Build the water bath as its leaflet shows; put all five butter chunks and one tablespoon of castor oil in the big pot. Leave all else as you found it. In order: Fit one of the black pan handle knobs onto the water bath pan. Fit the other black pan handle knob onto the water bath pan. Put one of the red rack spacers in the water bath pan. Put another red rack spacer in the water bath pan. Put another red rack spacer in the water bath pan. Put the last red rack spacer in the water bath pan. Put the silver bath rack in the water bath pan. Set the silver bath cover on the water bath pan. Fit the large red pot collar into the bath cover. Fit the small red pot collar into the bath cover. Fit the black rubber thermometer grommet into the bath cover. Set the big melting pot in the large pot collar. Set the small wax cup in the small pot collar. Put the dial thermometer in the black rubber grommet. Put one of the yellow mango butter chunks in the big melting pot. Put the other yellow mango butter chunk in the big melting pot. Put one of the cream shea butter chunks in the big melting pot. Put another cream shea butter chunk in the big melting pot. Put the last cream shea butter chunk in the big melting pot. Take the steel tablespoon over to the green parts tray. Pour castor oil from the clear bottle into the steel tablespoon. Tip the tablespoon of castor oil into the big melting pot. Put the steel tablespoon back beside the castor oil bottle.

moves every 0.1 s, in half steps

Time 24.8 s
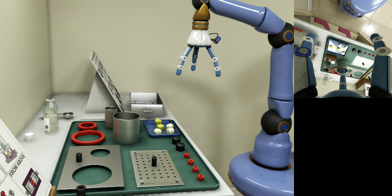C515 R548539496500600500498500400142t500418647i571541647m429541647e624505498

hold
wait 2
Re502492500
hold
Re506484501
Re508480501
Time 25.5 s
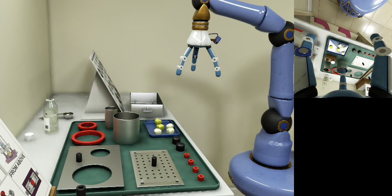C515 R548539496500600500498500400142t500418647i571541647m429541647e625503498

Re508478501
R500502500e508478501
Re508474501
Re508472501
Re508468501
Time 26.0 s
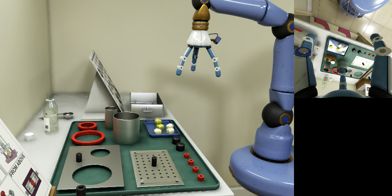C515 R548539496500600500498500400142t500418647i571541647m429541647e627496498

Re508466501
Re508464499
Re508462499
Re506460501
Re506460501
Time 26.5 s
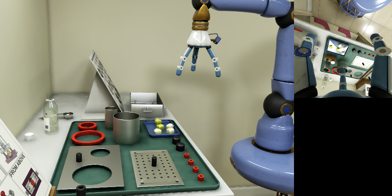C515 R548539496500600500498500400142t500418647i571541647m429541647e629485498

Re504460501
Re504460499
Re502460500
Re502460500
Re500460500
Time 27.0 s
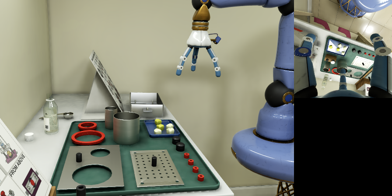C515 R548539496500600500498500400142t500418647i571541647m429541647e629474498

Re500460500
Re498460500
Re498460500
Re496460501
Re496460499
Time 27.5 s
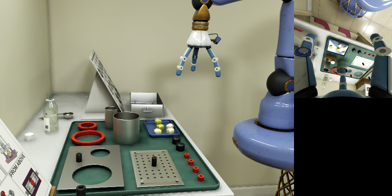C515 R548539496500600500498500400142t500418647i571541647m429541647e628463498

Re494460499
Re494460501
Re492460499
Re492460499
R502498502e490460499
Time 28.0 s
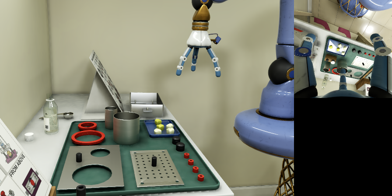C515 R548539496500600500498500400142t500418647i571541647m429541647e625452498

Re490460499
R500498500e486460500
Re484460498
Re486466498
Re490472499
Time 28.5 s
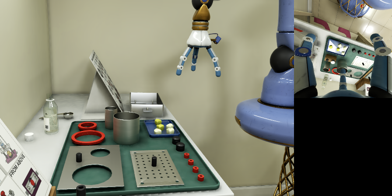C515 R548539496500600500498500400142t500418647i571541647m429541647e621442497

Re492478499
Re492480499
Re494482501
hold
Re496490499
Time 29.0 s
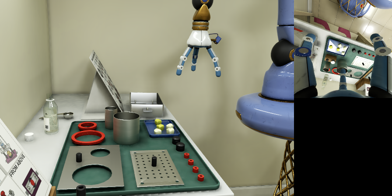C515 R548539496500600500498500400142t500418647i571541647m429541647e619437497

R500496500
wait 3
R500500500
hold
hold
E502502
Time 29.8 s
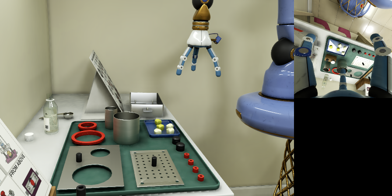C515 R548539496500600500498500400142t500418647i571541647m429541647e619436497

E519516
E548540
E577564
E592576
E584570
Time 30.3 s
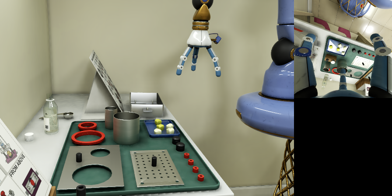C515 R548539496500600500498500400142t500418647i571541647m429541647e619436497

E557548
hold
hold
hold
hold
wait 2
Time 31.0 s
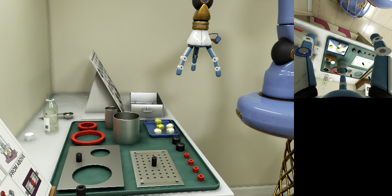C515 R548539496500600500498500400142t500418647i571541647m429541647e619436497

R496510492500502500500t500502500i498499500m502499500
R491522482498504499500t500503501i496498502m504498502
R484534472497506501500t500512504i484491505m516491505
R480544466497508501500t500504499i497498499m503498499
R477548461497508501500t500506499i496498498m504498498
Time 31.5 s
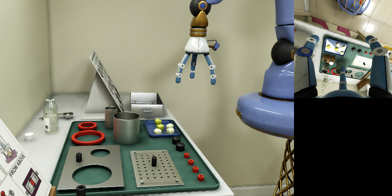C515 R545546490500600499493499400126t500427649i561535650m439535650e612437495

R476548458495508503500t500506498i497499497m503499497
R478550459495508503500t500508499i493496498m507496498
R477550461495508503500t500508499i492495499m508495499
R477550461495508503500t500508500i491494500m509494500
R477550461497510501500t500507500i489494500m511494500
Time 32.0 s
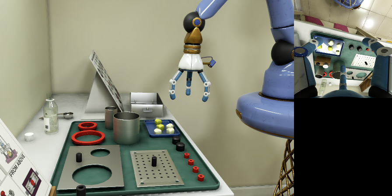C515 R539560479499600495486495401106t500438647i552530646m448530647e598442491

R477550461497510501500t500506500i489494500m511494500
R478550459495508503500t500506500i490494500m510494500
R477548461495508503500t500507500i490494500m510494500
R477548461496508501500t500508500i490494500m510494500
R477550461496508501500t500509500i490494500m510494500
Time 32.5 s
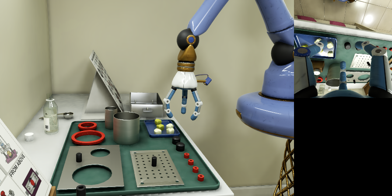C515 R532574468498600492477492403074t500449647i536521647m464521647e585450485

R480548464497508503500t500510500i490494500m510494500
R485536470497506503500t500512500i491495500m509495500
R489524477497504501500t500512500i495498500m505497500
R493512489t500512500i497498500m503498500
R499504497t500505499i493496498m507496498
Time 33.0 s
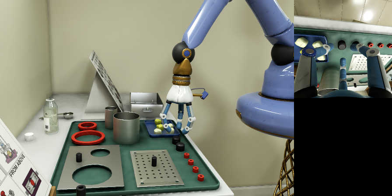C515 R528584460497600491473490404045t500467647i525515647m475515647e578457481

Rt500511496i483490493m517490493
Rt500503500i501500500m499500500
R500500500t500506499i497498499m503498499
R500510500t500498502i509505503m491505503
R499522502500502500500
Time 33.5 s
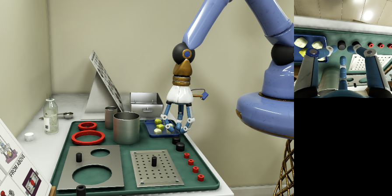C515 R528585460497599490473490404030t500474645i519511645m481511645e577457481

R497528501
R499528502
R500526500
R500522500
R500512500
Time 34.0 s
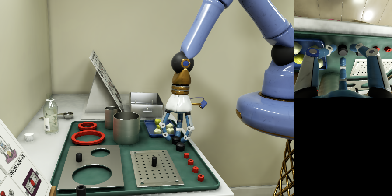C515 R528592460497599490472490405040t500472647i524514646m476514646e573462480

hold
hold
Rt500503500i499499500m502499500
Rt500505500i497498500m503498500
Rt500505500m504498500
Rt500505500i497498500m504498500
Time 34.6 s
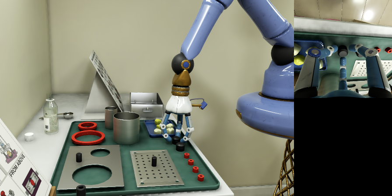C515 R528592460497599490472490405033t500477647i522513646m478512646e572462480

Rt500505500i497498500m504498500
Rt500505500i497498500m504498500
Rt500505500i496498500m504498500
Rt500500499m499500500
Rt500504498i496498498m504497498
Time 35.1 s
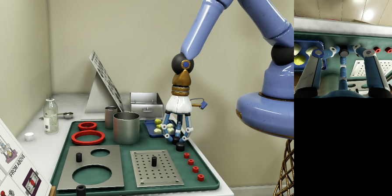C515 R528592460497599490472490405025t500481647i519511647m481511647e572462480

Rt500510495i489494494m512493493
Rt500512495i487492493m515491492
hold
R500498500m514492494
R500488500
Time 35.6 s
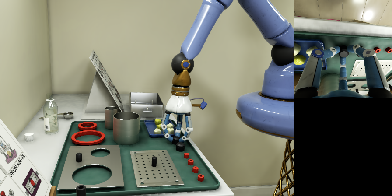C515 R528592460497599490472490405022t500483646i518510646m483510646e572462480

R500478500i487494494
R499472502
R499472502
R500482500
hold
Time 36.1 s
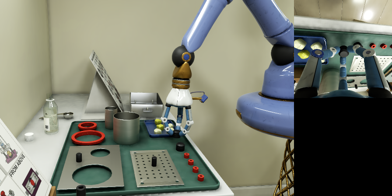C515 R528586461497599490472490405022t500483646i518510646m483510646e576458481

hold
hold
R501484504500504500500
R499466510500512500500
R496452526501522498500
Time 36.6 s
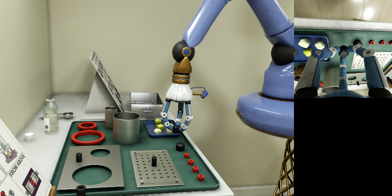C515 R528581462496599491466490407022t500483646i518510646m483510646e578456482

R492446544501528496500
R485458569501532498500t500511495i486493493m515491492
R482476587501536498500t500513494i485491492m517490491
R480490599501536496500i484491491m518490490
R478496602503534497500
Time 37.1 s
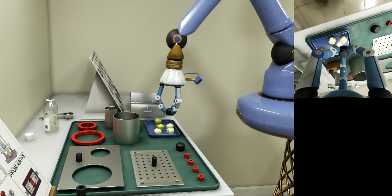C515 R523573484496600493438492422022t500483646i518510645m483510646e582452489

R478498604503534499500m517490490
R478500604501536498500t500510495i487494494m513492493e482506528
R478500604501536498500
R478498604503536499500
R480498605503534499500
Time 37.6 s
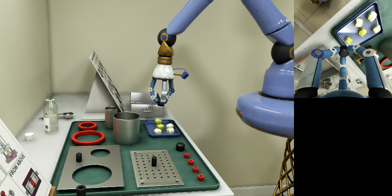C515 R516573513496600495415494448022t500483646i518510646m483510646e577455498

R480498605503534499500
R478500604503536499500
R478498602502536501500
R480498603502534501500t500511495i486493493m514492492
R480498605502534501500t500512495i485493493m515491492
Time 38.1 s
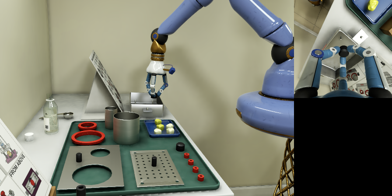C515 R510572542496600497402495478022t500483646i518510645m483510646e571462509

R478498604502536501500t500513494i484492492m516491491
R478498604502536501500t500514494i482491491m518490490
R478498604504534501500t500515493i481491490m519489489
R478500604503534503500
R478500602501536503500
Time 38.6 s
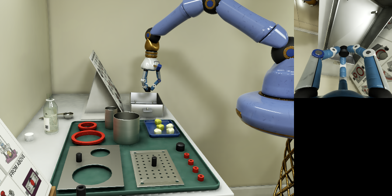C515 R504572571495600500401495512021t500484646i518510645m483510646e564474522

R478498602502536501500
R480500597502532501500
R483504583501528503500
R488514555503522503500
R494524530503516503500
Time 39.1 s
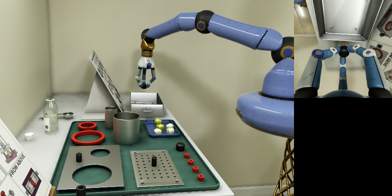C515 R499574592496600502408495538021t500484646i518510645m483509646e561493537

R496516511501508503500t500512494i484492492m517491491
Rt500509496i487494494m514493493
R500500500
hold
Rm514493493
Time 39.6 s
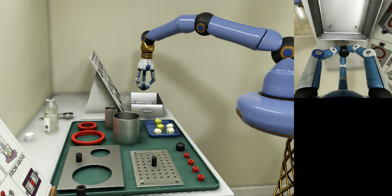C515 R499576593495600503408494540022t500483646i518510646m483510646e561495538

R500510500499500497500
R500520500497500495500
R500522500497500497500
R500516500
R500514500
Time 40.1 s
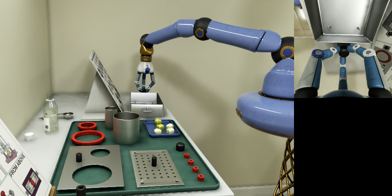C515 R499580593497600501408497540022t500483646i518510646m483510646e561501540

R500514500
R500514500
R501514498
hold
Rt500511495i484493493m516492492
R500502500t500512494i482491491m518491490
R500498500t500514493i480490490m520490489
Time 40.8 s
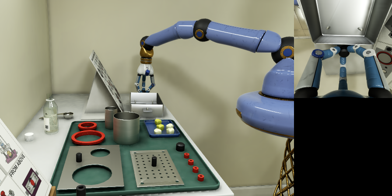C515 R499582593497600501408497540022t500484646i518510646m483510646e561502540

R501494498
R501490498
Ri480490489
hold
hold
R500498500
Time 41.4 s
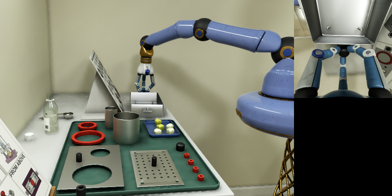C515 R499582593497600501408497540022t500484646i518510646m483510646e561501540

R500500500t500510495i485493492m516493492
Rt500503499i495497498m506497498
Rt500499500i501500500m499500500
Rt500499500i501501500m499501500
Rt500499500i501501500m499501500
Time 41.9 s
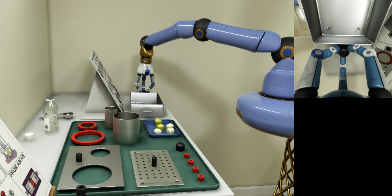C515 R499582593497600501408497540026t500482647i520511646m481511647e561501540

Rt500498499i501501499m499501499
Rm499501499
Ri501501500
R500498500t500499500i500500501
R500486500t500497501m500500501
R501472496t500497501
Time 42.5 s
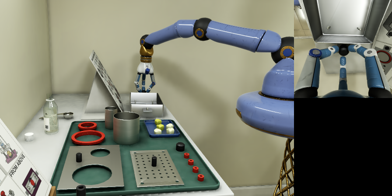C515 R499580593497600501408497540030t500478646i521512647m479512646e561501540

R504460482
R508460463t500498500i501500500m499500500e494442460
R513474435
R517492411
R520500401499500497500
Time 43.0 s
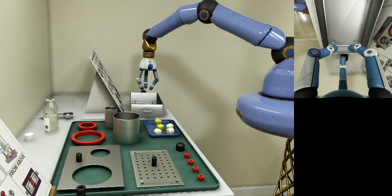C515 R502573576496600501408496540032t500476646i521512647m479512646e561483527

R521500399t500499500i500501500
R521500399
R521500399
R521502399
R518502401i501500500m499501500
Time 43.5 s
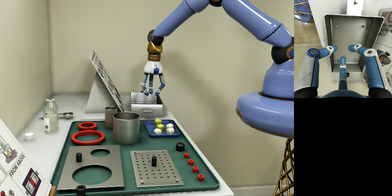C515 R508574549497600501408497540033t500475646i521513647m479512646e565468509

R518502401499500497500
R521500399e515474437
R520500401e516478438
R518502401t500499500e520480446
R520502401499500497500i501501500
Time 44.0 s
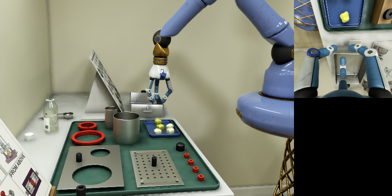C515 R514575521497600501408497540035t500474646i522513647m478513647e571461493

R519500399
R519502399
R520502401t500499500m499501500
R520502401
R518500401
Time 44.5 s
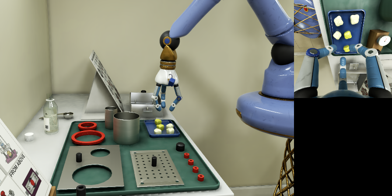C515 R520575493498600500408498540037t500473646i523513647m477514647e578457479

R520502401499500497500
R520502401i501500500
R521502399
R521502399
R520502401
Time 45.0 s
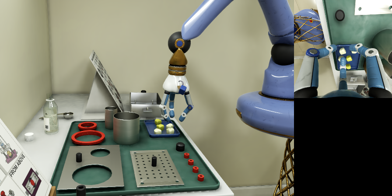C515 R526576465499600500408499540038t500473646i524513647m477514647e584456467

R520504403t500499500m499500500
R518516415e511518453
R513528435
R508534458
R503530480498500499500
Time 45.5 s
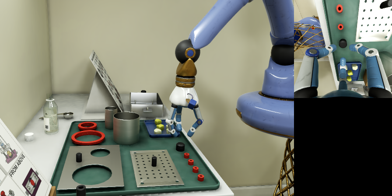C515 R530582447499600500408499540039t500472646i524513647m476514647e587461456

R500518494
R500506500500500500500
R501500503
hold
hold
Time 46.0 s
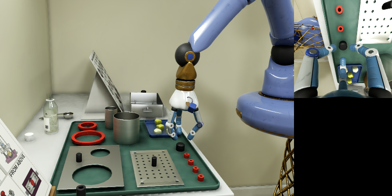C515 R530584447499600500408499540039t500472646i524513647m476514647e586462455

hold
R500510500
R499522502
R499528502
R500528500
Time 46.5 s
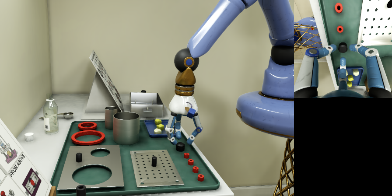C515 R530588447500600500408500540039t500472646i524513647m476514647e584464454

R500526500
R500522500
R500512500
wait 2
Rt500503500i497499500m503499500
Rt500505500i495498500m504498500
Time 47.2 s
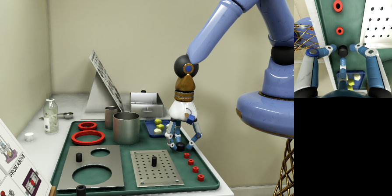C515 R530592447499600500408499540038t500473646i523513647m476514647e582467454

Ri495497500m504498500
Rt500505500i495497500m504497500
Rt500505500i495497500m504497500
Rt500505500i495497500m504497500
R500498500t500499500i499499500m502499500
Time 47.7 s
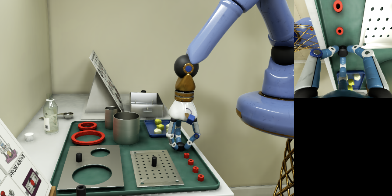C515 R530592447499600500408499540025t500480647i517510647m482510647e582467454

R500488500t500506497i492495495m508496496
R500478500t500512494i484491491m516491491
R502472501t500517492i479488487m520488488
R500472500i480489488
R499484502t500514494i483491491m516491491
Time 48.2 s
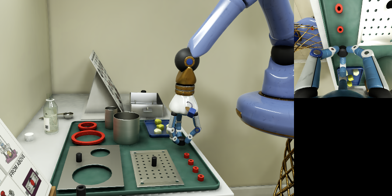C515 R530587447499600500408499540022t500481646i515509646m483509646e584463455

R500494500t500511495i487492493m514493493
hold
R500500500
R499498502m513492493
R497486508500494500500
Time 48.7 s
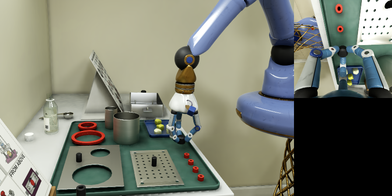C515 R530586447499600500408499540022t500480646i516509646m483510646e585463455

R494476519500486500500
R485478544500478500500
R477486568500472500500
R472490585501468498500t500512495i485492492m514491492
R469490593501464498500t500513494i483491491m516490491
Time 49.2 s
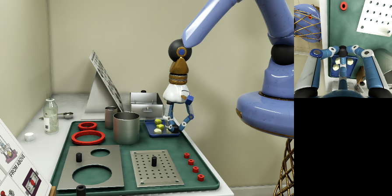C515 R525581462500600500402500519022t500480646i516509646m483510646e581460465

R468490595500464500500t500515493i481489489m518489490
R469490593500464500500t500516493m519489489
R469492593500464500500
R468492595500464500500e478506554
R468492595500464500500e478508552
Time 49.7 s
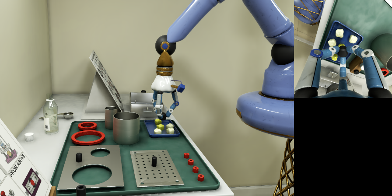C515 R516579488500600500401500484022t500481646i516509646m483510646e574460481

R468490595500464500500e479508556
R468490595500464500500e480510559
R469492593499466502500e483514558
R471492587499468502500
R474492578500470500500
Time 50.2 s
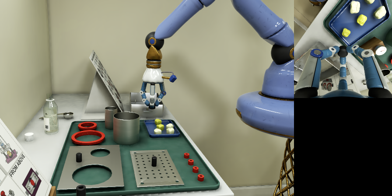C515 R507576513500600499412500452022t500481646i516509646m483510646e568463497

R480494561500476500500
R487496540502484501500
R494498519t500513494i484490491m516490491
Rt500511495i487492493m513491493
R500500500499500502500
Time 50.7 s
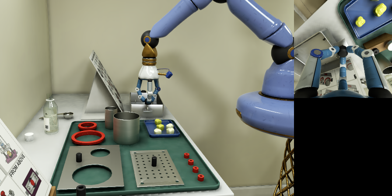C515 R504575523501600500419500441022t500481646i516509646m483509646e566466503

Rt500511495m513492493
hold
R500500500
R500510500499500496500
R497520501497500495500
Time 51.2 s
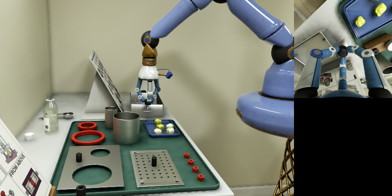C515 R504576523501600499419500441022t500481646i516509646m483509646e566466503

R497522501
R499516502
R500514500500500500500
R500516500
R500516500
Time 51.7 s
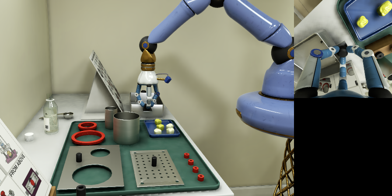C515 R503582523503600498419501441022t500481646i516509646m483509646e563470504

R500512500
R501508498t500512494i486491492m515492492
Rt500513494i484490491m517491491
R501502498t500515493i482489490m519490490
R500498500t500516492i481489489m519489489
R500494500
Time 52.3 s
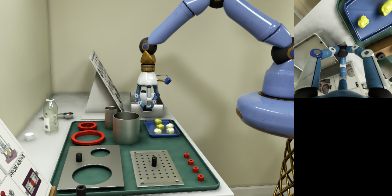C515 R503582523503600498419501441022t500481646i516509646m483509646e563470504

R501490498t500513494i484490491m516491491
Rt500512495i486491493m514492493
Rt500514494i484490491m517491491
Rt500515493i482489490m518490490
Rt500516492i481489489m520489489
hold
R500498500
R500500500t500513494i486492492m515492492
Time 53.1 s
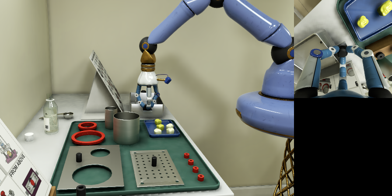C515 R503582523503600498419501441022t500480646i515509646m483509646e563470504

Rt500504499i495497498m505497498
Rt500499500i501500500m499500500
Rt500499500i501500500m499501500
Rt500498499i501501499m499501499
Rt500498499i501501499m498501499
hold
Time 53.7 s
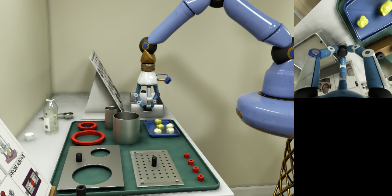C515 R503582523502600498419501441028t500477646i518510646m480511646e563470504

Rm499500500
R502498501i503502500m500500501
R502486501t500500501m500501501
R501472496501498498500t500499500i501501500
R506464483501494498500t500500501i500501500
R511464468500490500500t500501500m501500500
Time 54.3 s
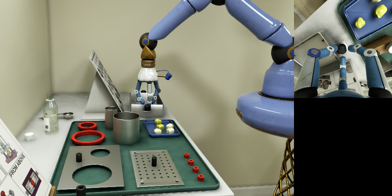C515 R504577521503600499421501439031t500476646i520512646m479512647e565467503

R520480439499486502500t500504499i496498499m505497498
R526502416499482502500t500501500i499499500m501500500
R529512406500480500500t500503499i498498499m503498499
R532512405500480500500t500499501i501500501m499501501
R532512405500480500500t500500501
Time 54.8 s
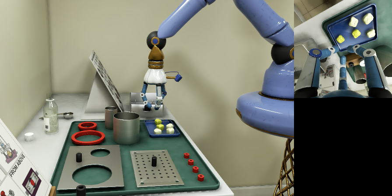C515 R511576500502600499432500427026t500479646i518510646m482510646e571460494

R532512405500480500500i500500501e514490452
R530512405499480502500t500501500
R532512405499482502500t500502500m501499500
R531512407500482500500t500501500
R530512404500480500500t500501500i499500500
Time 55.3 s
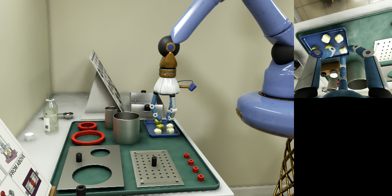C515 R520580473501600499446500416026t500480647i518511647m482510647e575458481

R532512405500480500500
R531512407500480500500t500502500i499499500m501500500
R531512407500480500500t500501500
R531512407499482502500
R528510415499484502500i499500500
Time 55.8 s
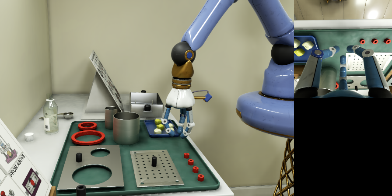C515 R529583447500600500463500407023t500481647i517510647m483510647e578460469

R525510426500484500500i499500500
R518508447500488500500
R510504463499492502500
R506500481
hold
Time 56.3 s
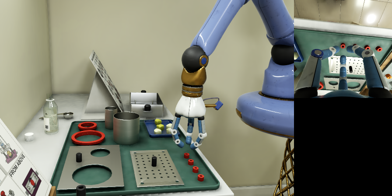C515 R533585434499600500472500404023t500481647i517510647m483510647e580462462

hold
hold
R499512502
R497524501
R498528499
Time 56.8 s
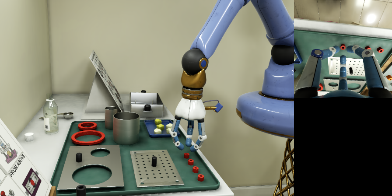C515 R533588434499600500472500404023t500481647i517510647m483510647e579463462

R500528500
R499526502
R499522502
R500512500
hold
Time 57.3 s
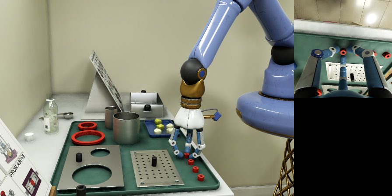C515 R533594434499600500472500404023t500481647i517510647m483510647e576467460

Rt500503500i498498500m502499500
Rt500506500i496497500m504497500
Ri496497500
Rt500506500i495498500m504497500
R500500500t500506500i495498500m504498500
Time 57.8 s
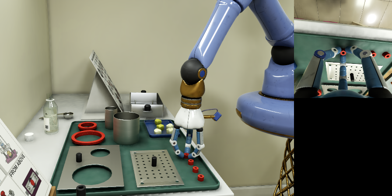C515 R533594434499600500472500404013t500486647i513507647m486508647e577467460

R500490500t500502499i498499499m502499499e507494498
R500480500t500504497i494496496m506496496e510488501
R502472501501500498500t500505496i492495495m508495495e511484506
R500472500m507496496e511484506
R500482500i493496496m506497497e507490504
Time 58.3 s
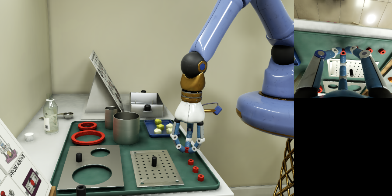C515 R533588434500600500472500404011t500487646i512507647m488507646e579464461

Re504496501
hold
hold
R497486508500502500500
R494474517499506502500
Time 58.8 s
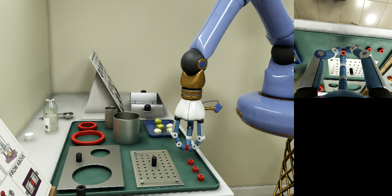C515 R533586435500600500472500404011t500487646i512507646m488507646e580463462

R488476542501510503500
R480482565501512503500
R474486584501514503500
R472486596503516503500
R473488599503518503500
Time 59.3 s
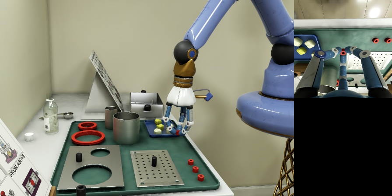C515 R527581454497600502460500408011t500487646i512507646m488507646e580458471

R472486598503518505500
R472486598503516503500
R472486598503516503500
R472486598503518505500
R472486598503518505500
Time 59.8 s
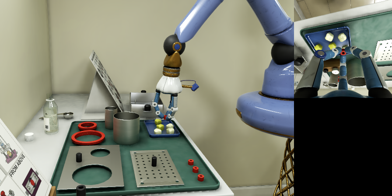C515 R519578481494600504446500416011t500487646i512507646m488507646e578455483

R472486598503516503500e492502529
R472488596503516503500
R472488596503516505500
R472486598503516505500
R472486598503518505500
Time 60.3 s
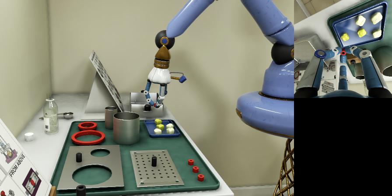C515 R511574508491599507433499426011t500487646i512507646m488507646e575457493

R472486598503518505500
R472486598503516505500
R472486598502516507500
R474488597502516507500
R472488598502516507500
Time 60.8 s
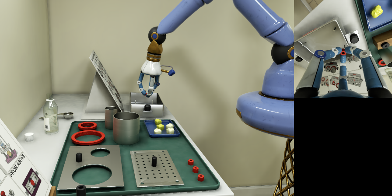C515 R502570535488599510422497437011t500487646i512507646m488507646e571460505

R472486598502516507500
R472486596502516507500
R472488596502518507500
R472494598502518507500
R473516592502518507500i494495496
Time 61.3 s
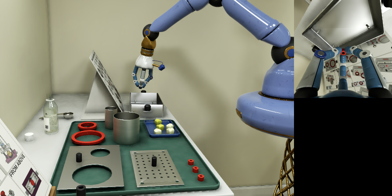C515 R494567562484598513413493451011t500487646i512507646m488507646e566469517

R477538583502520507500
R481556563502518507500
R487564540502516507500
R493556521500512506500
R497540509501506504500
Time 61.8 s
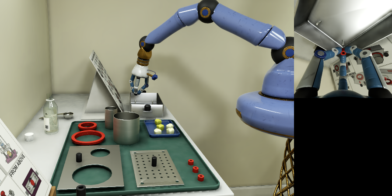C515 R489581577482597516407489465011t500487646i513506646m488507646e560484526

R499520504
R500506500
hold
hold
R500510500
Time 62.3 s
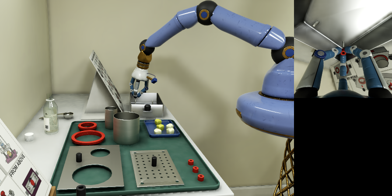C515 R489584578481597517407488466011t500487646i513506646m488507646e560485527

R500518500499502502500e493510496
R500518500
R500512500i493497497m505496497
R499510502
R499510502
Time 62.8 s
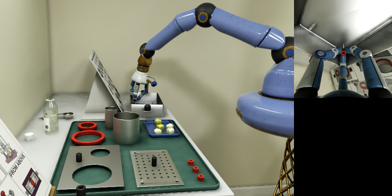C515 R489588578480597517407487466011t500487646i513507646m488507646e559487526

R499508502
hold
hold
Rt500504498i494497497m503496498
Rt500501499i498499499m501499499
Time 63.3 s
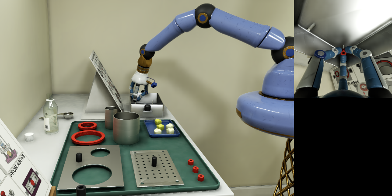C515 R489589578480597517407487466011t500487646i513507646m488507646e559488526

Rt500499500i501500500m499500500
Rt500499500i501501500m499501500
Rt500498500i501501500m498501500
hold
Rm497501501
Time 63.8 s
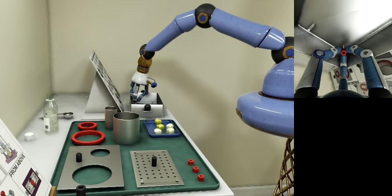C515 R489589578480597517407487466014t500485646i515508647m489508645e559488526

Rm496501501
R500498500t500499500m495501501
R500492500m494501501
R503482499t500498500i502501500m493502501
R506474496
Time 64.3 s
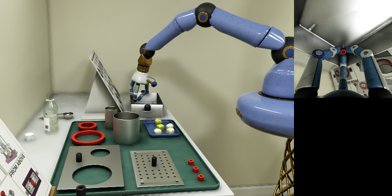C515 R489587578480597517407487466018t500483646i515508647m486509646e559486526

R509472492i502501500m494502501
R509474492t500498500i501501500m499500500
R506480494t500498500i501501500m501500500
R504490495m502499500
R501496498
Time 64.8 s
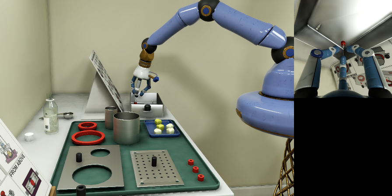C515 R491581576480597517407487467023t500481646i517509647m482510646e561481524

Rt500499500i500501500
hold
R500498500
R501484496500502500500
R504468489498504499500
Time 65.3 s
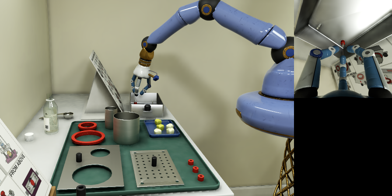C515 R491579575481597517406487467024t500480646i517510647m483510646e561480524

R509452473496508499500
R513446454494514498500
R520462429494516498500
R525486407494516498500
R527500399495516496500
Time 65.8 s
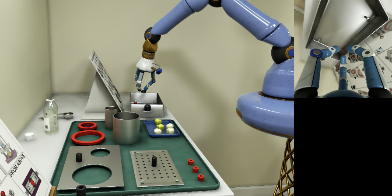C515 R496570557483598514403486481024t500480646i517510647m483510646e566468513

R528506398495516496500
R527508399494516498500
R527508399494516498500i499499500
R528508398493514496500i500499500
R528510398493514496500
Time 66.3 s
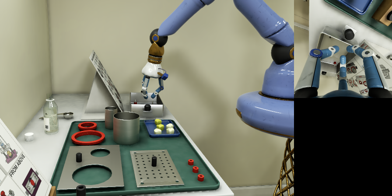C515 R504573529487598512401487496023t500480646i517509647m483510646e570461497

R527508399494516498500e516488440
R527508399494516498500i500501500
R528508398494514498500
R527508399495514496500
R527508399495516496500
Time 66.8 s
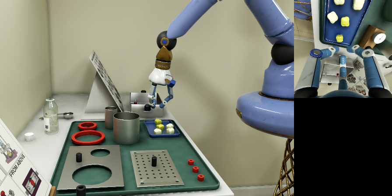C515 R513575501490599509401489511023t500480646i517510647m483510646e576458481

R527508399495516496500
R527508399495516496500
R528508398495514496500
R528508398495514496500
R527508399494516498500i500499500
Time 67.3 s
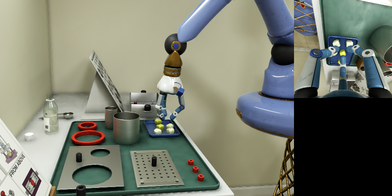C515 R521577473494600506404493526024t500480646i517510647m483510646e582458468

R527508399496516499500t500503499i495497498m504498498
R527508399497514497500t500501500i500499500m501500500e522512446
R527508399495514496500i501500500e522516448
R527508399495516496500i502501501m498501501
R529508400495516496500
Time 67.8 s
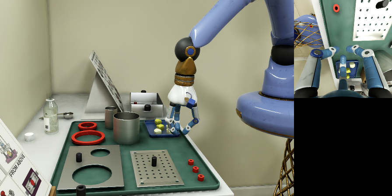C515 R529580445497600503409496541022t500481646i517509647m484510646e589461453

R527508399494514498500
R524510409496514499500
R522512423497512497500
R515518448496510499500
R507524473496506499500
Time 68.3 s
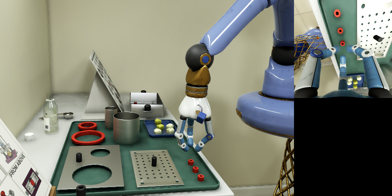C515 R535584424499600500414499551022t500481646i517509647m483510646e593466444

R503516491
R499504497
R500500500
hold
R499502502500502500500
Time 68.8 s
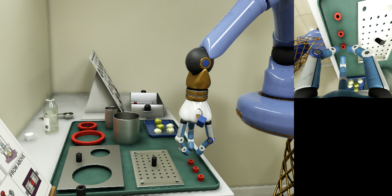C515 R535585423500600500414500551022t500481646i517509647m483510646e592468443

R499510502
R500522500
R500528500
R500528500
R500524500
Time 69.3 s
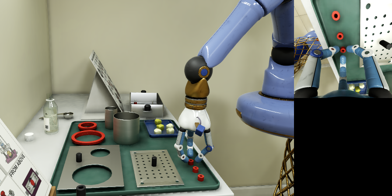C515 R535592424500600500415500552022t500481646i517509647m483510646e590471442

R500520500
R499512502
hold
hold
Rt500502500i497499500m502499500
Rt500504500i495498500m504498500
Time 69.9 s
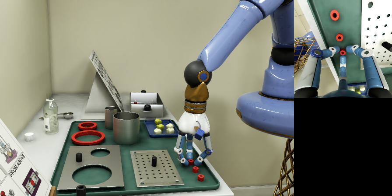C515 R535594424500600500415500552020t500482646i515508647m484509647e589473441

Rt500504500
Rt500504500i495498500m504497500
Rt500504500i496498500m504497500
Rt500500499i499499499m501499499
Rt500503498i495497497m505497497
Rt500505497i493496495m507496495
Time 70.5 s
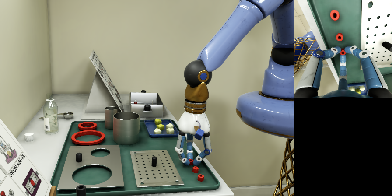C515 R535594424500600500415500552012t500485646i512506646m487507646e589473441

Ri493497497m506497497
Ri494497497
R500498500
R500488500
R500478500
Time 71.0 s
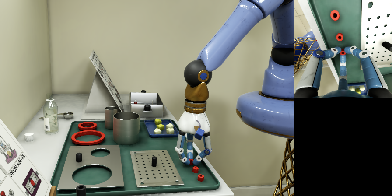C515 R535593424500600500415500552011t500486646i511506646m488507646e589472441

R500472500
R500472500
R500482500
hold
hold
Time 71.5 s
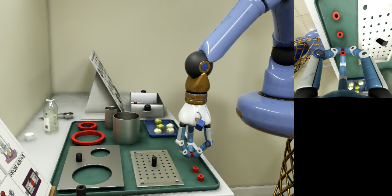C515 R535588424500600500415500552011t500486646i511506646m488507646e591469443

hold
R501484504500502500500
R499470515502504501500
R496464539503506499500
R490466562503510497500
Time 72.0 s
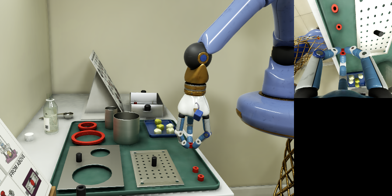C515 R534581430500600501417500555011t500486646i511506646m488507646e592466445

R487476584503512497500e493480527
R484488598505512497500
R484494604505512497500
R484494606505512497500
R485494607505512497500
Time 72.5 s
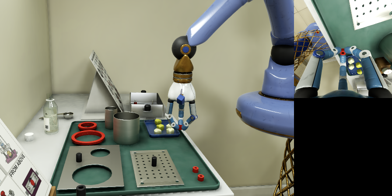C515 R529578457503600504424499564011t500486646i511506646m488507646e588461454

R484494604505512497500
R484492604505512497500
R484494604505512497500
R484494604505512497500
R484494604505514497500e471508530
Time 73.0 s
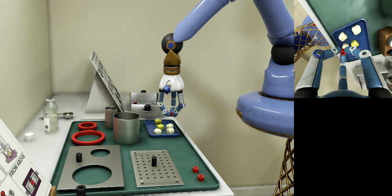C515 R525577486506600508432498573011t500486646i511506646m488507646e581460465

R484494604505514497500e471512530
R484494604505512497500e471512537
R486494605505512497500e470514539
R484492604504512499500
R484494604504512499500
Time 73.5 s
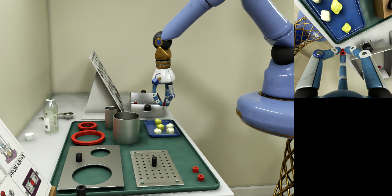C515 R520575515509599510441497581011t500486646i511506646m488507646e572463476

R484494604506512500500
R484494604506512500500
R486494605507512498500
R484494604506512500500
R482494604506510500500
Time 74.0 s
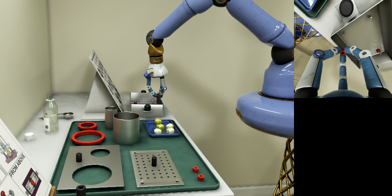C515 R515573544512598514451493587011t500486646i511506646m488507646e563470489

R484494604504512499500
R486494605504512499500
R487498603506512500500e477544558
R486508599506512500500e477554558
R487532582506512500500
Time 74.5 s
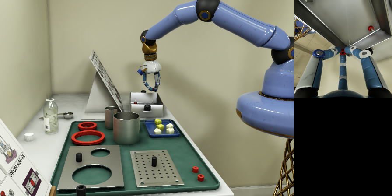C515 R511574572515597517461490592011t500486646i511506646m488507646e556482506

R491550560506512500500
R493550534506508502500
R497538514504504501500
R499520504
hold
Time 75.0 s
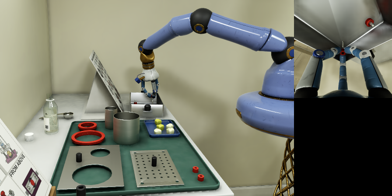C515 R510584579517597519466487593011t500486646i511506646m488507646e553493513

hold
R500500500
R500502500
R500510500
R499516497
R498516499
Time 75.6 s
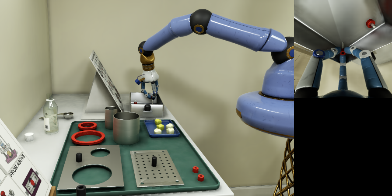C515 R510586579516597519466487593011t500486646i511506646m488507646e552495513

R500514500
R502512501
R503510503
R501506503
hold
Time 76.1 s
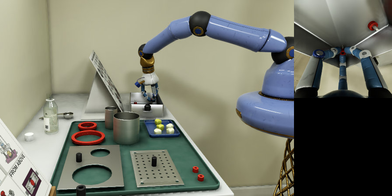C515 R510589579516597519466487593011t500486646i511506646m488506646e552496514

hold
Rt500502499i497498498m503499498
Rt500501500i499500500m500500501
Rt500499500i501500500m499501500
Rt500499500i501501500m499501500
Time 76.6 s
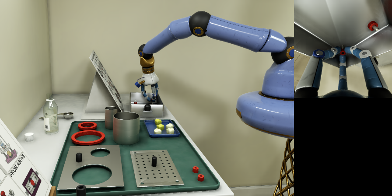C515 R510589579516597519466487593013t500485646i512507647m487507646e552496514

R500496500
R499488497t500499500m498501500
R497480495t500498500i502501500m497502500
R494474492
R492474491t500498500i503502500m498502500
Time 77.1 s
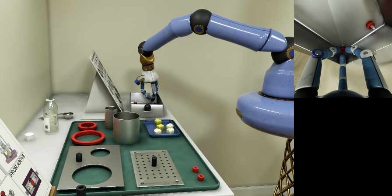C515 R509585578516597519466487593018t500483646i514508646m485508646e553494513

R492476493t500498500i503502500m498501500
R496484494m499501500
R499494497
hold
R500500500
hold
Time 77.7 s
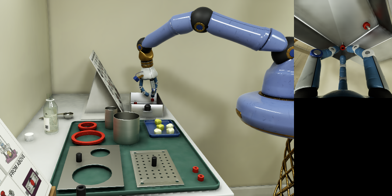C515 R508582577516597519466487593023t500481646i517509646m483509646e553493512

R496502494
R489510488
R483516482t500502499i497499499m502499499
R480518478t500505498i493496497m506497497
R485520480t500501500i498499500m501499500
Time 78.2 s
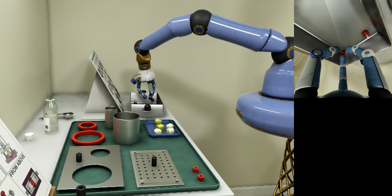C515 R505585573516597519466487593018t500483645i514508645m485508645e552495511

R491522489t500503499i496498498m504498498
R495520496t500497502i504502502m497502502
R501518503
R504512506t500497501
R508504507
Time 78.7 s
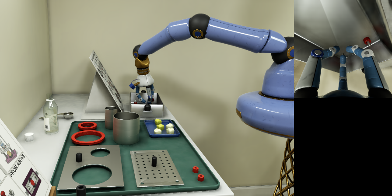C515 R504590573516597519466487593021t500481647i516509647m484509646e551499511

R505498504
R496496494
R492488493
R499476497
R508470507
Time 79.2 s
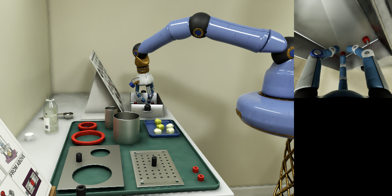C515 R504587572516597519466487593022t500481646i517509647m484509646e551497511

R515472518
R518476523
R516480520
R513484513
hold
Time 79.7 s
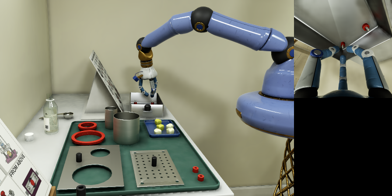C515 R508581577516597519466487593022t500481646i517509647m484509646e553492512

hold
R500500500
hold
R501492498
R500478494499498502500
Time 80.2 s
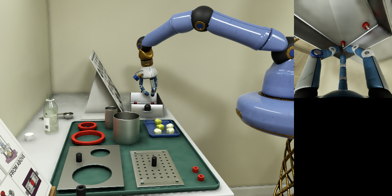C515 R508580577516597519466487593022t500481646i517509647m484509646e553491512

R504462482497494501500
R507448466496492501500
R510454444496490501500e516450453
R514474420496488501500
R515494404496488501500
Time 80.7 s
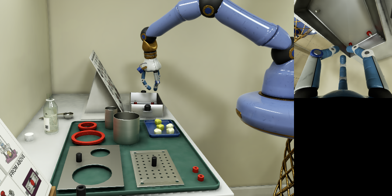C515 R510570562512598517457490590022t500481646i517509647m484509646e558479502

R516504400496488499500
R516508400494490498500
R515510399494490500500
R516510400494488500500
R517510398496488501500
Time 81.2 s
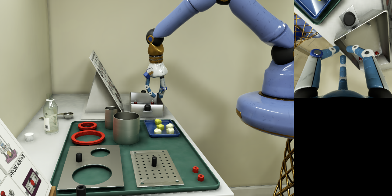C515 R515573534510599514448493585022t500481646i517509647m484509646e565469486

R516510400496490501500e526480448
R516510400494490500500e525484449
R516510400494488500500
R516510400494488500500
R516510400496488501500
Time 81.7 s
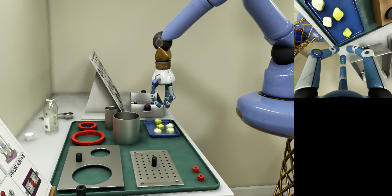C515 R520576506507599511439496579022t500481646i517509647m484509646e573464473

R516510400496490501500
R517510398496490501500
R516508400496488501500
R516508400495488503500
R516510400495488503500
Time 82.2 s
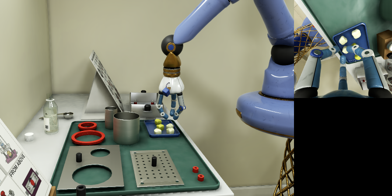C515 R525578478505600508431498572022t500481646i517509647m484509646e581461463

R516510400496488501500
R516510400496488501500
R516510400495490503500e524508460
R516510400495490503500
R516510400495488503500
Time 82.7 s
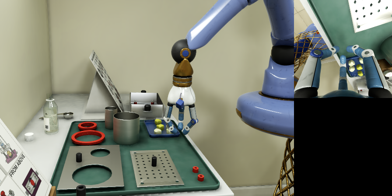C515 R530581449502600505423499564022t500481646i517509647m484509646e587463452

R516510402495488503500
R516510400495488503500
R516510400495488503500
R517510405495488503500
R514508414495490503500
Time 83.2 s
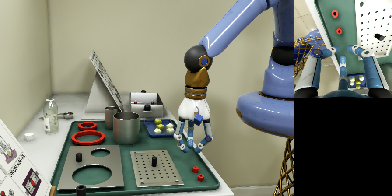C515 R535584423500600501416499555022t500481646i517509647m484509646e593468443

R510506432497492501500
R508504452497494501500
R505502472
R502500488
R501500498
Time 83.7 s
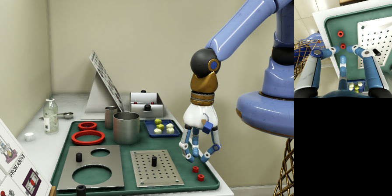C515 R536585413499600500415499552022t500481646i517509647m484509646e594471439

hold
hold
hold
R499512502
R499524502
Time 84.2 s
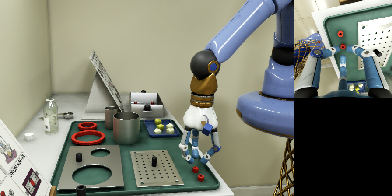C515 R536587413499600500415500552022t500481646i517509647m484509646e594472439

R500528500
R500528500
R500524500
R500520500
R500512500e500510494
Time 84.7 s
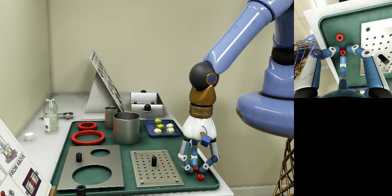C515 R536594413500600500415500552022t500481646i516509647m484509646e592476437

Re504506495
hold
Rt500502500i498499500m502499500
Rt500505500i496498500m504498500
Ri495498500
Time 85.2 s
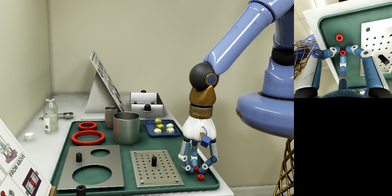C515 R536594413499600500415500552016t500484646i514508647m486508646e592476436

Rt500505500i495498500m504498500
Rt500505500i495498500m504497500
Rt500501499i498499499m502499499
Rt500504497i494496496m506496496
Rt500505497i493496495m507496495
hold
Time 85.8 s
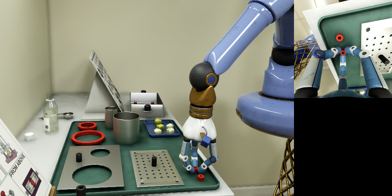C515 R536594413499600500415500552011t500486646i512506646m488507646e592476436

Rm506497497
R500498500i494497497
R500488500
R500478500
R500472500
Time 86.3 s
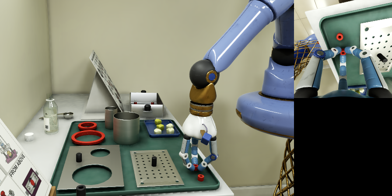C515 R536591413499600500415500552011t500486646i512506646m488507646e593475437

R499472502
R499482502
hold
R500500500
hold
R499500502500498500500
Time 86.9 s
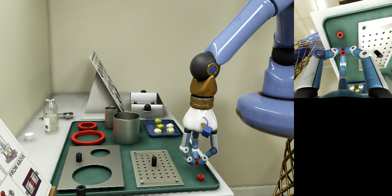C515 R536588413499600500415500552011t500486646i512506646m488507646e594473438

R495498515
R490496530499498502500
R484492549497496501500
R477490568497494501500
R472488583497494503500
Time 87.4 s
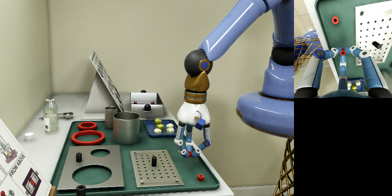C515 R532586424498600498413499549011t500486646i512506646m488507646e591469444

R470486591497494503500
R468486595497494503500
R468486597497492503500
R468486597497492503500
R466486596497494503500
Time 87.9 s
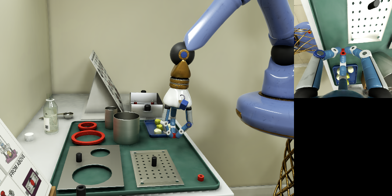C515 R523583450495600494410498543011t500486646i512506646m488507646e583462459

R468488597497494503500e476488553
R468488595498492506500
R468488595498492506500
R468486597497494503500
R467486599497494503500
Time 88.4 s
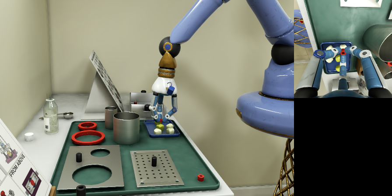C515 R514579476492599491407496537011t500487646i512506646m488507646e576459476

R466486594498492506500
R468486595498492506500
R468486597496494505500
R468488597496494505500
R468488597498492506500
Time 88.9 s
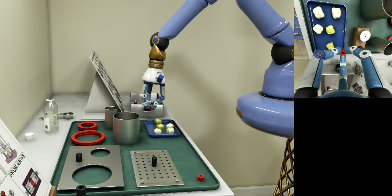C515 R504575503488598487405492531011t500487646i512507646m488507646e571461493

R468488595499492504500e481520551
R468488595497494503500e481524551
R466494594496494505500e481530557
R469504593497492508500e478536558
R475526574498492506500e478540554
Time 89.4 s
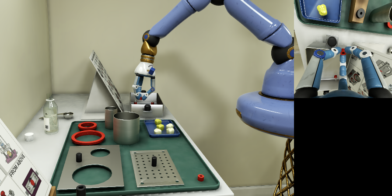C515 R495574529485598483403489524011t500487646i512507646m488507646e565468508

R483546551498494506500e478544546
R491548528498496506500
R496536513
R498518506
R500506500m506498497
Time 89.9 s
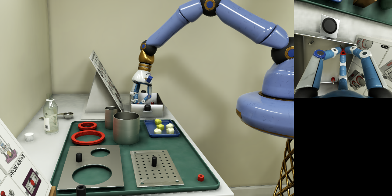C515 R492584537483597481403487520011t500487646i512507646m488507646e561477515

hold
hold
R500510500500498500500
R500518500
R500518500
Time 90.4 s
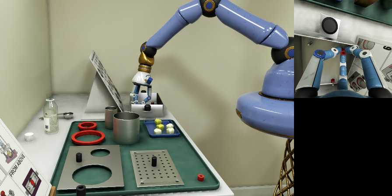C515 R492586536483597481403487520011t500487646i512507646m488507646e560478516

R501514498
R499510497
R499510497
hold
R499502497
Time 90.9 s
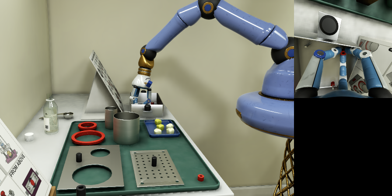C515 R492589536483597481403487520011t500487646i511507646m488507646e559480516

hold
hold
Rt500503498i496497498m506498498
Rt500501499i499499499m502499499
Rt500499500i501500500m499500500
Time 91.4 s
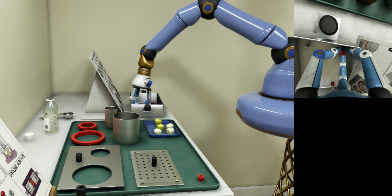C515 R492589536483597481403487520012t500486646i511507646m487507646e559480516

Rt500499500i501501500m499501500
Rt500499500i502501500
hold
Rt500498500i504501500m500501499
R502492501
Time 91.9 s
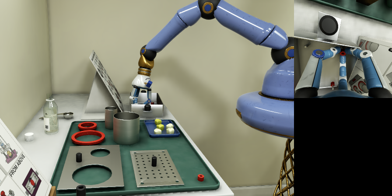C515 R492589536483597481403487520015t500484646i511508645m485508646e559480516

R504482501t500498500i506502501m499502499
R505476504i506502501m499501500
R506474506t500499500i506502501
R508476509t500498501i502501501m499500501
R508478509
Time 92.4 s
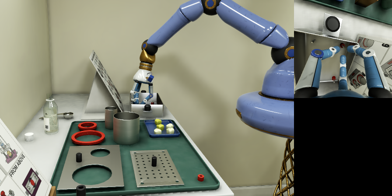C515 R493582538483597481403487520022t500482647i518510646m484510646e562476516

Rt500498500m499500500
hold
hold
R500498500
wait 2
R501486496500498500500
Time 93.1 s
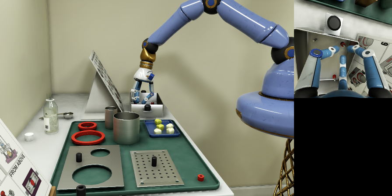C515 R494581538483597481403487520023t500480646i517510647m483510646e562475516

R503468491502494501500
R508454475504488499500
R514450458506484500500
R520464433506482500500
R527486412507482498500
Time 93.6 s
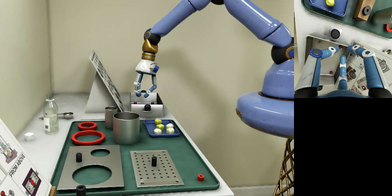C515 R497571529484597484401486508023t500480646i517510647m483510646e568465509

R528502404505482497500
R528508402505480497500
R530510403505480497500
R530510403505482497500i499499499e512484445
R530510403505482497500i500499500m500500501
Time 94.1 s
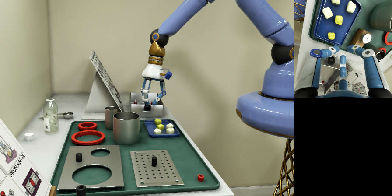C515 R505573502488598487401487489023t500480646i517510647m483510646e573458495

R530512403505482497500
R530512403504482499500
R530512403504482499500
R530512404507482498500
R530510405507482498500
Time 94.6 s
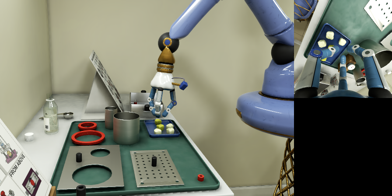C515 R514576475491599491405489472023t500480646i517510647m483510647e577457481

R530510403505482497500
R530512403503482497500
R530512405503482497500
R530512403503482497500m501500499
R530510403503482497500i499500500m500500499
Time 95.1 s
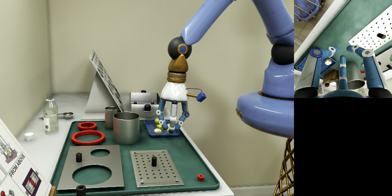C515 R523580448495600494411493455023t500480646i517510647m483509647e581459467

R530510403503482499500t500501500e517518442
R528510404504482499500
R530512404505482497500
R530512405503482497500
R530512405503482499500
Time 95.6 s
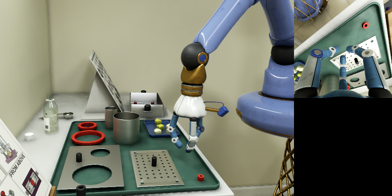C515 R532583422498600497420497440022t500481646i517509647m483510646e585465452

R527510412503482499500
R523508423503484499500
R517506442501490498500
R513504462501494498500
R506502481500496500500
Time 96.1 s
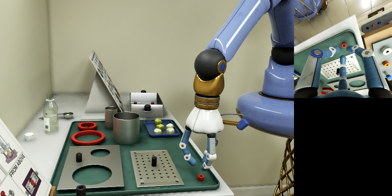C515 R538585403500600500428500431022t500481646i516509647m483510646e588472443

hold
hold
hold
hold
R499512502
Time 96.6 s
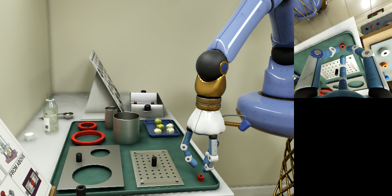C515 R538585403500600500428500430022t500481646i516509647m483510646e588472442

R499522502
R500528500
R500528500
R500526500
R501522503
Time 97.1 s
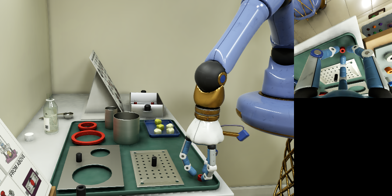C515 R538592403500600500428500430022t500481646i516509647m483510646e586476441

R502512501
hold
R500500500
Rt500502500i498499500m501499500
Rt500504500i496498500m503498500
Rt500504500i496498500
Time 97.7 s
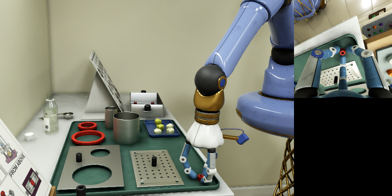C515 R538594403500600500428499430018t500483646i515508646m484509646e586477440

Rt500504500i496498500m503498500
Rt500504500i496498500m503498500
Rt500504500i496497500m504498500
Rt500502499i497498498m503499499
Rt500504497i493496496m507496496
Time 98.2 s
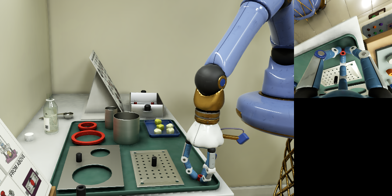C515 R538594403500600500428499430012t500487647i511507647m487508647e586477440

hold
hold
R500498500i494497497m506497497
R500488500
R500478500
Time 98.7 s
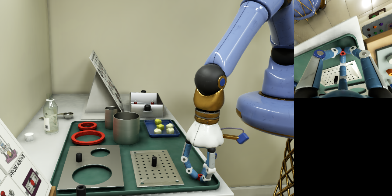C515 R538593403500600500428500430011t500487646i511506646m487507646e586476441

R500472500
R500472500
R500482500
hold
hold
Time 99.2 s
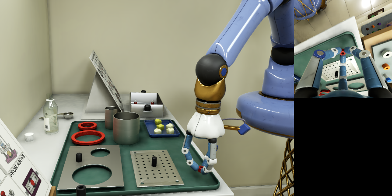C515 R538588403500600500428499430011t500487646i511506646m487507646e587473442

hold
R499498516501506498500
R494496536499510497500
R489492558499516497500
R485488577499522497500
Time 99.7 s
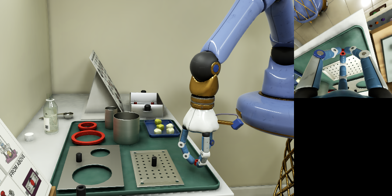C515 R536587412501600499422500438011t500487646i511506646m487507646e586470446

R484488592499526496500e491472541
R483488602498530493500e487472544
R482486604498532493500
R480486605499530496500
R482488606499530496500
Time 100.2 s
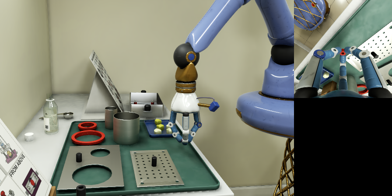C515 R531583440505600496408503462011t500487646i511506646m487507646e582463458

R482486604498530493500
R482486606498530493500
R480488605499530496500
R482488604500530494500
R482486604500530494500
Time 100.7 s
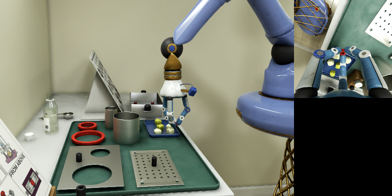C515 R526580469509599492401508490011t500487646i511506646m487507646e577459473

R482486604500530494500
R482488604503530492500e482508536
R480488603503530492500e480512534
R480486603501530492500e478514539
R482488606501530492500e476516540
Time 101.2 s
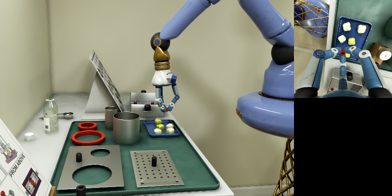C515 R520576498513599489403515519011t500487646i511506646m487507646e572461485

R482488606503530492500
R482488604502530494500
R482490604502530494500
R482494604501530492500i494498497m506496497
R482502597501530492500
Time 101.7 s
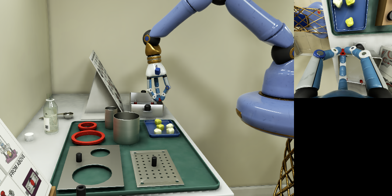C515 R515573526517598486414522546011t500487646i511506646m487507646e564468498

R485526582503530492500
R491548558502528494500
R493550534501522496500
R497538516503514497500
R501520504503506499500
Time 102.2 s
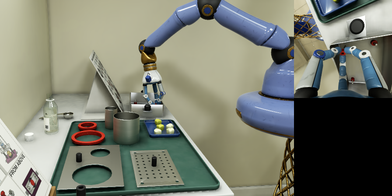C515 R513584538519597484426525563011t500487646i511506646m487507646e557480507

hold
hold
hold
R498508499
R498518499499500502500
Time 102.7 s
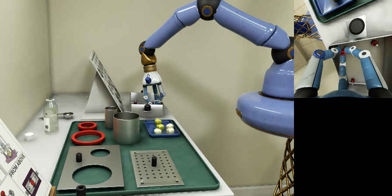C515 R512585538519597484426525563011t500487646i511506646m487507646e557481507

R500518500
R502514501
R503512499
R501510498
hold
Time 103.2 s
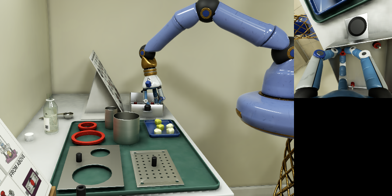C515 R513589538518597484426524563011t500487646i510506646m487507646e556483508

hold
hold
Rt500502500i497499499m504498498
Rt500499500i500499500m501500500
Ri501500500m499500500
Rt500498500i501501500m499501500
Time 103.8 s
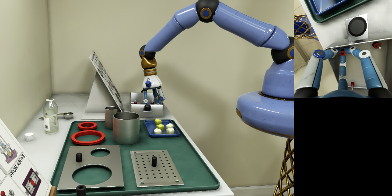C515 R513589538518597484426524563013t500485646i511506646m486507647e556483508

Rt500499500
hold
hold
hold
R500496500t500499500i501501500m499500500
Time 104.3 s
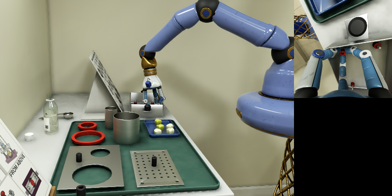C515 R513589537518597484426524563015t500485646i512507646m485508647e556483508

R499488502t500498500
R496480505t500498500i504502500m498501500
R494474506t500498500m499501500
R491474508t500497500i504502500m499502500
R491476508
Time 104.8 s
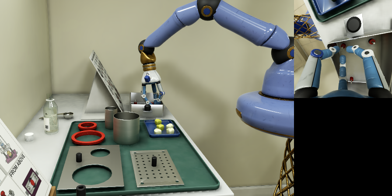C515 R511583539518597484426524563022t500481646i516510646m483509647e557481508

R494484504
hold
hold
hold
R499484496
R499466489502500501500e508480482
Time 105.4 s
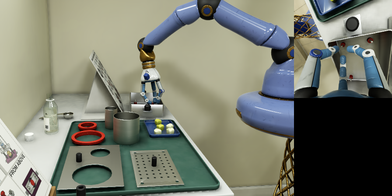C515 R510580539518597484426524563024t500480646i517510646m483510647e557480508

R501452473503500503500e515466467
R499446453503500503500
R497460425503498503500
R498482404503498503500
R497498396503500503500
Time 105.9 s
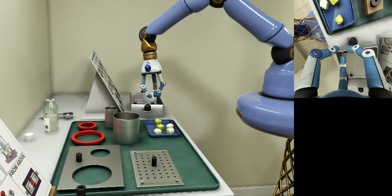C515 R510570523515598487425520563024t500480646i517510646m483510647e563470496

R497504396503500503500
R497506396503500503500
R496504393503498505500
R495504395503498505500
R497506396503500503500e516498440
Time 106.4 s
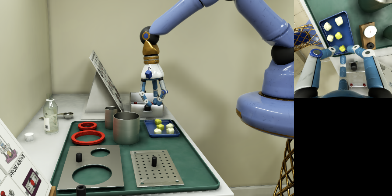C515 R509571494511599490424514563024t500480646i517510646m483510647e569466481

R497506396503500503500e516502440
R497506394503498505500
R497506396503498505500
R497504396503500505500
R497504396503500505500
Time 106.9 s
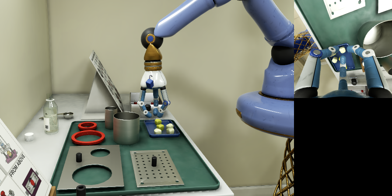C515 R509573464507600494423509563024t500480646i517510646m483510647e573467465

R497506396503500505500
R495506395503498505500
R495504395503498503500
R497506396503500503500
R498508398503500505500e513538448
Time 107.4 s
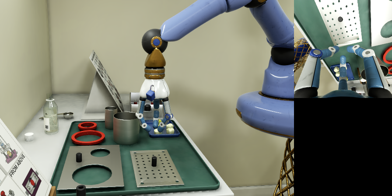C515 R508575435504600497422504563024t500480646i517510646m483510647e576474452

R499518409502498507500
R499530428503498505500
R497534457
R499532478501500503500
R500520494
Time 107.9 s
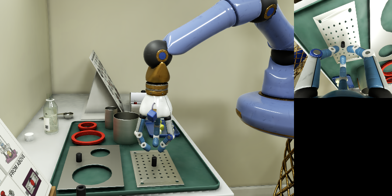C515 R508582419500600500422500562024t500480646i517510646m483510647e577485443

R500506500
hold
hold
R500510500
R500522500
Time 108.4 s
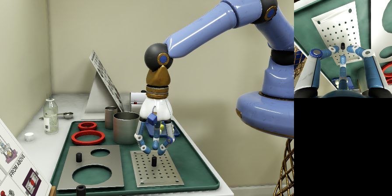C515 R508584419500600500422500562024t500480646i517510646m483510647e577486443

R500528500
R500528500
R500526500
R500522500
hold
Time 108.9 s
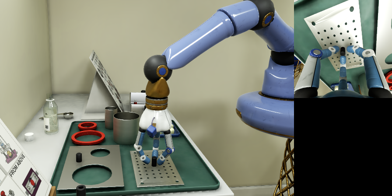C515 R508591419500600500422500562024t500480646i517510646m483510647e575490442

hold
R500500500
Rt500504500i496498500m504497500
hold
Rt500504500i496497500m504497500
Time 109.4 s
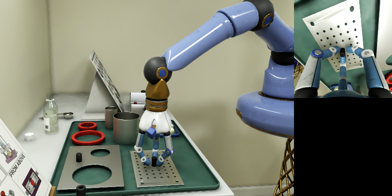C515 R507592418500600500422500562018t500483646i515509646m485508647e575490442

Rt500504500i496497500m505498500
Rt500504500i496497500m505498500
Rt500504500i496498500m501500500
Rt500501500i499500500m502499499
Rt500504498i494497497m507496496
Rt500507496i490494494m512493493
hold
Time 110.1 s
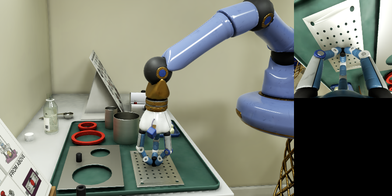C515 R508592419500600500422500562009t500487646i510506646m489507647e575490442

R500494500
R502482501
R502472501
R500468500m510494495
R498474499t500508496m511493494
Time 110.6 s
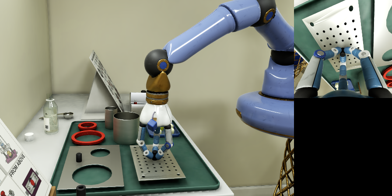C515 R508586418500600500422500562009t500487646i510506646m489506647e576487442

R499486502t500509496i489494494m512492494
Rt500510495i488493492m513492492
Ri487493492m514491492
hold
R499490502
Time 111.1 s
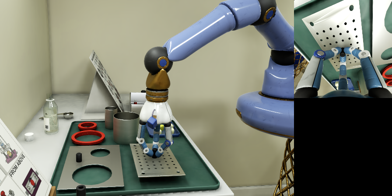C515 R508585419500600500422500562008t500487646i510505646m489506647e577486443

R500476506
R501454511
R499432516
R499416527500502500500
R499408542
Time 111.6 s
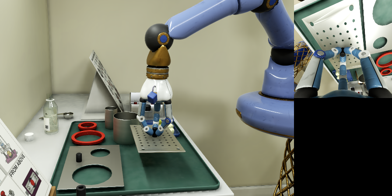C515 R507569424499600500422500563008t500487646i510505646m489506647e579477446

R499416559501502498500
R497432577
R497456592503502499500e508460534
R496478602e504470533
R495496604500502500500e496478537
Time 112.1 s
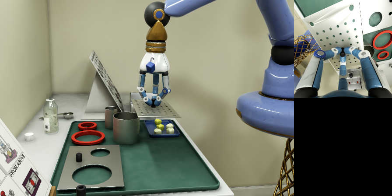C515 R506556447499600500423500564008t500487646i510505646m489506647e582465456

R496508606500504500500
R496512608
R496512606503502499500
R496512606
R497512604
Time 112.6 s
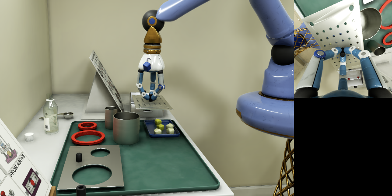C515 R505560477500600500424500565008t500487646i510505646m489506647e578461467

R497512604502502501500
R496512606
R496512606500502500500
R496512606500502500500
R497512604502502501500e474514540
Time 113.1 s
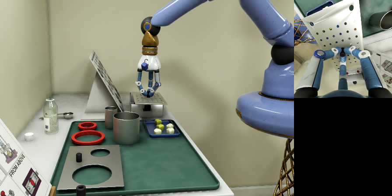C515 R503564506500600501426499567008t500487646i510505646m489506647e572462480

R497512604502502501500
R497512604
R496514606500502500500
R496512606502502501500
R497512604502502501500
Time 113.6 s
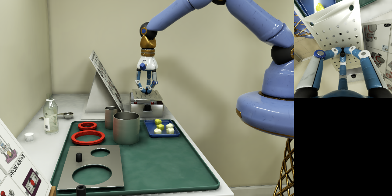C515 R502567536500600502427499568008t500487646i510505646m489506647e564468494

R497512604
R495514604502502501500
R497530585
R499554554
R499560527
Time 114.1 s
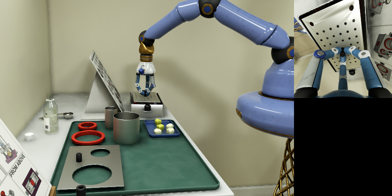C515 R501577557501600502427499569008t500487646i510505646m489506647e558479510

R499548508i488494493m513490491e486530504
R500528500
R501512496
hold
R500498500
hold
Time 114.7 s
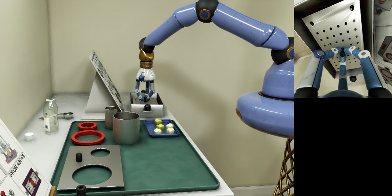C515 R500583558500600502427499569008t500487646i510505646m489506647e556483510

R500502500
R500510500501498498500
R500514500
R500514500501500498500
R500508500
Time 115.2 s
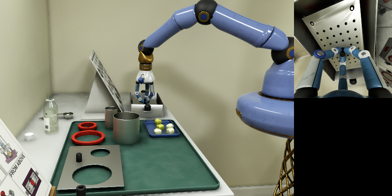C515 R500586558502600503427499568008t500487646i510505646m489506647e555485511

hold
hold
hold
R500504500
R500508500
R500510500
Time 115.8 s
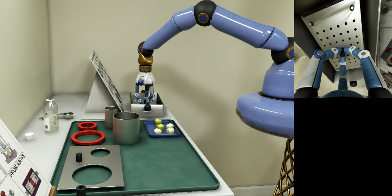C515 R500588558502600503427499568008t500487646i510505646m489506647e555486511

R500508500
R500504500t500511494i489493493m514491491
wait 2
R500500500t500506497i494497497m507496496
Rt500500501i499500500m500499500
Rt500499500i501501500m499500500
Rt500499500i501501500m499501500
Rt500498499i502501499m499501499
Rt500497500i502501500m498501500
Rt500497500i502501500m498501500
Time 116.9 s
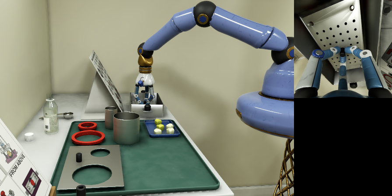C515 R500589558502600503427499568015t500483646i513507646m486507647e555487511

Rt500499500i502501500m497502500
R501492498i502501501
R501478498i502501501m499501500
R499464489
R497454472i501501500
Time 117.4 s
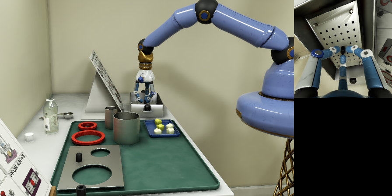C515 R500583556501600503427499568019t500482646i515508647m484509647e556484510

R496450448
R496450425
R493450413
R492450411
R492452415
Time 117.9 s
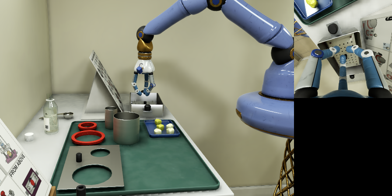C515 R499569534501600503427499568020t500482646i516509647m484509647e561473497

R494456422
R496466437
R496476456
R496486473
R499494489498500499500e499500491
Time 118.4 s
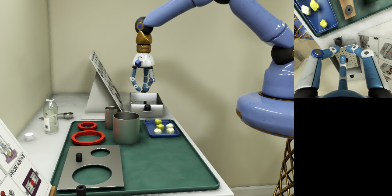C515 R498562521501600503427499568020t500482646i516509647m484509647e565468489

hold
hold
hold
B502501501
B506505503
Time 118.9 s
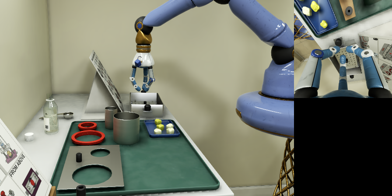C515 R497562521502600502427500568020t500482646i516509647m484509647e564468488

B513511506
B520517510
B526522513
B530526515
B534529518
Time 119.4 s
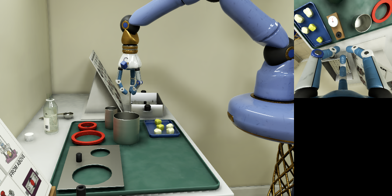C515 R483562503501600502424500565020t500482646i516509647m484509647e553468475

B537532519
B539533520
B539533520
B538533519
B536531518
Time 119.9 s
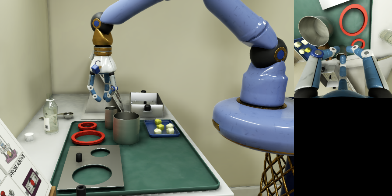C515 R462562472501600502419500559020t500482646i516509647m484509647e534468450

B533527516
B528523514
B522519511
B515513508
B509507504
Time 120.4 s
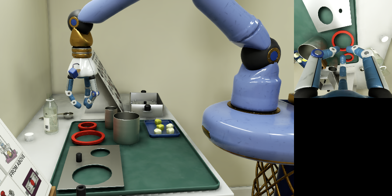C515 R451562453501600503417500555020t500482646i516509647m484509647e523468433

hold
hold
hold
hold
E498500
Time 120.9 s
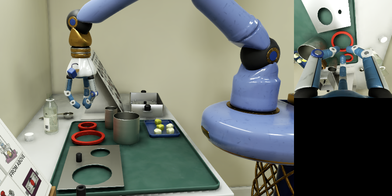C515 R451562453501600502417500555020t500482646i516509647m484509647e522468432

E484498
E457496
E423494
E393492
E374490
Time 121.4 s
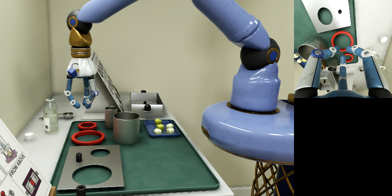C515 R451562454501600502417500555020t500482646i516509647m484509647e522468432

E371490
E384491
E412493
E448496
hold
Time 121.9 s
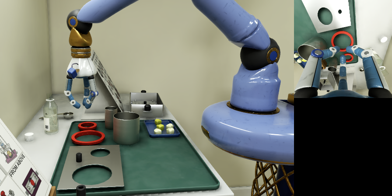C515 R451562454501600502417500555020t500482646i516509647m484509647e522468432

hold
hold
hold
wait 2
R502506488500498500500
R504512477500496500500t500499500
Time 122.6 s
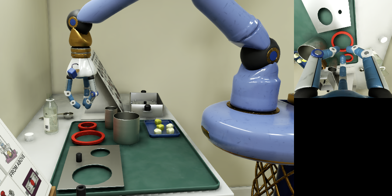C515 R451563453501600502416500555020t500482646i516509647m484509647e522468431

R504520462500494500500
R504528446498494501500i501501500m499501500
R506536435498492501500t500499500
R508540425498488501500t500499500i501501500
R509542421498488501500
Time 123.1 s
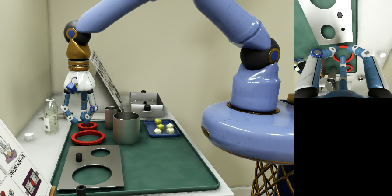C515 R452571437501600502412500548022t500481646i516510647m483510647e523471425

R509542423498490501500t500499500i501500500m499500500
R507538432499490503500
R504532442499492503500i501500500
R505522455498494501500
R503514471498496501500
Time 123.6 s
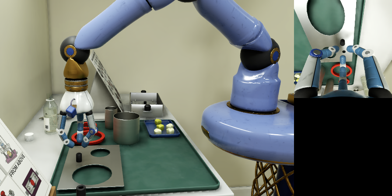C515 R454581420500600501409500541024t500480646i517510647m483510647e523475417

R501508487
hold
hold
hold
R502510499
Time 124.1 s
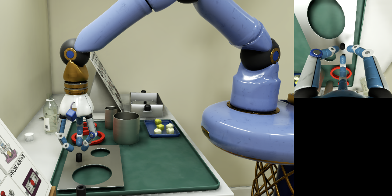C515 R455582418499600500408499540024t500480646i518510647m483510647e523476417

R503522501
R501528502
R501528502
R500524500500498500500
R500520500
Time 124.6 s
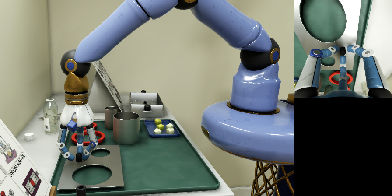C515 R455589418500600500408500540024t500480646i518510647m483510647e521479416

R502512499
R502504499
hold
Rt500502500i497499500m503499500
Rt500504500i495498500m505497500
Rt500504500i495497500
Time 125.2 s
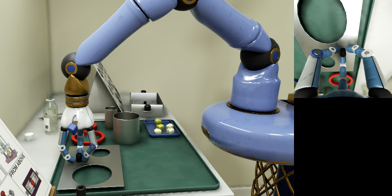C515 R455591418500600500408500539020t500482646i515509647m485509647e521480416

Rt500504501i495497500m505497500
Rt500504501i495497500m505497500
Rt500505500i499500499m501500499
Rt500505497i493496496m507496496
Rt500512493i483490489m517490489
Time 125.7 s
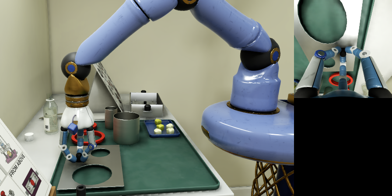C515 R455591418500600500408500539012t500486647i512508647m487507647e521480416

Rt500519488i475485482m526485482
Rt500520488i473484480m527485480
Ri474485481
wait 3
R500496500
R500486500
R501476502
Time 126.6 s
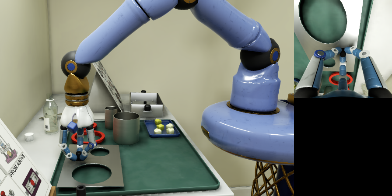C515 R455589418499600500408499539009t500487646i511506646m489506646e521479416

R501472502e509488496
R500472500
R500480500
hold
R500496500
R500498500
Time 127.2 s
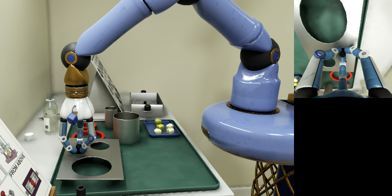C515 R455584418499600500408499539009t500487646i511506646m489506646e523477416

R500496500
R500482500
R500464500
R501442502
R503424503i474486481m527487480
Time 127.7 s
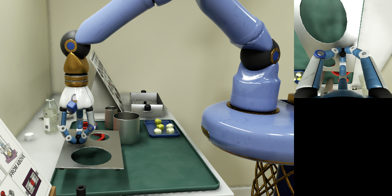C515 R455575418499600500408499539009t500487646i511506646m489506646e525473417

R510414513
R519416531
R534442557499502498500
R549474577
R555492586500502496500
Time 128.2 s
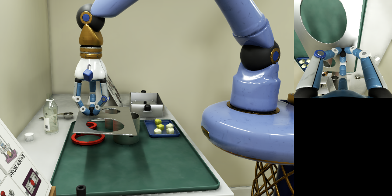C515 R464560432499600500408500540009t500487646i511506646m489506646e534459424

R556500589e521470530
R556502589
R555502588501502497500
R554502590
R552502591
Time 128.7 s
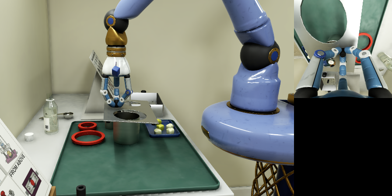C515 R478561457500600500409500542009t500487646i511506646m489506646e540451434

R547502593500502496500
R543502595
R538504597
R536502598t500520488i473487482m527487481
R530502600501502497500
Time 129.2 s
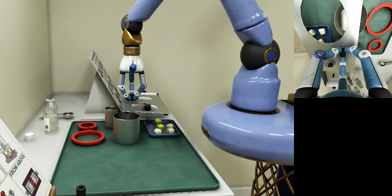C515 R489562484502600500410502543009t500487646i511506646m489506646e540449446

R524502600
R518502603501502497500e475516540
R515502604e472522544
R509502602
R506502604502502499500
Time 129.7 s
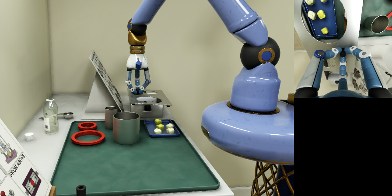C515 R493563513503600500410503544009t500487646i511506646m489506646e533453459

R501502603
R497504605501502497500
R497502605
R495502604
R497502603502502499500
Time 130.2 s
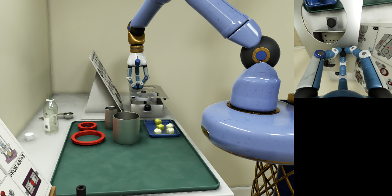C515 R492564542505600500411505545009t500488646i511506646m489506646e527465477

R496506601
R495516588
R496528571
R498532544e489544532
R499532520500502500500
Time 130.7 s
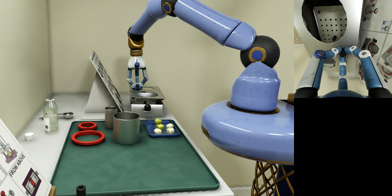C515 R491571561506600499411506546009t500488646i511506646m489506646e524480493

R498518505
R500504500i473488481m528488480
R499498498503500501500
hold
hold
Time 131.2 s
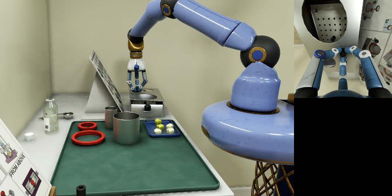C515 R491573561505600500412505546009t500488646i511507646m489506646e523481494

R500506500498500496500
R500514500497500493500
R500518500497502493500
R502518499
R500516500499500498500
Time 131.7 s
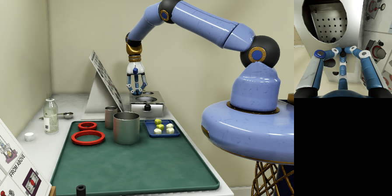C515 R491577561510600498412509547009t500488646i511507646m489506646e522485495

R500514500
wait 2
R500504500500500500500t500515492i479491488m522491487
Rt500505498i492497497m508497497
Rt500499500i500501500m499500500
Rt500499500i501501500m499501500
R502504499t500499500i501501500m499501500
Rt500498499i502501500m499502500
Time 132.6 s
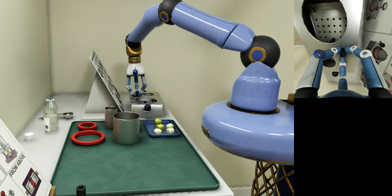C515 R491578561510600498412509547013t500485647i513507646m487507647e522486496

Rt500497499i503502500m497502500
Rt500498500
R500500500i503502501m497502500
R500486500
R499470498t500498500i504503501m496503500
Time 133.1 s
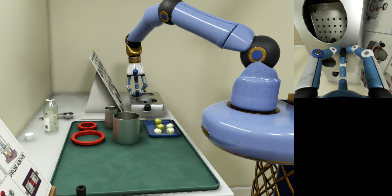C515 R491577561510600498412509547019t500483646i516509646m484509646e522486496

R499452492500496500500i502502500m498502500
R498446479500492500500t500497500i502501500m498501500
R497462445499488503500t500494500i504502500m496502500
R495484414499482503500t500496500i503501500m498501500
R491492398498480501500t500492500i507503500m494504500
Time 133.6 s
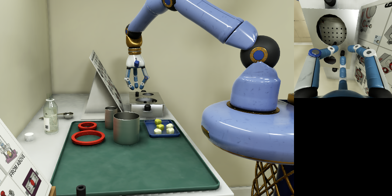C515 R490567550508600499408508538030t500477646i520512646m480511646e524473486

R489494394498480501500t500497500i503501500m497502500
R489494394498480501500t500493500i506504500m493504500
R487494393498480501500t500497500i503502500m497502500e511460433
R481494395496478502500t500493500i507504500m493504500e511468437
R475494398496478502500t500497500i503502500m498501500
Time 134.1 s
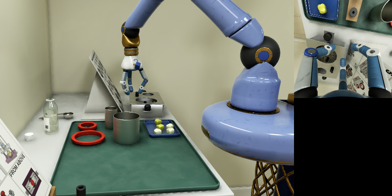C515 R487566520506600500402506519046t500469646i527515646m473516646e527461467

R470494400499480503500t500493500i506504500m494504500
R464494402499480503500t500497500i503502500m497501500
R457496405498480501500t500493500i506504500m493504500
R450496408498478501500t500498500i502501500m497501500
R442494411499478503500t500493500i506503500m494504500
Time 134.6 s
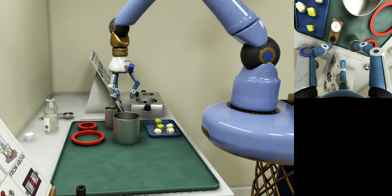C515 R476565494504600500400504499062t500461646i534520647m466520646e529457455

R438494413499480503500t500497500i503501500m498502500
R437498415499480503500t500493500i507504500m494504500
R438504417499478503500t500498500i503502500m498501500
R440520423500478504500t500493500i506504500m494503500
R446542431498476505500t500498500i502501500m497501500
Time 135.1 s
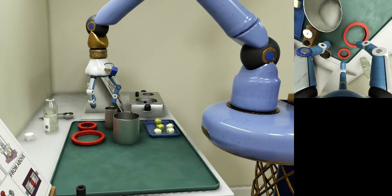C515 R459566470502600501402502479076t500454646i540523647m461523646e524462446

R459560448497478503500t500493500i506503500m493504500
R473568466499482503500t500498500i502501500m497501500e470542484
R486558482500486504500t500493500i506504500m494504500
R494540492502492504500t500489500i510506500m491505500
R497520499501496502500t500485500i514508500m487508500
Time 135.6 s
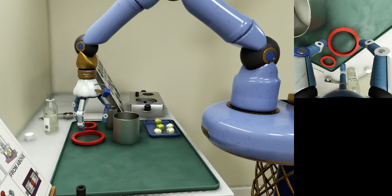C515 R453581461500600501407500464095t500444647i548528647m452528647e517472442

Rt500486500i513507500m487507500
Rt500491500m492505500
hold
Rt500499500
hold
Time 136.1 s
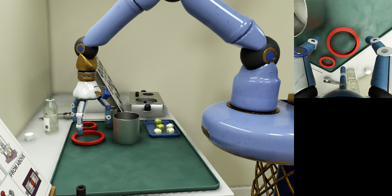C515 R452582461500600501407500463123t500430647i561535647m440535647e517472443

R500502500
R500514500
R500528500
R502536499
R500538500
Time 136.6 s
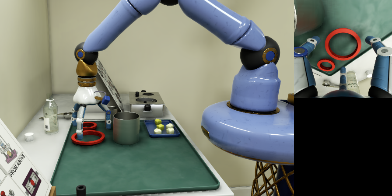C515 R452587461500600500407500463124t500430647i561535647m440535647e515475443

R500534500
R500526500
R502514499
hold
hold
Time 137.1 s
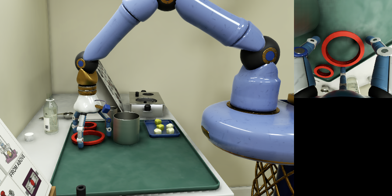C515 R452593461500600501407500463124t500430647i561535647m440535647e513478443

Rt500504500i498499500m502499500
Rt500506500i496498500m504498500
Rm504498500
Ri496498500m504498500
Rt500501500i496498500m504497500
Rt500501500m504497500
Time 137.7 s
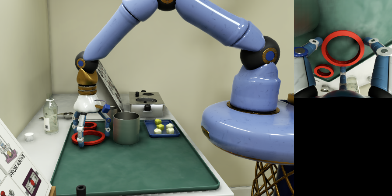C515 R452593461500600501407500463111t500436647i555532647m445532647e513478443

Rt500502500i496498500m504497500
Rt500503500i501500500m500501500
Rt500501500i499499500m502499500
Rt500503501i493496501m507496501
R500498500t500507501i488493501m512492501
R500488500t500509500i487493500m513492500
R500478500t500509500
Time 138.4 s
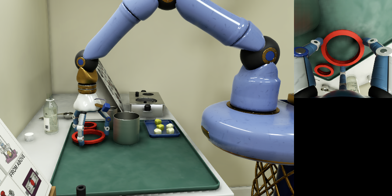C515 R452591461499600501407500463107t500437647i553530647m447530647e513478443

R501472502
R501472502
R500482500
hold
hold
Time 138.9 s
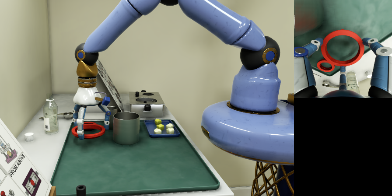C515 R452587461499600501407500463107t500438647i553530647m447530647e515475443

R500484500
R500464500
R500440500
R503422503
R516414513
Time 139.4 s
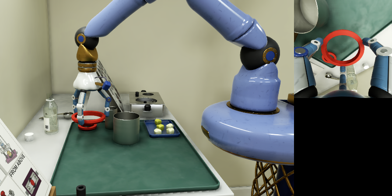C515 R453572461499600501407499463107t500438647i553530647m447530647e520468443

R533420528
R555450549
R571484564e539460521
R578502570e534466525
R579506571e532470530
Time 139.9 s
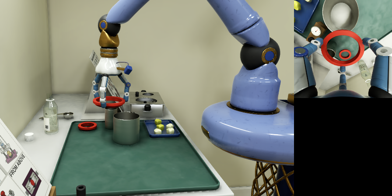C515 R470564477499600500407499463107t500438647i553530647m447530647e531455449

R579508576e526476532
R573510578i487495500m513494500
R566510583
R560510588
R553510593
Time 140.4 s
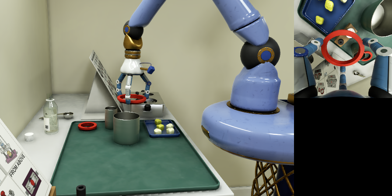C515 R488567500499600500407499463107t500438647i553531647m447530647e537451460

R548510595
R540510598
R533510601
R529510603
R526510602
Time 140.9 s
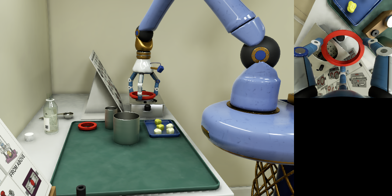C515 R498570528500600500407500463107t500438647i553531647m447530647e536455475

R523510594
R521512582
R514520555
R507524527e489520515
R502516510
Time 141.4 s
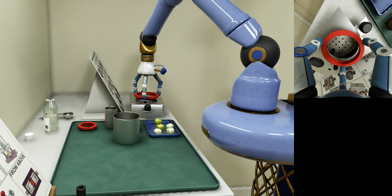C515 R502575544500600500407500463107t500438647i553531647m447530647e534463487

hold
hold
R501498497503500501500
hold
R500500500
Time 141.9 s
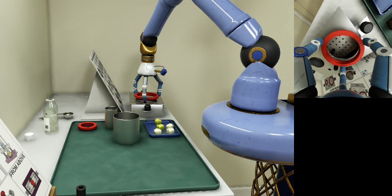C515 R502575544499600502407500463107t500438647i553531647m447530647e534462487

hold
R499506503
R497512503497500499500
R497514503
R498512501t500506501i490496501m510496501
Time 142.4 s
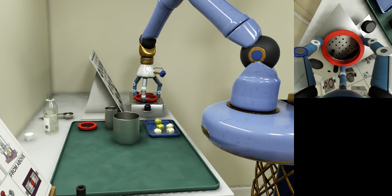C515 R501578545500600500407500463107t500438647i553531647m447530647e533465488

R500506500t500502500i497499500m503499500
Rt500499500i501500500m499500500
Ri501501500m499500500
Rt500498500i501501500m499501500
Rt500497500i502501500m498501500
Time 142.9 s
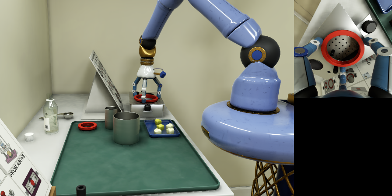C515 R501578545500600500407500463111t500436647i555532647m445531647e532465488

Rt500495500i504502500m496503500
hold
Rt500498500
hold
Rt500501500
R503494497
R505490496
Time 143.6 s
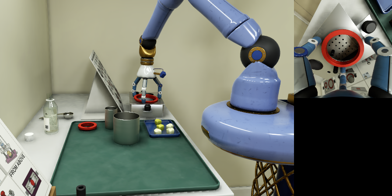C515 R502578544500600500407500463119t500432647i559533647m442533647e533464488

R507492495
R508498493
R510500492
R508498494
R500496500
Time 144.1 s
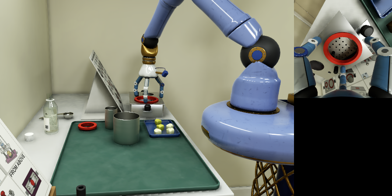C515 R504576543500600500407500463119t500432647i559533647m441534647e534462487

R492492506
R492484507
R496476506
R497474503
R498478501
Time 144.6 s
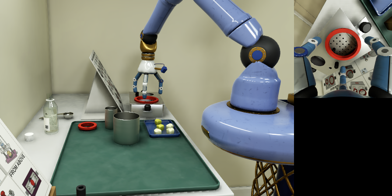C515 R502572544500600500407500463119t500432647i559533647m441534647e535461486

R498486501
R499494498
hold
R500500500
R499500498t500501500i499500500m502499500
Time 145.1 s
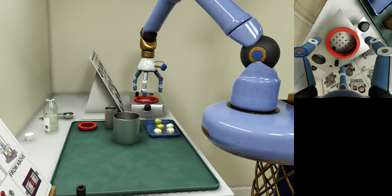C515 R502570544500600500407500463119t500432647i559533647m441534647e535461486

R496500484m501500500
R491500467500498500500t500502500i498499500m502499500
R484500444500496500500t500503501i496498501m504498501
R479498427500494500500t500501500i498499500m502499500
R474498411500492500500m502499500
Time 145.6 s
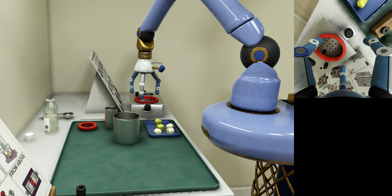C515 R498570530499600501408500460113t500435647i556532647m445532647e535457479

R470498404500492500500t500504500i494497500m506497500
R463498403499490498500t500503500i497498500m503498500
R455498406499490498500t500504500i496498500m504498500
R441500414498490501500t500503500i497498500
R428498424498490501500t500503500i496498500m504498500e474514459
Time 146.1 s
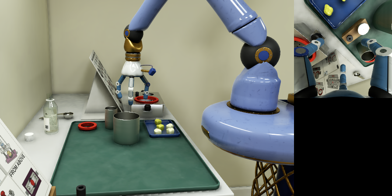C515 R485570504500600501413500451102t500440647i550529647m450529647e534454466

R418498436500490500500t500503500i496498500m503498500
R410500448500490500500t500504500i496498500m504498500
R402500462498490501500i496498500m503498500
R399500470498492501500t500503500i496498500m504497500
R398500473499492503500t500503500i497498500
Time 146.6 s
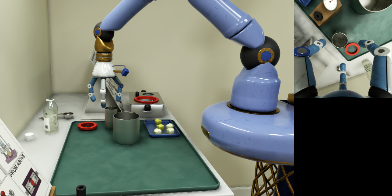C515 R459569492501600500417501444090t500445647i545526647m455526647e523464460

R403506475499492503500t500503500i497498500m503498500
R429532486501494502500t500503500
R460558493501496502500t500504500
R484556498t500504500
R496540502t500502500i496498500m504498500
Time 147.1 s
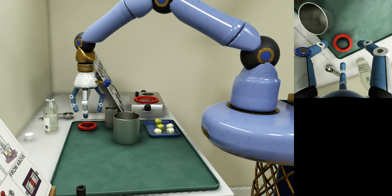C515 R446580488500600500420501441083t500450647i542525647m457524647e512479460

R501520502t500505499i491495499m509495499
R501508502t500501500i501500500m500501500
Rm497502500
hold
R500502500
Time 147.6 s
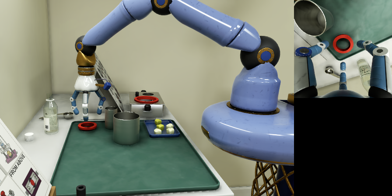C515 R446582488500600500420500441081t500451647i542524647m459524647e512480460

R500514500
R500528500
R500536500
R502538499
R502532499
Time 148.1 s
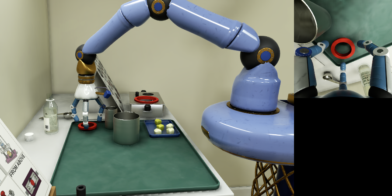C515 R446590488500600500420500440081t500451647i542524647m458524647e510484461

R500526500
R500516500
hold
hold
R501498502t500503500i498499500m502498500
Rt500505500i496498500m504497500
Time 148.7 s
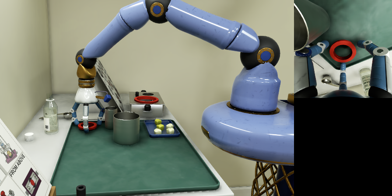C515 R446593488500600500420500440080t500452647i542524647m458524647e509486461

Rt500505500i496498500
Rt500505500i496498500m504498500
Rt500505500i495497500m504498500
Rt500505500m504498500
Rt500502500i499500500m504498500
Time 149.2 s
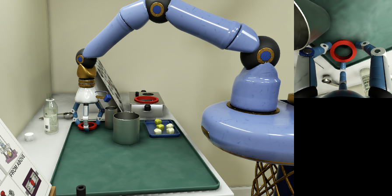C515 R446593488500600500420500441066t500460647i536521647m464521646e509486461

Rt500503499i496498499m504498499
Rt500507498i491495498m508495498
Rt500509498i489493498m510494498
Ri489494498
hold
R500498500
R500488500
R500478500
R500472500e505486491
R500472500
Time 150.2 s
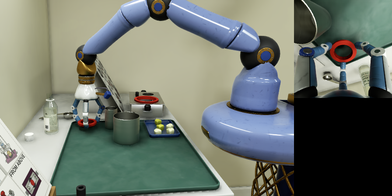C515 R446589488499600501420500441065t500460647i536521647m464520646e510484461

R499482498
hold
hold
hold
R502484499i490493498
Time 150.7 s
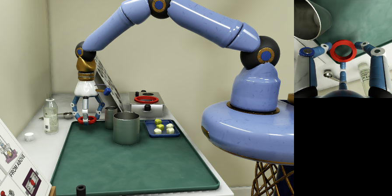C515 R446586488500600500420500441065t500460647i536521647m464520646e511483460

R500466500
R503446501
R507430501
R534432503500504500500
R562444505500506500500
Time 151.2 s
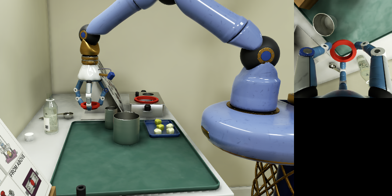C515 R451571489499600501418499442065t500460647i536521647m464520646e516473459

R585466508499508498500
R597488510499508498500
R600498517499508498500
R599500526499510498500e545456503
R592500545499510498500e537468511
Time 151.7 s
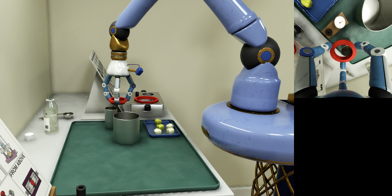C515 R477568494498600500414499449065t500460647i536521647m465520646e531456459

R581500560499510498500
R564500578499510498500
R547500589499510498500
R537500595499510498500
R529500598502510499500
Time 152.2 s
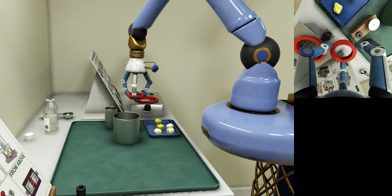C515 R491568518499600499409499458065t500460647i536521647m464520646e535454470

R526500600502510499500
R523500599500510500500
R523500599500508500500
R526498600502508499500
R526498600502510499500
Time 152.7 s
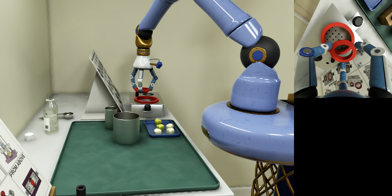C515 R498568545500600500406500466065t500460647i536521647m464520646e534461485

R525500598501510502500
R525500598501508502500
R525502598503508501500e501546556
R521514584503508501500
R516528565501508502500
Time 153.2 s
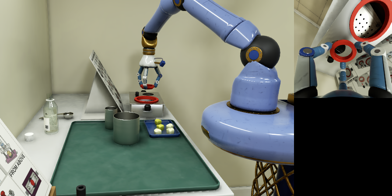C515 R504570571500600499404499473065t500460647i536521647m464520646e534474501

R510534541501506502500
R504532520503504501500
R500518506
hold
hold
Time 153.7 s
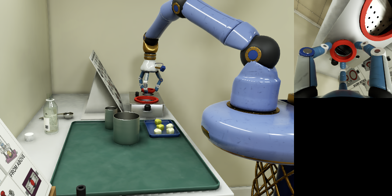C515 R505575575499600500403499476065t500460647i536521647m464520646e534480506

hold
hold
hold
R498508501
R497514503
R497514503
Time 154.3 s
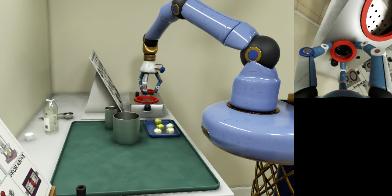C515 R504577575499600500403499476065t500460647i536521647m464520646e534481507

R498510501t500506499i492495498m508496498
Rt500502500i497498500m503499500
R500502500t500499500i501500500m499500500
Rt500499500i501501500m499501500
Rt500498500i501501500m498501500
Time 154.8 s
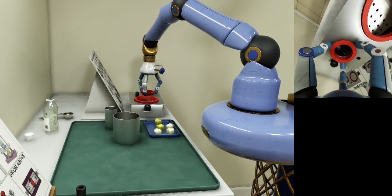C515 R504578575499600500403499476069t500458647i538522647m463521647e534482507

Rt500498500i502501500m498501500
Rt500495500i504502500m496502500
Ri503502500
Ri501501500
hold
hold
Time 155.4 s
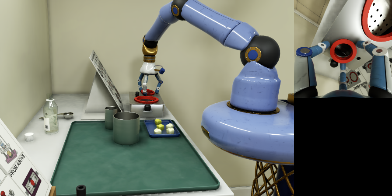C515 R504578575499600500403499476077t500453647i541523647m459523646e534482507

R501494497
R504490494
R506492493
R506494493
R508498493
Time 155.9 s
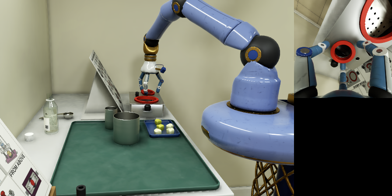C515 R505577574499600500403499476078t500453647i541523647m459523647e534479506

R508498493
R500496500
R492492507
R492484507
R496476506
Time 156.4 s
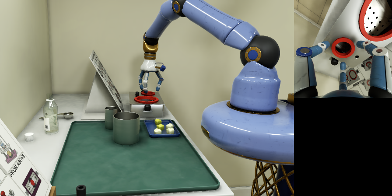C515 R505574574499600500403499476078t500453647i541523647m459523647e535479506

R499474503
R498476501
R498486501
R500496500
hold
hold
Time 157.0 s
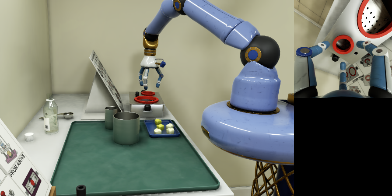C515 R505570575499600500403499476078t500453647i541523647m459523647e535477505

R497488493499502498500t500501500m501500500
R495478483499506498500t500504499i495497499m505497499
R492484458500508500500t500502500i498499500m502499500
R486496434500510500500t500502500i498499500m502499500
R481502417500512500500t500506499i494496499m506496499
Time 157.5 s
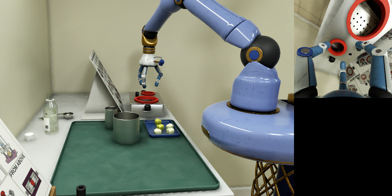C515 R503567566499600500402499481072t500456647i538522647m462522646e534471498

R479506407500514500500t500505500i496498500m504498500e482462436
R480508402499514498500t500504500i496498500m504498500
R478508403499514498500t500504501i496498501m503498501
R478508403499514498500t500504500i496498500m504498500
R478508403497514499500t500505500i496498500m504498500
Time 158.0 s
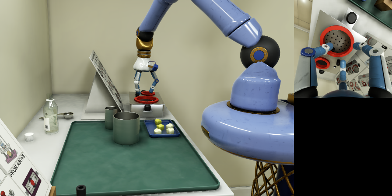C515 R497570540499600501400499495057t500464647i531518647m468518646e532461481

R478508403497514499500t500505500i496497500m504498500
R480510402500514500500t500505500i496497500m506497500
R480510402500514500500t500505500i496497500m504498500
R478508405497512499500t500505500i496498500m504498500
R480506413497512499500t500505500i496498500m503498500
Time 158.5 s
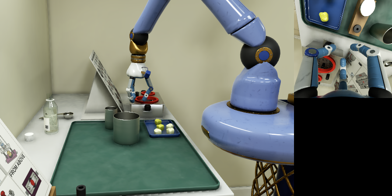C515 R491572513499600501400499508042t500472646i526515647m474515646e531456465

R484508424497510499500t500505500i496498500m503498500
R488506444500508500500t500504500i496498500m503498500e496498465
R491502463500506500500i496498500m503498500e498500473
R496500480m503498500e499500487
Rt500503499i496498498m503498499
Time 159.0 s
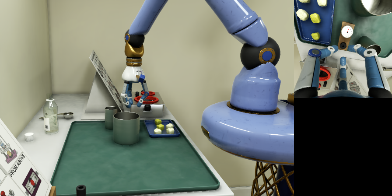C515 R489574499500600501401500515031t500477646i520512647m479512646e531455457

Rt500501500i499500500m501499500
Rt500501499i498499499m502499499
R500502500t500504499i494496498m505497498
R498512501t500499501i501500501m500500501
R498522501t500498501
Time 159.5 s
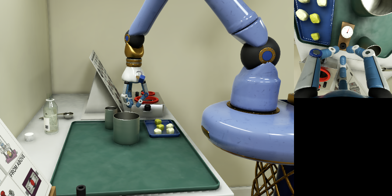C515 R489575499500600500401500515023t500480646i516509645m483510645e530456457

R500528500
R500528500
R500526500
R500522500
R500512500
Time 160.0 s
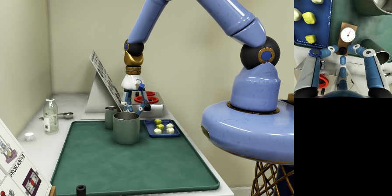C515 R488582499500600500401500515028t500478647i519511647m481511647e527459459

hold
hold
Rt500503500i497499500m503499500
Rt500505500i495498500m504498500
Rt500505500m505497500
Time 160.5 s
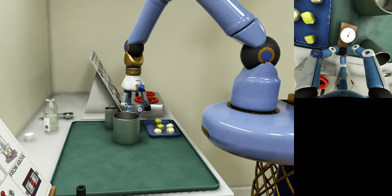C515 R488582499500600500401500515022t500481647i517510647m483510647e527460459

Rt500505500i495497500m504497500
Rt500505500i495497500m505497500
Rt500501499i498499499m502499499
Rt500504497i494497496m506496496
Rt500505497i493496496m508495496
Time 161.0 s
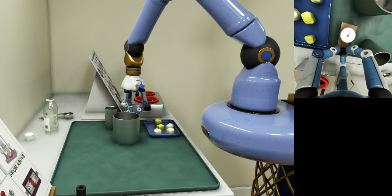C515 R488582499500600500401500515017t500483646i514508646m486508646e527460459

hold
Rm506496497
R500498500
R500490500
R500478500
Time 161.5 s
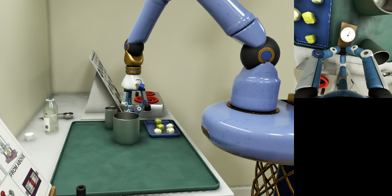C515 R488581499500600500401500515017t500483646i514508646m486508646e527459459

R500472500
R500472500
R500482500
hold
hold
hold
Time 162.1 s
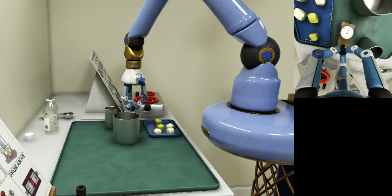C515 R488576499500600500401500515017t500483646i514508646m486508646e530456458

R500496515500502500500
R500494532500506500500
R502490553500512500500
R503486570500516500500
R503482585500520500500
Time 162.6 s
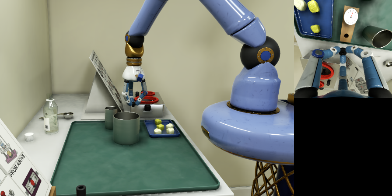C515 R488574510500600500403500523017t500483646i514508646m486508646e529458463

R503480596500522500500
R501480599500522500500e486528545
R501482599501522502500e487532547
R501482599501522502500
R504480600500524500500
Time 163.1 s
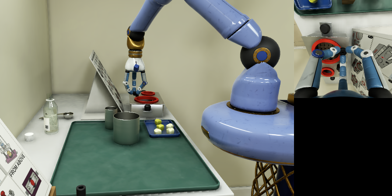C515 R489569537500600500410500543017t500483646i514508646m486508646e525466476

R503480598500522500500
R501482599501522502500
R502488601503524501500i495496497
R503498596503524501500
R501522577501524502500
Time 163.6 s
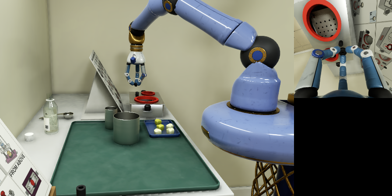C515 R489565564500600500422500562017t500483646i514508646m486508646e525480495

R500546554501522502500
R499548530503516501500
R500536515503510501500
R500518504
hold
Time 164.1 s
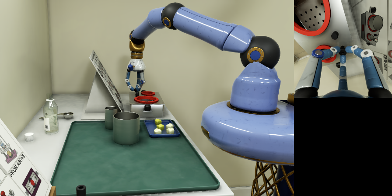C515 R489574573500600500431500572017t500483646i514508646m486508646e525491503

hold
hold
R500500500
hold
R500504500
R500510500
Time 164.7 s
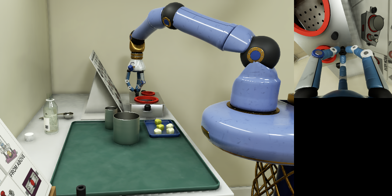C515 R489575572500600500430500572017t500483646i514508646m486508646e525490502

R500514500499500498500
R500512500
R500508500
R500506500
hold
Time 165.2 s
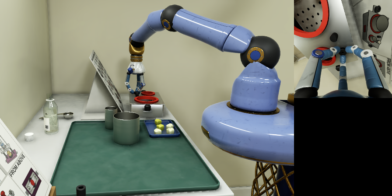C515 R489578572501600500430500572017t500483646i514508646m486508646e525492503

R500502500
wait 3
R502502499t500507497i493496497m508495496
R502506499i492496496m509494495
R500508500t500508496
R500510500t500508497
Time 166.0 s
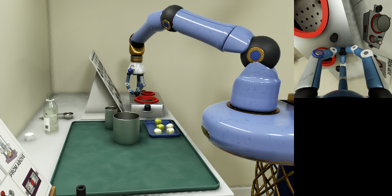C515 R489579572500600500430500572016t500484646i514508646m486508646e525493503

R500510500
hold
R500506500
R500500500
R500496500
R500492500
R500492500
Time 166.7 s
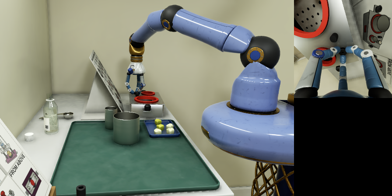C515 R489578572501600500430501572016t500484646i514508646m486508646e525492503

R500494500
hold
hold
hold
R500502500
R500506500t500506497i494496497m506495497
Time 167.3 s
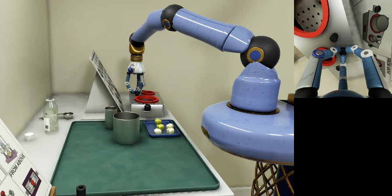C515 R489578572501600500430500572016t500484646i514508646m486508646e525492503

Rt500502499i498499499m502498499
R500500500t500499500i501500500m499500500
Rt500499500i501501500m499501500
Rt500498500i501501500m499501500
Rt500498500i502501500m498501500
Rt500498500
hold
R500498500t500499500
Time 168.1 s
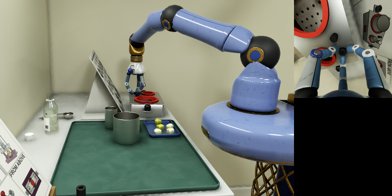C515 R489578572501600500430500572024t500480647i517510646m483510646e525493503

R499486498
R500468496t500498500i502501500m498501500
R499452481t500496500i503502500m496502500e496466474
R498446464t500498500m498501500
R497462434t500494500i506504500m494504500
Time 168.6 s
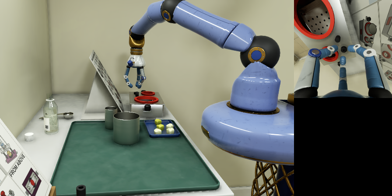C515 R489568567500600500431500572030t500476647i520511646m480511647e524485498

R497484408t500498500i502502500m498502500
R494496396t500493500i506504500m494504500
R494498395t500498500i502501500m498501500
R494498396t500493500i506503500m494503500
R494498396t500498500i502501500m498501500e502460426
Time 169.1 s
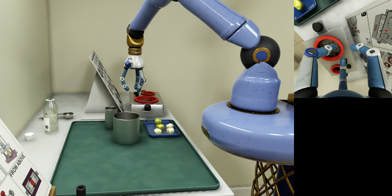C515 R488567539500600501431499572046t500468647i527515646m474515647e524468477

R494500395t500493500i506504500m494504500
R494500395t500498500i502501500m498501500
R495498398t500494500i506503500m494503500
R495498398t500498500i502501500m498501500
R496498396t500493500i506504500m494504500
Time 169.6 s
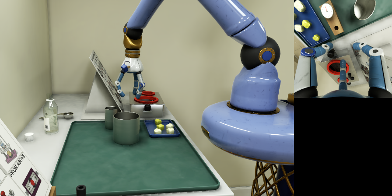C515 R487567510500600500431500572058t500462647i532518647m468518647e528459459

R496498396t500498500i502501500m498501500
R494498396500500500500t500494500i506503500m494503500e521482440
R493498397t500498500i502501500m498501500e521484440
R494498396t500493500i506504500m493504500e522486448
R496500400t500498500i502501500m498501500e523488452
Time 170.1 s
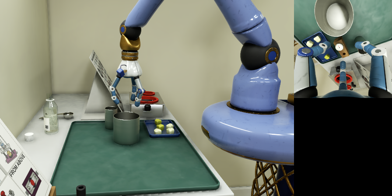C515 R485567481500600501431499572073t500455647i538522647m461522647e535453442

R495498409t500494500i506504500m494504500e521492457
R497498419t500498500i503501500m498501500e520494464
R497500439t500493500i507504500m494504500e513496473
R497500460t500489500i510506500m490506500e508498484
R499500481t500489500i510506500m490506500e503500492
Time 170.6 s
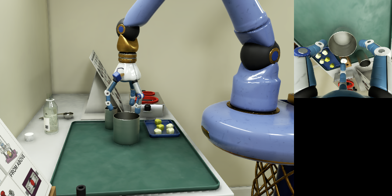C515 R485566464500600501431499572095t500444647i548528647m453528647e539451433

hold
R500498500498500501500
hold
R500502500
R500516500
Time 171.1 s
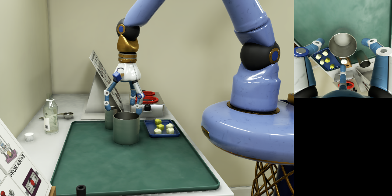C515 R485567463499600500431500572104t500440647i552530647m448530647e540451433

R500528500
R500536500
R500538500
R500532500
R500526500
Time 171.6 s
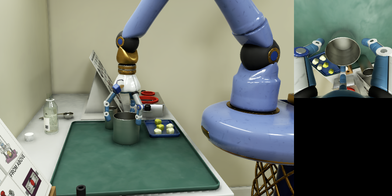C515 R485576463500600500431500572104t500440647i552530647m448530647e534455433

R502514499
hold
hold
Rt500505500i498499500m502499500
Rt500507500i496498500m504498500
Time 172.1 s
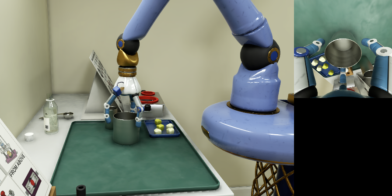C515 R485577463499600500431500572101t500443647i551530647m449530647e533456434

hold
Rt500502500i496497500m504498500
Ri496497500m504497500
Ri496497500m504497500
Rt500501500i496498500m504497500
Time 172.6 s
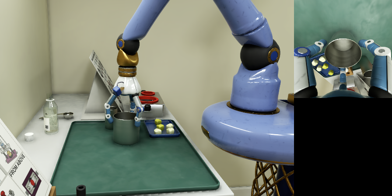C515 R485577463499600500431500572089t500446647i545526647m455526647e533456434

Rt500502500i495498500m504498500
Rt500503500i495498500m500501500
R500500500t500504500i500501500m499501500
Rt500504500i500501500
Rt500502500i496498500m504498500
Rt500507499i487492499m512493499
Rt500514498i479487496m520488497
R500498500t500516497i478487495m522488496
R500488500m521489496
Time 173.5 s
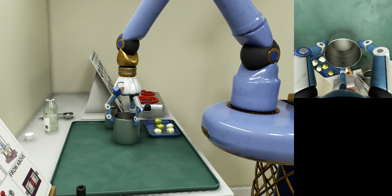C515 R485577463500600500431500572083t500451647i543524647m456525647e533456434

R500478500
R500472500
R500470500
R500480500
hold
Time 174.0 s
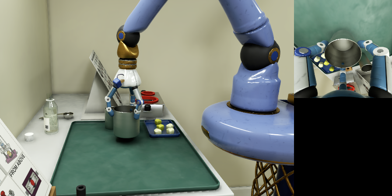C515 R485571463499600500431500572083t500451646i543524647m456525647e537453434

hold
hold
R502484504
R502466510
R504446520
R507434532
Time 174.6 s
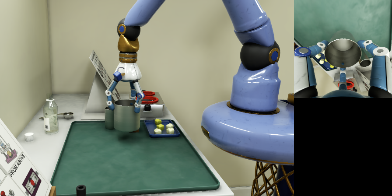C515 R485564465499600500431500572083t500451646i543524647m456525647e541450435

R513436553
R518446575m522490496
R520466591e501494530
R520486598
R521498599
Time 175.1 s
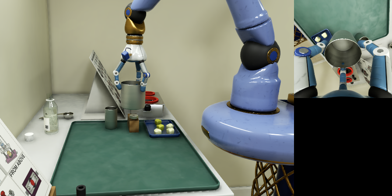C515 R490553486499600499431500572083t500451646i543524647m456525647e544447444

R525500602
R525500602
R522500601
R523500599
R524500600
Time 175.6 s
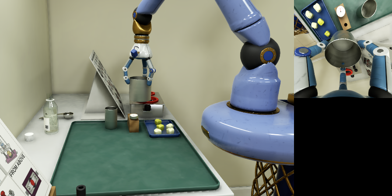C515 R496553514500600499431500572083t500451646i543524647m456525647e537450457

R524500600503500501500
R523502599
R522502590
R518504577e484528545
R512514551
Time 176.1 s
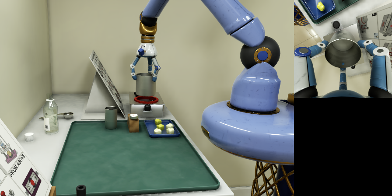C515 R501554540499600500431500572083t500451646i543524647m456525647e532457473

R504522526
R502514510
R501504502
hold
hold
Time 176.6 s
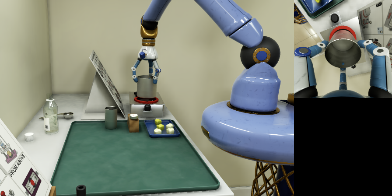C515 R502557544499600500430499572083t500451646i543524647m456525647e531460476

hold
hold
R500506500
R502514499t500514498i478489496m522490496
R502516499
R500512500
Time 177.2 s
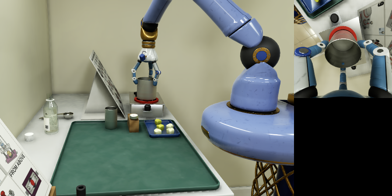C515 R502560544499600500430499572083t500451646i543524647m456525647e530461476

R500510500
R500510500
hold
hold
hold
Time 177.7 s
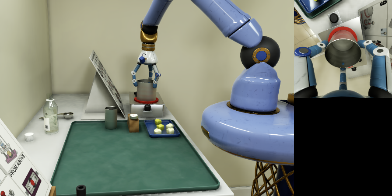C515 R502562544499600500431499572083t500451646i543524647m457526647e530461477

R500510500
R500522500
R500528500
R502528499
R502528499
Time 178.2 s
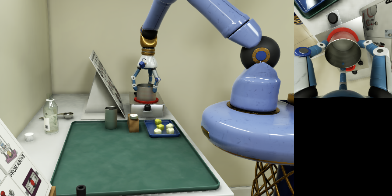C515 R502568544499600500431499572083t500451646i543524647m457526647e528464478

R500528500
R500524500
R500518500
R502510499
hold
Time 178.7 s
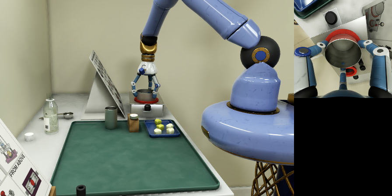C515 R502574544499600500431499572083t500451646i543524647m457526647e526466480

hold
R500500500
Rt500511499i483492497m517493497
Rt500504500i494497500m506498500
Rt500499500i501500500m499500500
Rt500499500i501500500m499500500
Rt500498500i501501500m499501500
Rt500498500i501501500m498501500
Rt500494500i504503500m495503500
Ri504503500
R500500500m498501500
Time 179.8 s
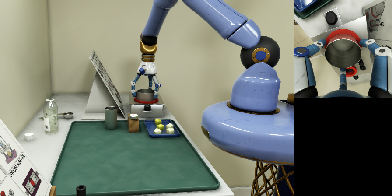C515 R502574544499600501431499572097t500444647i549528647m450529647e526466480

hold
R500498500
R500484500
R499466498t500501500i499499500m501499500
R495450493
R488446481t500503500i498499500m502499500
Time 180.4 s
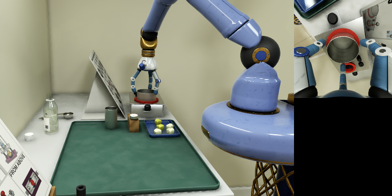C515 R502567543499600501431499572096t500444647i549528647m451528647e528463478

R468466453t500501500
R448490426t500505500i493496500m507496500
R439500415t500503500i496498500m504498500e485496441
R440502412t500505500i496498500m504498500e485500441
R440502410t500504500i496498500m504497500
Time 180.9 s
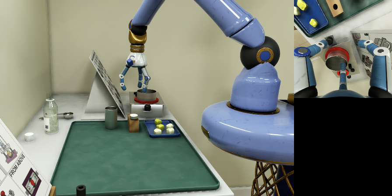C515 R489563524499600501431499572085t500449647i543525647m456526647e527460464

R438502411t500505500
R438502413t500505500i496497500m504497500
R440502412t500505500i496497500m504498500
R445502419t500505500i496497500m504498500
R452506429t500505500i495498500m505498500
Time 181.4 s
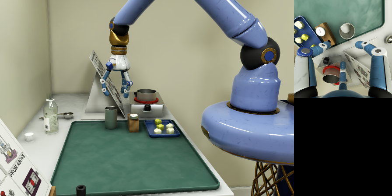C515 R473564500499600501431499572071t500457647i538521647m462522647e525461450

R468516453t500505500i495498500m505497500
R483522475t500502499i497498499m503498499
R494516490t500507499i491494498m509494498
Rt500502500i497498499m503498499
R500500500t500507499i492495498m508495498
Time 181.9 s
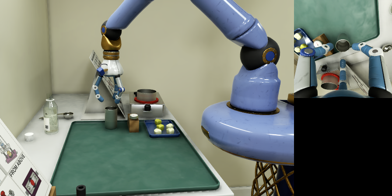C515 R468567492499600501431499572053t500464646i529517646m470517646e523464447

Rt500498501i504502501m497502501
R500502500
R500514500t500496501
R501528502
R501536502
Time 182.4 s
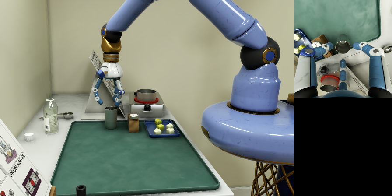C515 R468571492499600500431499572059t500463647i533518646m468518646e522465448

R501538502
R500534500
R500526500500500500500e486516497
R502514499
hold
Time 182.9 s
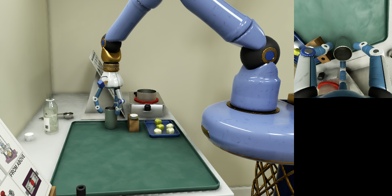C515 R468579492500600500431500572059t500462647i533519646m468519646e518469448

hold
R500500500t500503500i498499500m502499500
Rt500505500i496498500m504498500
Rt500505500i496498500
Rt500505500i496498500m504498500
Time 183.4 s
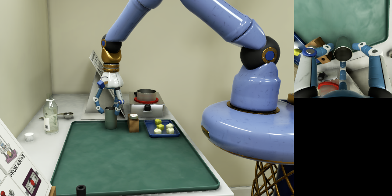C515 R468579492499600500430499572052t500467647i530517646m471517646e518469448

Rt500505500i496498500m504498500
Rt500505500i496498500m504498500
Rt500505500i496498500m504498500
Rt500503499i497498499m503498499
Rt500506497i492495497m508495497
Rt500510496i487492495m513492495
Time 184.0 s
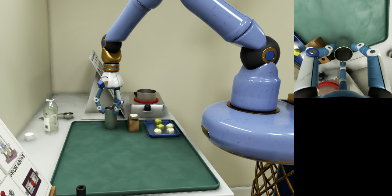C515 R468579492499600500430499572043t500472647i527515647m474515647e518469448

R500498500t500511496i486492495m514492495
R500488500
R500476500
R500472500
R500472500
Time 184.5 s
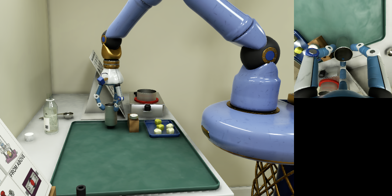C515 R468575492499600500431499572042t500472646i526515646m475515646e520467447

R500482500
R500492500
hold
hold
R503486503
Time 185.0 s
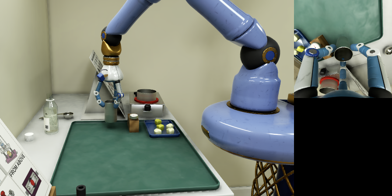C515 R468572492499600500430499572042t500472646i526515646m475515646e521466447

R505468507
R511448511
R515434515
R530430531
R545434546
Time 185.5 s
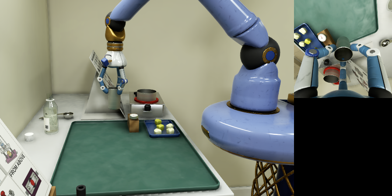C515 R472558497499600500430499572042t500472646i526515646m475515646e527459449

R557452561
R561472570
R556482579
R550482585e505500539
R542482591e498508542
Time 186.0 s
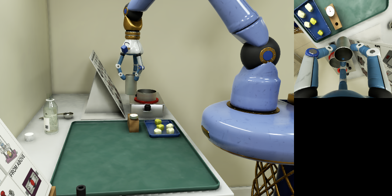C515 R487549517499600500430499572042t500472646i526515646m475515646e533453458

R533484592e494514550
R530484596e492518555
R529482596
R528482594
R530484594
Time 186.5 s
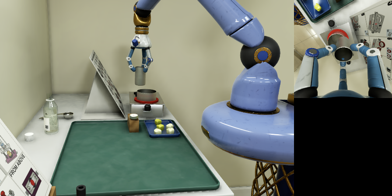C515 R495544543500600500430500572042t500472646i526515646m475515646e531459474

R530486594
R528492594
R528512590
R526536580
R519556562503500503500
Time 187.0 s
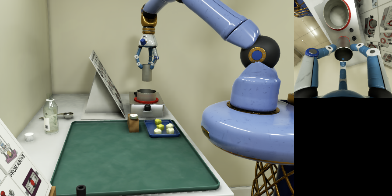C515 R503546568500600500430500572042t500472646i526515646m475515646e532470494

R511564539
R506552519
R502536510
R502518504
R500506500
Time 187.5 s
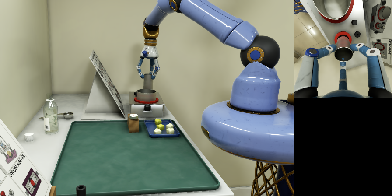C515 R505558575499600501430499572042t500472646i526515646m475515646e531476499

hold
hold
Ri486493495m513493495
hold
R502504499
R502512499e492506497
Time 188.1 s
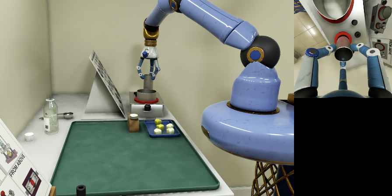C515 R505559574499600501430498572042t500472646i526515646m475515646e531476499

R499514498
R499514498
R500510500
R500510500
R500508500
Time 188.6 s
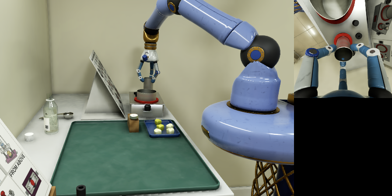C515 R505563574499600501430498572042t500472646i526515646m475515646e529478499

hold
hold
hold
R499510498
R499522498
R500528500
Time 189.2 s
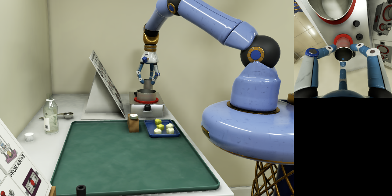C515 R505566574499600501430498572042t500472646i526515646m475515646e529479499

R500530500
R500530500
R502530499
R502526499
R500518500
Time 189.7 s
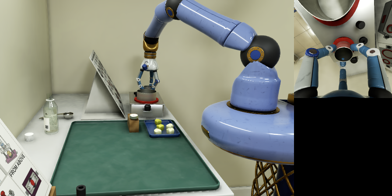C515 R505574574499600501430499572042t500472646i526515646m475515646e528482501

R500508500
R500502500
hold
Rt500509497i485494494m514493494
Rt500507498i489495496m511495496
Rt500502499i496498499m504498499
Rt500499500i501500500m499500500
Rt500499500m499501500
Rt500498500i501501500m499501500
Rt500498500i502501500m498501500
Rt500496500i503502500m497502500
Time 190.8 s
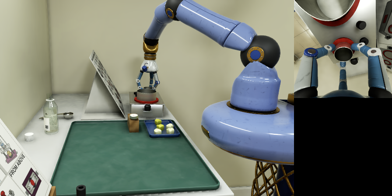C515 R505575574499600501430498572048t500469646i529516647m472516646e528483501

hold
Rt500497500i501501500
hold
R500498500
R500484500
R499468498
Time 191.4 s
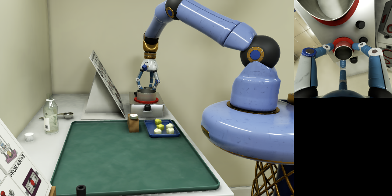C515 R505573574499600501430498572054t500465647i530518647m470518647e528482501

R500450494
R498438486i499500500m501500500
R494436464t500504499i495497499m505497499
R488444440t500502500i499499500m501499500
R484472418t500503499i496498499m504497499e491454430
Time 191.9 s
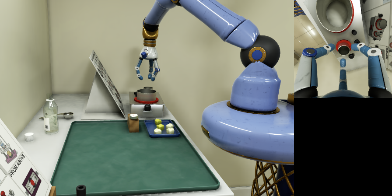C515 R503558564498600502430497572048t500468646i528516646m472516646e530470492

R482502404t500499500i501500500m499500500
R483514399t500500501
R484514398t500498501i501500501m499501501
R482516397t500503499i496498499m504498499
R480516398t500502500i499500500m501500500
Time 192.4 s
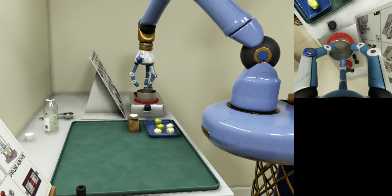C515 R498562536498600502430498572045t500469646i526515646m474515646e529460472

R483514399497500497500t500503499i497498499m503498499
R483514399t500500501i500500501m500500501
R483516399t500502500i497499500m503499500e503486438
R483516399t500500501i500500501m500500501
R483514399
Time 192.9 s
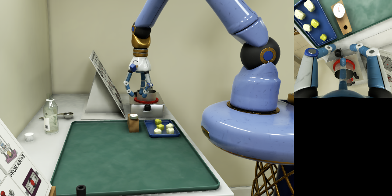C515 R494566508499600501431499572042t500470647i525514647m475515646e531455456

R483514401t500501500
R483516410t500501500
R485518422
R490522448
R496524474
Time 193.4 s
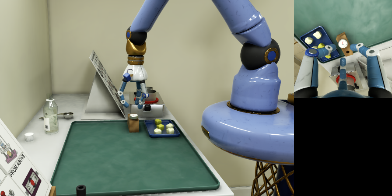C515 R490572488499600501431499572042t500471647i525515647m475515647e533454445

R499516492
hold
R500500500
hold
hold
hold
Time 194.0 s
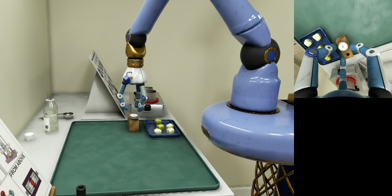C515 R490573487499600500431499572042t500471647i525515647m475515647e532455445

R500510500
R500522500
R500528500
R500528500
R501524502
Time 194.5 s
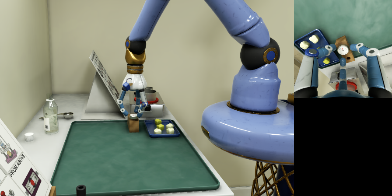C515 R490579487500600500431500572042t500471647i525515647m475515647e529457446

R500522500500500500500
hold
R500502500
hold
Rt500506500i495497500m505497500
R500500500
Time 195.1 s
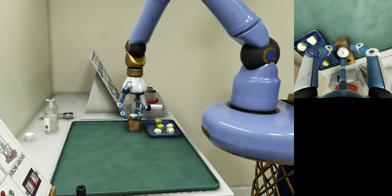C515 R490582487500600500431500572040t500472647i525514647m476514647e527459446

Rt500506500i495497500m505497500
Rt500506500i495497500m505497500
Rt500506500i495497500m505497500
Rt500502498i496498498m503498498
Rt500505497i492496496m507496496
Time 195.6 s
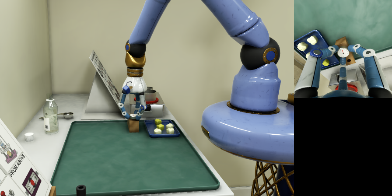C515 R490582487500600500431500572029t500478647i520511647m480511647e527459446

Rt500509496i488493494m511493494
Rt500509496m512494494
hold
R500492500m511494495
R500480500
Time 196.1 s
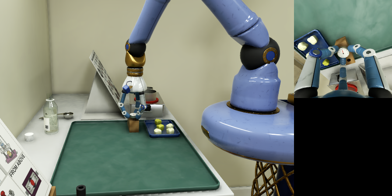C515 R490580487500600500431500572027t500479646i519511647m481511646e528458446

R500466500
R500456500
R500454500e522482485
R500458500
R500472500
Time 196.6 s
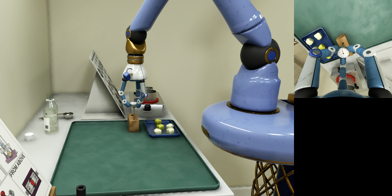C515 R490569487499600500431499572027t500479646i519511647m481511646e534453444

R500488500
hold
R500500500
hold
R500492504
R500480511
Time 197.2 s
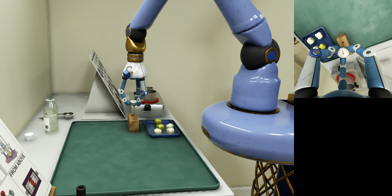C515 R490568487500600500431500572027t500479646i519511647m481511646e535453443

R500472532
R501470560
R499472582
R500474595
R501472603
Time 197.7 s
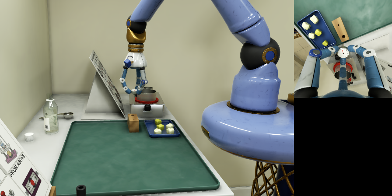C515 R490560505500600500431500572027t500479646i519511647m481511646e533453452

R502472605
R501472603501500502500
R499472604e483526554
R499472604t500508497i488494494
R501472603
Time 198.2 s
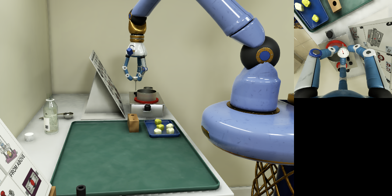C515 R490552534499600500431500572027t500479646i519511647m481511646e528460469

R501472603
R501474603
R500488601503500503500
R500508601
R501532586
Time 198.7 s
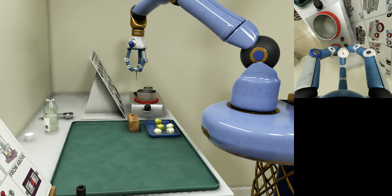C515 R490548562499600500430499572027t500479646i519511646m481511646e527473490

R499560561501500502500
R498564538
R499552520
R499530509
R499512503
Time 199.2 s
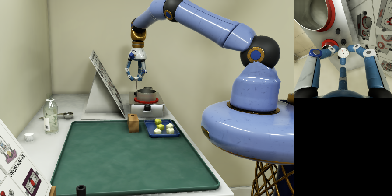C515 R490561572499600500430499572027t500479646i519511646m481511646e526484500

R499502498501500502500
hold
hold
R498506501501500497500
R498514501
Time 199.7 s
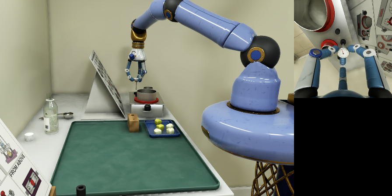C515 R489562572499600501430498572027t500479646i519511646m481511646e526484500

R497514499499500498500
R500510500
R500510500m511496495
R500508500
R500504500
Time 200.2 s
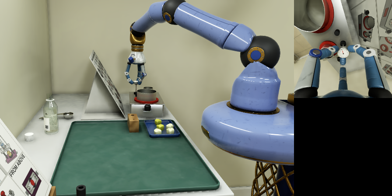C515 R489566572500600501430499572027t500479646i519511646m481511646e525486501

hold
hold
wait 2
R500508500e491508495
R500518500e493510494
R500522500
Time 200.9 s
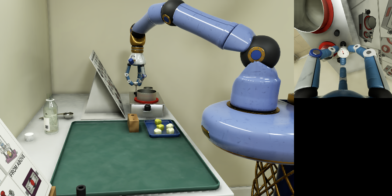C515 R489568572499600501430499572027t500479646i519511646m481511646e524488500

R502522499
R502522499
R500522500
R500520500
R500518500
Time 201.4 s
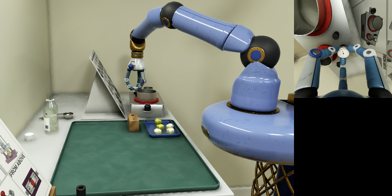C515 R489574572500600501430499572027t500479646i519511646m481511646e524490501

R502512499
hold
hold
Rt500506498i490495496m508496497
Rt500502499i497498499m503499499
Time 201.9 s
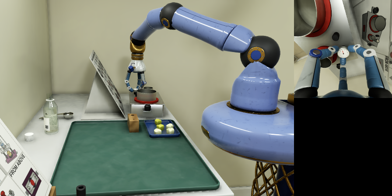C515 R489575572499600501430499572028t500479646i520511646m481511646e524491501

Rt500499500i501500500m499500500
Rt500499500i501501500m499501500
Rt500498500i501501500m499501500
Rt500498500i502501500m498501500
Rt500498500
Rt500498500
R500496500t500498500
R500482500
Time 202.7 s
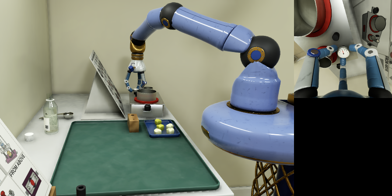C515 R489575572500600501430499572036t500475646i523513647m478513646e524491501

R499466498t500499500
R503444490500504500500
R506430478500508500500
R514440449500510500500
R524462421500512500500
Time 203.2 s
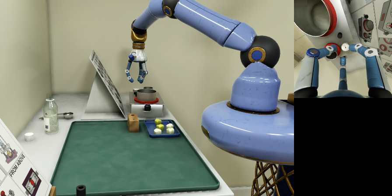C515 R491561566499600501434498575036t500474646i523513647m477513646e525479494

R528484404499512498500e499428414
R530500399499510498500e503440417
R531508397497510499500e511446420
R531508397497512499500e517450426
R531508397498512496500
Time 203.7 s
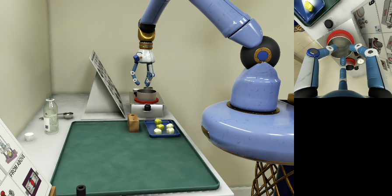C515 R500561539498600501443498582036t500474646i523513647m477513646e528461471

R531510397498510496500
R531510397499510498500
R531508397499510498500
R531510397497512499500
R529516397497512499500
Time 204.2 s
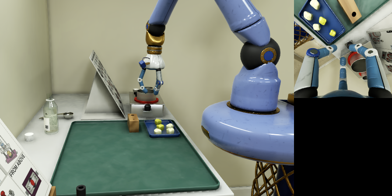C515 R509563511499600501452498588036t500474646i523513647m477513646e539449454

R528532404499512498500e520486453
R526550416499512498500e500500463
R519564436497512499500
R513570458497510499500
R508558477499506498500
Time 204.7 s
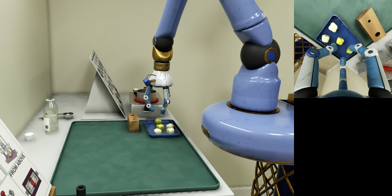C515 R515578491500600501462499592036t500474646i523513647m477513646e538450447

R504540488500504500500
R502520495
hold
hold
hold
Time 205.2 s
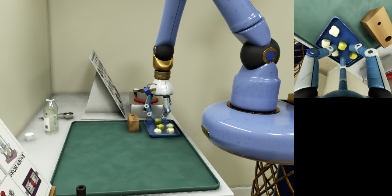C515 R515583489500600501463499593036t500474646i523513647m477513646e534452449

R500512500
R500524500
R500526500
R500526500
R501526502
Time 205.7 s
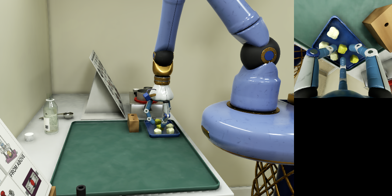C515 R515589489500600501463499593036t500474646i523513647m477513646e531455452

R501520502
R500510500
hold
R500500500
Rt500502500i497499500m502499500
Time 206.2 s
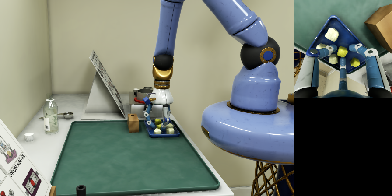C515 R515592489500600501463499593036t500474646i523513647m477513646e529457454

Rt500508500i495497500m507496500
Rm504498500
Ri495497500m504497500
Rt500504500i495497500m504497500
Rt500502499i496498498m504498498
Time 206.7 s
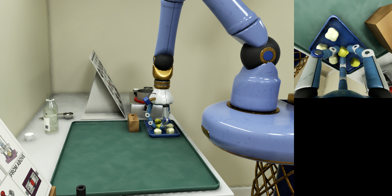C515 R515592489500600501463499593023t500482647i518510648m482510647e529457454

Rt500505498i492496496m508496496
Rt500505497i491496495m509496495
hold
Rm508498497
R500498500
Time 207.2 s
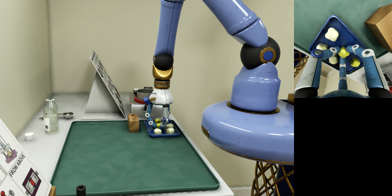C515 R515592489500600501463499593020t500484645i517509646m483509646e529457454

R500486500t500503499
R500474500
R500468500
R500468500i492498497
R500478500
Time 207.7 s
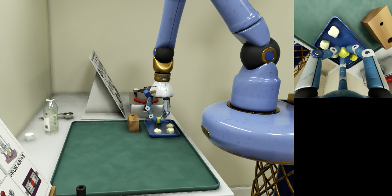C515 R515585489499600501463499593020t500484646i517509646m483509646e533453451

hold
hold
hold
R498492512
R494482528
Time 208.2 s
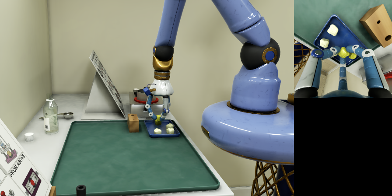C515 R515583491500600501463499593020t500484645i517509646m483509646e534453450

R489470548
R485462563
R481454575i492499497
R480448584e493506520
R481446586e490510523
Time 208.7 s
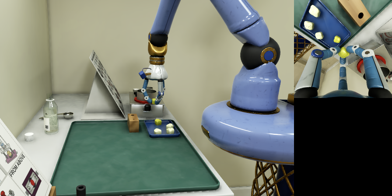C515 R510571510500600500463500593020t500484645i516509646m483509646e534453455

R481448586
R481448586i493498497
R479446586
R480448588
R481460586
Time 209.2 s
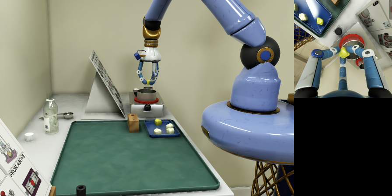C515 R505556534500600500463500593020t500484645i517510646m483509646e531456465

R484502567m509498497
R488546546m509498496
R494558526
R498552512
R499542503i492497497
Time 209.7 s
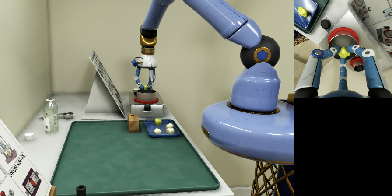C515 R502567544500600500463500593020t500484645i517510646m484510646e525465475

R500534500e487518505
R500520500
hold
Rm507497497
hold
hold
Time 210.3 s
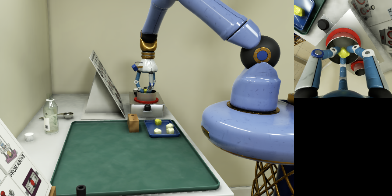C515 R502571544500600501463499593020t500484645i517510646m484510646e524468476

hold
Rt500501499i496499498m504499498
Rt500501500i500500501m501500500
Rt500499500i501500500m499500500
Rt500498500i501501500m499501500
Rt500497500i501501499m498501500
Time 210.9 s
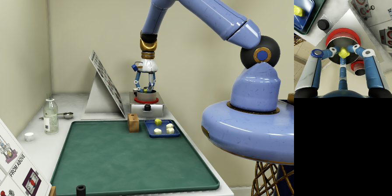C515 R502571544500600501463499593023t500482646i519510647m482510646e524468476

Rt500497500i502502500m498502500
Rt500497500i503502500m497502500
Rt500496500i502501500m498501500
Rt500496501
Rm499500501
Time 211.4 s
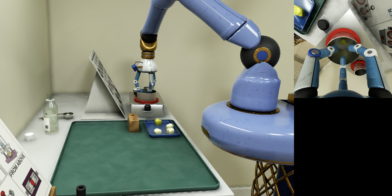C515 R502571544500600501463499593031t500477646i521512647m480512646e524468476

R500492500
R499478498t500499500m499500500
R500462496500502500500
R503448492500504500500
R507446480500508500500
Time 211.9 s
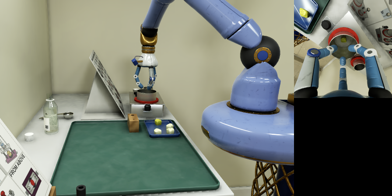C515 R502563543499600501464499593033t500475646i521512646m479512646e526464473

R512460456497512499500
R516490439497514499500i501501500
R520528432500514500500
R522552426500512500500e500492457
R521556424499510498500e495498461
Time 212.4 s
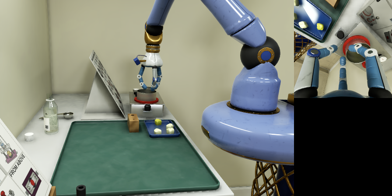C515 R507564527499600501476499597034t500475646i522513647m478512646e530457462

R520556427499510498500t500499500m499501500
R522556426500512500500
R521554431500512500500
R518546439499510498500
R513536452499508498500
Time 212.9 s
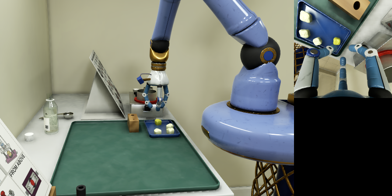C515 R513579508500600501486499599036t500474646i522513647m478513646e530456455

R510526466
R507516480498502501500
R503506490
hold
hold
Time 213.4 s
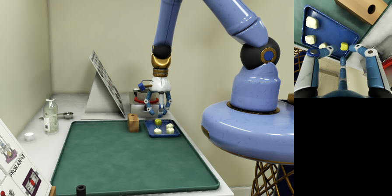C515 R514583502500600500489500599036t500474646i522513647m478513646e529457454

hold
hold
R499512503
R500524504
R500528506
R500526504
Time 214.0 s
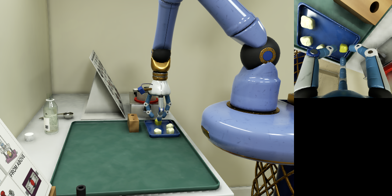C515 R514588503500600500489500599036t500474646i522513647m478513646e527459457

R501524502
R500522500
R500512500
R500504500
hold
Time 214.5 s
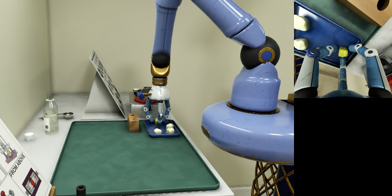C515 R514592503500600500489500599036t500474646i522513647m478513646e525462459

Rt500502500i498499500m502499500
Rt500508500i496497500m507496500
Rt500505500m506497500
Rt500505500i496497500
Rt500504500i496498500m504498500
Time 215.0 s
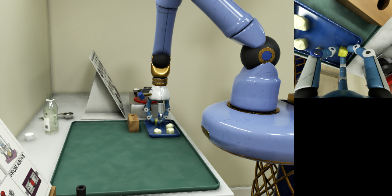C515 R514592503500600500489500599024t500481647i518510647m483510647e525462460

Rt500501500i499500500m500499500
Rt500502499i495498498m505497498
Rt500505497i491495495m509495495
Ri492495496m508496496
hold
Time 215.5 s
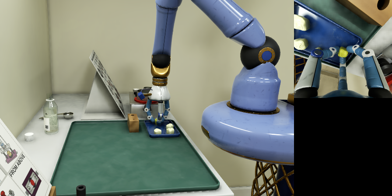C515 R514592503500600500489500599020t500483646i517509646m485508646e525462460

R500496500m507498497
R500486500
R500474500
R499468498
R500466500
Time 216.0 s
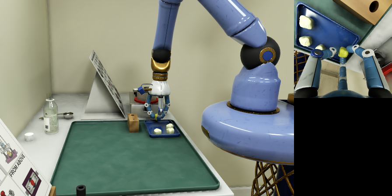C515 R514586503500600500489500599020t500483646i517509646m485508646e527459457

R500478500
hold
hold
hold
R500486506
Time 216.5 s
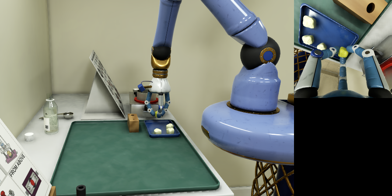C515 R514584504500600500489500599020t500483646i517509646m485508646e529457456

R497470514e508492488
R489458532
R483450554
R480444568
R478440578
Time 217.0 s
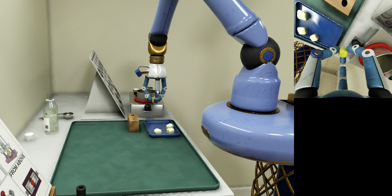C515 R510571517500600500489500599020t500483646i517509646m485509646e530456457

R477438581
R477438581
R477440581
R476450579
R482496566e478534541
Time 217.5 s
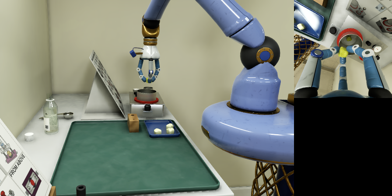C515 R504556539500600500489500599020t500483646i517509646m485509646e529459467

R487542547
R492558527
R496552512
R499542503
R500534500
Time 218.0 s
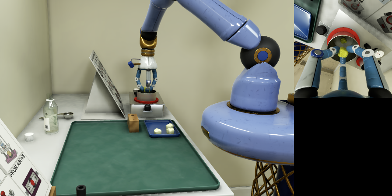C515 R502569544500600500489500599020t500483646i517509646m485508646e523468475

R500520500
hold
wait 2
Rt500502499i496498498m504499499
Rt500499500i499500500m501500500
Ri501500500m499500500
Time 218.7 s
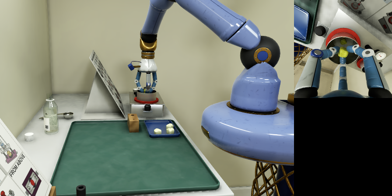C515 R502571544500600500488500599021t500482646i518509646m485509646e522469475

Rt500498500i501501500m499501500
Rt500498500i502501500m498501500
Rt500497500i502501500m498502500
Ri503501500m497502500
Rt500497500i502501500m497502500
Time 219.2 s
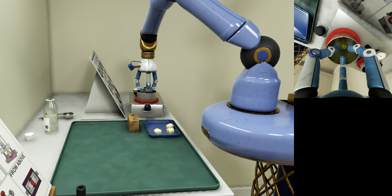C515 R502571544500600500488500599028t500478646i520511647m482511646e522469475

Ri501501500m497502500
Rt500498500i500501500
R500492500t500498501i500501500
R500480500
R500464496500498500500
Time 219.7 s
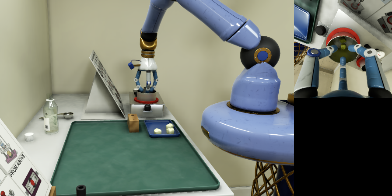C515 R502569544500600500489500599033t500475647i521512647m479512646e523468475

R503446490500492500500
R512454471501484497500
R524482443501478497500
R529508423501474497500e522462448
R532522415498474496500e520468449
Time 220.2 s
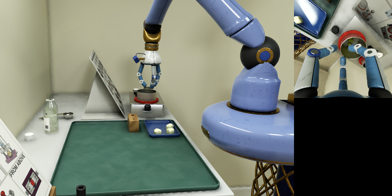C515 R507562533501600502473499596033t500475647i521512647m479512646e529458465

R534528415498474494500i501501500m499500501
R536530414498474496500
R534528415498476496500m499500500
R534528415498476496500
R534530415498476496500
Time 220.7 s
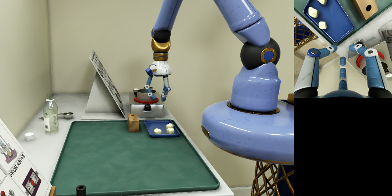C515 R517570509503600502450500587035t500475647i522513647m478513647e538450455

R535530417498476496500
R530534425498476496500t500499500
R523542441498478496500
R516542461498482496500
R509536479498488496500
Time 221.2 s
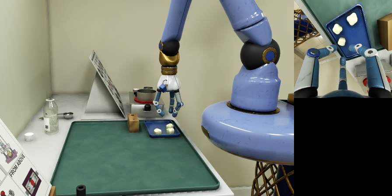C515 R524580491506600502433502574036t500474647i522513647m478513646e540449451

R503524490499494498500
R501510497
hold
hold
hold
hold
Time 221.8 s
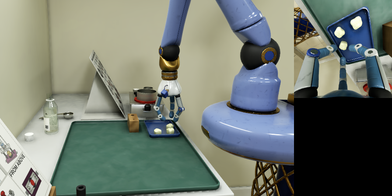C515 R525583490507600502431503572036t500474647i522513647m478513646e537450452

R500510500
R502520499t500501500
R503522501500498500500
R502520499e486512512
R500518500e487512510
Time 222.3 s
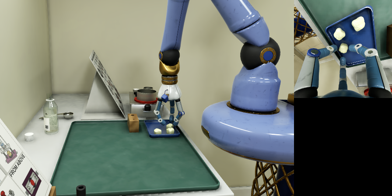C515 R525588490507600502431503572035t500475647i522513647m478513646e534453455

R498516501e489510511
R495508504e492506507
R490500508e494504502
R489500509e494504500
R489500509e494506500
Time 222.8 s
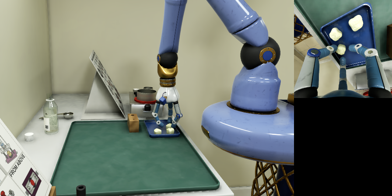C515 R523590491507600502431503572035t500475647i522513647m478513646e532455456

R489500509e496506500
R489498509e497504499
R497492503e503496497
R503486497t500499500e510490492
R506482493e513488490
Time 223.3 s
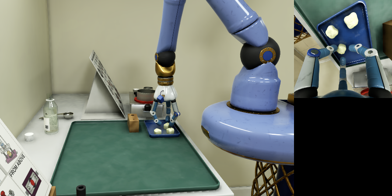C515 R522589492507600502430503572035t500475647i522513647m478513646e532454455

R508484494e513488490
Re508494493
R500496500
R500498500
R500500500
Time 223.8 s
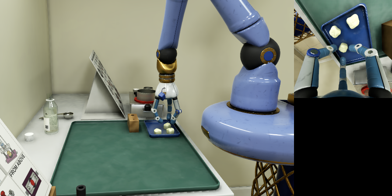C515 R523586492506600502431503572036t500474647i522513647m478513646e534453454

R500502500
R501510502
R501520502
R501526502
R500524500
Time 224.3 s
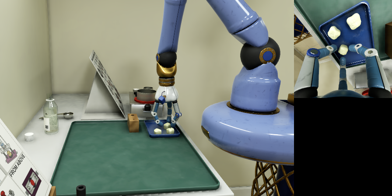C515 R523590492507600502431503572036t500474647i522513647m478513646e531455456

R500512500
hold
R500500500
Rt500503500i498498500m502499500
Rt500506500i496497500m504498500
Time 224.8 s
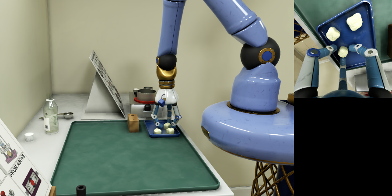C515 R523592492507600502431503572035t500474647i522513647m478512646e530456458

Ri496497500m504498500
Rt500506500i495498500m504498500
Rt500505500i495498500m504498500
Ri496498500m504498500
Rt500502498i497498498m503498498
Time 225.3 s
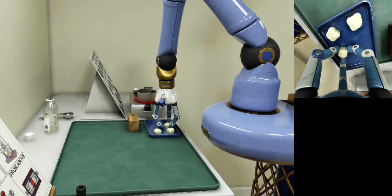C515 R523592492507600502431503572022t500482647i517510647m483510647e530456458

Rt500505497i492495496m507496496
Rt500506497i491495495m508496496
Ri492495496m507497497
R500498500
R500486500
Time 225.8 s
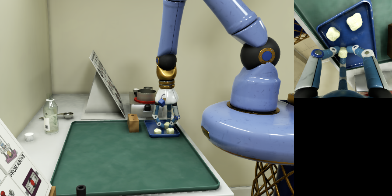C515 R523592492507600502431503572020t500483646i516509646m484509646e530456458

R500474500
R500466500
R500466500
R500480500
hold
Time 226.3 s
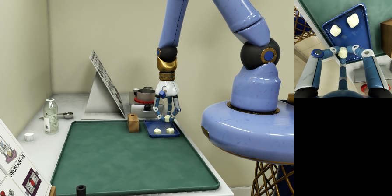C515 R523585492506600502431503572020t500483646i516509646m484509646e535452453

hold
hold
R496490512
R490480528499500503500
R481470544
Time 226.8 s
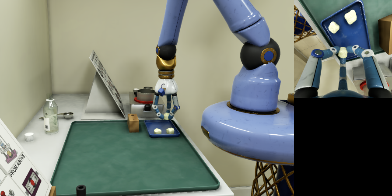C515 R522582495506600502431503572020t500483646i516509646m484509646e536451454

R477462559
R473454572501500502500e497502514
R470448579499500503500e497504519
R469446582499500503500
R469448582
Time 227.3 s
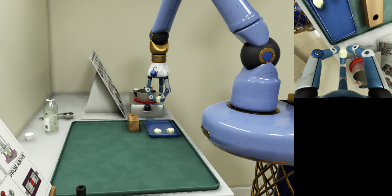C515 R514569514504600501430502572020t500483646i516509646m484509646e536452459

R469448582502500504500
R469448584
R469448584500500504500
R469460582
R474504564
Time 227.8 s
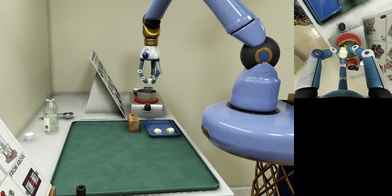C515 R505556537501600500430501572020t500483646i516509646m484509646e533456470

R483546544500500504500i493494496
R490558523
R496552510
R499542503e483520507
R500534500
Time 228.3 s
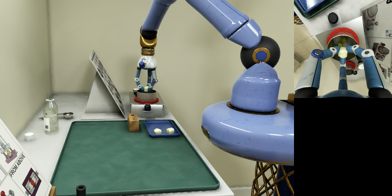C515 R502568544500600500430500572020t500483646i516509646m484509646e527465478

R499520498
hold
hold
hold
Rt500504498i494496497m505498498
Rt500501499i498499499m502499499
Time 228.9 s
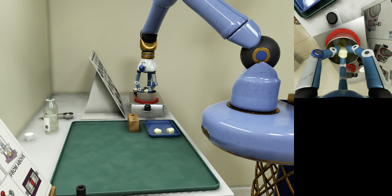C515 R502571544500600500430499572020t500483646i517509646m484509646e526466478

Rt500499500i501500500m499500500
Rt500499500i501501500m499501500
Rt500498500i501501500m498501500
Rt500498500i502501500m498501500
Rt500496500i503502500m496502500
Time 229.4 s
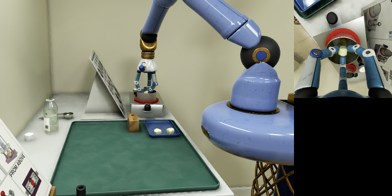C515 R502571544500600500430499572025t500480646i519510647m482510646e526466478

Rt500496500m497502500
hold
Ri501501500
R500496500t500499501m499501501
R500484500
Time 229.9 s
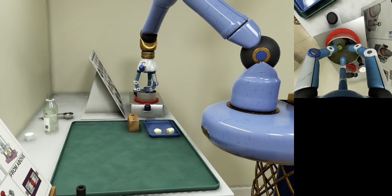C515 R502571544500600500430499572033t500476646i521512647m479512646e526466478

R501468497t500499500
R502450488498496501500
R504442472496492500500
R509470442496488500500
R512506413496486500500
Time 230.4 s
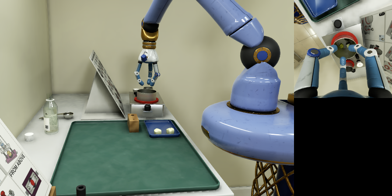C515 R503560537499600498426500568034t500475647i522512647m478513647e532458472

R513522400495484498500
R515526399493484499500
R513528400493486499500e516478459
R513528400493486499500e516482459
R513526400494486500500e519482466
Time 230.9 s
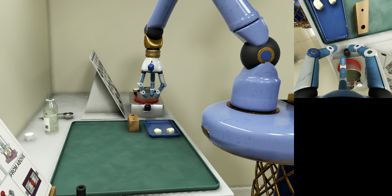C515 R507567509500600494417504556034t500475647i522512647m478513647e538450461

R516526401494486500500e520484470
R516528401494486500500e516486472
R514530401494486500500t500499500i501501500m499500500
R513536415494486500500
R510542433494488500500
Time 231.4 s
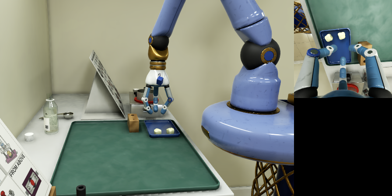C515 R512576482500599489411505545035t500474647i522513647m478513647e541447453

R505540459494490500500
R501534482496494500500
R502518495498498501500
R501506497
hold
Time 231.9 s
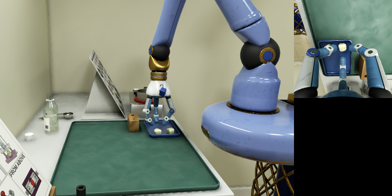C515 R512583476501599487408506540036t500474647i522513647m477513647e537450455

hold
R502510504
R503522503
R503526503
R503526503
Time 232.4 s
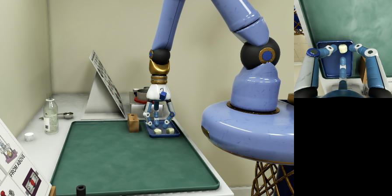C515 R513588477501599487409506540036t500474647i522513647m477513647e534452457

R503524501
R502522499
hold
R500502500
R500500500
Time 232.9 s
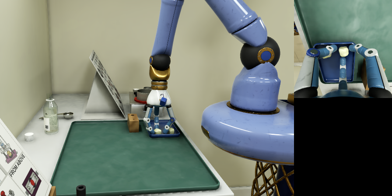C515 R513592477501599487408506540036t500474647i522513647m477513647e532455459

Rt500506500i495497500m505497500
Rt500510500
Rt500505500i495497500m505497500
Rt500505500i495497500m505497500
Rt500502499i497498498m504498498
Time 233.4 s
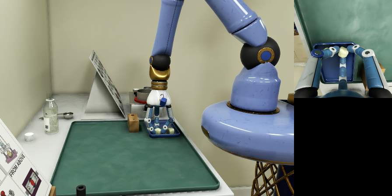C515 R513592477501599487409506540023t500482647i518510648m482510648e532455459

Rt500505497i493496496m507496496
R500492500t500506497i491495495m509496495
R500480500m508497497
R500470500m505498498
R500464500t500502499m503499499
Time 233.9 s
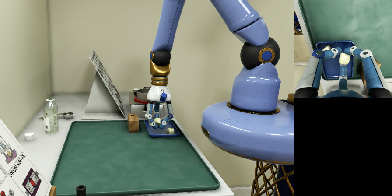C515 R513587477501599487408506540007t500488644i509505643m490506643e534453458

R500472500t500495502i505503503m495502503
R500488500t500498501i502501502m499500501
Rt500502500i498499500m503498499
Ri495497498
Rt500498501i502501501m498501501
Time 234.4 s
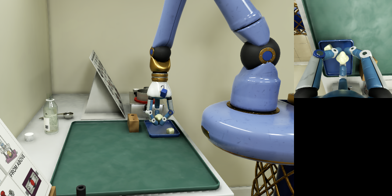C515 R513584477501599487409506540005t500488644i509505644m492505643e537450456

Rt500495502i505503502m495503502
Rt500492502i508505503m492505503
Rt500490501i509506502m490506502
Rt500491500i509505501m491506501
hold
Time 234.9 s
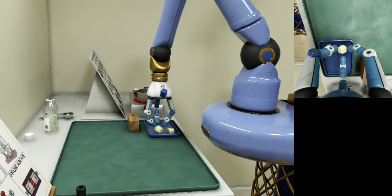C515 R513585477501599487409506540032t500475646i521512647m480512646e537450456

Rt500498500m497502500
hold
hold
R500496500
R500492500
R500492500
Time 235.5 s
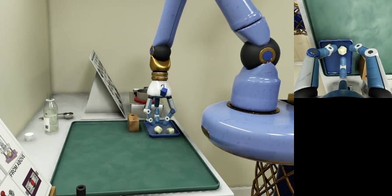C515 R513583477501599487408506540036t500474646i523513647m478513646e538450456

hold
hold
hold
R501500502500508500500
R502500504500516500500
R500500506500524500500
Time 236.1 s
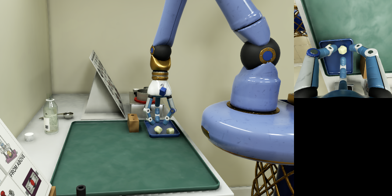C515 R513583477500599487411506545036t500474646i523513647m478513646e538450456

R500500506500530500500
R500500506500532500500
R500500506500532500500
R502502506500532500500e497502493
R502502506500532500500
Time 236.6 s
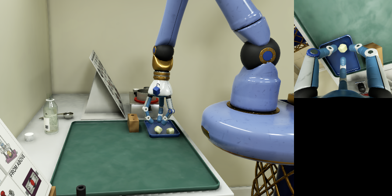C515 R513584479496599487428506570036t500474646i523513647m478513646e538450455

R500500504500526500500
R500500504500520500500
R501500502500512500500
hold
hold
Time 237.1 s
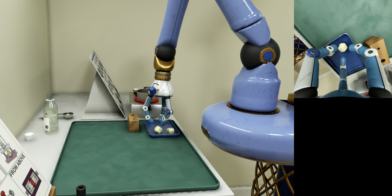C515 R513584480494599487441507580036t500474646i523513647m478513646e538450455

R501510502
R503522501
R503528501
R503528501
R503524501
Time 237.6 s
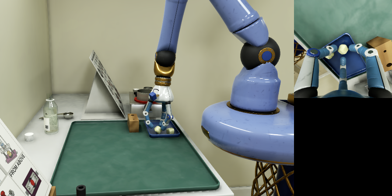C515 R514589480494599488440507580036t500474646i523513647m478513646e534453458

R503520501
R500512500
hold
hold
Rt500502500i497499500m501499500
Rt500508500i493496500m506496500
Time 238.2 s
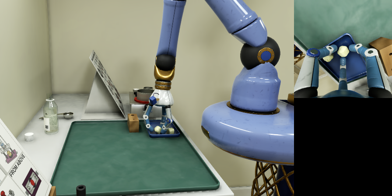C515 R514592480494599488440506580035t500475646i522513647m478513646e532455460

Rt500511500i490494500m509494500
Rt500502500i497498499m502499500
Rt500505498i493496497m507497497
Rt500507497i491495496m509495496
hold
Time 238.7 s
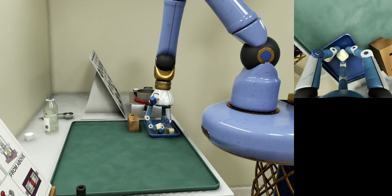C515 R514592480494599488440507580011t500486645i511507645m488507644e532455460

Rt500500502i501500502m499500502
R500498500t500497502i503501502m497502502
R500486500t500502500i498499500m502499500
R500474500t500501500i500501501m499501501
R500466500t500503499i497498499m503498499
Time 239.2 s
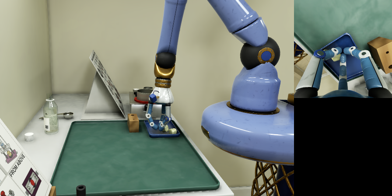C515 R514589480494599487440507580006t500488645i509505645m490506645e534453458

R500466500t500498501i503502502m498501502
R500480500
Ri503502501
R500500500
hold
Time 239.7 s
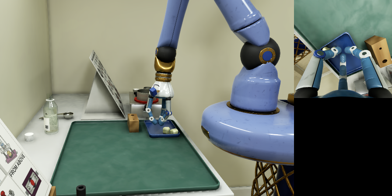C515 R514585480494599488440507580011t500486646i512507646m489507647e537450456

Rt500497500i503501500m497502500
Rt500491500i507504500m492504500
Rt500488500i510506500m490506500
hold
Rm495503500
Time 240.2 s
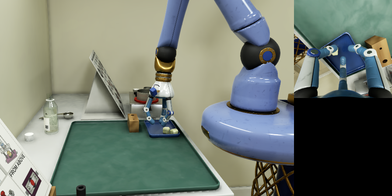C515 R514585480494599488440507580033t500474646i521512646m479512647e537450456

hold
hold
R500494500
R500490500
hold
hold
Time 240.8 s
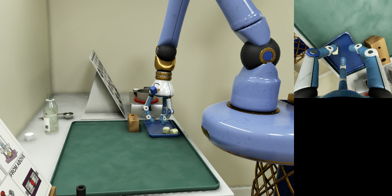C515 R514584480494599488440507580036t500474646i522513646m477513647e538450456

hold
R503500501501508497500
R506500500501518493500
R508500499503526490500
R511500500502530488500
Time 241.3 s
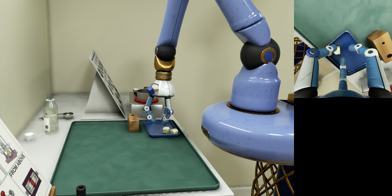C515 R516584480498599489454508588036t500474646i522513646m477513647e537450453

R511498500502530488500
R511500500504530488500
R511500500504532488500
R511500500504532488500
R511500500506530489500
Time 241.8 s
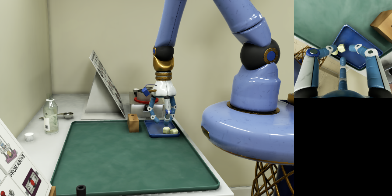C515 R519584480506599492483509598036t500474646i522513646m477513647e534453446

R513500499506530489500
R511500500504526490500
R507500501503520492500
R504500498502512495500
R502500499
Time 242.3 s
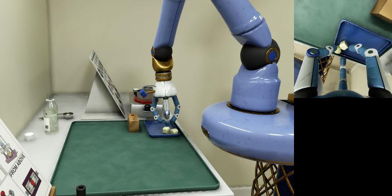C515 R521584480512599493502506600036t500474646i522513646m477513647e532455441

R500500500500500500500
hold
R502500499498498501500
R504500500499490503500
R504500500497480503500e505494507
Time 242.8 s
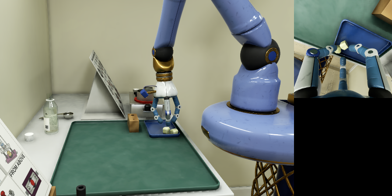C515 R522584480511599493497507600036t500474646i522513646m477513647e533455442

R506500498495470504500
R507500497494466507500
R507500497494464507500
R507500497494464507500
R507500497494464507500
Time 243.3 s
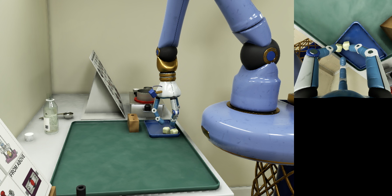C515 R523584479508599491464511593036t500474646i522513646m477513647e536452447

R508498499496464506500
R510498498496464506500
R509500496494464507500
R507500497494464507500
R508500499497466508500
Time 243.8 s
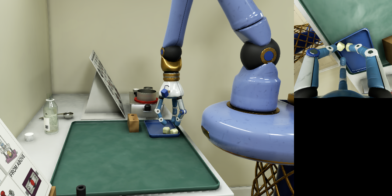C515 R526584478505599489434511574036t500474646i522513646m477513647e539449453

R507500497497466508500
R507500497497464508500
R507500497497464508500
R508498499497466508500
R508498499496470506500
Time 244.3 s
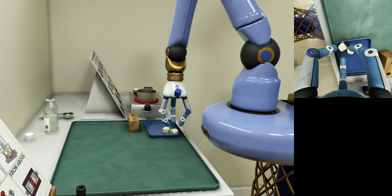C515 R528584478501599487412507548036t500474646i522513646m477513647e543447459

R506500498497474503500
R504500498499486503500e500500500
hold
R500500500500500500500
hold
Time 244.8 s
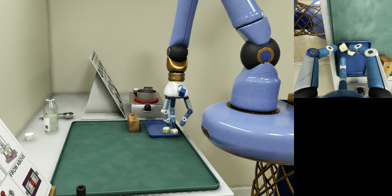C515 R528584478501599486408506539036t500474646i522513646m477513647e544446460

R500502500
R501510502
R499522503
R499528503
R501526502
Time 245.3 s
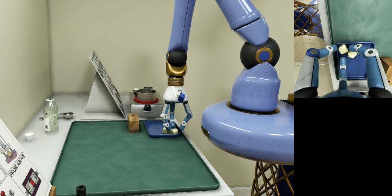C515 R528589478501599486408507539036t500474646i522513646m477513647e540449463

R501524502
R500520500
R500512500
R500504500
hold
Rt500499500i499498500m501499500
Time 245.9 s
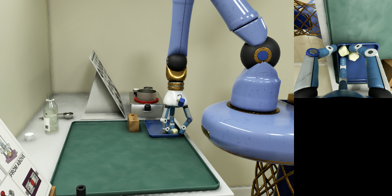C515 R528592478501599486408507539036t500473646i522513646m478513646e537452467

Ri494495500m506496500
Ri491494500m509494500
Rt500501500i499500500m500499500
R500498500t500505499i498499498m502499498
R498486501i499499497
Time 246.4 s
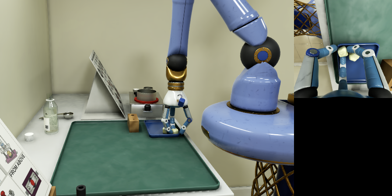C515 R528592478501599486408507539026t500475646i516510645m483509645e537452467

R498474501t500507499i496497498m504498498
R499468498t500505499
R500468500t500504499i496498499m504498499
R500478500t500498502i503502503m497502503
Rt500501502i501501503m499500503
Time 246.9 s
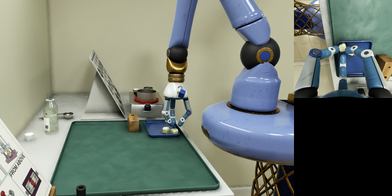C515 R528585478501599486408506540020t500480646i514508645m485509646e543447461

Ri500500502m501500502
Rt500505500i497499500m503498500
Rt500505500i498499500
Rt500503499i496497498m504497498
Rt500497500i504502500m496502500
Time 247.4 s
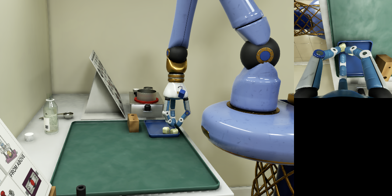C515 R528585478501599486408506539011t500485646i511506646m489506646e543447461

Rt500490500i509505500m491505500
Rt500490500i511506501m489506501
hold
Rt500497500
Rm499501500
hold
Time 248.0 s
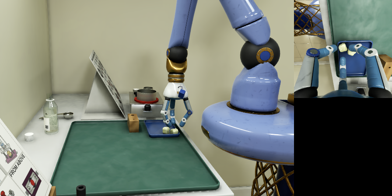C515 R528585478501599486408506539035t500474646i522513647m478513647e543447461

R500494500
R500490500
hold
hold
hold
R500510500
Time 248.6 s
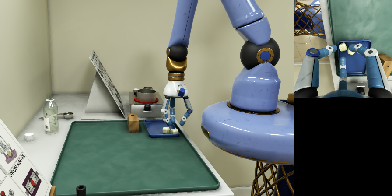C515 R528584478501599486408506540036t500474646i522513647m478513646e544446460

R502522499
R500528500
R500528500
R502526499
R502522499
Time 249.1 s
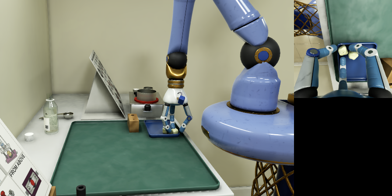C515 R528591478501599486408507539036t500474646i523513647m478513646e538451466

hold
hold
R500502500
Rt500499500i499499500m502499500
Ri494496500m506496500
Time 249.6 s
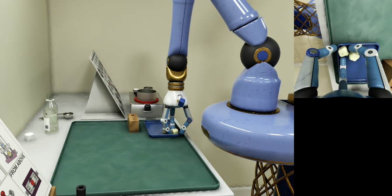C515 R529592478501599487408506539035t500473646i521513646m479512646e537452467

Ri495497500m505497500
Rt500504499i497498499m502499499
R500498500t500506499i497498498m502499498
R500486500
R498474501t500507498i495497497m505497498
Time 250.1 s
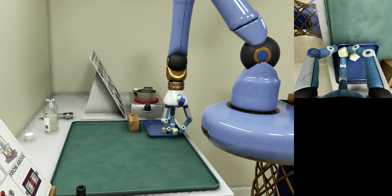C515 R528591478501599486408506540024t500477646i516510645m484510645e538451466

R499466498
R499466498i497498499
R500480500t500502500i498498500m502499500
Rt500500502i502501503m498501503
R500500500i502501503m499501503
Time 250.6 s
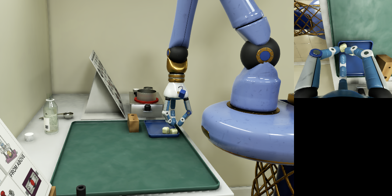C515 R528585478501599486408506539015t500482645i512507644m487507644e543447462

Rt500501502i500500503m500500503
Rt500503501m502499501
Rt500504500i498499500
Rt500501500i498499499m502498499
Rt500497499i501501499m499500499
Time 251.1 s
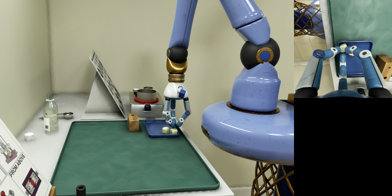C515 R528585478501599486408506539012t500484647i512507646m488507647e543447461

Rt500492500i507504500m493504500
Rt500491500i510506500m490506500
Rt500493501m491505501
Rm495503500
hold
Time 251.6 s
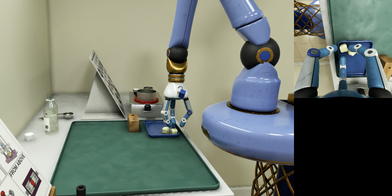C515 R528585478501599486408506539034t500474647i522513646m478512646e543447461

hold
hold
R500494500
R500490500
hold
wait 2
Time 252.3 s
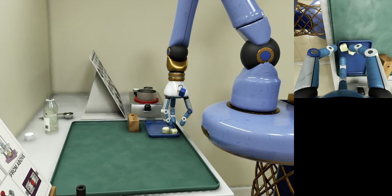C515 R528584478501599486408506540035t500474647i522513646m478513646e544446461

R500512500
R500522500
R500528500
R500528500
R500524500
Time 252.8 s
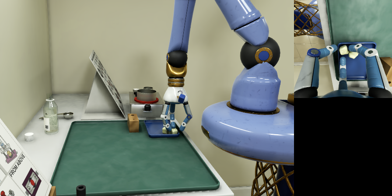C515 R528590478501599486408507539035t500474647i522513646m478513646e539450465

R500520500
R502512499
hold
Ri502500501
Rt500501500i500499501m501499501
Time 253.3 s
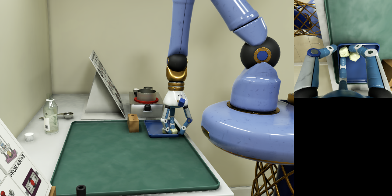C515 R529592478501599487408506539034t500474647i521513646m479513646e538452468

Ri495496501m506496501
Rt500502499m505497500
Rt500505498i497498498m502498498
R500498500t500507497i497498496m502498497
R498486501i496497496m503498497
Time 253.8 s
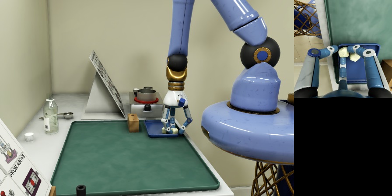C515 R529592478501599486408506539024t500478645i517510645m483509644e538452468

R498474501t500507498i494496497m506497498
R500468500t500504500i497498500m503498500
R502468499t500500501i501501501m499501501
R500480500t500500501i501500501m499501501
Rt500498502i503502503m497502503
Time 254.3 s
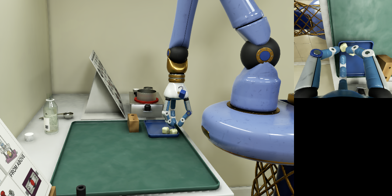C515 R528585478501599486408506539018t500482645i515508644m486508644e543447462

R500500500t500502501i500500502m500500502
Rt500503501m501499502
Rt500504500i497498500m504498500
Rt500502499i497499499m503498499
Rt500503498i496498498m504497497
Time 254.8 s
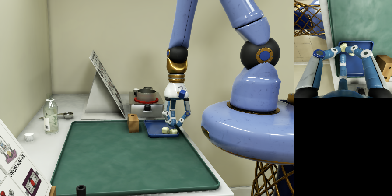C515 R529585478501599486408506539012t500486645i512507645m488507645e543447462

Rt500499499i499500499m500500498
Rt500492501i506503501m494504501
Rt500488502i510506502m489507502
Ri509505501
Rm494503501
hold
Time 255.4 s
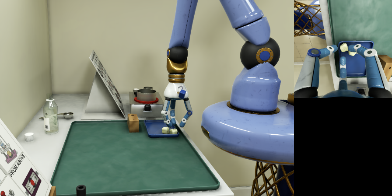C515 R529585478501599486408506539034t500475647i521512646m479512646e543447462

hold
R500498500
R500494500
R500490500
hold
hold
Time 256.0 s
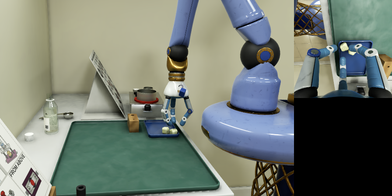C515 R529584478501599486408506539035t500475647i522513646m478513647e544446461

hold
R496512502e485510500
R496522502e473518507
R496528502e475518517
R498528501
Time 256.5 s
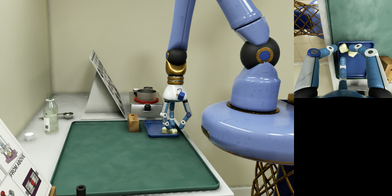C515 R528588478501599486408507540035t500474647i522513646m478513647e540449462

R498524501
R500520500
R500512500
hold
Ri498499500m502499500
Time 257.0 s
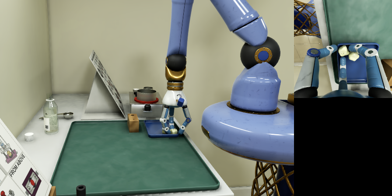C515 R528592478501599487408507539035t500474647i522513646m478513647e537452466

Ri494496500m507496500
Ri491494500m510494500
Rt500504499i498499499m502499499
R498500501t500506498i498499497m502499497
R498488501t500506498
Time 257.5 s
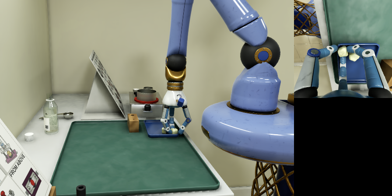C515 R528592478501599486408507539025t500476646i517510645m484509646e537452466

R498474501t500507498i496497498m504498498
R502466499
R502466499t500501501i500500501m500500501
R500480500t500501501i500500501m500500501
Rt500500502i501501503m499500503
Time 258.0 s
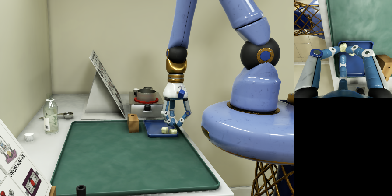C515 R528585478501599486408506540017t500482645i514508644m486508645e542447461

R498500501t500502501i500500502m501499502
Rt500503501i498499501
Rt500502499i498499499m502499499
Rt500503499i496498498m504498498
Rt500499499i500500499m500500499
Rt500493501i506503501m494504501
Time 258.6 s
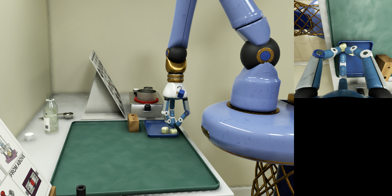C515 R528585478501599486408506539011t500486646i512507645m489506645e542447461

Rt500489501i510506501m489506501
Rt500491501i509505501
Rm494503500
hold
hold
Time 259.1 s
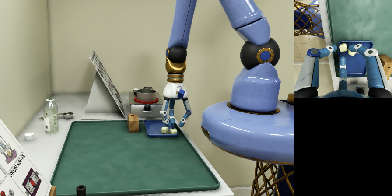C515 R528585478501599486408506539035t500474647i522513646m478513646e542447461

R500498500
R500494500
R500492500
R500494500
hold
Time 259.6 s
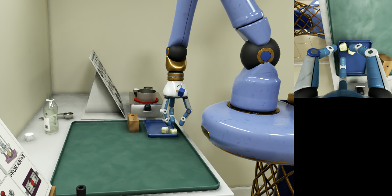C515 R528584478501599486408506540036t500474647i523513646m478513646e543447460

hold
R498500501502492499500
R494500502503482501500
R490498502503474503500
R488498503506470504500
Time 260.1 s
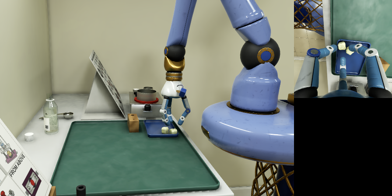C515 R526584479502599489403504525036t500474647i523513646m478513646e543447459

R488500503506468504500
R488500503506468504500
R489500505506468504500
R489498505506468504500
R490498502505468502500
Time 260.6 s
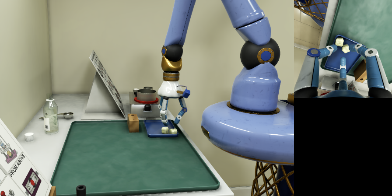C515 R523584480501600495400500495036t500474647i523513646m478513646e544446459

R488500503505468502500
R488500503505468502500
R489498505505470502500
R491498504504474500500
R492500501504478500500
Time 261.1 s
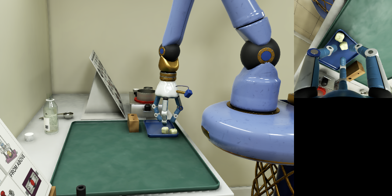C515 R520583481500600500406500467036t500474647i523513646m478513646e544446458

R496500500503488501500
hold
hold
hold
R500512500
R500526500
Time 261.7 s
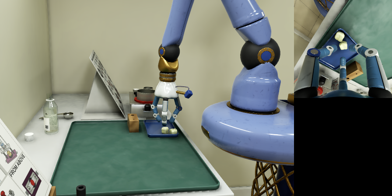C515 R520584481500600500407500464036t500474647i523513646m478513646e543447459

R500530500
R500526500
R500524500
R500520500
R500512500
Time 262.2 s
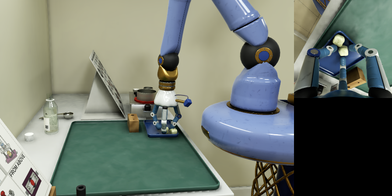C515 R520592481500600500407500464036t500474647i523513646m478513646e537451464

hold
hold
Rt500504500i498499501m502499501
Rt500506500i496498501m504498501
Rt500506500i496498500m504498500
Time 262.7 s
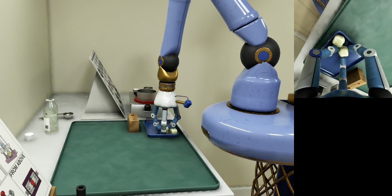C515 R519592481500600500407500464029t500479647i520511647m480512647e537452464

Rt500505500i495497500m505497500
Rt500503499i496498499m504498499
Rt500506497i492495496m508495496
Rt500502499i498499499m502499499
Rt500504499i495497498m505497498
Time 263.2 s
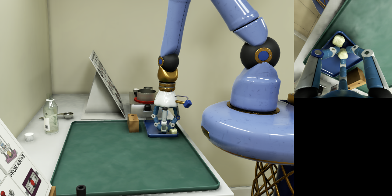C515 R519592481500600500407500464020t500482646i515509646m484510646e537452464

Rt500507498i494496498m507495497
Ri494496497
hold
Rt500505497i496497498m506495497
Rt500505498i497498499m505495498
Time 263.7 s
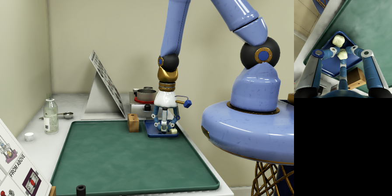C515 R519592481500600500407500464018t500483646i514508645m485510646e537452464

R500498500t500504498i498498499m504495498
R500492500t500506497i496498498m506494497
R500486500t500506498m505494497
R500478500i497498499
R501472502
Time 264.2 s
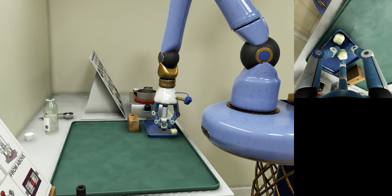C515 R519588481500600500407500464018t500483647i514508646m484509646e539450462

R502474499
R502478499t500504498i498498499m504495498e512490478
R500488500t500503498i500499499m503496498
Ri501500500m502497498
Rt500503499m502497499
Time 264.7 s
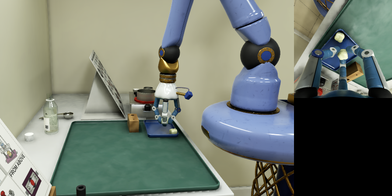C515 R520585481500600500407500464019t500483646i515509646m484509646e542447458

Rt500506498i496497499m505495498
R499498503t500506497i493496497m507495496
R497484508m507495496
R496472517t500505498i495497498m506496497
R491468541
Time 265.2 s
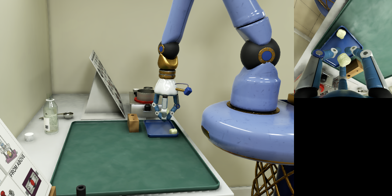C515 R519581483499600500407500464009t500488644i511506644m489505644e544446457

R482466568t500496502i503502502m497503502
R477464587
R474464595i504502502
R475464597
R475462599
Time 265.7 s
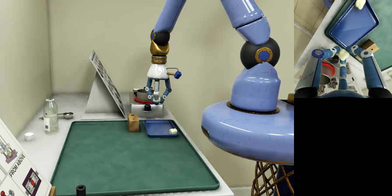C515 R512570508500600500407500464018t500483646i515508647m485508646e545446464

R475462599
R475462597
R473462598e478524535
R474466595
R477482587
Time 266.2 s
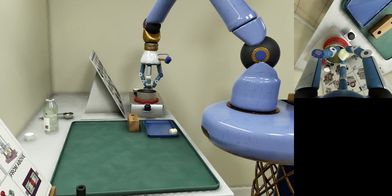C515 R505561535500600500407500464018t500483646i515508647m485509646e539452475

R481498575
R488516550
R495528524
R499520507
R498506501
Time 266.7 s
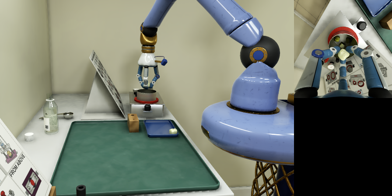C515 R502565544500600500407500464018t500483646i515508647m485509646e535459483

R499500498
hold
hold
hold
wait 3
R499510498
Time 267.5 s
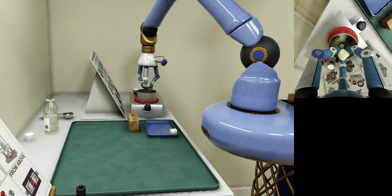C515 R502565544500600501407500464018t500483646i515508647m485509646e535459482

R499520498
R500524500
R501522502t500497500i503502500m497502500
R501512502t500491500i508505500m493504500
R500504500t500490500i509505500m492505500
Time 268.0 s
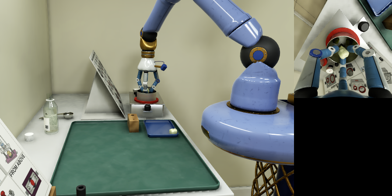C515 R502570544500600500407500464029t500477646i520511647m481511646e533461484

hold
Ri503502500
hold
R500496500
R500482500
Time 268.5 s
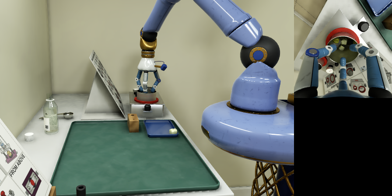C515 R502569544500600500407500464039t500472646i524514647m476514646e533461484

R501466497
R505450487500496500500
R509444475500494500500i499499500
R521474446500492500500
R529514419499490498500e522466454
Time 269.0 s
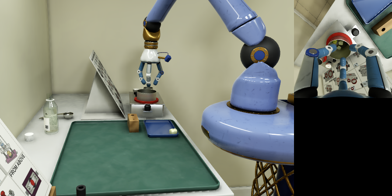C515 R506560535499600501409500459039t500472646i523513647m476514646e540453477

R533532407499488498500e519472456
R535536406499490498500e521474461
R535536406497490499500t500501500e522478465
R533536407498490501500
R533538407500490500500
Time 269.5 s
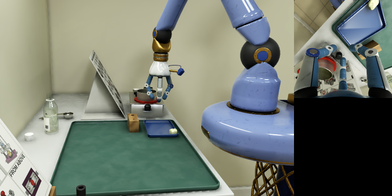C515 R515571509499600501413499450038t500473646i523513647m476514646e546446467

R536536408499490498500m501499500
R534536408499490498500t500503499i495498498m504498499
R534536408497490499500t500501500i499500500m501499500
R532534414497492499500i501500500
R527528424500492500500i501500501
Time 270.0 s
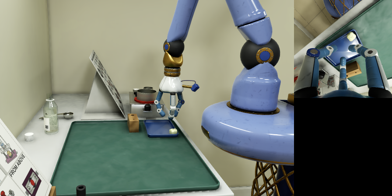C515 R525581484500600501418500443035t500474646i522513646m478513646e549444461

R520522442500494500500i501500500
R511514463497496499500
R504506483
hold
R500500500
R500500500
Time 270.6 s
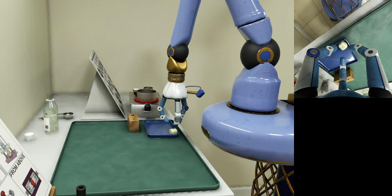C515 R527583477500600500420500441035t500474646i522513646m478513646e548444459

R500502500
R500510500
R500518500
R500520500
R500520500
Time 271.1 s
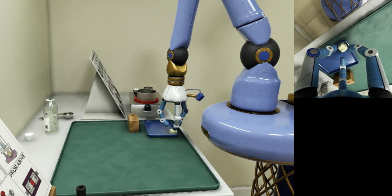C515 R527587477500600500419500441035t500474646i522513646m478513646e544446462

R502518499
R502514499501500502500
R502508499
hold
hold
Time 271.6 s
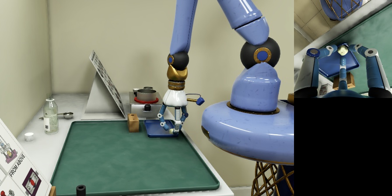C515 R527590477500600500420500441035t500474646i522513646m478513646e542448465

Rt500502500i498499500m501499500
Rt500504500i496498500m503498500
Rt500504500
Rt500501500i499500500m501500500
Rt500503499i496498499m504498499
Rt500501500i499499500m501500500
Rt500501500i498499500m502499500
Rt500504499i495497498m505497498
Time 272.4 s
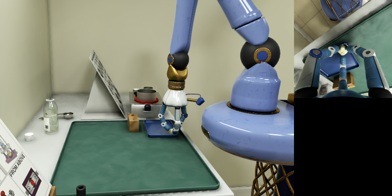C515 R527590477499600500420500441025t500479646i518510646m482511646e542448465

R498500501t500501500i499500500m501500500
R493500505t500503499i496498499m504498499
R489500509t500498501i503502502m498501502
R487500510m497501502
R487500510t500497501i504502501
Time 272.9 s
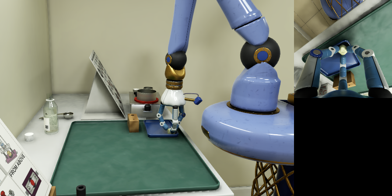C515 R525590479500600500420500441024t500480646i517510647m483510647e541449465

R485500511t500499500i502501500
R487500510i500500499m500501500
R486500508t500501500i499500500m500500499
R486500508t500497500i502501500m498501499
R492500506t500495500i505503500m495503500
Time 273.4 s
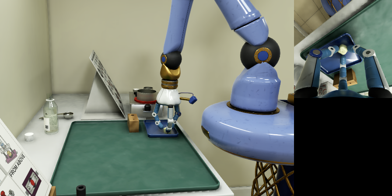C515 R521590481500600500420500441027t500478647i519511647m482511646e540450465

Rt500495500
hold
hold
hold
R504508498
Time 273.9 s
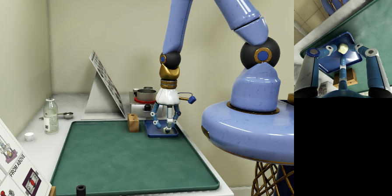C515 R521590481499600500420500441037t500473647i523513646m477513647e539450465

R506514498t500503500i498499500m503498500
R504510498t500505500i496498500m505497500
Rt500505500i496498500
Rt500505500i496498500m505497500
Rt500505500i496497500m504498500
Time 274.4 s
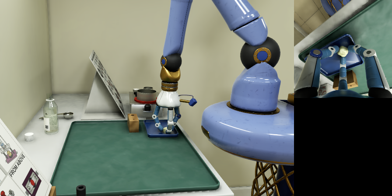C515 R522592481500600500420500441026t500480647i519511647m482510647e538451467

Ri496497500
Rt500502499i496498498m504497498
Rt500504497i492496496m509495495
Rt500505497i491496495m510495494
Rm509496496
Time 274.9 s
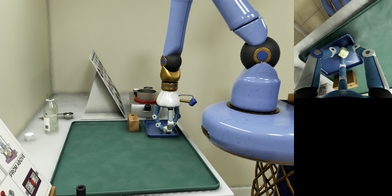C515 R522592481499600500420500441022t500482646i518510646m484508646e538451467

Ri492497497m508497497
R500494500m508498497
R500486500
R500478500
R500472500
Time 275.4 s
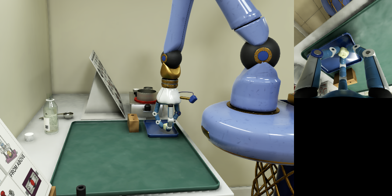C515 R522589481499600500420500441022t500482645i518510646m484509646e540449465

R500472500e516484472
R502478499t500503499i491497496
hold
R500498500
Rm509498497
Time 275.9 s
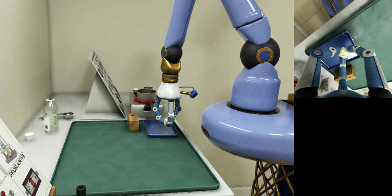C515 R522585481499600500420500441022t500482646i518510646m484509646e544446460

hold
R501496502i491498496
R499484507
R494472518500502500500
R487468542
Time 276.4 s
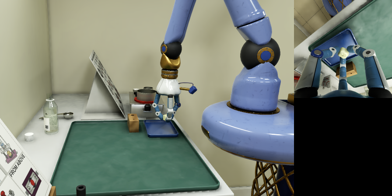C515 R521581484499600500419500441022t500482646i517510646m484509646e546445459

R480466567500504500500m509497496
R475464586500506500500
R471464594500506500500
R470464596502504499500
R470462596502504499500
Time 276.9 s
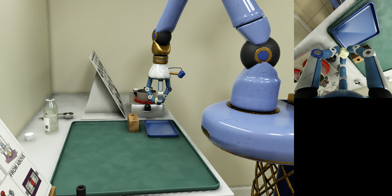C515 R513570508500600500417500445022t500482646i517510646m484509646e546446465

R472462596500506500500
R473462598500506500500m510498496e478522531
R471464598503504501500
R471466594503504501500
R475480586500506500500
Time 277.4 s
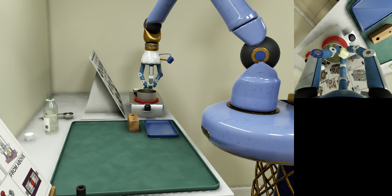C515 R505560535500600500414500449022t500482646i518510646m484510646e540452475

R478500574500506500500
R485518547
R492528523503502501500
R499520507
hold
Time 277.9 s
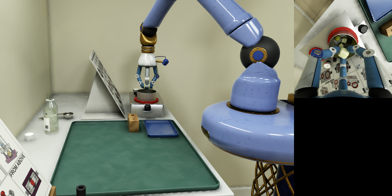C515 R502565544500600500413501451022t500482646i518510646m484510646e535459483

R500498500501500502500
R500498500t500502499i491498497
R500502500
R500510500
R500520500t500505499i495495498m505495498
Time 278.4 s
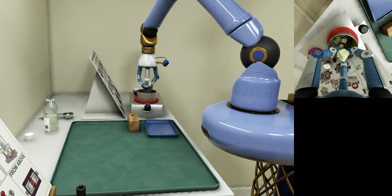C515 R502566544500600501413500451010t500484645i510509643m492507643e535459483

R500524500t500504499
R499524498
R499514498t500497500i503501501m496501501
Rt500491502i509505503m489506503
Rt500487502i513507503m485508503
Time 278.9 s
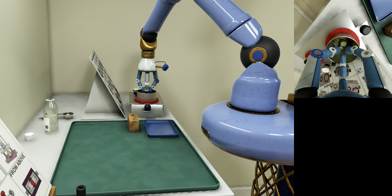C515 R502570544500600501413500451019t500481645i515509645m486508645e534461484

Rt500490502m488507503
Rm493504501
hold
Rt500499500m499501500
R500498500
R500484500
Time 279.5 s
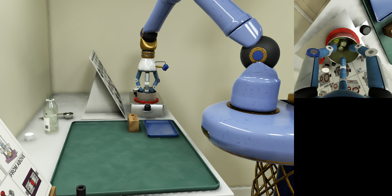C515 R502570544500600501413500451037t500473647i523513646m477513647e534461484

R499466498
R495444493501496502500
R488428487503490503500t500502500i499500500m501499500
R478424472506482504500t500503499i496498499m504497498
R464432454506478504500t500502500i499499500m502499500e522466452
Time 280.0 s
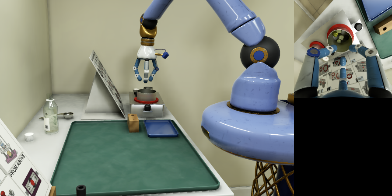C515 R499554540497600503417499445035t500475646i522513646m478512646e540453478

R449470439506480504500t500502499i498499499m503499499e504480453
R438512428506482504500t500504498i495497498m505497498
R434532423506482504500t500501500i500500501m501500500
R436536422506482504500t500502500i497498499m503498499
R437538420506482504500t500497501i502501501m498501501
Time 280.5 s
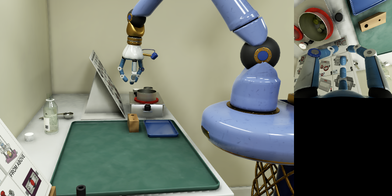C515 R483556521492599508428500430027t500478646i519511646m482511645e538451467

R436538422507482506500t500501500i497498499m503498500
R435538425507482506500t500500501i501501501m499501501
R434538430509482505500t500501500i499500500m501500500
R426540435509480505500t500504498i495497498m505497498
R420542446509478505500t500500501i501501501m498501501
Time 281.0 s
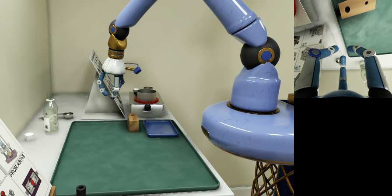C515 R464567501486598514442503419024t500479645i517510645m483510645e529457458

R413542462509478505500t500501500i499499500m501499500
R407542480509476505500t500499502i502501502m499501502e448558489
R404540503509476507500t500501500i501500500m500500501e446568500
R405536522511478506500t500504498i496497498m504498498
R409532542510478504500t500501500i500500501m500499500
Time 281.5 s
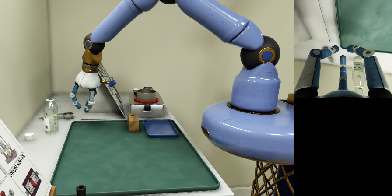C515 R439578497480596519460509409022t500480646i517509645m484509646e515475456

R413528553510480504500t500502499i497499499m504498498
R424524561510482504500t500499501i501501501m499500501
R435518559509486505500i499500500m500500501
R454512547507490506500t500503499i496497498m503498498
R471508534504492505500t500500501i501500500m499501500
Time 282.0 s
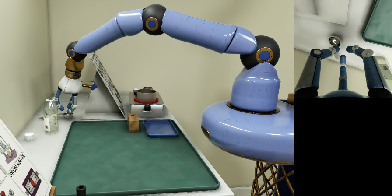C515 R419584510474594523474516405019t500481646i515509645m486508646e506497467

R484502519t500502499i498499499m503498499
Rt500500501i501501502m499501502
Rt500502499i499500500m501500500
Rt500505499i495497498m504498498
R501502502t500501500i499500500m501499500
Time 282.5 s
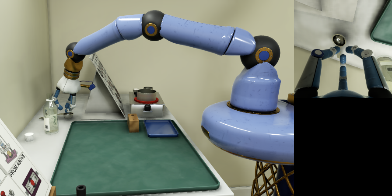C515 R417584512473594523476516404014t500484645i513508645m487507645e506500469

R502512504t500502499i497498499m504498499
R502522504500498500500t500497501i503502502m497502502
R502526504
R503528503
R503526503
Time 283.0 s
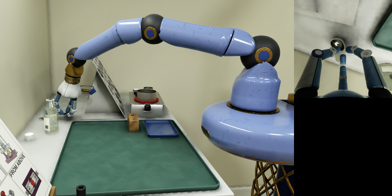C515 R418590513473594523477516404017t500483646i514509646m486508646e505503470

R501522502
R500512500m499500500
hold
hold
Rt500502500i498499500m502499500
Rt500504500i496497500m504498500
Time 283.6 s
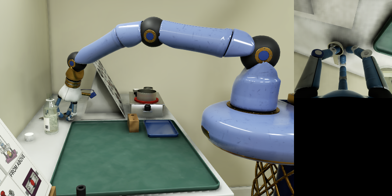C515 R418593513473593523477516404018t500483646i514509647m485508647e505505470

Rt500504500m504498500
Rt500504500i496497500m505497500
Rt500504500i496498500m505497500
Rt500504500i496498500m505497500
Rt500499500i495498500m501500499
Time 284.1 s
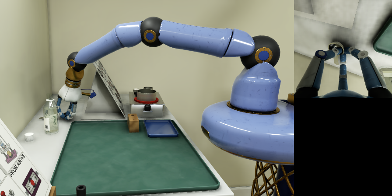C515 R418593513473593523477516404005t500489647i508505647m491506648e505505470

Rt500499500i495497500
R500498500t500503499i497498498m505497498
R500490500t500509496i494496495m510494495
R500478500t500512494i490494492m514491492
R500472500t500508496i492495494m510493494
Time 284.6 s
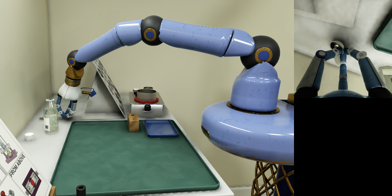C515 R418591513473593523477516404000t500490646i506504646m494504646e505504470

R500472500
R500482500
hold
hold
hold
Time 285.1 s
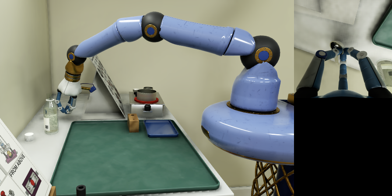C515 R418587513473594523477516404000t500490646i506503646m494504646e506501470

R501482497
R501466491
R501456470
R499450444
R500440426i491495494m510494494
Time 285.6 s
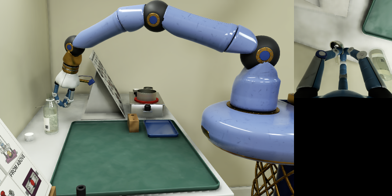C515 R418576505472593523477516404000t500490646i506503646m494504646e507493465

R506434420
R516430422
R524428427t500509496i490494494m511493493e529434443
R537426437t500510495i488493493m512492492
R548424444i488493492m513492492
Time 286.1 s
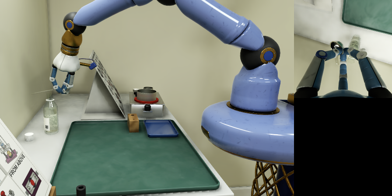C515 R425557485472593523477516404000t500490646i506503646m494504646e515474450

R558424451t500510495
R561426453501500497500
R562426457
R562424457
R562424455
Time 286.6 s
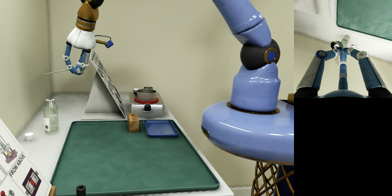C515 R442536473472593523477517404000t500490646i506503646m495504646e533454442

R562426455
R562428455
R564434455
R568462450
R568498450
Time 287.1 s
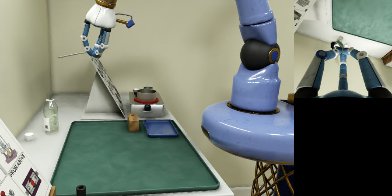C515 R460522460472593523477516404000t500490646i506503646m495504646e554442441

R550546464499502498500
R528586480
R514602488t500509495i489494493m511493492
R510604492t500510495i488493492m513492492e465520471
R508604494
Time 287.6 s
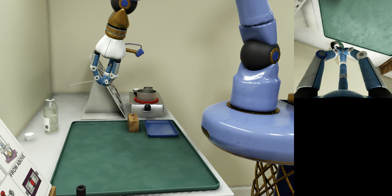C515 R467546455473594523476516404000t500490646i506503646m495504646e553443437

R508604494
R509604496500500500500
R508604494
R507602495
R507596495
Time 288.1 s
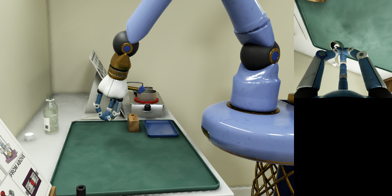C515 R469575454473594523476517404000t500490646i506503646m495504646e539453429

R507580495
R506562498
R502550499
R502540499
R500530500
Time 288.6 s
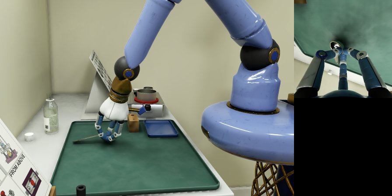C515 R470591453473594523476517404000t500490646i506503646m495504646e529463426

R500520500t500509496i490495494m510493493
Rt500507496i492496495m508494494
hold
R501502502t500507497
Ri491495495
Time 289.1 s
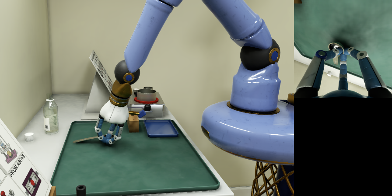C515 R470592453473593523476517404000t500490646i506504646m495505646e528465425

Rt500505498i493496496m506495496
Rt500502499i498499499m502498499
Rt500499500i501500500m499500500
Rt500499500i501500500m499500500
Rt500498500i501501500m498500500
Rt500498499i502501499m498501499
Rt500494500i506503500m494503500
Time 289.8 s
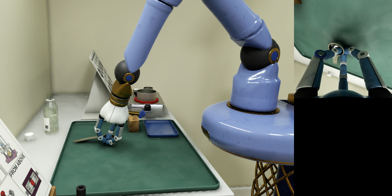C515 R470593453473593523476517404005t500487646i508505646m492506646e527465425

Ri506503500m493503500
Rt500497501
Ri502502500
R500496500t500501500
R500484500
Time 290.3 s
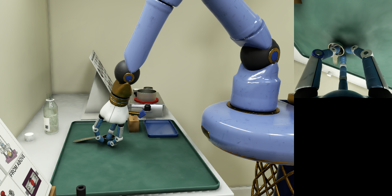C515 R469592453473593523476517404018t500483647i514508646m486509646e528465426

R498470501t500499500i502501501m498500501
R486458508498504501500
R467452515494510502500t500497500i503501500m497501500
R445450525493514503500t500496500i504502500m496502500
R431448532492516506500t500498500i502501500m498501500
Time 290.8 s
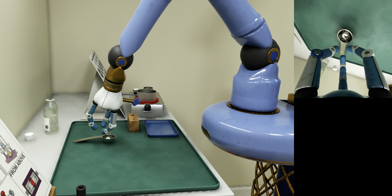C515 R463581456473594522470513406023t500480647i517510646m483510647e530459432

R424444535490520506500t500494500i505503500m495503500e488500539
R422444536487520505500t500498500i502501500m498501500e485506537
R422446536487520505500t500493500i506504500m494504500
R420446537488520507500t500498500i502501500m498501500
R422444536490520506500t500494500i506504500m494504500
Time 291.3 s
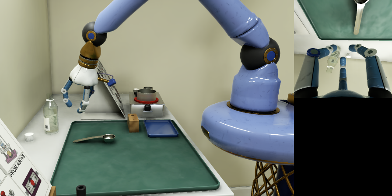C515 R441566466472595516452501412037t500473647i523513647m477513647e525462442

R422444536490520506500t500498500i502501500m498501500
R422446536488520507500t500493500i506504500m494504500
R423450538487520505500t500498500i502501500m498501500
R430466535489518505500t500494500i506503500m494503500
R439488529490518506500t500498500i502501500m498501500
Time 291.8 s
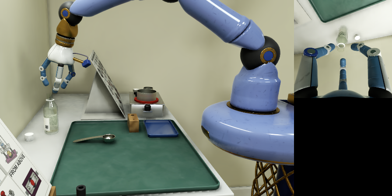C515 R420552475472595511436490424049t500467647i528516647m472516647e515474451

R458512519492514506500t500494500i506504500m494503500
R480524508493510505500t500493500i507504500m493504500
R492516501
R500506500i503502500
hold
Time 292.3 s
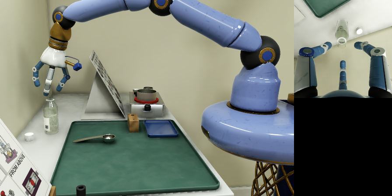C515 R414556477470595509431485430067t500459647i536521647m464521647e511481455

R500498500
R500500500
R500510500
R501522502
R503538501
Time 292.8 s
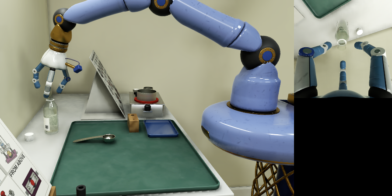C515 R414558477470595509431484430067t500459647i536521647m463521647e511482455

R503546503
R503550503
R503548503
R503540501
R502532499
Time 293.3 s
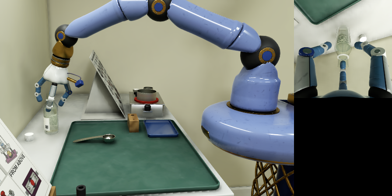C515 R415571478470595509431484430067t500459647i536521647m463521647e509486455

R502526499
R502520499
R500512500
hold
hold
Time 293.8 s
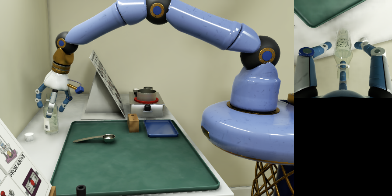C515 R415575478470595509431484430067t500459647i536521647m463521647e508488455

Rt500503500i497498500m503499500
Rt500506500i496497500m505497500
Ri496497500
Rt500506500i495497500m505497500
Rt500506500i495497500m505497500
Rt500506500i495497500m505497500
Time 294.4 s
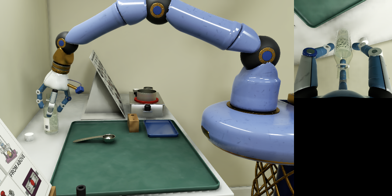C515 R415575478470595509431484430052t500467647i530517647m470517647e508487455

Rt500506500i495497500m505497500
Rt500501500i499500500m505497500
R500498500t500505498i495497498m505497498
R500486500t500513495i485491494m514492494
R500474500t500520492i476486489m522488489
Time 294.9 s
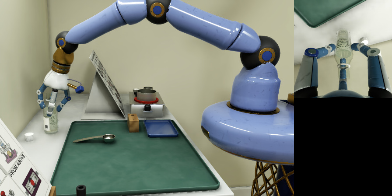C515 R415574478470595509431484430045t500470647i528516647m474515647e508487455

R500464500t500522491i474485487m524486488
R500462500
R500476500m522486489
R500492500t500520492
hold
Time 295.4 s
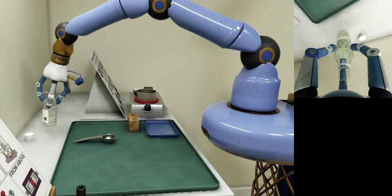C515 R415568478470595509431484430043t500471646i527516646m475515646e510484455

hold
hold
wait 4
R516496491497504499500
R533494485495506498500
R552490474491510499500
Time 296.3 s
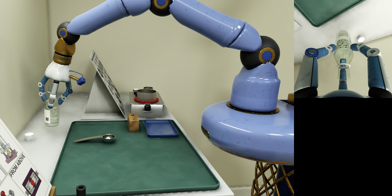C515 R418568476470595508429484432043t500471646i527516646m475515646e511480454

R569490468487514499500
R583490460484516498500e546430479
R592488456483518496500
R594488455482520494500
R596488454482520494500
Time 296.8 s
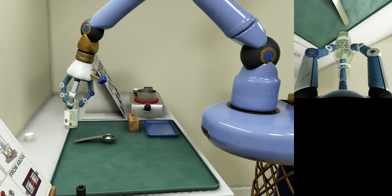C515 R441565465472596499419475447043t500471646i527516646m475514646e525461450

R593488453482518494500
R593488453484518492500
R592494456484520492500i475484487
R585504459482520492500
R559524469482516492500
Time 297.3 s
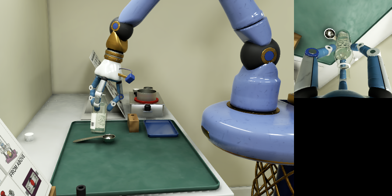C515 R467564453475596488410473467043t500471646i527515646m475514646e540448449

R528544484480510493500
R510540492474504495500
R504526494470502499500
R501518493466500501500
R499516492464500502500
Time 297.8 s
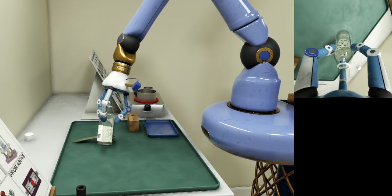C515 R471573449477592467407469479043t500471646i527515646m475514646e535452462

R497514493464500502500
R500514494464500502500
R498514494464498502500e478540557
R498514494464498502500
R498516496464500502500
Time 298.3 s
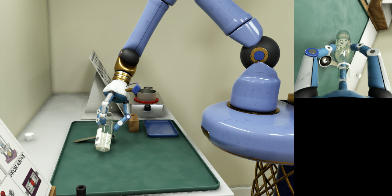C515 R471577446477576439407464489043t500471646i527515646m475514646e529462477

R498518496465500504500
R499520498465500504500
R499520498466500501500
R500518500468502502500
R500518500475502502500
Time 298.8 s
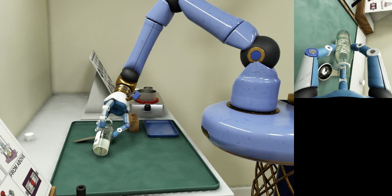C515 R470582444476553419408461502043t500471646i527515646m475514646e524478492

R500510500486500502500
hold
Ri475486487m524486488
hold
hold
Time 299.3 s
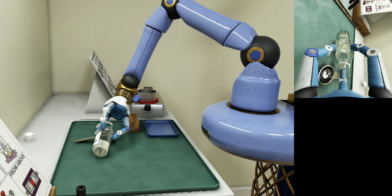C515 R470583444476548415408461504043t500471646i526515646m475514646e524482495

hold
hold
hold
hold
hold
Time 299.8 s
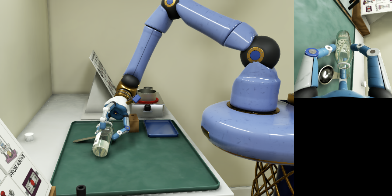C515 R470583444476548415408461504043t500471646i526515646m475514646e524482495

hold
hold
hold
hold
hold
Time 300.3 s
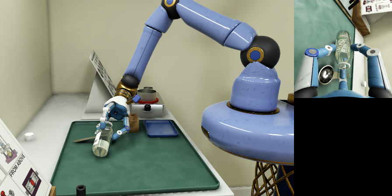C515 R470583444476548415408461504043t500471646i526515646m475514646e524482495

hold
hold
hold
hold
hold
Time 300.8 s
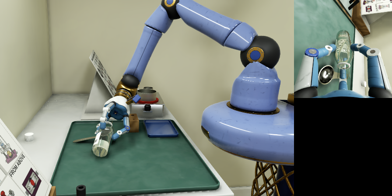C515 R470583444476548415408461504043t500471646i526515646m475514646e524482495

hold
hold
hold
hold
hold
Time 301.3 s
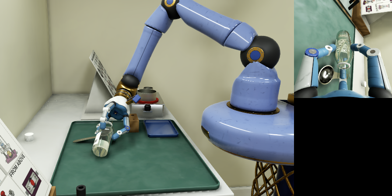C515 R470583444476548415408461504043t500471646i526515646m475514646e524482495

hold
hold
hold
hold
hold
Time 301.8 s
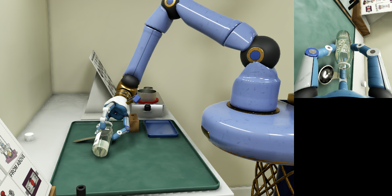C515 R470583444476548415408461504043t500471646i526515646m475514646e524482495

hold
R502498504493496499500
R504498505488494496500
R504498505487496499500
R502496504487498501500
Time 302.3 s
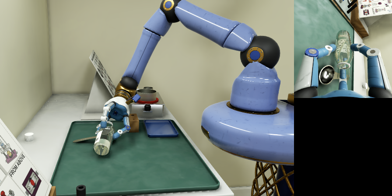C515 R471583445479542412407462504043t500471646i526515646m475514646e523485496

R501494502487498501500
R500494500487500501500
R500496500485500500500
R500496500487500501500
R500498500492500501500
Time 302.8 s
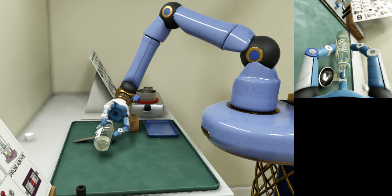C515 R471581445480531407407463507043t500471646i526515646m475514646e523491500

hold
hold
hold
hold
hold
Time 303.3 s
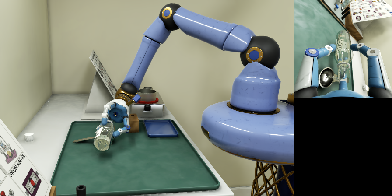C515 R471581445480530407408463508043t500471646i526515646m475514646e523491500

R500498500
hold
hold
hold
hold
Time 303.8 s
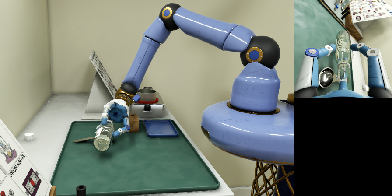C515 R471581445480530407408463508043t500471646i526515646m475514646e523491500

hold
R500498500497500499500
hold
hold
hold
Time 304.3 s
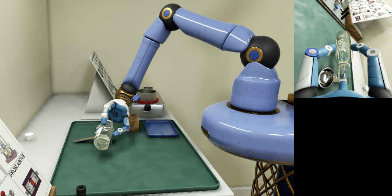C515 R471581445480529406407463508043t500471646i526515646m475514646e523492500

hold
hold
hold
hold
R503500501506500500500
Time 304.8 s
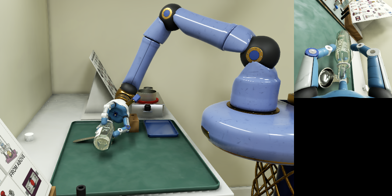C515 R471581445480529406407463508043t500471646i526515646m475514646e523492500

R503502501513500501500
R499504498520500501500
R498504496523502499500
R498502494520504501500
R498502494513506501500
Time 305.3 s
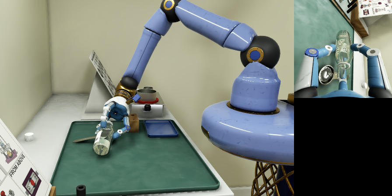C515 R471583445478545413408462504043t500471646i526515646m475514646e523484496

R498502496507504501500
hold
hold
R501498502
hold
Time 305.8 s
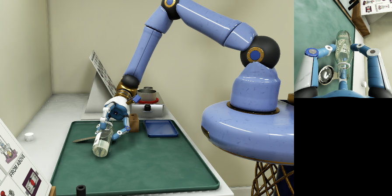C515 R470583444476547415408461504043t500471646i526515646m475514646e524482495

hold
hold
hold
hold
hold
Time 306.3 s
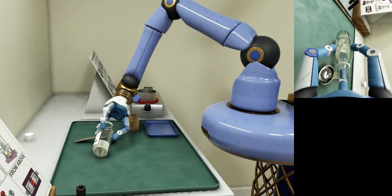C515 R470583444476547415408461504043t500471646i526515646m475514646e524482495

hold
hold
hold
hold
hold
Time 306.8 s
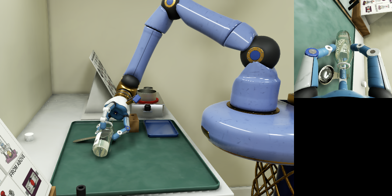C515 R470583444476547415408461504043t500471646i526515646m475514646e524482495

hold
hold
hold
hold
hold
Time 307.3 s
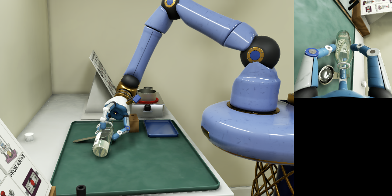C515 R470583444476547415408461504043t500471646i526515646m475514646e524482495

hold
hold
hold
hold
hold
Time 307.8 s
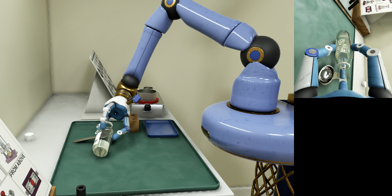C515 R470583444476547415408461504043t500471646i526515646m475514646e524482495

hold
hold
hold
R501498502495496498500
R502498506488492498500
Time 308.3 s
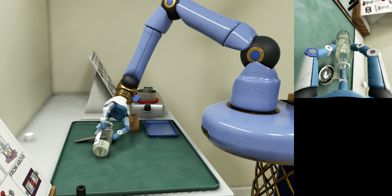C515 R471583444478546414408462503043t500471646i526515646m475514646e523483495

R502496506487494499500
R502496504485498500500
R500496500485500500500
R500494500485500500500
R500494500486500502500
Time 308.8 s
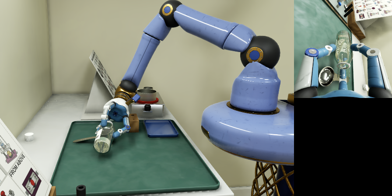C515 R471582445481534408407463506043t500471646i526515646m475514646e523489499

R501496502486502502500
hold
R500498500
hold
hold
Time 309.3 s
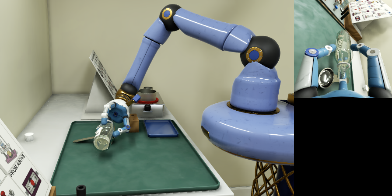C515 R471581445480529406407463509043t500471646i526515646m475514646e523492501

hold
R500498500498500501500
hold
hold
hold
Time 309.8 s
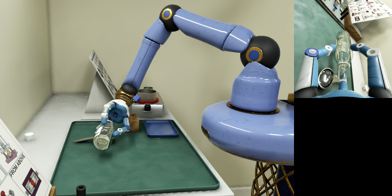C515 R471581445480528406408463509043t500471646i526515646m475514646e523492501

hold
hold
hold
hold
hold
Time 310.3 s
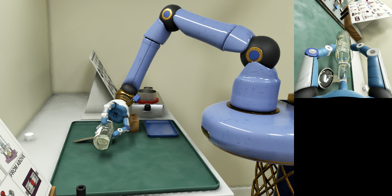C515 R471581445480528406408463509043t500471646i526515646m475514646e523492501

R500498500497500499500
hold
hold
hold
hold
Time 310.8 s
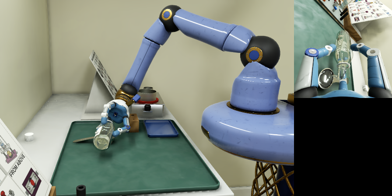C515 R471581445480527406407463509043t500471646i526515646m475514646e523493501

hold
R500500500506500500500
R500504500515500500500
R502506499523498499500
R501506497526500500500
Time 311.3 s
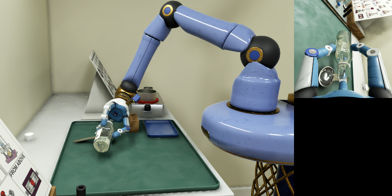C515 R471582445480537409407463505043t500471646i526515646m475514646e523488498

R498502496522504502500
R498500494515508500500
hold
R501498497503502501500
hold
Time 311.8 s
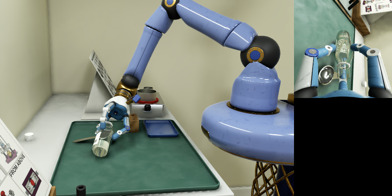C515 R470583444476548415408461504043t500471646i526515646m475514646e524482495

hold
R501500502
hold
hold
hold
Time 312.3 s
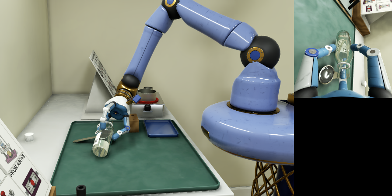C515 R471583444476548416408461504043t500471646i526515646m475514646e524482495

hold
hold
hold
hold
hold
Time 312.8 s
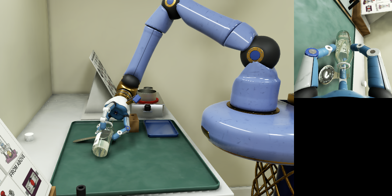C515 R470583444476548416408461504043t500471646i526515646m475514646e524482495

hold
hold
hold
hold
hold
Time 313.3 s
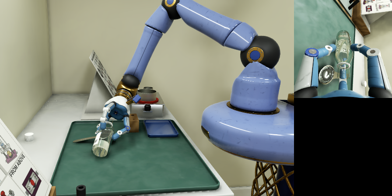C515 R471583444476548416408461504043t500471646i526515646m475514646e524482495

hold
hold
hold
hold
hold
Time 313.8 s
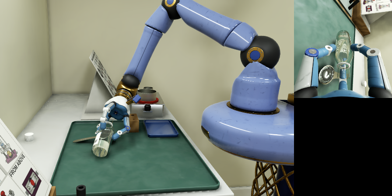C515 R470583444476548416408461504043t500471646i526515646m475514646e524482495

hold
hold
hold
hold
hold
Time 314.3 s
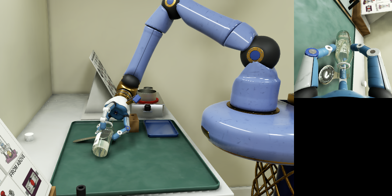C515 R470583444476548416408461504043t500471646i526515646m475514646e524482495

hold
hold
hold
hold
hold
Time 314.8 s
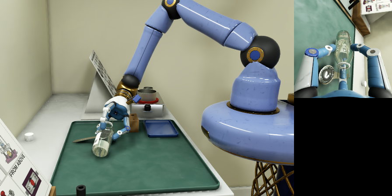C515 R471583444476548416408461504043t500471646i526515646m475514646e524482495

R501492502508498499500
R502484504519498499500
R502478504527496498500
R500476506533496495500
R501476508535496496500
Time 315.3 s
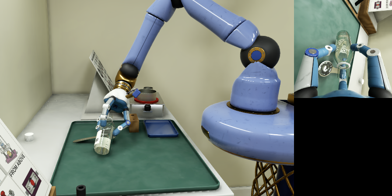C515 R471580446479564426407463495043t500471646i526515646m475514646e526471487

R501474508535496496500
R500478506535498496500
R500480506534500499500
R500480506534500499500
R497474508532498500500
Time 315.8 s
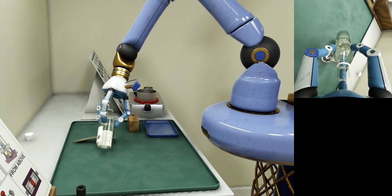C515 R471574449481585450407468482043t500471646i526515646m475514646e532457471

R490454506527494502500
R480436510523490504500
R457448522524486505500
R432472534525484507500
R418492542526484506500
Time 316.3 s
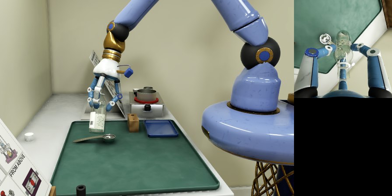C515 R461563454480593470411470465043t500471646i526515646m475514646e535453460

R412506544526484506500
R412512545524484505500e443550482
R410514545524484505500
R410514545526482505500
R413516546526482505500
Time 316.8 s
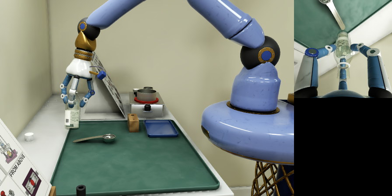C515 R437565467480597489420477445043t500471646i526515646m475514646e520467456

R413516546524484505500
R417514545523484504500
R431516537520486502500
R447518528517490504500
R470524517510494503500
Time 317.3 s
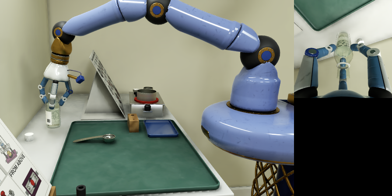C515 R417570477478597505429488431043t500471646i526515646m475514646e508489457

R490532506
R496528502
R500518500
R500508500
hold
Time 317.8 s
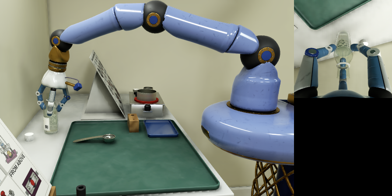C515 R415575478478597507429489430043t500471646i526515646m475514646e506494458

hold
hold
hold
hold
hold
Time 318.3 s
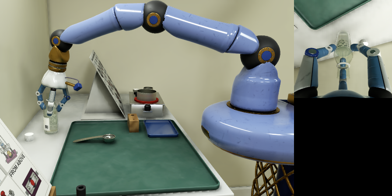C515 R415575478478597507429489430043t500471646i526515646m475514646e506494458

hold
Rt500516494i481489492m518490492
R500502500t500505498i493496498m507496498
Rt500499500i501500500m499500500
Rt500499500i501500500m499500500
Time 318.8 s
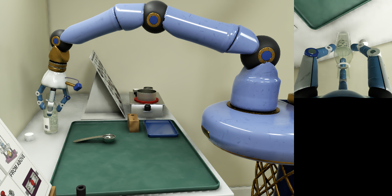C515 R415576478478597507430489430045t500470646i527516646m474515646e506494458

Rt500498500i501501500m499501500
Rt500498500i502501500m499501500
Rt500494500i505503500m496502500
Rt500491500i508504500m492505500
Ri506503500
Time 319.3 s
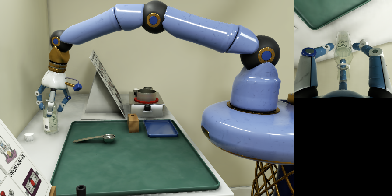C515 R415576478478597507429489430058t500463647i532519647m469518646e506494458

hold
hold
hold
R500496500
R500484500
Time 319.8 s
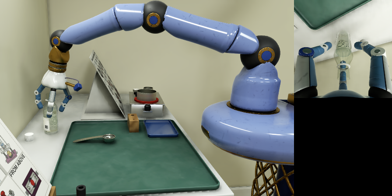C515 R415576478478597507429489430066t500459647i536521647m464521646e506494458

R501470502
R501452502
R500440500
R502434499
R504432498500502500500
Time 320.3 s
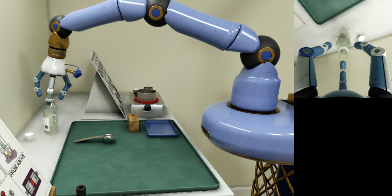C515 R415562478477597507430488430066t500459647i536521647m464521646e508488458

R511432495497508499500t500504499i495497499m505497499
R522440491496516495500t500502500i498499500m502499500
R546474481493522494500t500503500i496498500m504498500
R569514474493524492500t500508499i491495498m509495498
R582536469494526492500t500501500i498499500m501499500
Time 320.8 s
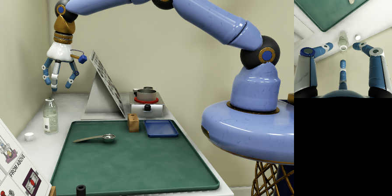C515 R425553475482598505419488442055t500464646i530518646m470518646e515475454

R584542468494526492500m499500501
R584542468494526490500t500497501i504502501e530460468
R584542468494526490500t500500501i500500501m500500501e527468470
R582544469494526492500t500504499i495497499m505497499e525472472
R582542469494526492500t500502500i499499500m502499500
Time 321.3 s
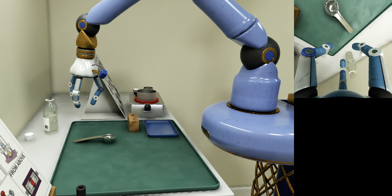C515 R449565466490599503407491465053t500465647i529517646m470517647e524463446

R584542468496526491500t500504499i497498499m504498499
R582544469495526489500t500501500i501500500m500500501
R567548475496524491500t500502499i496498499m504498499
R549550482497520493500t500499500i501501500m500501500
R530544490497516493500t500500501i501501501m499501500
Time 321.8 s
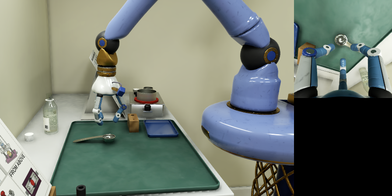C515 R468578459497600501401497488046t500468646i527515646m474515646e527460441

R515534494498512494500
R506518498
R502506499
hold
hold
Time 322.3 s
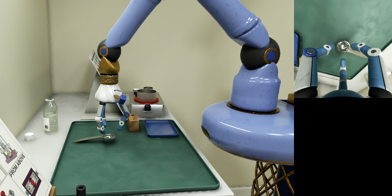C515 R471583458500600500400500493049t500467647i529517647m472516646e525462441

R500510500
R500522500
R498528501
R498528501
R500526500
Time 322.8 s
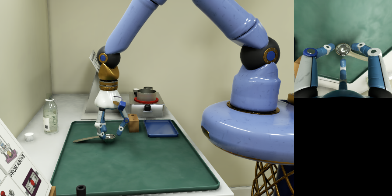C515 R470589458500600501400500493049t500467647i529517647m472517646e522465441

R499520498
R500512500
hold
hold
Rt500503500i498498500m502499500
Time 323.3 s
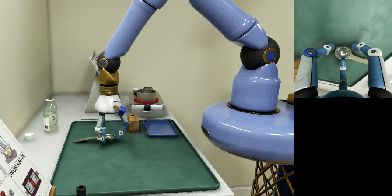C515 R470592458500600500400500493049t500467647i529517647m472517646e521467441

Rt500506500i496497500m504497500
Ri496497500
Rt500506500i495498500m504498500
Rt500506500i495498500m504498500
Rt500506500i495498500m504498500
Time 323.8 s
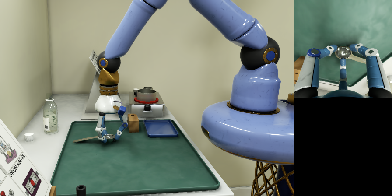C515 R470592458500600500400500493037t500475647i523514647m476514647e521467441

Rt500502499i497498499m502498499
Rt500503498i496497498m504497498
hold
hold
R500498500
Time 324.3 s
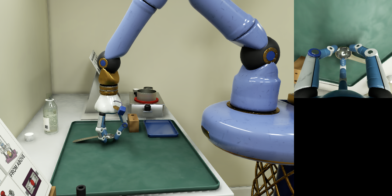C515 R470592458500600500400500493035t500476647i522513647m477513646e521467441

R500488500
R500476500
R502472499
R500472500
R500482500
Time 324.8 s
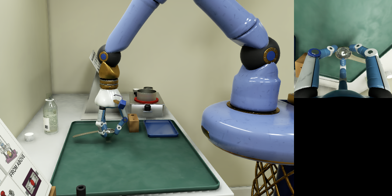C515 R471586458500600500400500493035t500476647i523513647m477513646e524464441

R500494500
hold
hold
hold
hold
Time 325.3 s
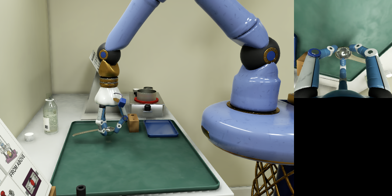C515 R471585458500600500400500493035t500476647i523513647m477513646e524463441

hold
hold
hold
hold
hold
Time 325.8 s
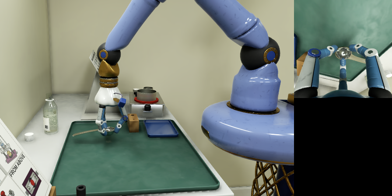C515 R470585458500600500400500493035t500476647i523513647m477513646e524463441

hold
hold
hold
hold
hold
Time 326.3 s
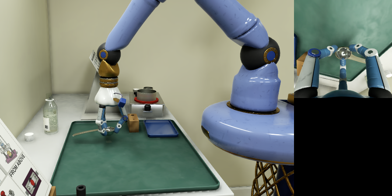C515 R470585458500600500400500493035t500476647i523513647m477513646e524463441

hold
hold
R503488503500502500500
R507480506500506500500
R517476515500508500500
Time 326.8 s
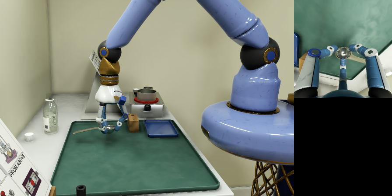C515 R471583459499600500400499495035t500476647i523513647m477513646e525462441

R528478525500510500500
R539478538500514500500
R547480546499516498500
R550480549499516498500
R552480548502516499500
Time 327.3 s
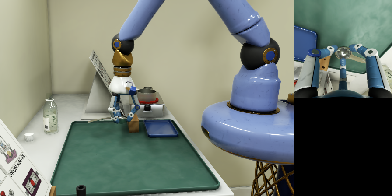C515 R482578469500600500400500509035t500476647i522513647m477513646e532455446

R552480548502516499500
R551480550499516498500
R548480554499516498500e523482514
R544480555502518499500
R539478558502518499500
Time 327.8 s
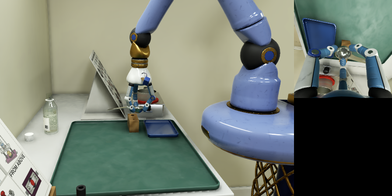C515 R495572484499600500403499524035t500476647i522513647m477513646e539449451

R534478562499518498500
R528478564499518498500
R523478566502518499500
R517478569502518499500
R512478571500518500500
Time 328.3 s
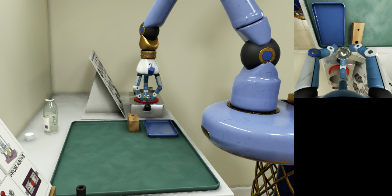C515 R503566502500600501409500541035t500476646i522513647m477513646e542447458

R504480572500518500500
R499480572502518499500
R494480569502516499500
R490480571500516500500
R490480571500516500500
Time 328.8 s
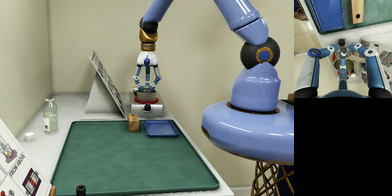C515 R502560522500600500417500555035t500476646i522513647m477513646e538451466

R490480571500516500500
R489482569503516501500
R490490567503516501500
R493508552500516500500
R494522537500514500500
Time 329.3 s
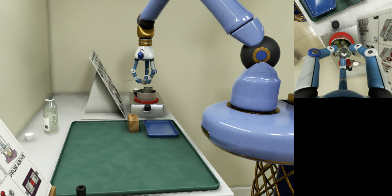C515 R499558539501600500426501567035t500476646i522513647m477513646e533458476

R496526521503512501500
R499524509503508501500
R502514504
hold
hold
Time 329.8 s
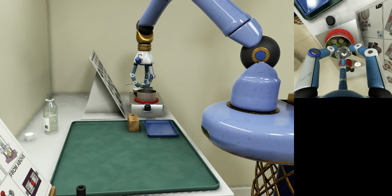C515 R498563543501600501430500572035t500476646i522513647m477513646e530461478

hold
hold
hold
hold
hold
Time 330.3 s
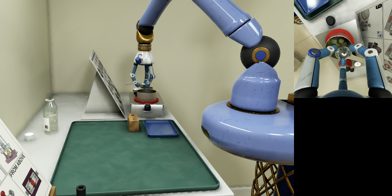C515 R498563543501600501430500572035t500476646i522513647m477513646e531461478

hold
hold
hold
hold
hold
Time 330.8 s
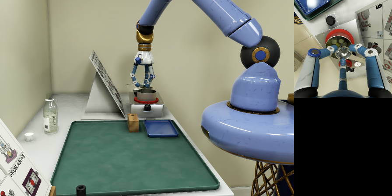C515 R498563543501600501430500572035t500476646i522513647m477513646e531461478

hold
hold
hold
hold
hold
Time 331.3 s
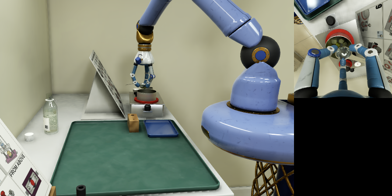C515 R498563543501600501430500572035t500476646i522513647m477513646e531461478

hold
hold
hold
hold
hold
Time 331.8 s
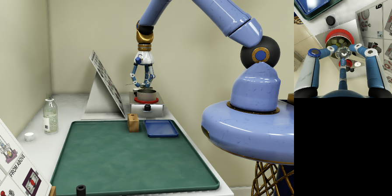C515 R498563543501600501430500572035t500476646i522513647m477513646e531461478

hold
R500500500499500503500
R500502500497500510500
R503502501496500517500
R505504502495500524500
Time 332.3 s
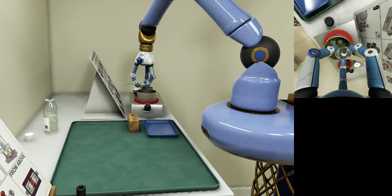C515 R498563543494600499431496572035t500476646i522513647m477513646e533460480

R504506500494500526500e530486520
R504506500494500526500
R504506500494500526500
R505504502494500528500
R505504502494500528500
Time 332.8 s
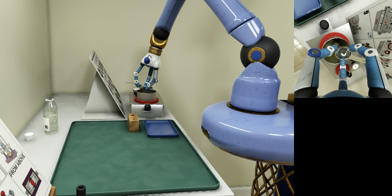C515 R499565543469595493433484573034t500476646i522513647m477513646e542456487

R504504500494500526500
R504504500492500527500
R505502502492500529500
R505500502494500528500
R506498500494500526500
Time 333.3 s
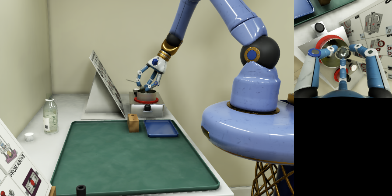C515 R499566543446583488439472574034t500476646i522513647m477513646e551456496

R507498501494500526500
R507498501494498528500
R505498502494500528500
R505498502494500526500
R507500501492500527500
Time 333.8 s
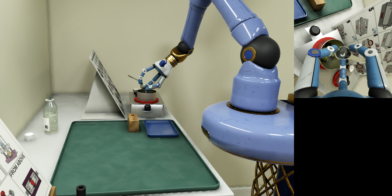C515 R500564543427567483447462576034t500476646i522513647m477513646e557459505

R507500501492500527500
R504498500494500528500
R504498500494500528500i495499499m505499499
R507498501494500526500
R508498503494500526500
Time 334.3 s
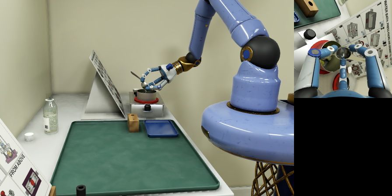C515 R502564544413545479458455578034t500477646i522513647m477514647e563466514

R505498502494500528500
R504498500494500528500t500503500i498498499m503498499
R504498500494500526500m503497499
R506500500493500525500i499498499
R504500500494500522500t500503499i498498499m503497499
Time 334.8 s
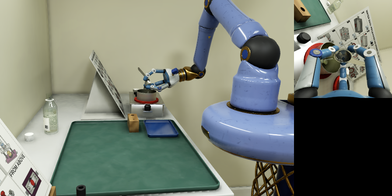C515 R503563544405521477470451582027t500480646i519511645m481511646e568476523

R503498501499500513500i497498499
R502498499500500504500m502499500
R499500498t500501500
Rt500501500
Rt500501500
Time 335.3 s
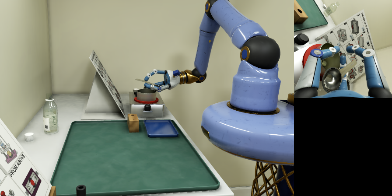C515 R503562544404515477472450582021t500482645i516509645m483510645e569479525

Rt500501500m501500500
Rt500501500i499499501
Rt500500501i502501502m500500501
Rt500502501i499500502m502499501
Rt500503501i497499501
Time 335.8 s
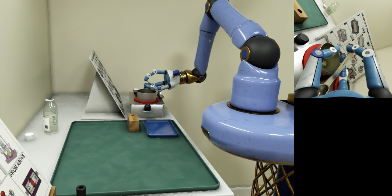C515 R503562544404515477472450582020t500483646i517509646m484510646e569479525

Rt500504500i496498500m504498500
Rt500505500i495497500m504498500
Rt500505500i495497500m504498500
Rt500505500i495497500m504497500
Rt500505500i495497500m504497500
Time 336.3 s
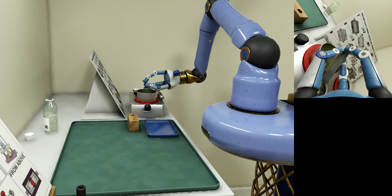C515 R503562544404515477472450582007t500490647i510506647m488507647e569479525

Rt500503500i499499500m501500500
Rt500503498i496497497m505498497
Ri496498497
Rt500503499i495497498m505497498
Rt500503499
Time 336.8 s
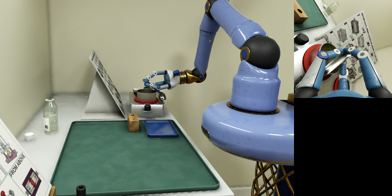C515 R503562544404515477472450582001t500493646i508504646m491505646e569479525

hold
hold
hold
hold
hold
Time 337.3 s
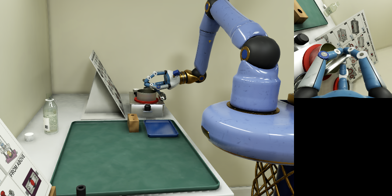C515 R503562544404515477472450582001t500493646i507504647m491505646e569479525

hold
hold
hold
R498500501503500490500
R496500500504500479500
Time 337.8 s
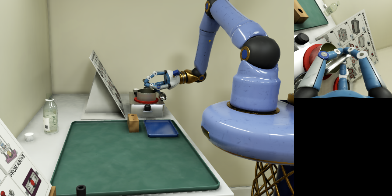C515 R503563544404518477471450582001t500493646i507504647m491505646e569478524

R494502496508500471500
R493502499508500467500
R493502499507500465500
R493502499508500462500
R493500499508500462500
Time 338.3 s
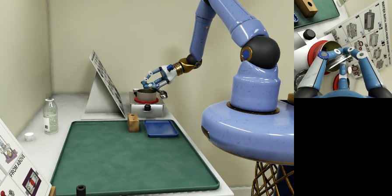C515 R501564544414548479456455578001t500493646i507504647m491505646e562466513

R492500497509500464500
R492500497509500464500
R493500499509500464500
R493500499508500462500
R493500499508500462500
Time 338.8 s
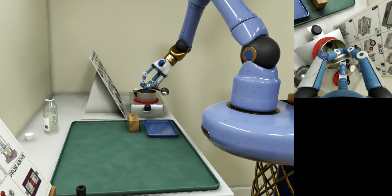C515 R500565543435575484443466575001t500493647i507504647m491505647e555457501

R492496497510500466500
R493486494509496470500
R498458484511490478500
R502440469511486485500
R507460439512480487500
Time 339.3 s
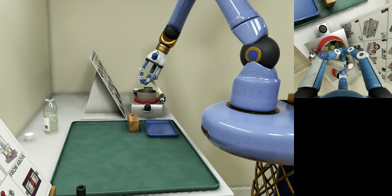C515 R500557540455589490432473568000t500493646i507504647m493504646e552450487

R509494412512476487500
R510516399510476487500
R512526398510478487500
R510530399510478487500
R504530399510478487500
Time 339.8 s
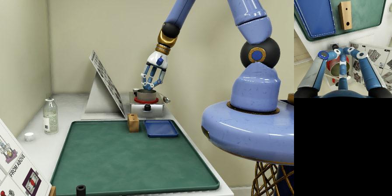C515 R503561513468594492416475549000t500493646i507504647m493504646e556443473

R493530399510476487500
R483532399510476487500
R470532404509476485500
R457532410507476486500
R445532414505476487500
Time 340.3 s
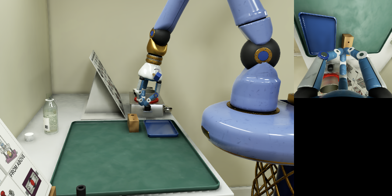C515 R498570487481598496405483526000t500493646i507504647m493504646e550443462

R437530420505476487500
R428528426505478487500e432538444
R426528429504478488500e433544443
R424530432504478490500
R429530436504478490500
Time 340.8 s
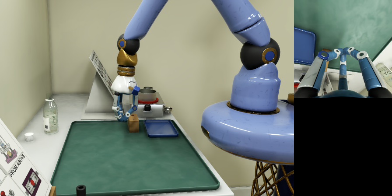C515 R479579466494600498400494504000t500493646i507504647m493504646e532455446

R447534450505482491500
R468542470504486494500
R484542487501492497500
R495538498
R500528500
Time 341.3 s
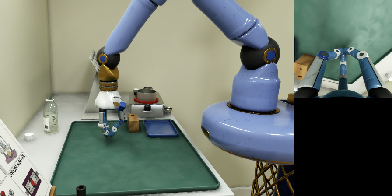C515 R471589458500600501400501493000t500493646i507504647m493504646e522466441

R502518499
R500508500
R500502500
hold
hold
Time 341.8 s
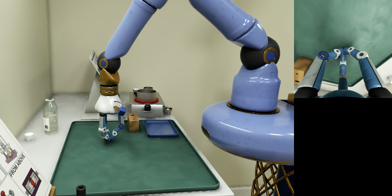C515 R471592458500600501400500493000t500493646i507504647m493504646e521467441

hold
hold
hold
R502484506500504500500
R503468514500510500500
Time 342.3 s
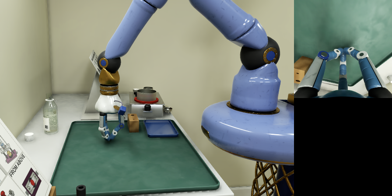C515 R471591458500600501400500495000t500493646i507504647m493504646e521466441

R512458534500516500500
R519454557500520500500
R527458577500524500500t500502499i497498498m502499499
R531464591500526500500t500498500i500500499m499500500
R534468599499526498500t500496500i503501500m498501501
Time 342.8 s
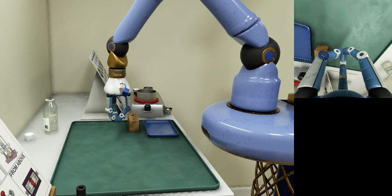C515 R476579475499600501401499515001t500492646i507504646m492505646e527459449

R534470599499526498500
R534470599502526499500t500496500i503502500m498502500
R533468597502526499500m498502500
R533468597501526497500t500498500i502502500m498501500
R532470599501526497500t500498500i502501500m497501500
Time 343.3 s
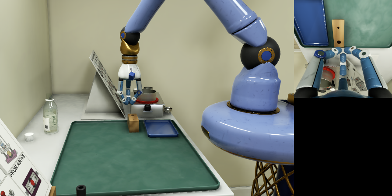C515 R485571503500600501408500539009t500487646i511506646m489506646e531456460

R531470597500526500500e503504533
R534470599500528500500t500498500i502501500m498501500
R534470599502526499500t500498500
R533470597502526499500t500498500i502501500m498501500
R530472589502524499500
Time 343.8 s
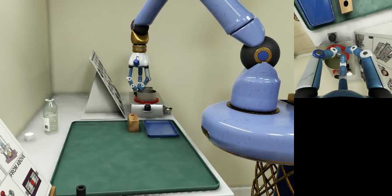C515 R494562530501600500421500561015t500484646i513508646m487508646e532457471

R527480577502522499500t500499500
R517500553502518499500i501501500
R510516530500512500500
R505514513501506502500
R502504504
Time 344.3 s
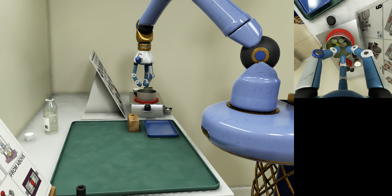C515 R499562543501600500430500572017t500483646i515509646m486508646e531461479

hold
hold
R513498501500506500500
R532498504501514502500
R551496507500522506500
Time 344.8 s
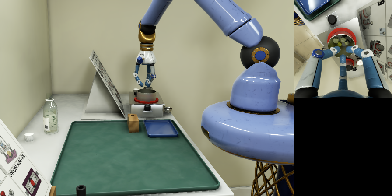C515 R502562543500600501434499575017t500483646i515509646m486508646e532460478

R564494508499528507500
R573492509499530507500
R575494510499532507500
R575496510499534507500
R571502510499532507500
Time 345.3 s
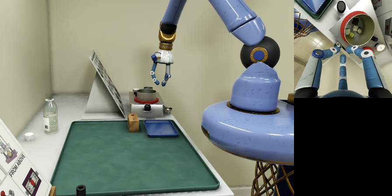C515 R521561546493600501459496591017t500483646i515509646m486508646e542453480

R558516509497532508500
R543534506495532509500
R528554504497534508500
R516566502497534508500e486526534
R511570500495530509500e485532538
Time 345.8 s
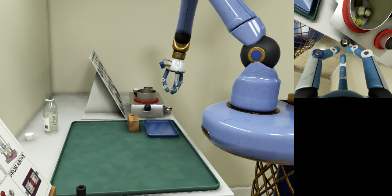C515 R531572548485599501490497599017t500483646i515509646m486508646e544455487

R509568501497528508500
R506554500498524505500
R504536500498516505500
R503518501499508503500
R502504499
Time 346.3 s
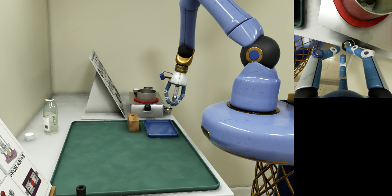C515 R533585548481598501508500600017t500483646i515509646m486508646e542461495

hold
hold
hold
R499512503
R499524503501500502500
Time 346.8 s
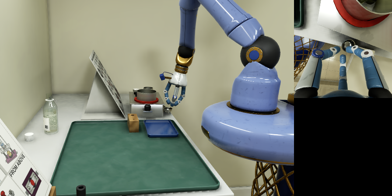C515 R533586548481598501508500600017t500483646i515509646m486508646e542462496

R502528504
R501526502
R501524502
R500522500
R500512500
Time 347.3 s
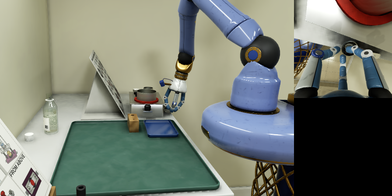C515 R533593549480598502508500600017t500483646i515509646m486508646e541466500

hold
R500500500
Rt500502500i498499500m502499500
Rt500504500i496498500m504498500
Rt500504500
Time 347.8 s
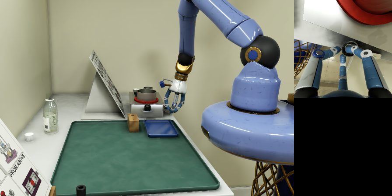C515 R533594549480598502508500600014t500485646i513508646m487507647e541466501

Rt500504500i496498500m504498500
Rt500504500i496497500m504498500
Rt500504500i496497500m504498500
Rt500504500i500499500m504497500
Rt500499500m503498500
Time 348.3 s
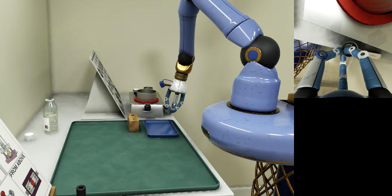C515 R533593549480598502508500600004t500491647i510506647m492504647e541466500

Rt500504498i493496497m505497497
Rt500507496i488493493m509496494
Rt500508496i489494494m509496494
hold
R500498500
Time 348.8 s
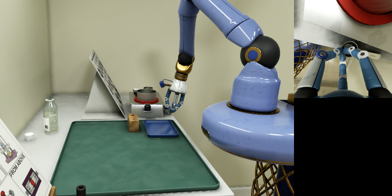C515 R533594549480598502508500600001t500492646i509505646m494503646e542466501

R500488500
R500478500
R500472500
R500472500
R500484500
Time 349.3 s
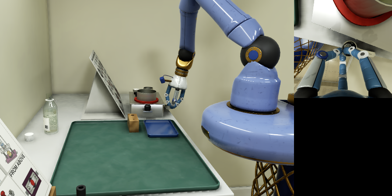C515 R533588549480598502508500600000t500492646i509505646m494503646e542463497

R500494500
hold
hold
hold
hold
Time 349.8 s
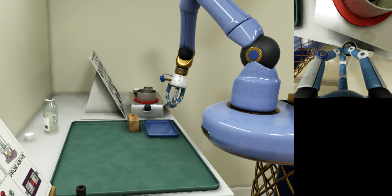C515 R533587549480598502508500600000t500492646i509505646m494503646e542462497

hold
hold
hold
R500482500
R500462500
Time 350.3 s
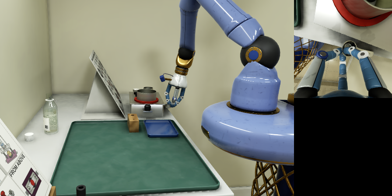C515 R533586549480598502508500600000t500492646i509505646m494503646e543462496

R500440500
R500420500
R500404500t500507496i488494493
R499398498t500508496i487493492m510495494
R495404487t500509495i485492491m511495493
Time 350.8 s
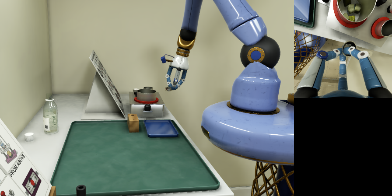C515 R533563549479598502508500600000t500492646i508505646m494503646e548451484

R490416476
R487444464499488498500
R484470455499474498500
R478492446500468500500
R476506436498464501500t500507497i488493493m509496495
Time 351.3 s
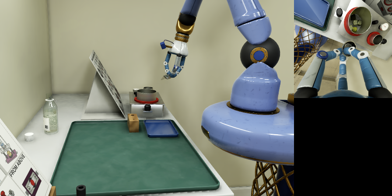C515 R529550538480598499493499600000t500493645i508505646m494503646e556443473

R475518428498462501500t500505497i490494493m507497496
R471528423500464500500i489493493m508497496
R469532420499464498500
R468530422497462499500i489494493
R465530426498462501500t500507497i487493493m509496495e485502485
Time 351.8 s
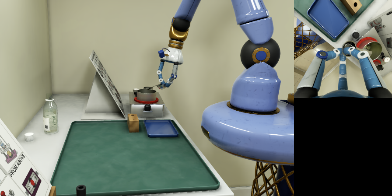C515 R522558517482598492458500591000t500492645i508505646m494503646e558441468

R463530426500464500500t500508496i486492491m511496494
R458530429500464500500i485492491
R456530434498462501500i487492491m510496494
R452532435498462501500i485492490m511495493
R448530437499464503500
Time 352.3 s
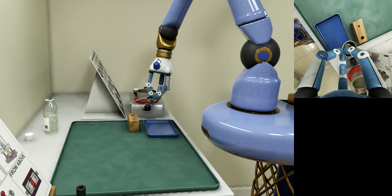C515 R510567497486598486429500570000t500492645i508505646m494503646e551443464

R446530438498464501500m511496494
R443530441500462500500
R438530443501462502500
R436530444499464503500
R435530447498464501500
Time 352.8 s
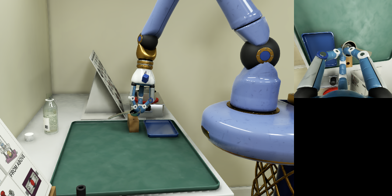C515 R494575480492598482409500541000t500492645i508505646m494503646e539450461

R434532449500464500500
R431532448501464502500
R434530449499464503500
R443528456499468503500
R455530464499474503500
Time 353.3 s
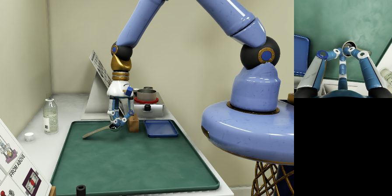C515 R477584466499598480400501508000t500492645i508505646m494503646e525461457

R475534480501486502500
R491536493
R498530501t499507497i488492492m509498496
R499520503t499505498i490493494m507499497
R500510500t499506497
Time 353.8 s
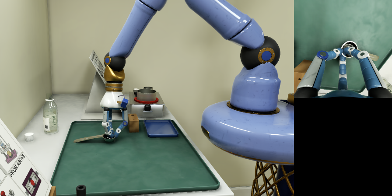C515 R473592463500598481400500502000t500492646i508505646m493503646e520467457

Rt499506497
Rt499507496i489493493m508499496
Rt499508496i487493492m510498495
Rt499509495i486492491m511497494
Rt499509495i485491490m512497493
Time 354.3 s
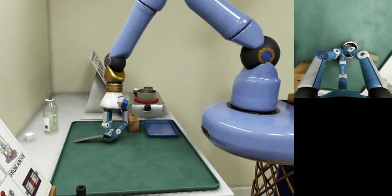C515 R473593463499598481400500502000t500492646i508505646m493503646e520467457

Rt499505497i490493493m508499496
Rt499504498i492495496m506499498
Rt500502499i497498498m502500499
Rt500499500i500501500m499500500
Ri501501500m499501500
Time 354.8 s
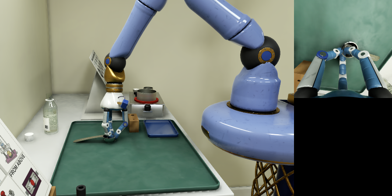C515 R473593463499598481400500502002t500491646i509506646m492503646e520467457

Rt500498500i501501500m499501500
Rt500498500i502501500m498502500
Rt500494500i505502500m494504500
Ri505503500
Rt500496500i503501500m496503500
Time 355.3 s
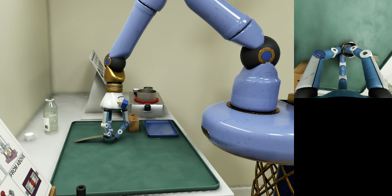C515 R473593463499598481400500502013t500485646i513508646m487506646e520467457

Rt500498500
R500498500
R500486500m499501500
R500472500500498500500
R500466500501492502500
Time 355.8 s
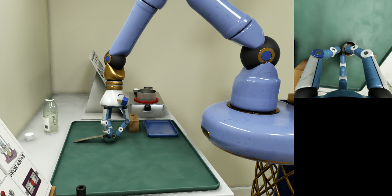C515 R473590463500598481400500501017t500483646i515508646m485508646e521465456

R499468498504486505500
R501478497507478508500
R500484496511472511500e514484481
R498488496513468510500
R500490494513468510500
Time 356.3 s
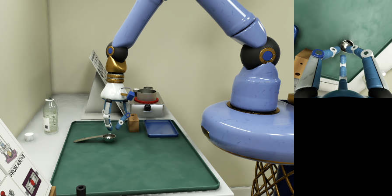C515 R473584463495599488403493479017t500483646i515508646m485508646e526460453

R500492494513470510500
R499494492512470508500
R498498490513468505500
R498498490514468507500
R496498491514470507500
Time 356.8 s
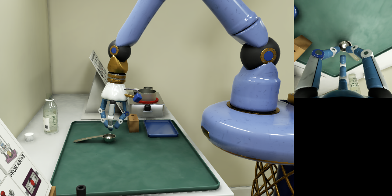C515 R472583461489599497414490450017t500483646i515508646m485508646e529457449

R497500488513470505500
R497502486515470505500
R497502488516470507500
R497500488516470507500
R497500488515470505500
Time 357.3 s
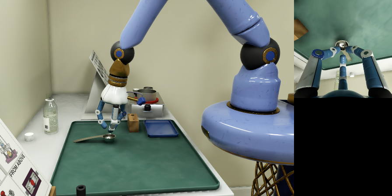C515 R471583458483598507433494426017t500483646i515508646m485508646e530457443

R497502488516470502500
R497502488516470502500
R495502489516470502500
R497502488518470501500
R497500488518470501500
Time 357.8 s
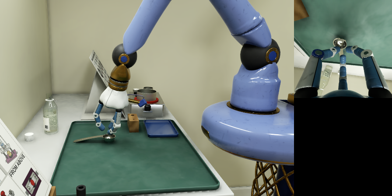C515 R470583455478596516457505410017t500483646i515508646m485508646e531457435

R497500488518470501500
R498500490515474500500
R499502492511480500500
R498500496507490501500
R499500498
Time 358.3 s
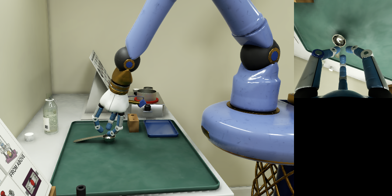C515 R469583452473594522477516404017t500483646i515508646m485508646e533458428

hold
hold
R502512504500504500500
R500522506500510500500
R500528504500510500500
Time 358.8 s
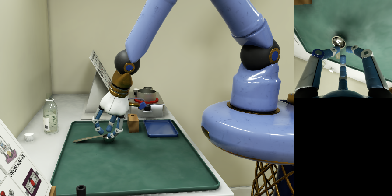C515 R469586453473593524473516405017t500483646i515508646m485508646e531461426

R499528503500508500500
R499526503
R501522502
R502512499
hold
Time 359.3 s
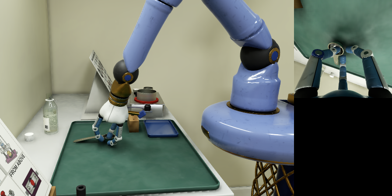C515 R470592454474593525470517406017t500483646i515508646m485508646e527465425

hold
Rt500502500i498499500m502499500
Rt500504500i496498500m504498500
Rt500504500
Rt500504500i496498500m504498500
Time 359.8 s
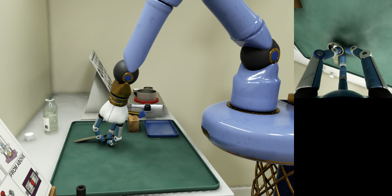C515 R470592453474593525470516406011t500487646i512507646m488507646e528465425

Rt500504500i496498500m504498500
Rt500504500i496498500m504498500
Rt500499500i496498500m500499500
Ri496497500m499500500
R500498500t500503499i498498499m504497498
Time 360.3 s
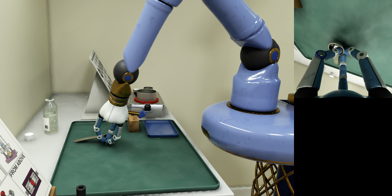C515 R470592453474593525470516406005t500488647i507504647m490506647e528465425

R500490500t500509496i494496495m510494495
R501478502t500510495i493495494m511494494
R501472502t500509496i493495495m508495495
R500472500m508495495
R499482498
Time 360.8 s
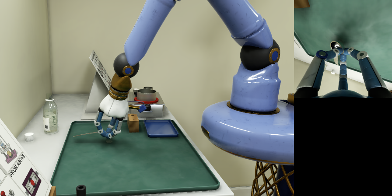C515 R470587454474593524470516406000t500490646i506504646m493505646e531461426

R500494500
hold
hold
hold
hold
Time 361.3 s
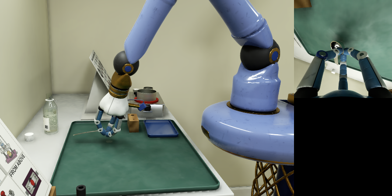C515 R470586454474593525470516406000t500491646i506504646m494505646e531461426

hold
hold
Ri494494496
R500494500
R498480501
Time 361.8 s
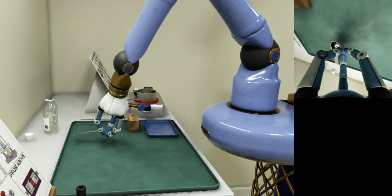C515 R470586454474593525470516406001t500491646i506504646m494505646e531461426

R497462503
R496438506
R495418509500498500500e544458517
R493404509i493493495m509494494
R490396508t500510495i492492494m510493493
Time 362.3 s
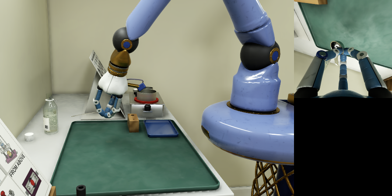C515 R468567455474593524471516406000t500491646i506504646m494505646e541451431

R491394510t500511494i490491493m511492492
R490396513501498497500
R481400523
R469416536500498500500
R452458556500498500500
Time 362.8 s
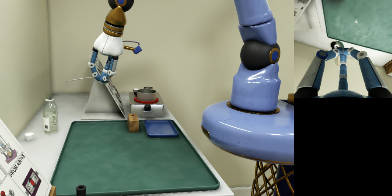C515 R464540460474594523473516405000t500491646i506504646m494504645e552443439

R440500570t500510495i491492494m510492494
R438536571500498500500i492492494
R442556569501498502500t500511494i491492493m511492493
R444562568501498502500
R445564566
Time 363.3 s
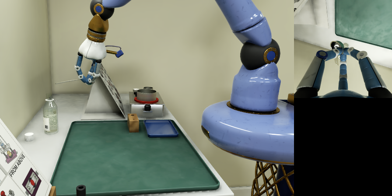C515 R447549479475594523474517405000t500491646i506503646m494504645e534453445

R445566566501498502500
R445566566e438564534
R444566564
R445566566502498504500
R446564568
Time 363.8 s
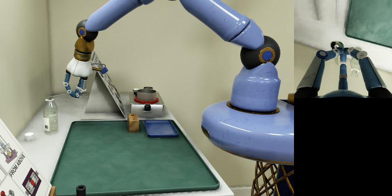C515 R432566497474594523476517404000t500491646i506503646m494504645e516472456

R445564566499498503500
R446564563499498503500
R454562556i491492494m510491492
R469560536
R485556515
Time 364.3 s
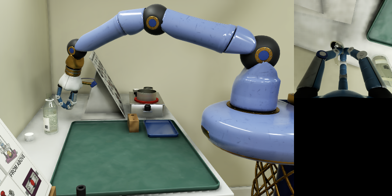C515 R419583512474594522477516404000t500490646i506503646m494504645e507497470

R493548505
R498540501t500510495i492492495m509492493
R500530500t500508496i496494497m506494495
R500518500
R500508500m506493495
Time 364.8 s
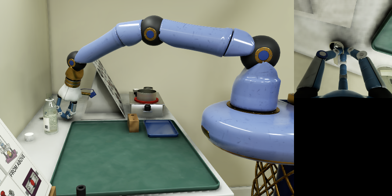C515 R418593513473594523477517404000t500490646i507503646m494505645e505504471

Rt500509496m507492495
Rt500510495i494493496m508491494
Ri492492494m509490492
Rt500511494i491492494m510490492
hold
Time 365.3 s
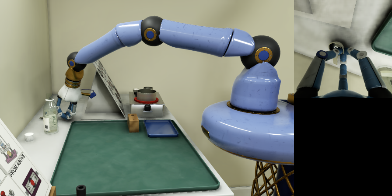C515 R418593513473594523477517404000t500490646i507503646m494504645e505505471

hold
Rt500507496i494495496m507493495
Rt500502499i499499499m502498499
Rt500499500i501500500m499500500
Rt500499500i501501500m499501500
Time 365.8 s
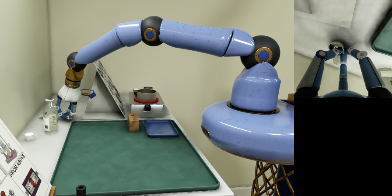C515 R418593513473594523477517404002t500489646i508504646m494506646e505505471

Rt500498500i502501500m498500500
Rt500498500m498501500
R500500500t500494500i506503500m494502500
Rm493502500
Rt500497500i504503500m495502501
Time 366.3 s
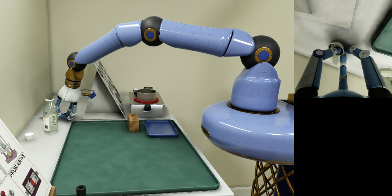C515 R418593513473594523477517404014t500483647i512507646m488507646e505505471

Rm497501501
R500496500i501501500
R500482500
R503468497
R511460489
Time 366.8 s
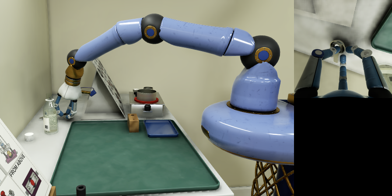C515 R418590512473594523477516404018t500483647i514508646m486508646e506502470

R520460481
R536466466
R550472454
R558474446
R560474445t500499500i502501500m498501500e530428451
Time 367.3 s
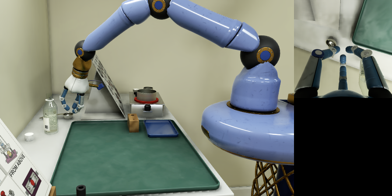C515 R429581503472593523477516404018t500483647i514508646m486508646e512481462

R561474447
R563472448t500496500i504502500m496502500
R568470449
R567472453t500497500i503502500m497502500
R557476459t500495500i505503500m495503500
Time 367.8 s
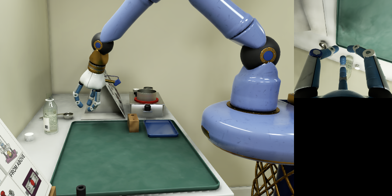C515 R447573489472593523477516404026t500479647i518511646m482511646e523463451

R548478465t500496500i503502500m497502500
R543480467t500492500i507504500m493504500
R541480468t500497500i503502500m497502500
R537480470t500493500i507504500m493504500
R538480471t500497500i503502500m497502500
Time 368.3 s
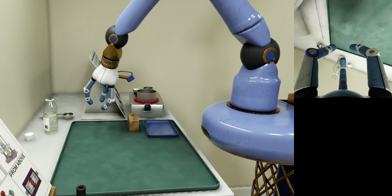C515 R459568480472593523477516404042t500470647i525515646m475515647e533454445

R540480471t500492500i507504500m493504500
R542480470t500497500i503502500m497502500
R539480469t500493500i506504500m493504500
R538482471t500497500i503502500m497502500
R531484476t500493500i507504500m493504500
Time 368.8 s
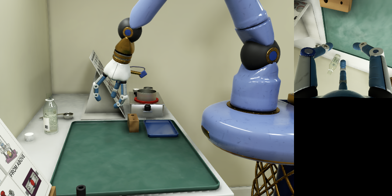C515 R471562472472593522477516404060t500462647i533519646m467519647e544447440

R523488482t500489500i510505500m490505500
R511494491t500485500i514508500m487508500
Rt500486500i513507500m487507500
Rt500491500
hold
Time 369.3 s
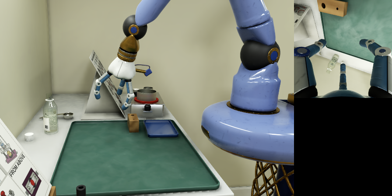C515 R474561469473594522477516404096t500444647i549528647m451528647e547445439

hold
hold
hold
hold
hold
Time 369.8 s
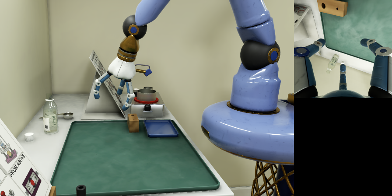C515 R474561469473594522477516404099t500442647i550529646m450529647e547445439

hold
hold
hold
hold
hold
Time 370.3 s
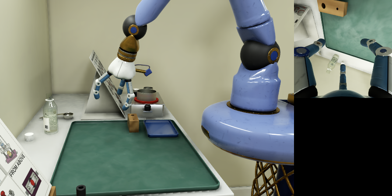C515 R474561469473594522477516404099t500442647i550529646m450529647e547445439

hold
hold
hold
hold
hold
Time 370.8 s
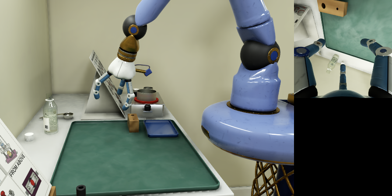C515 R474561469473594522477516404099t500442647i550529646m450529647e547445439

done
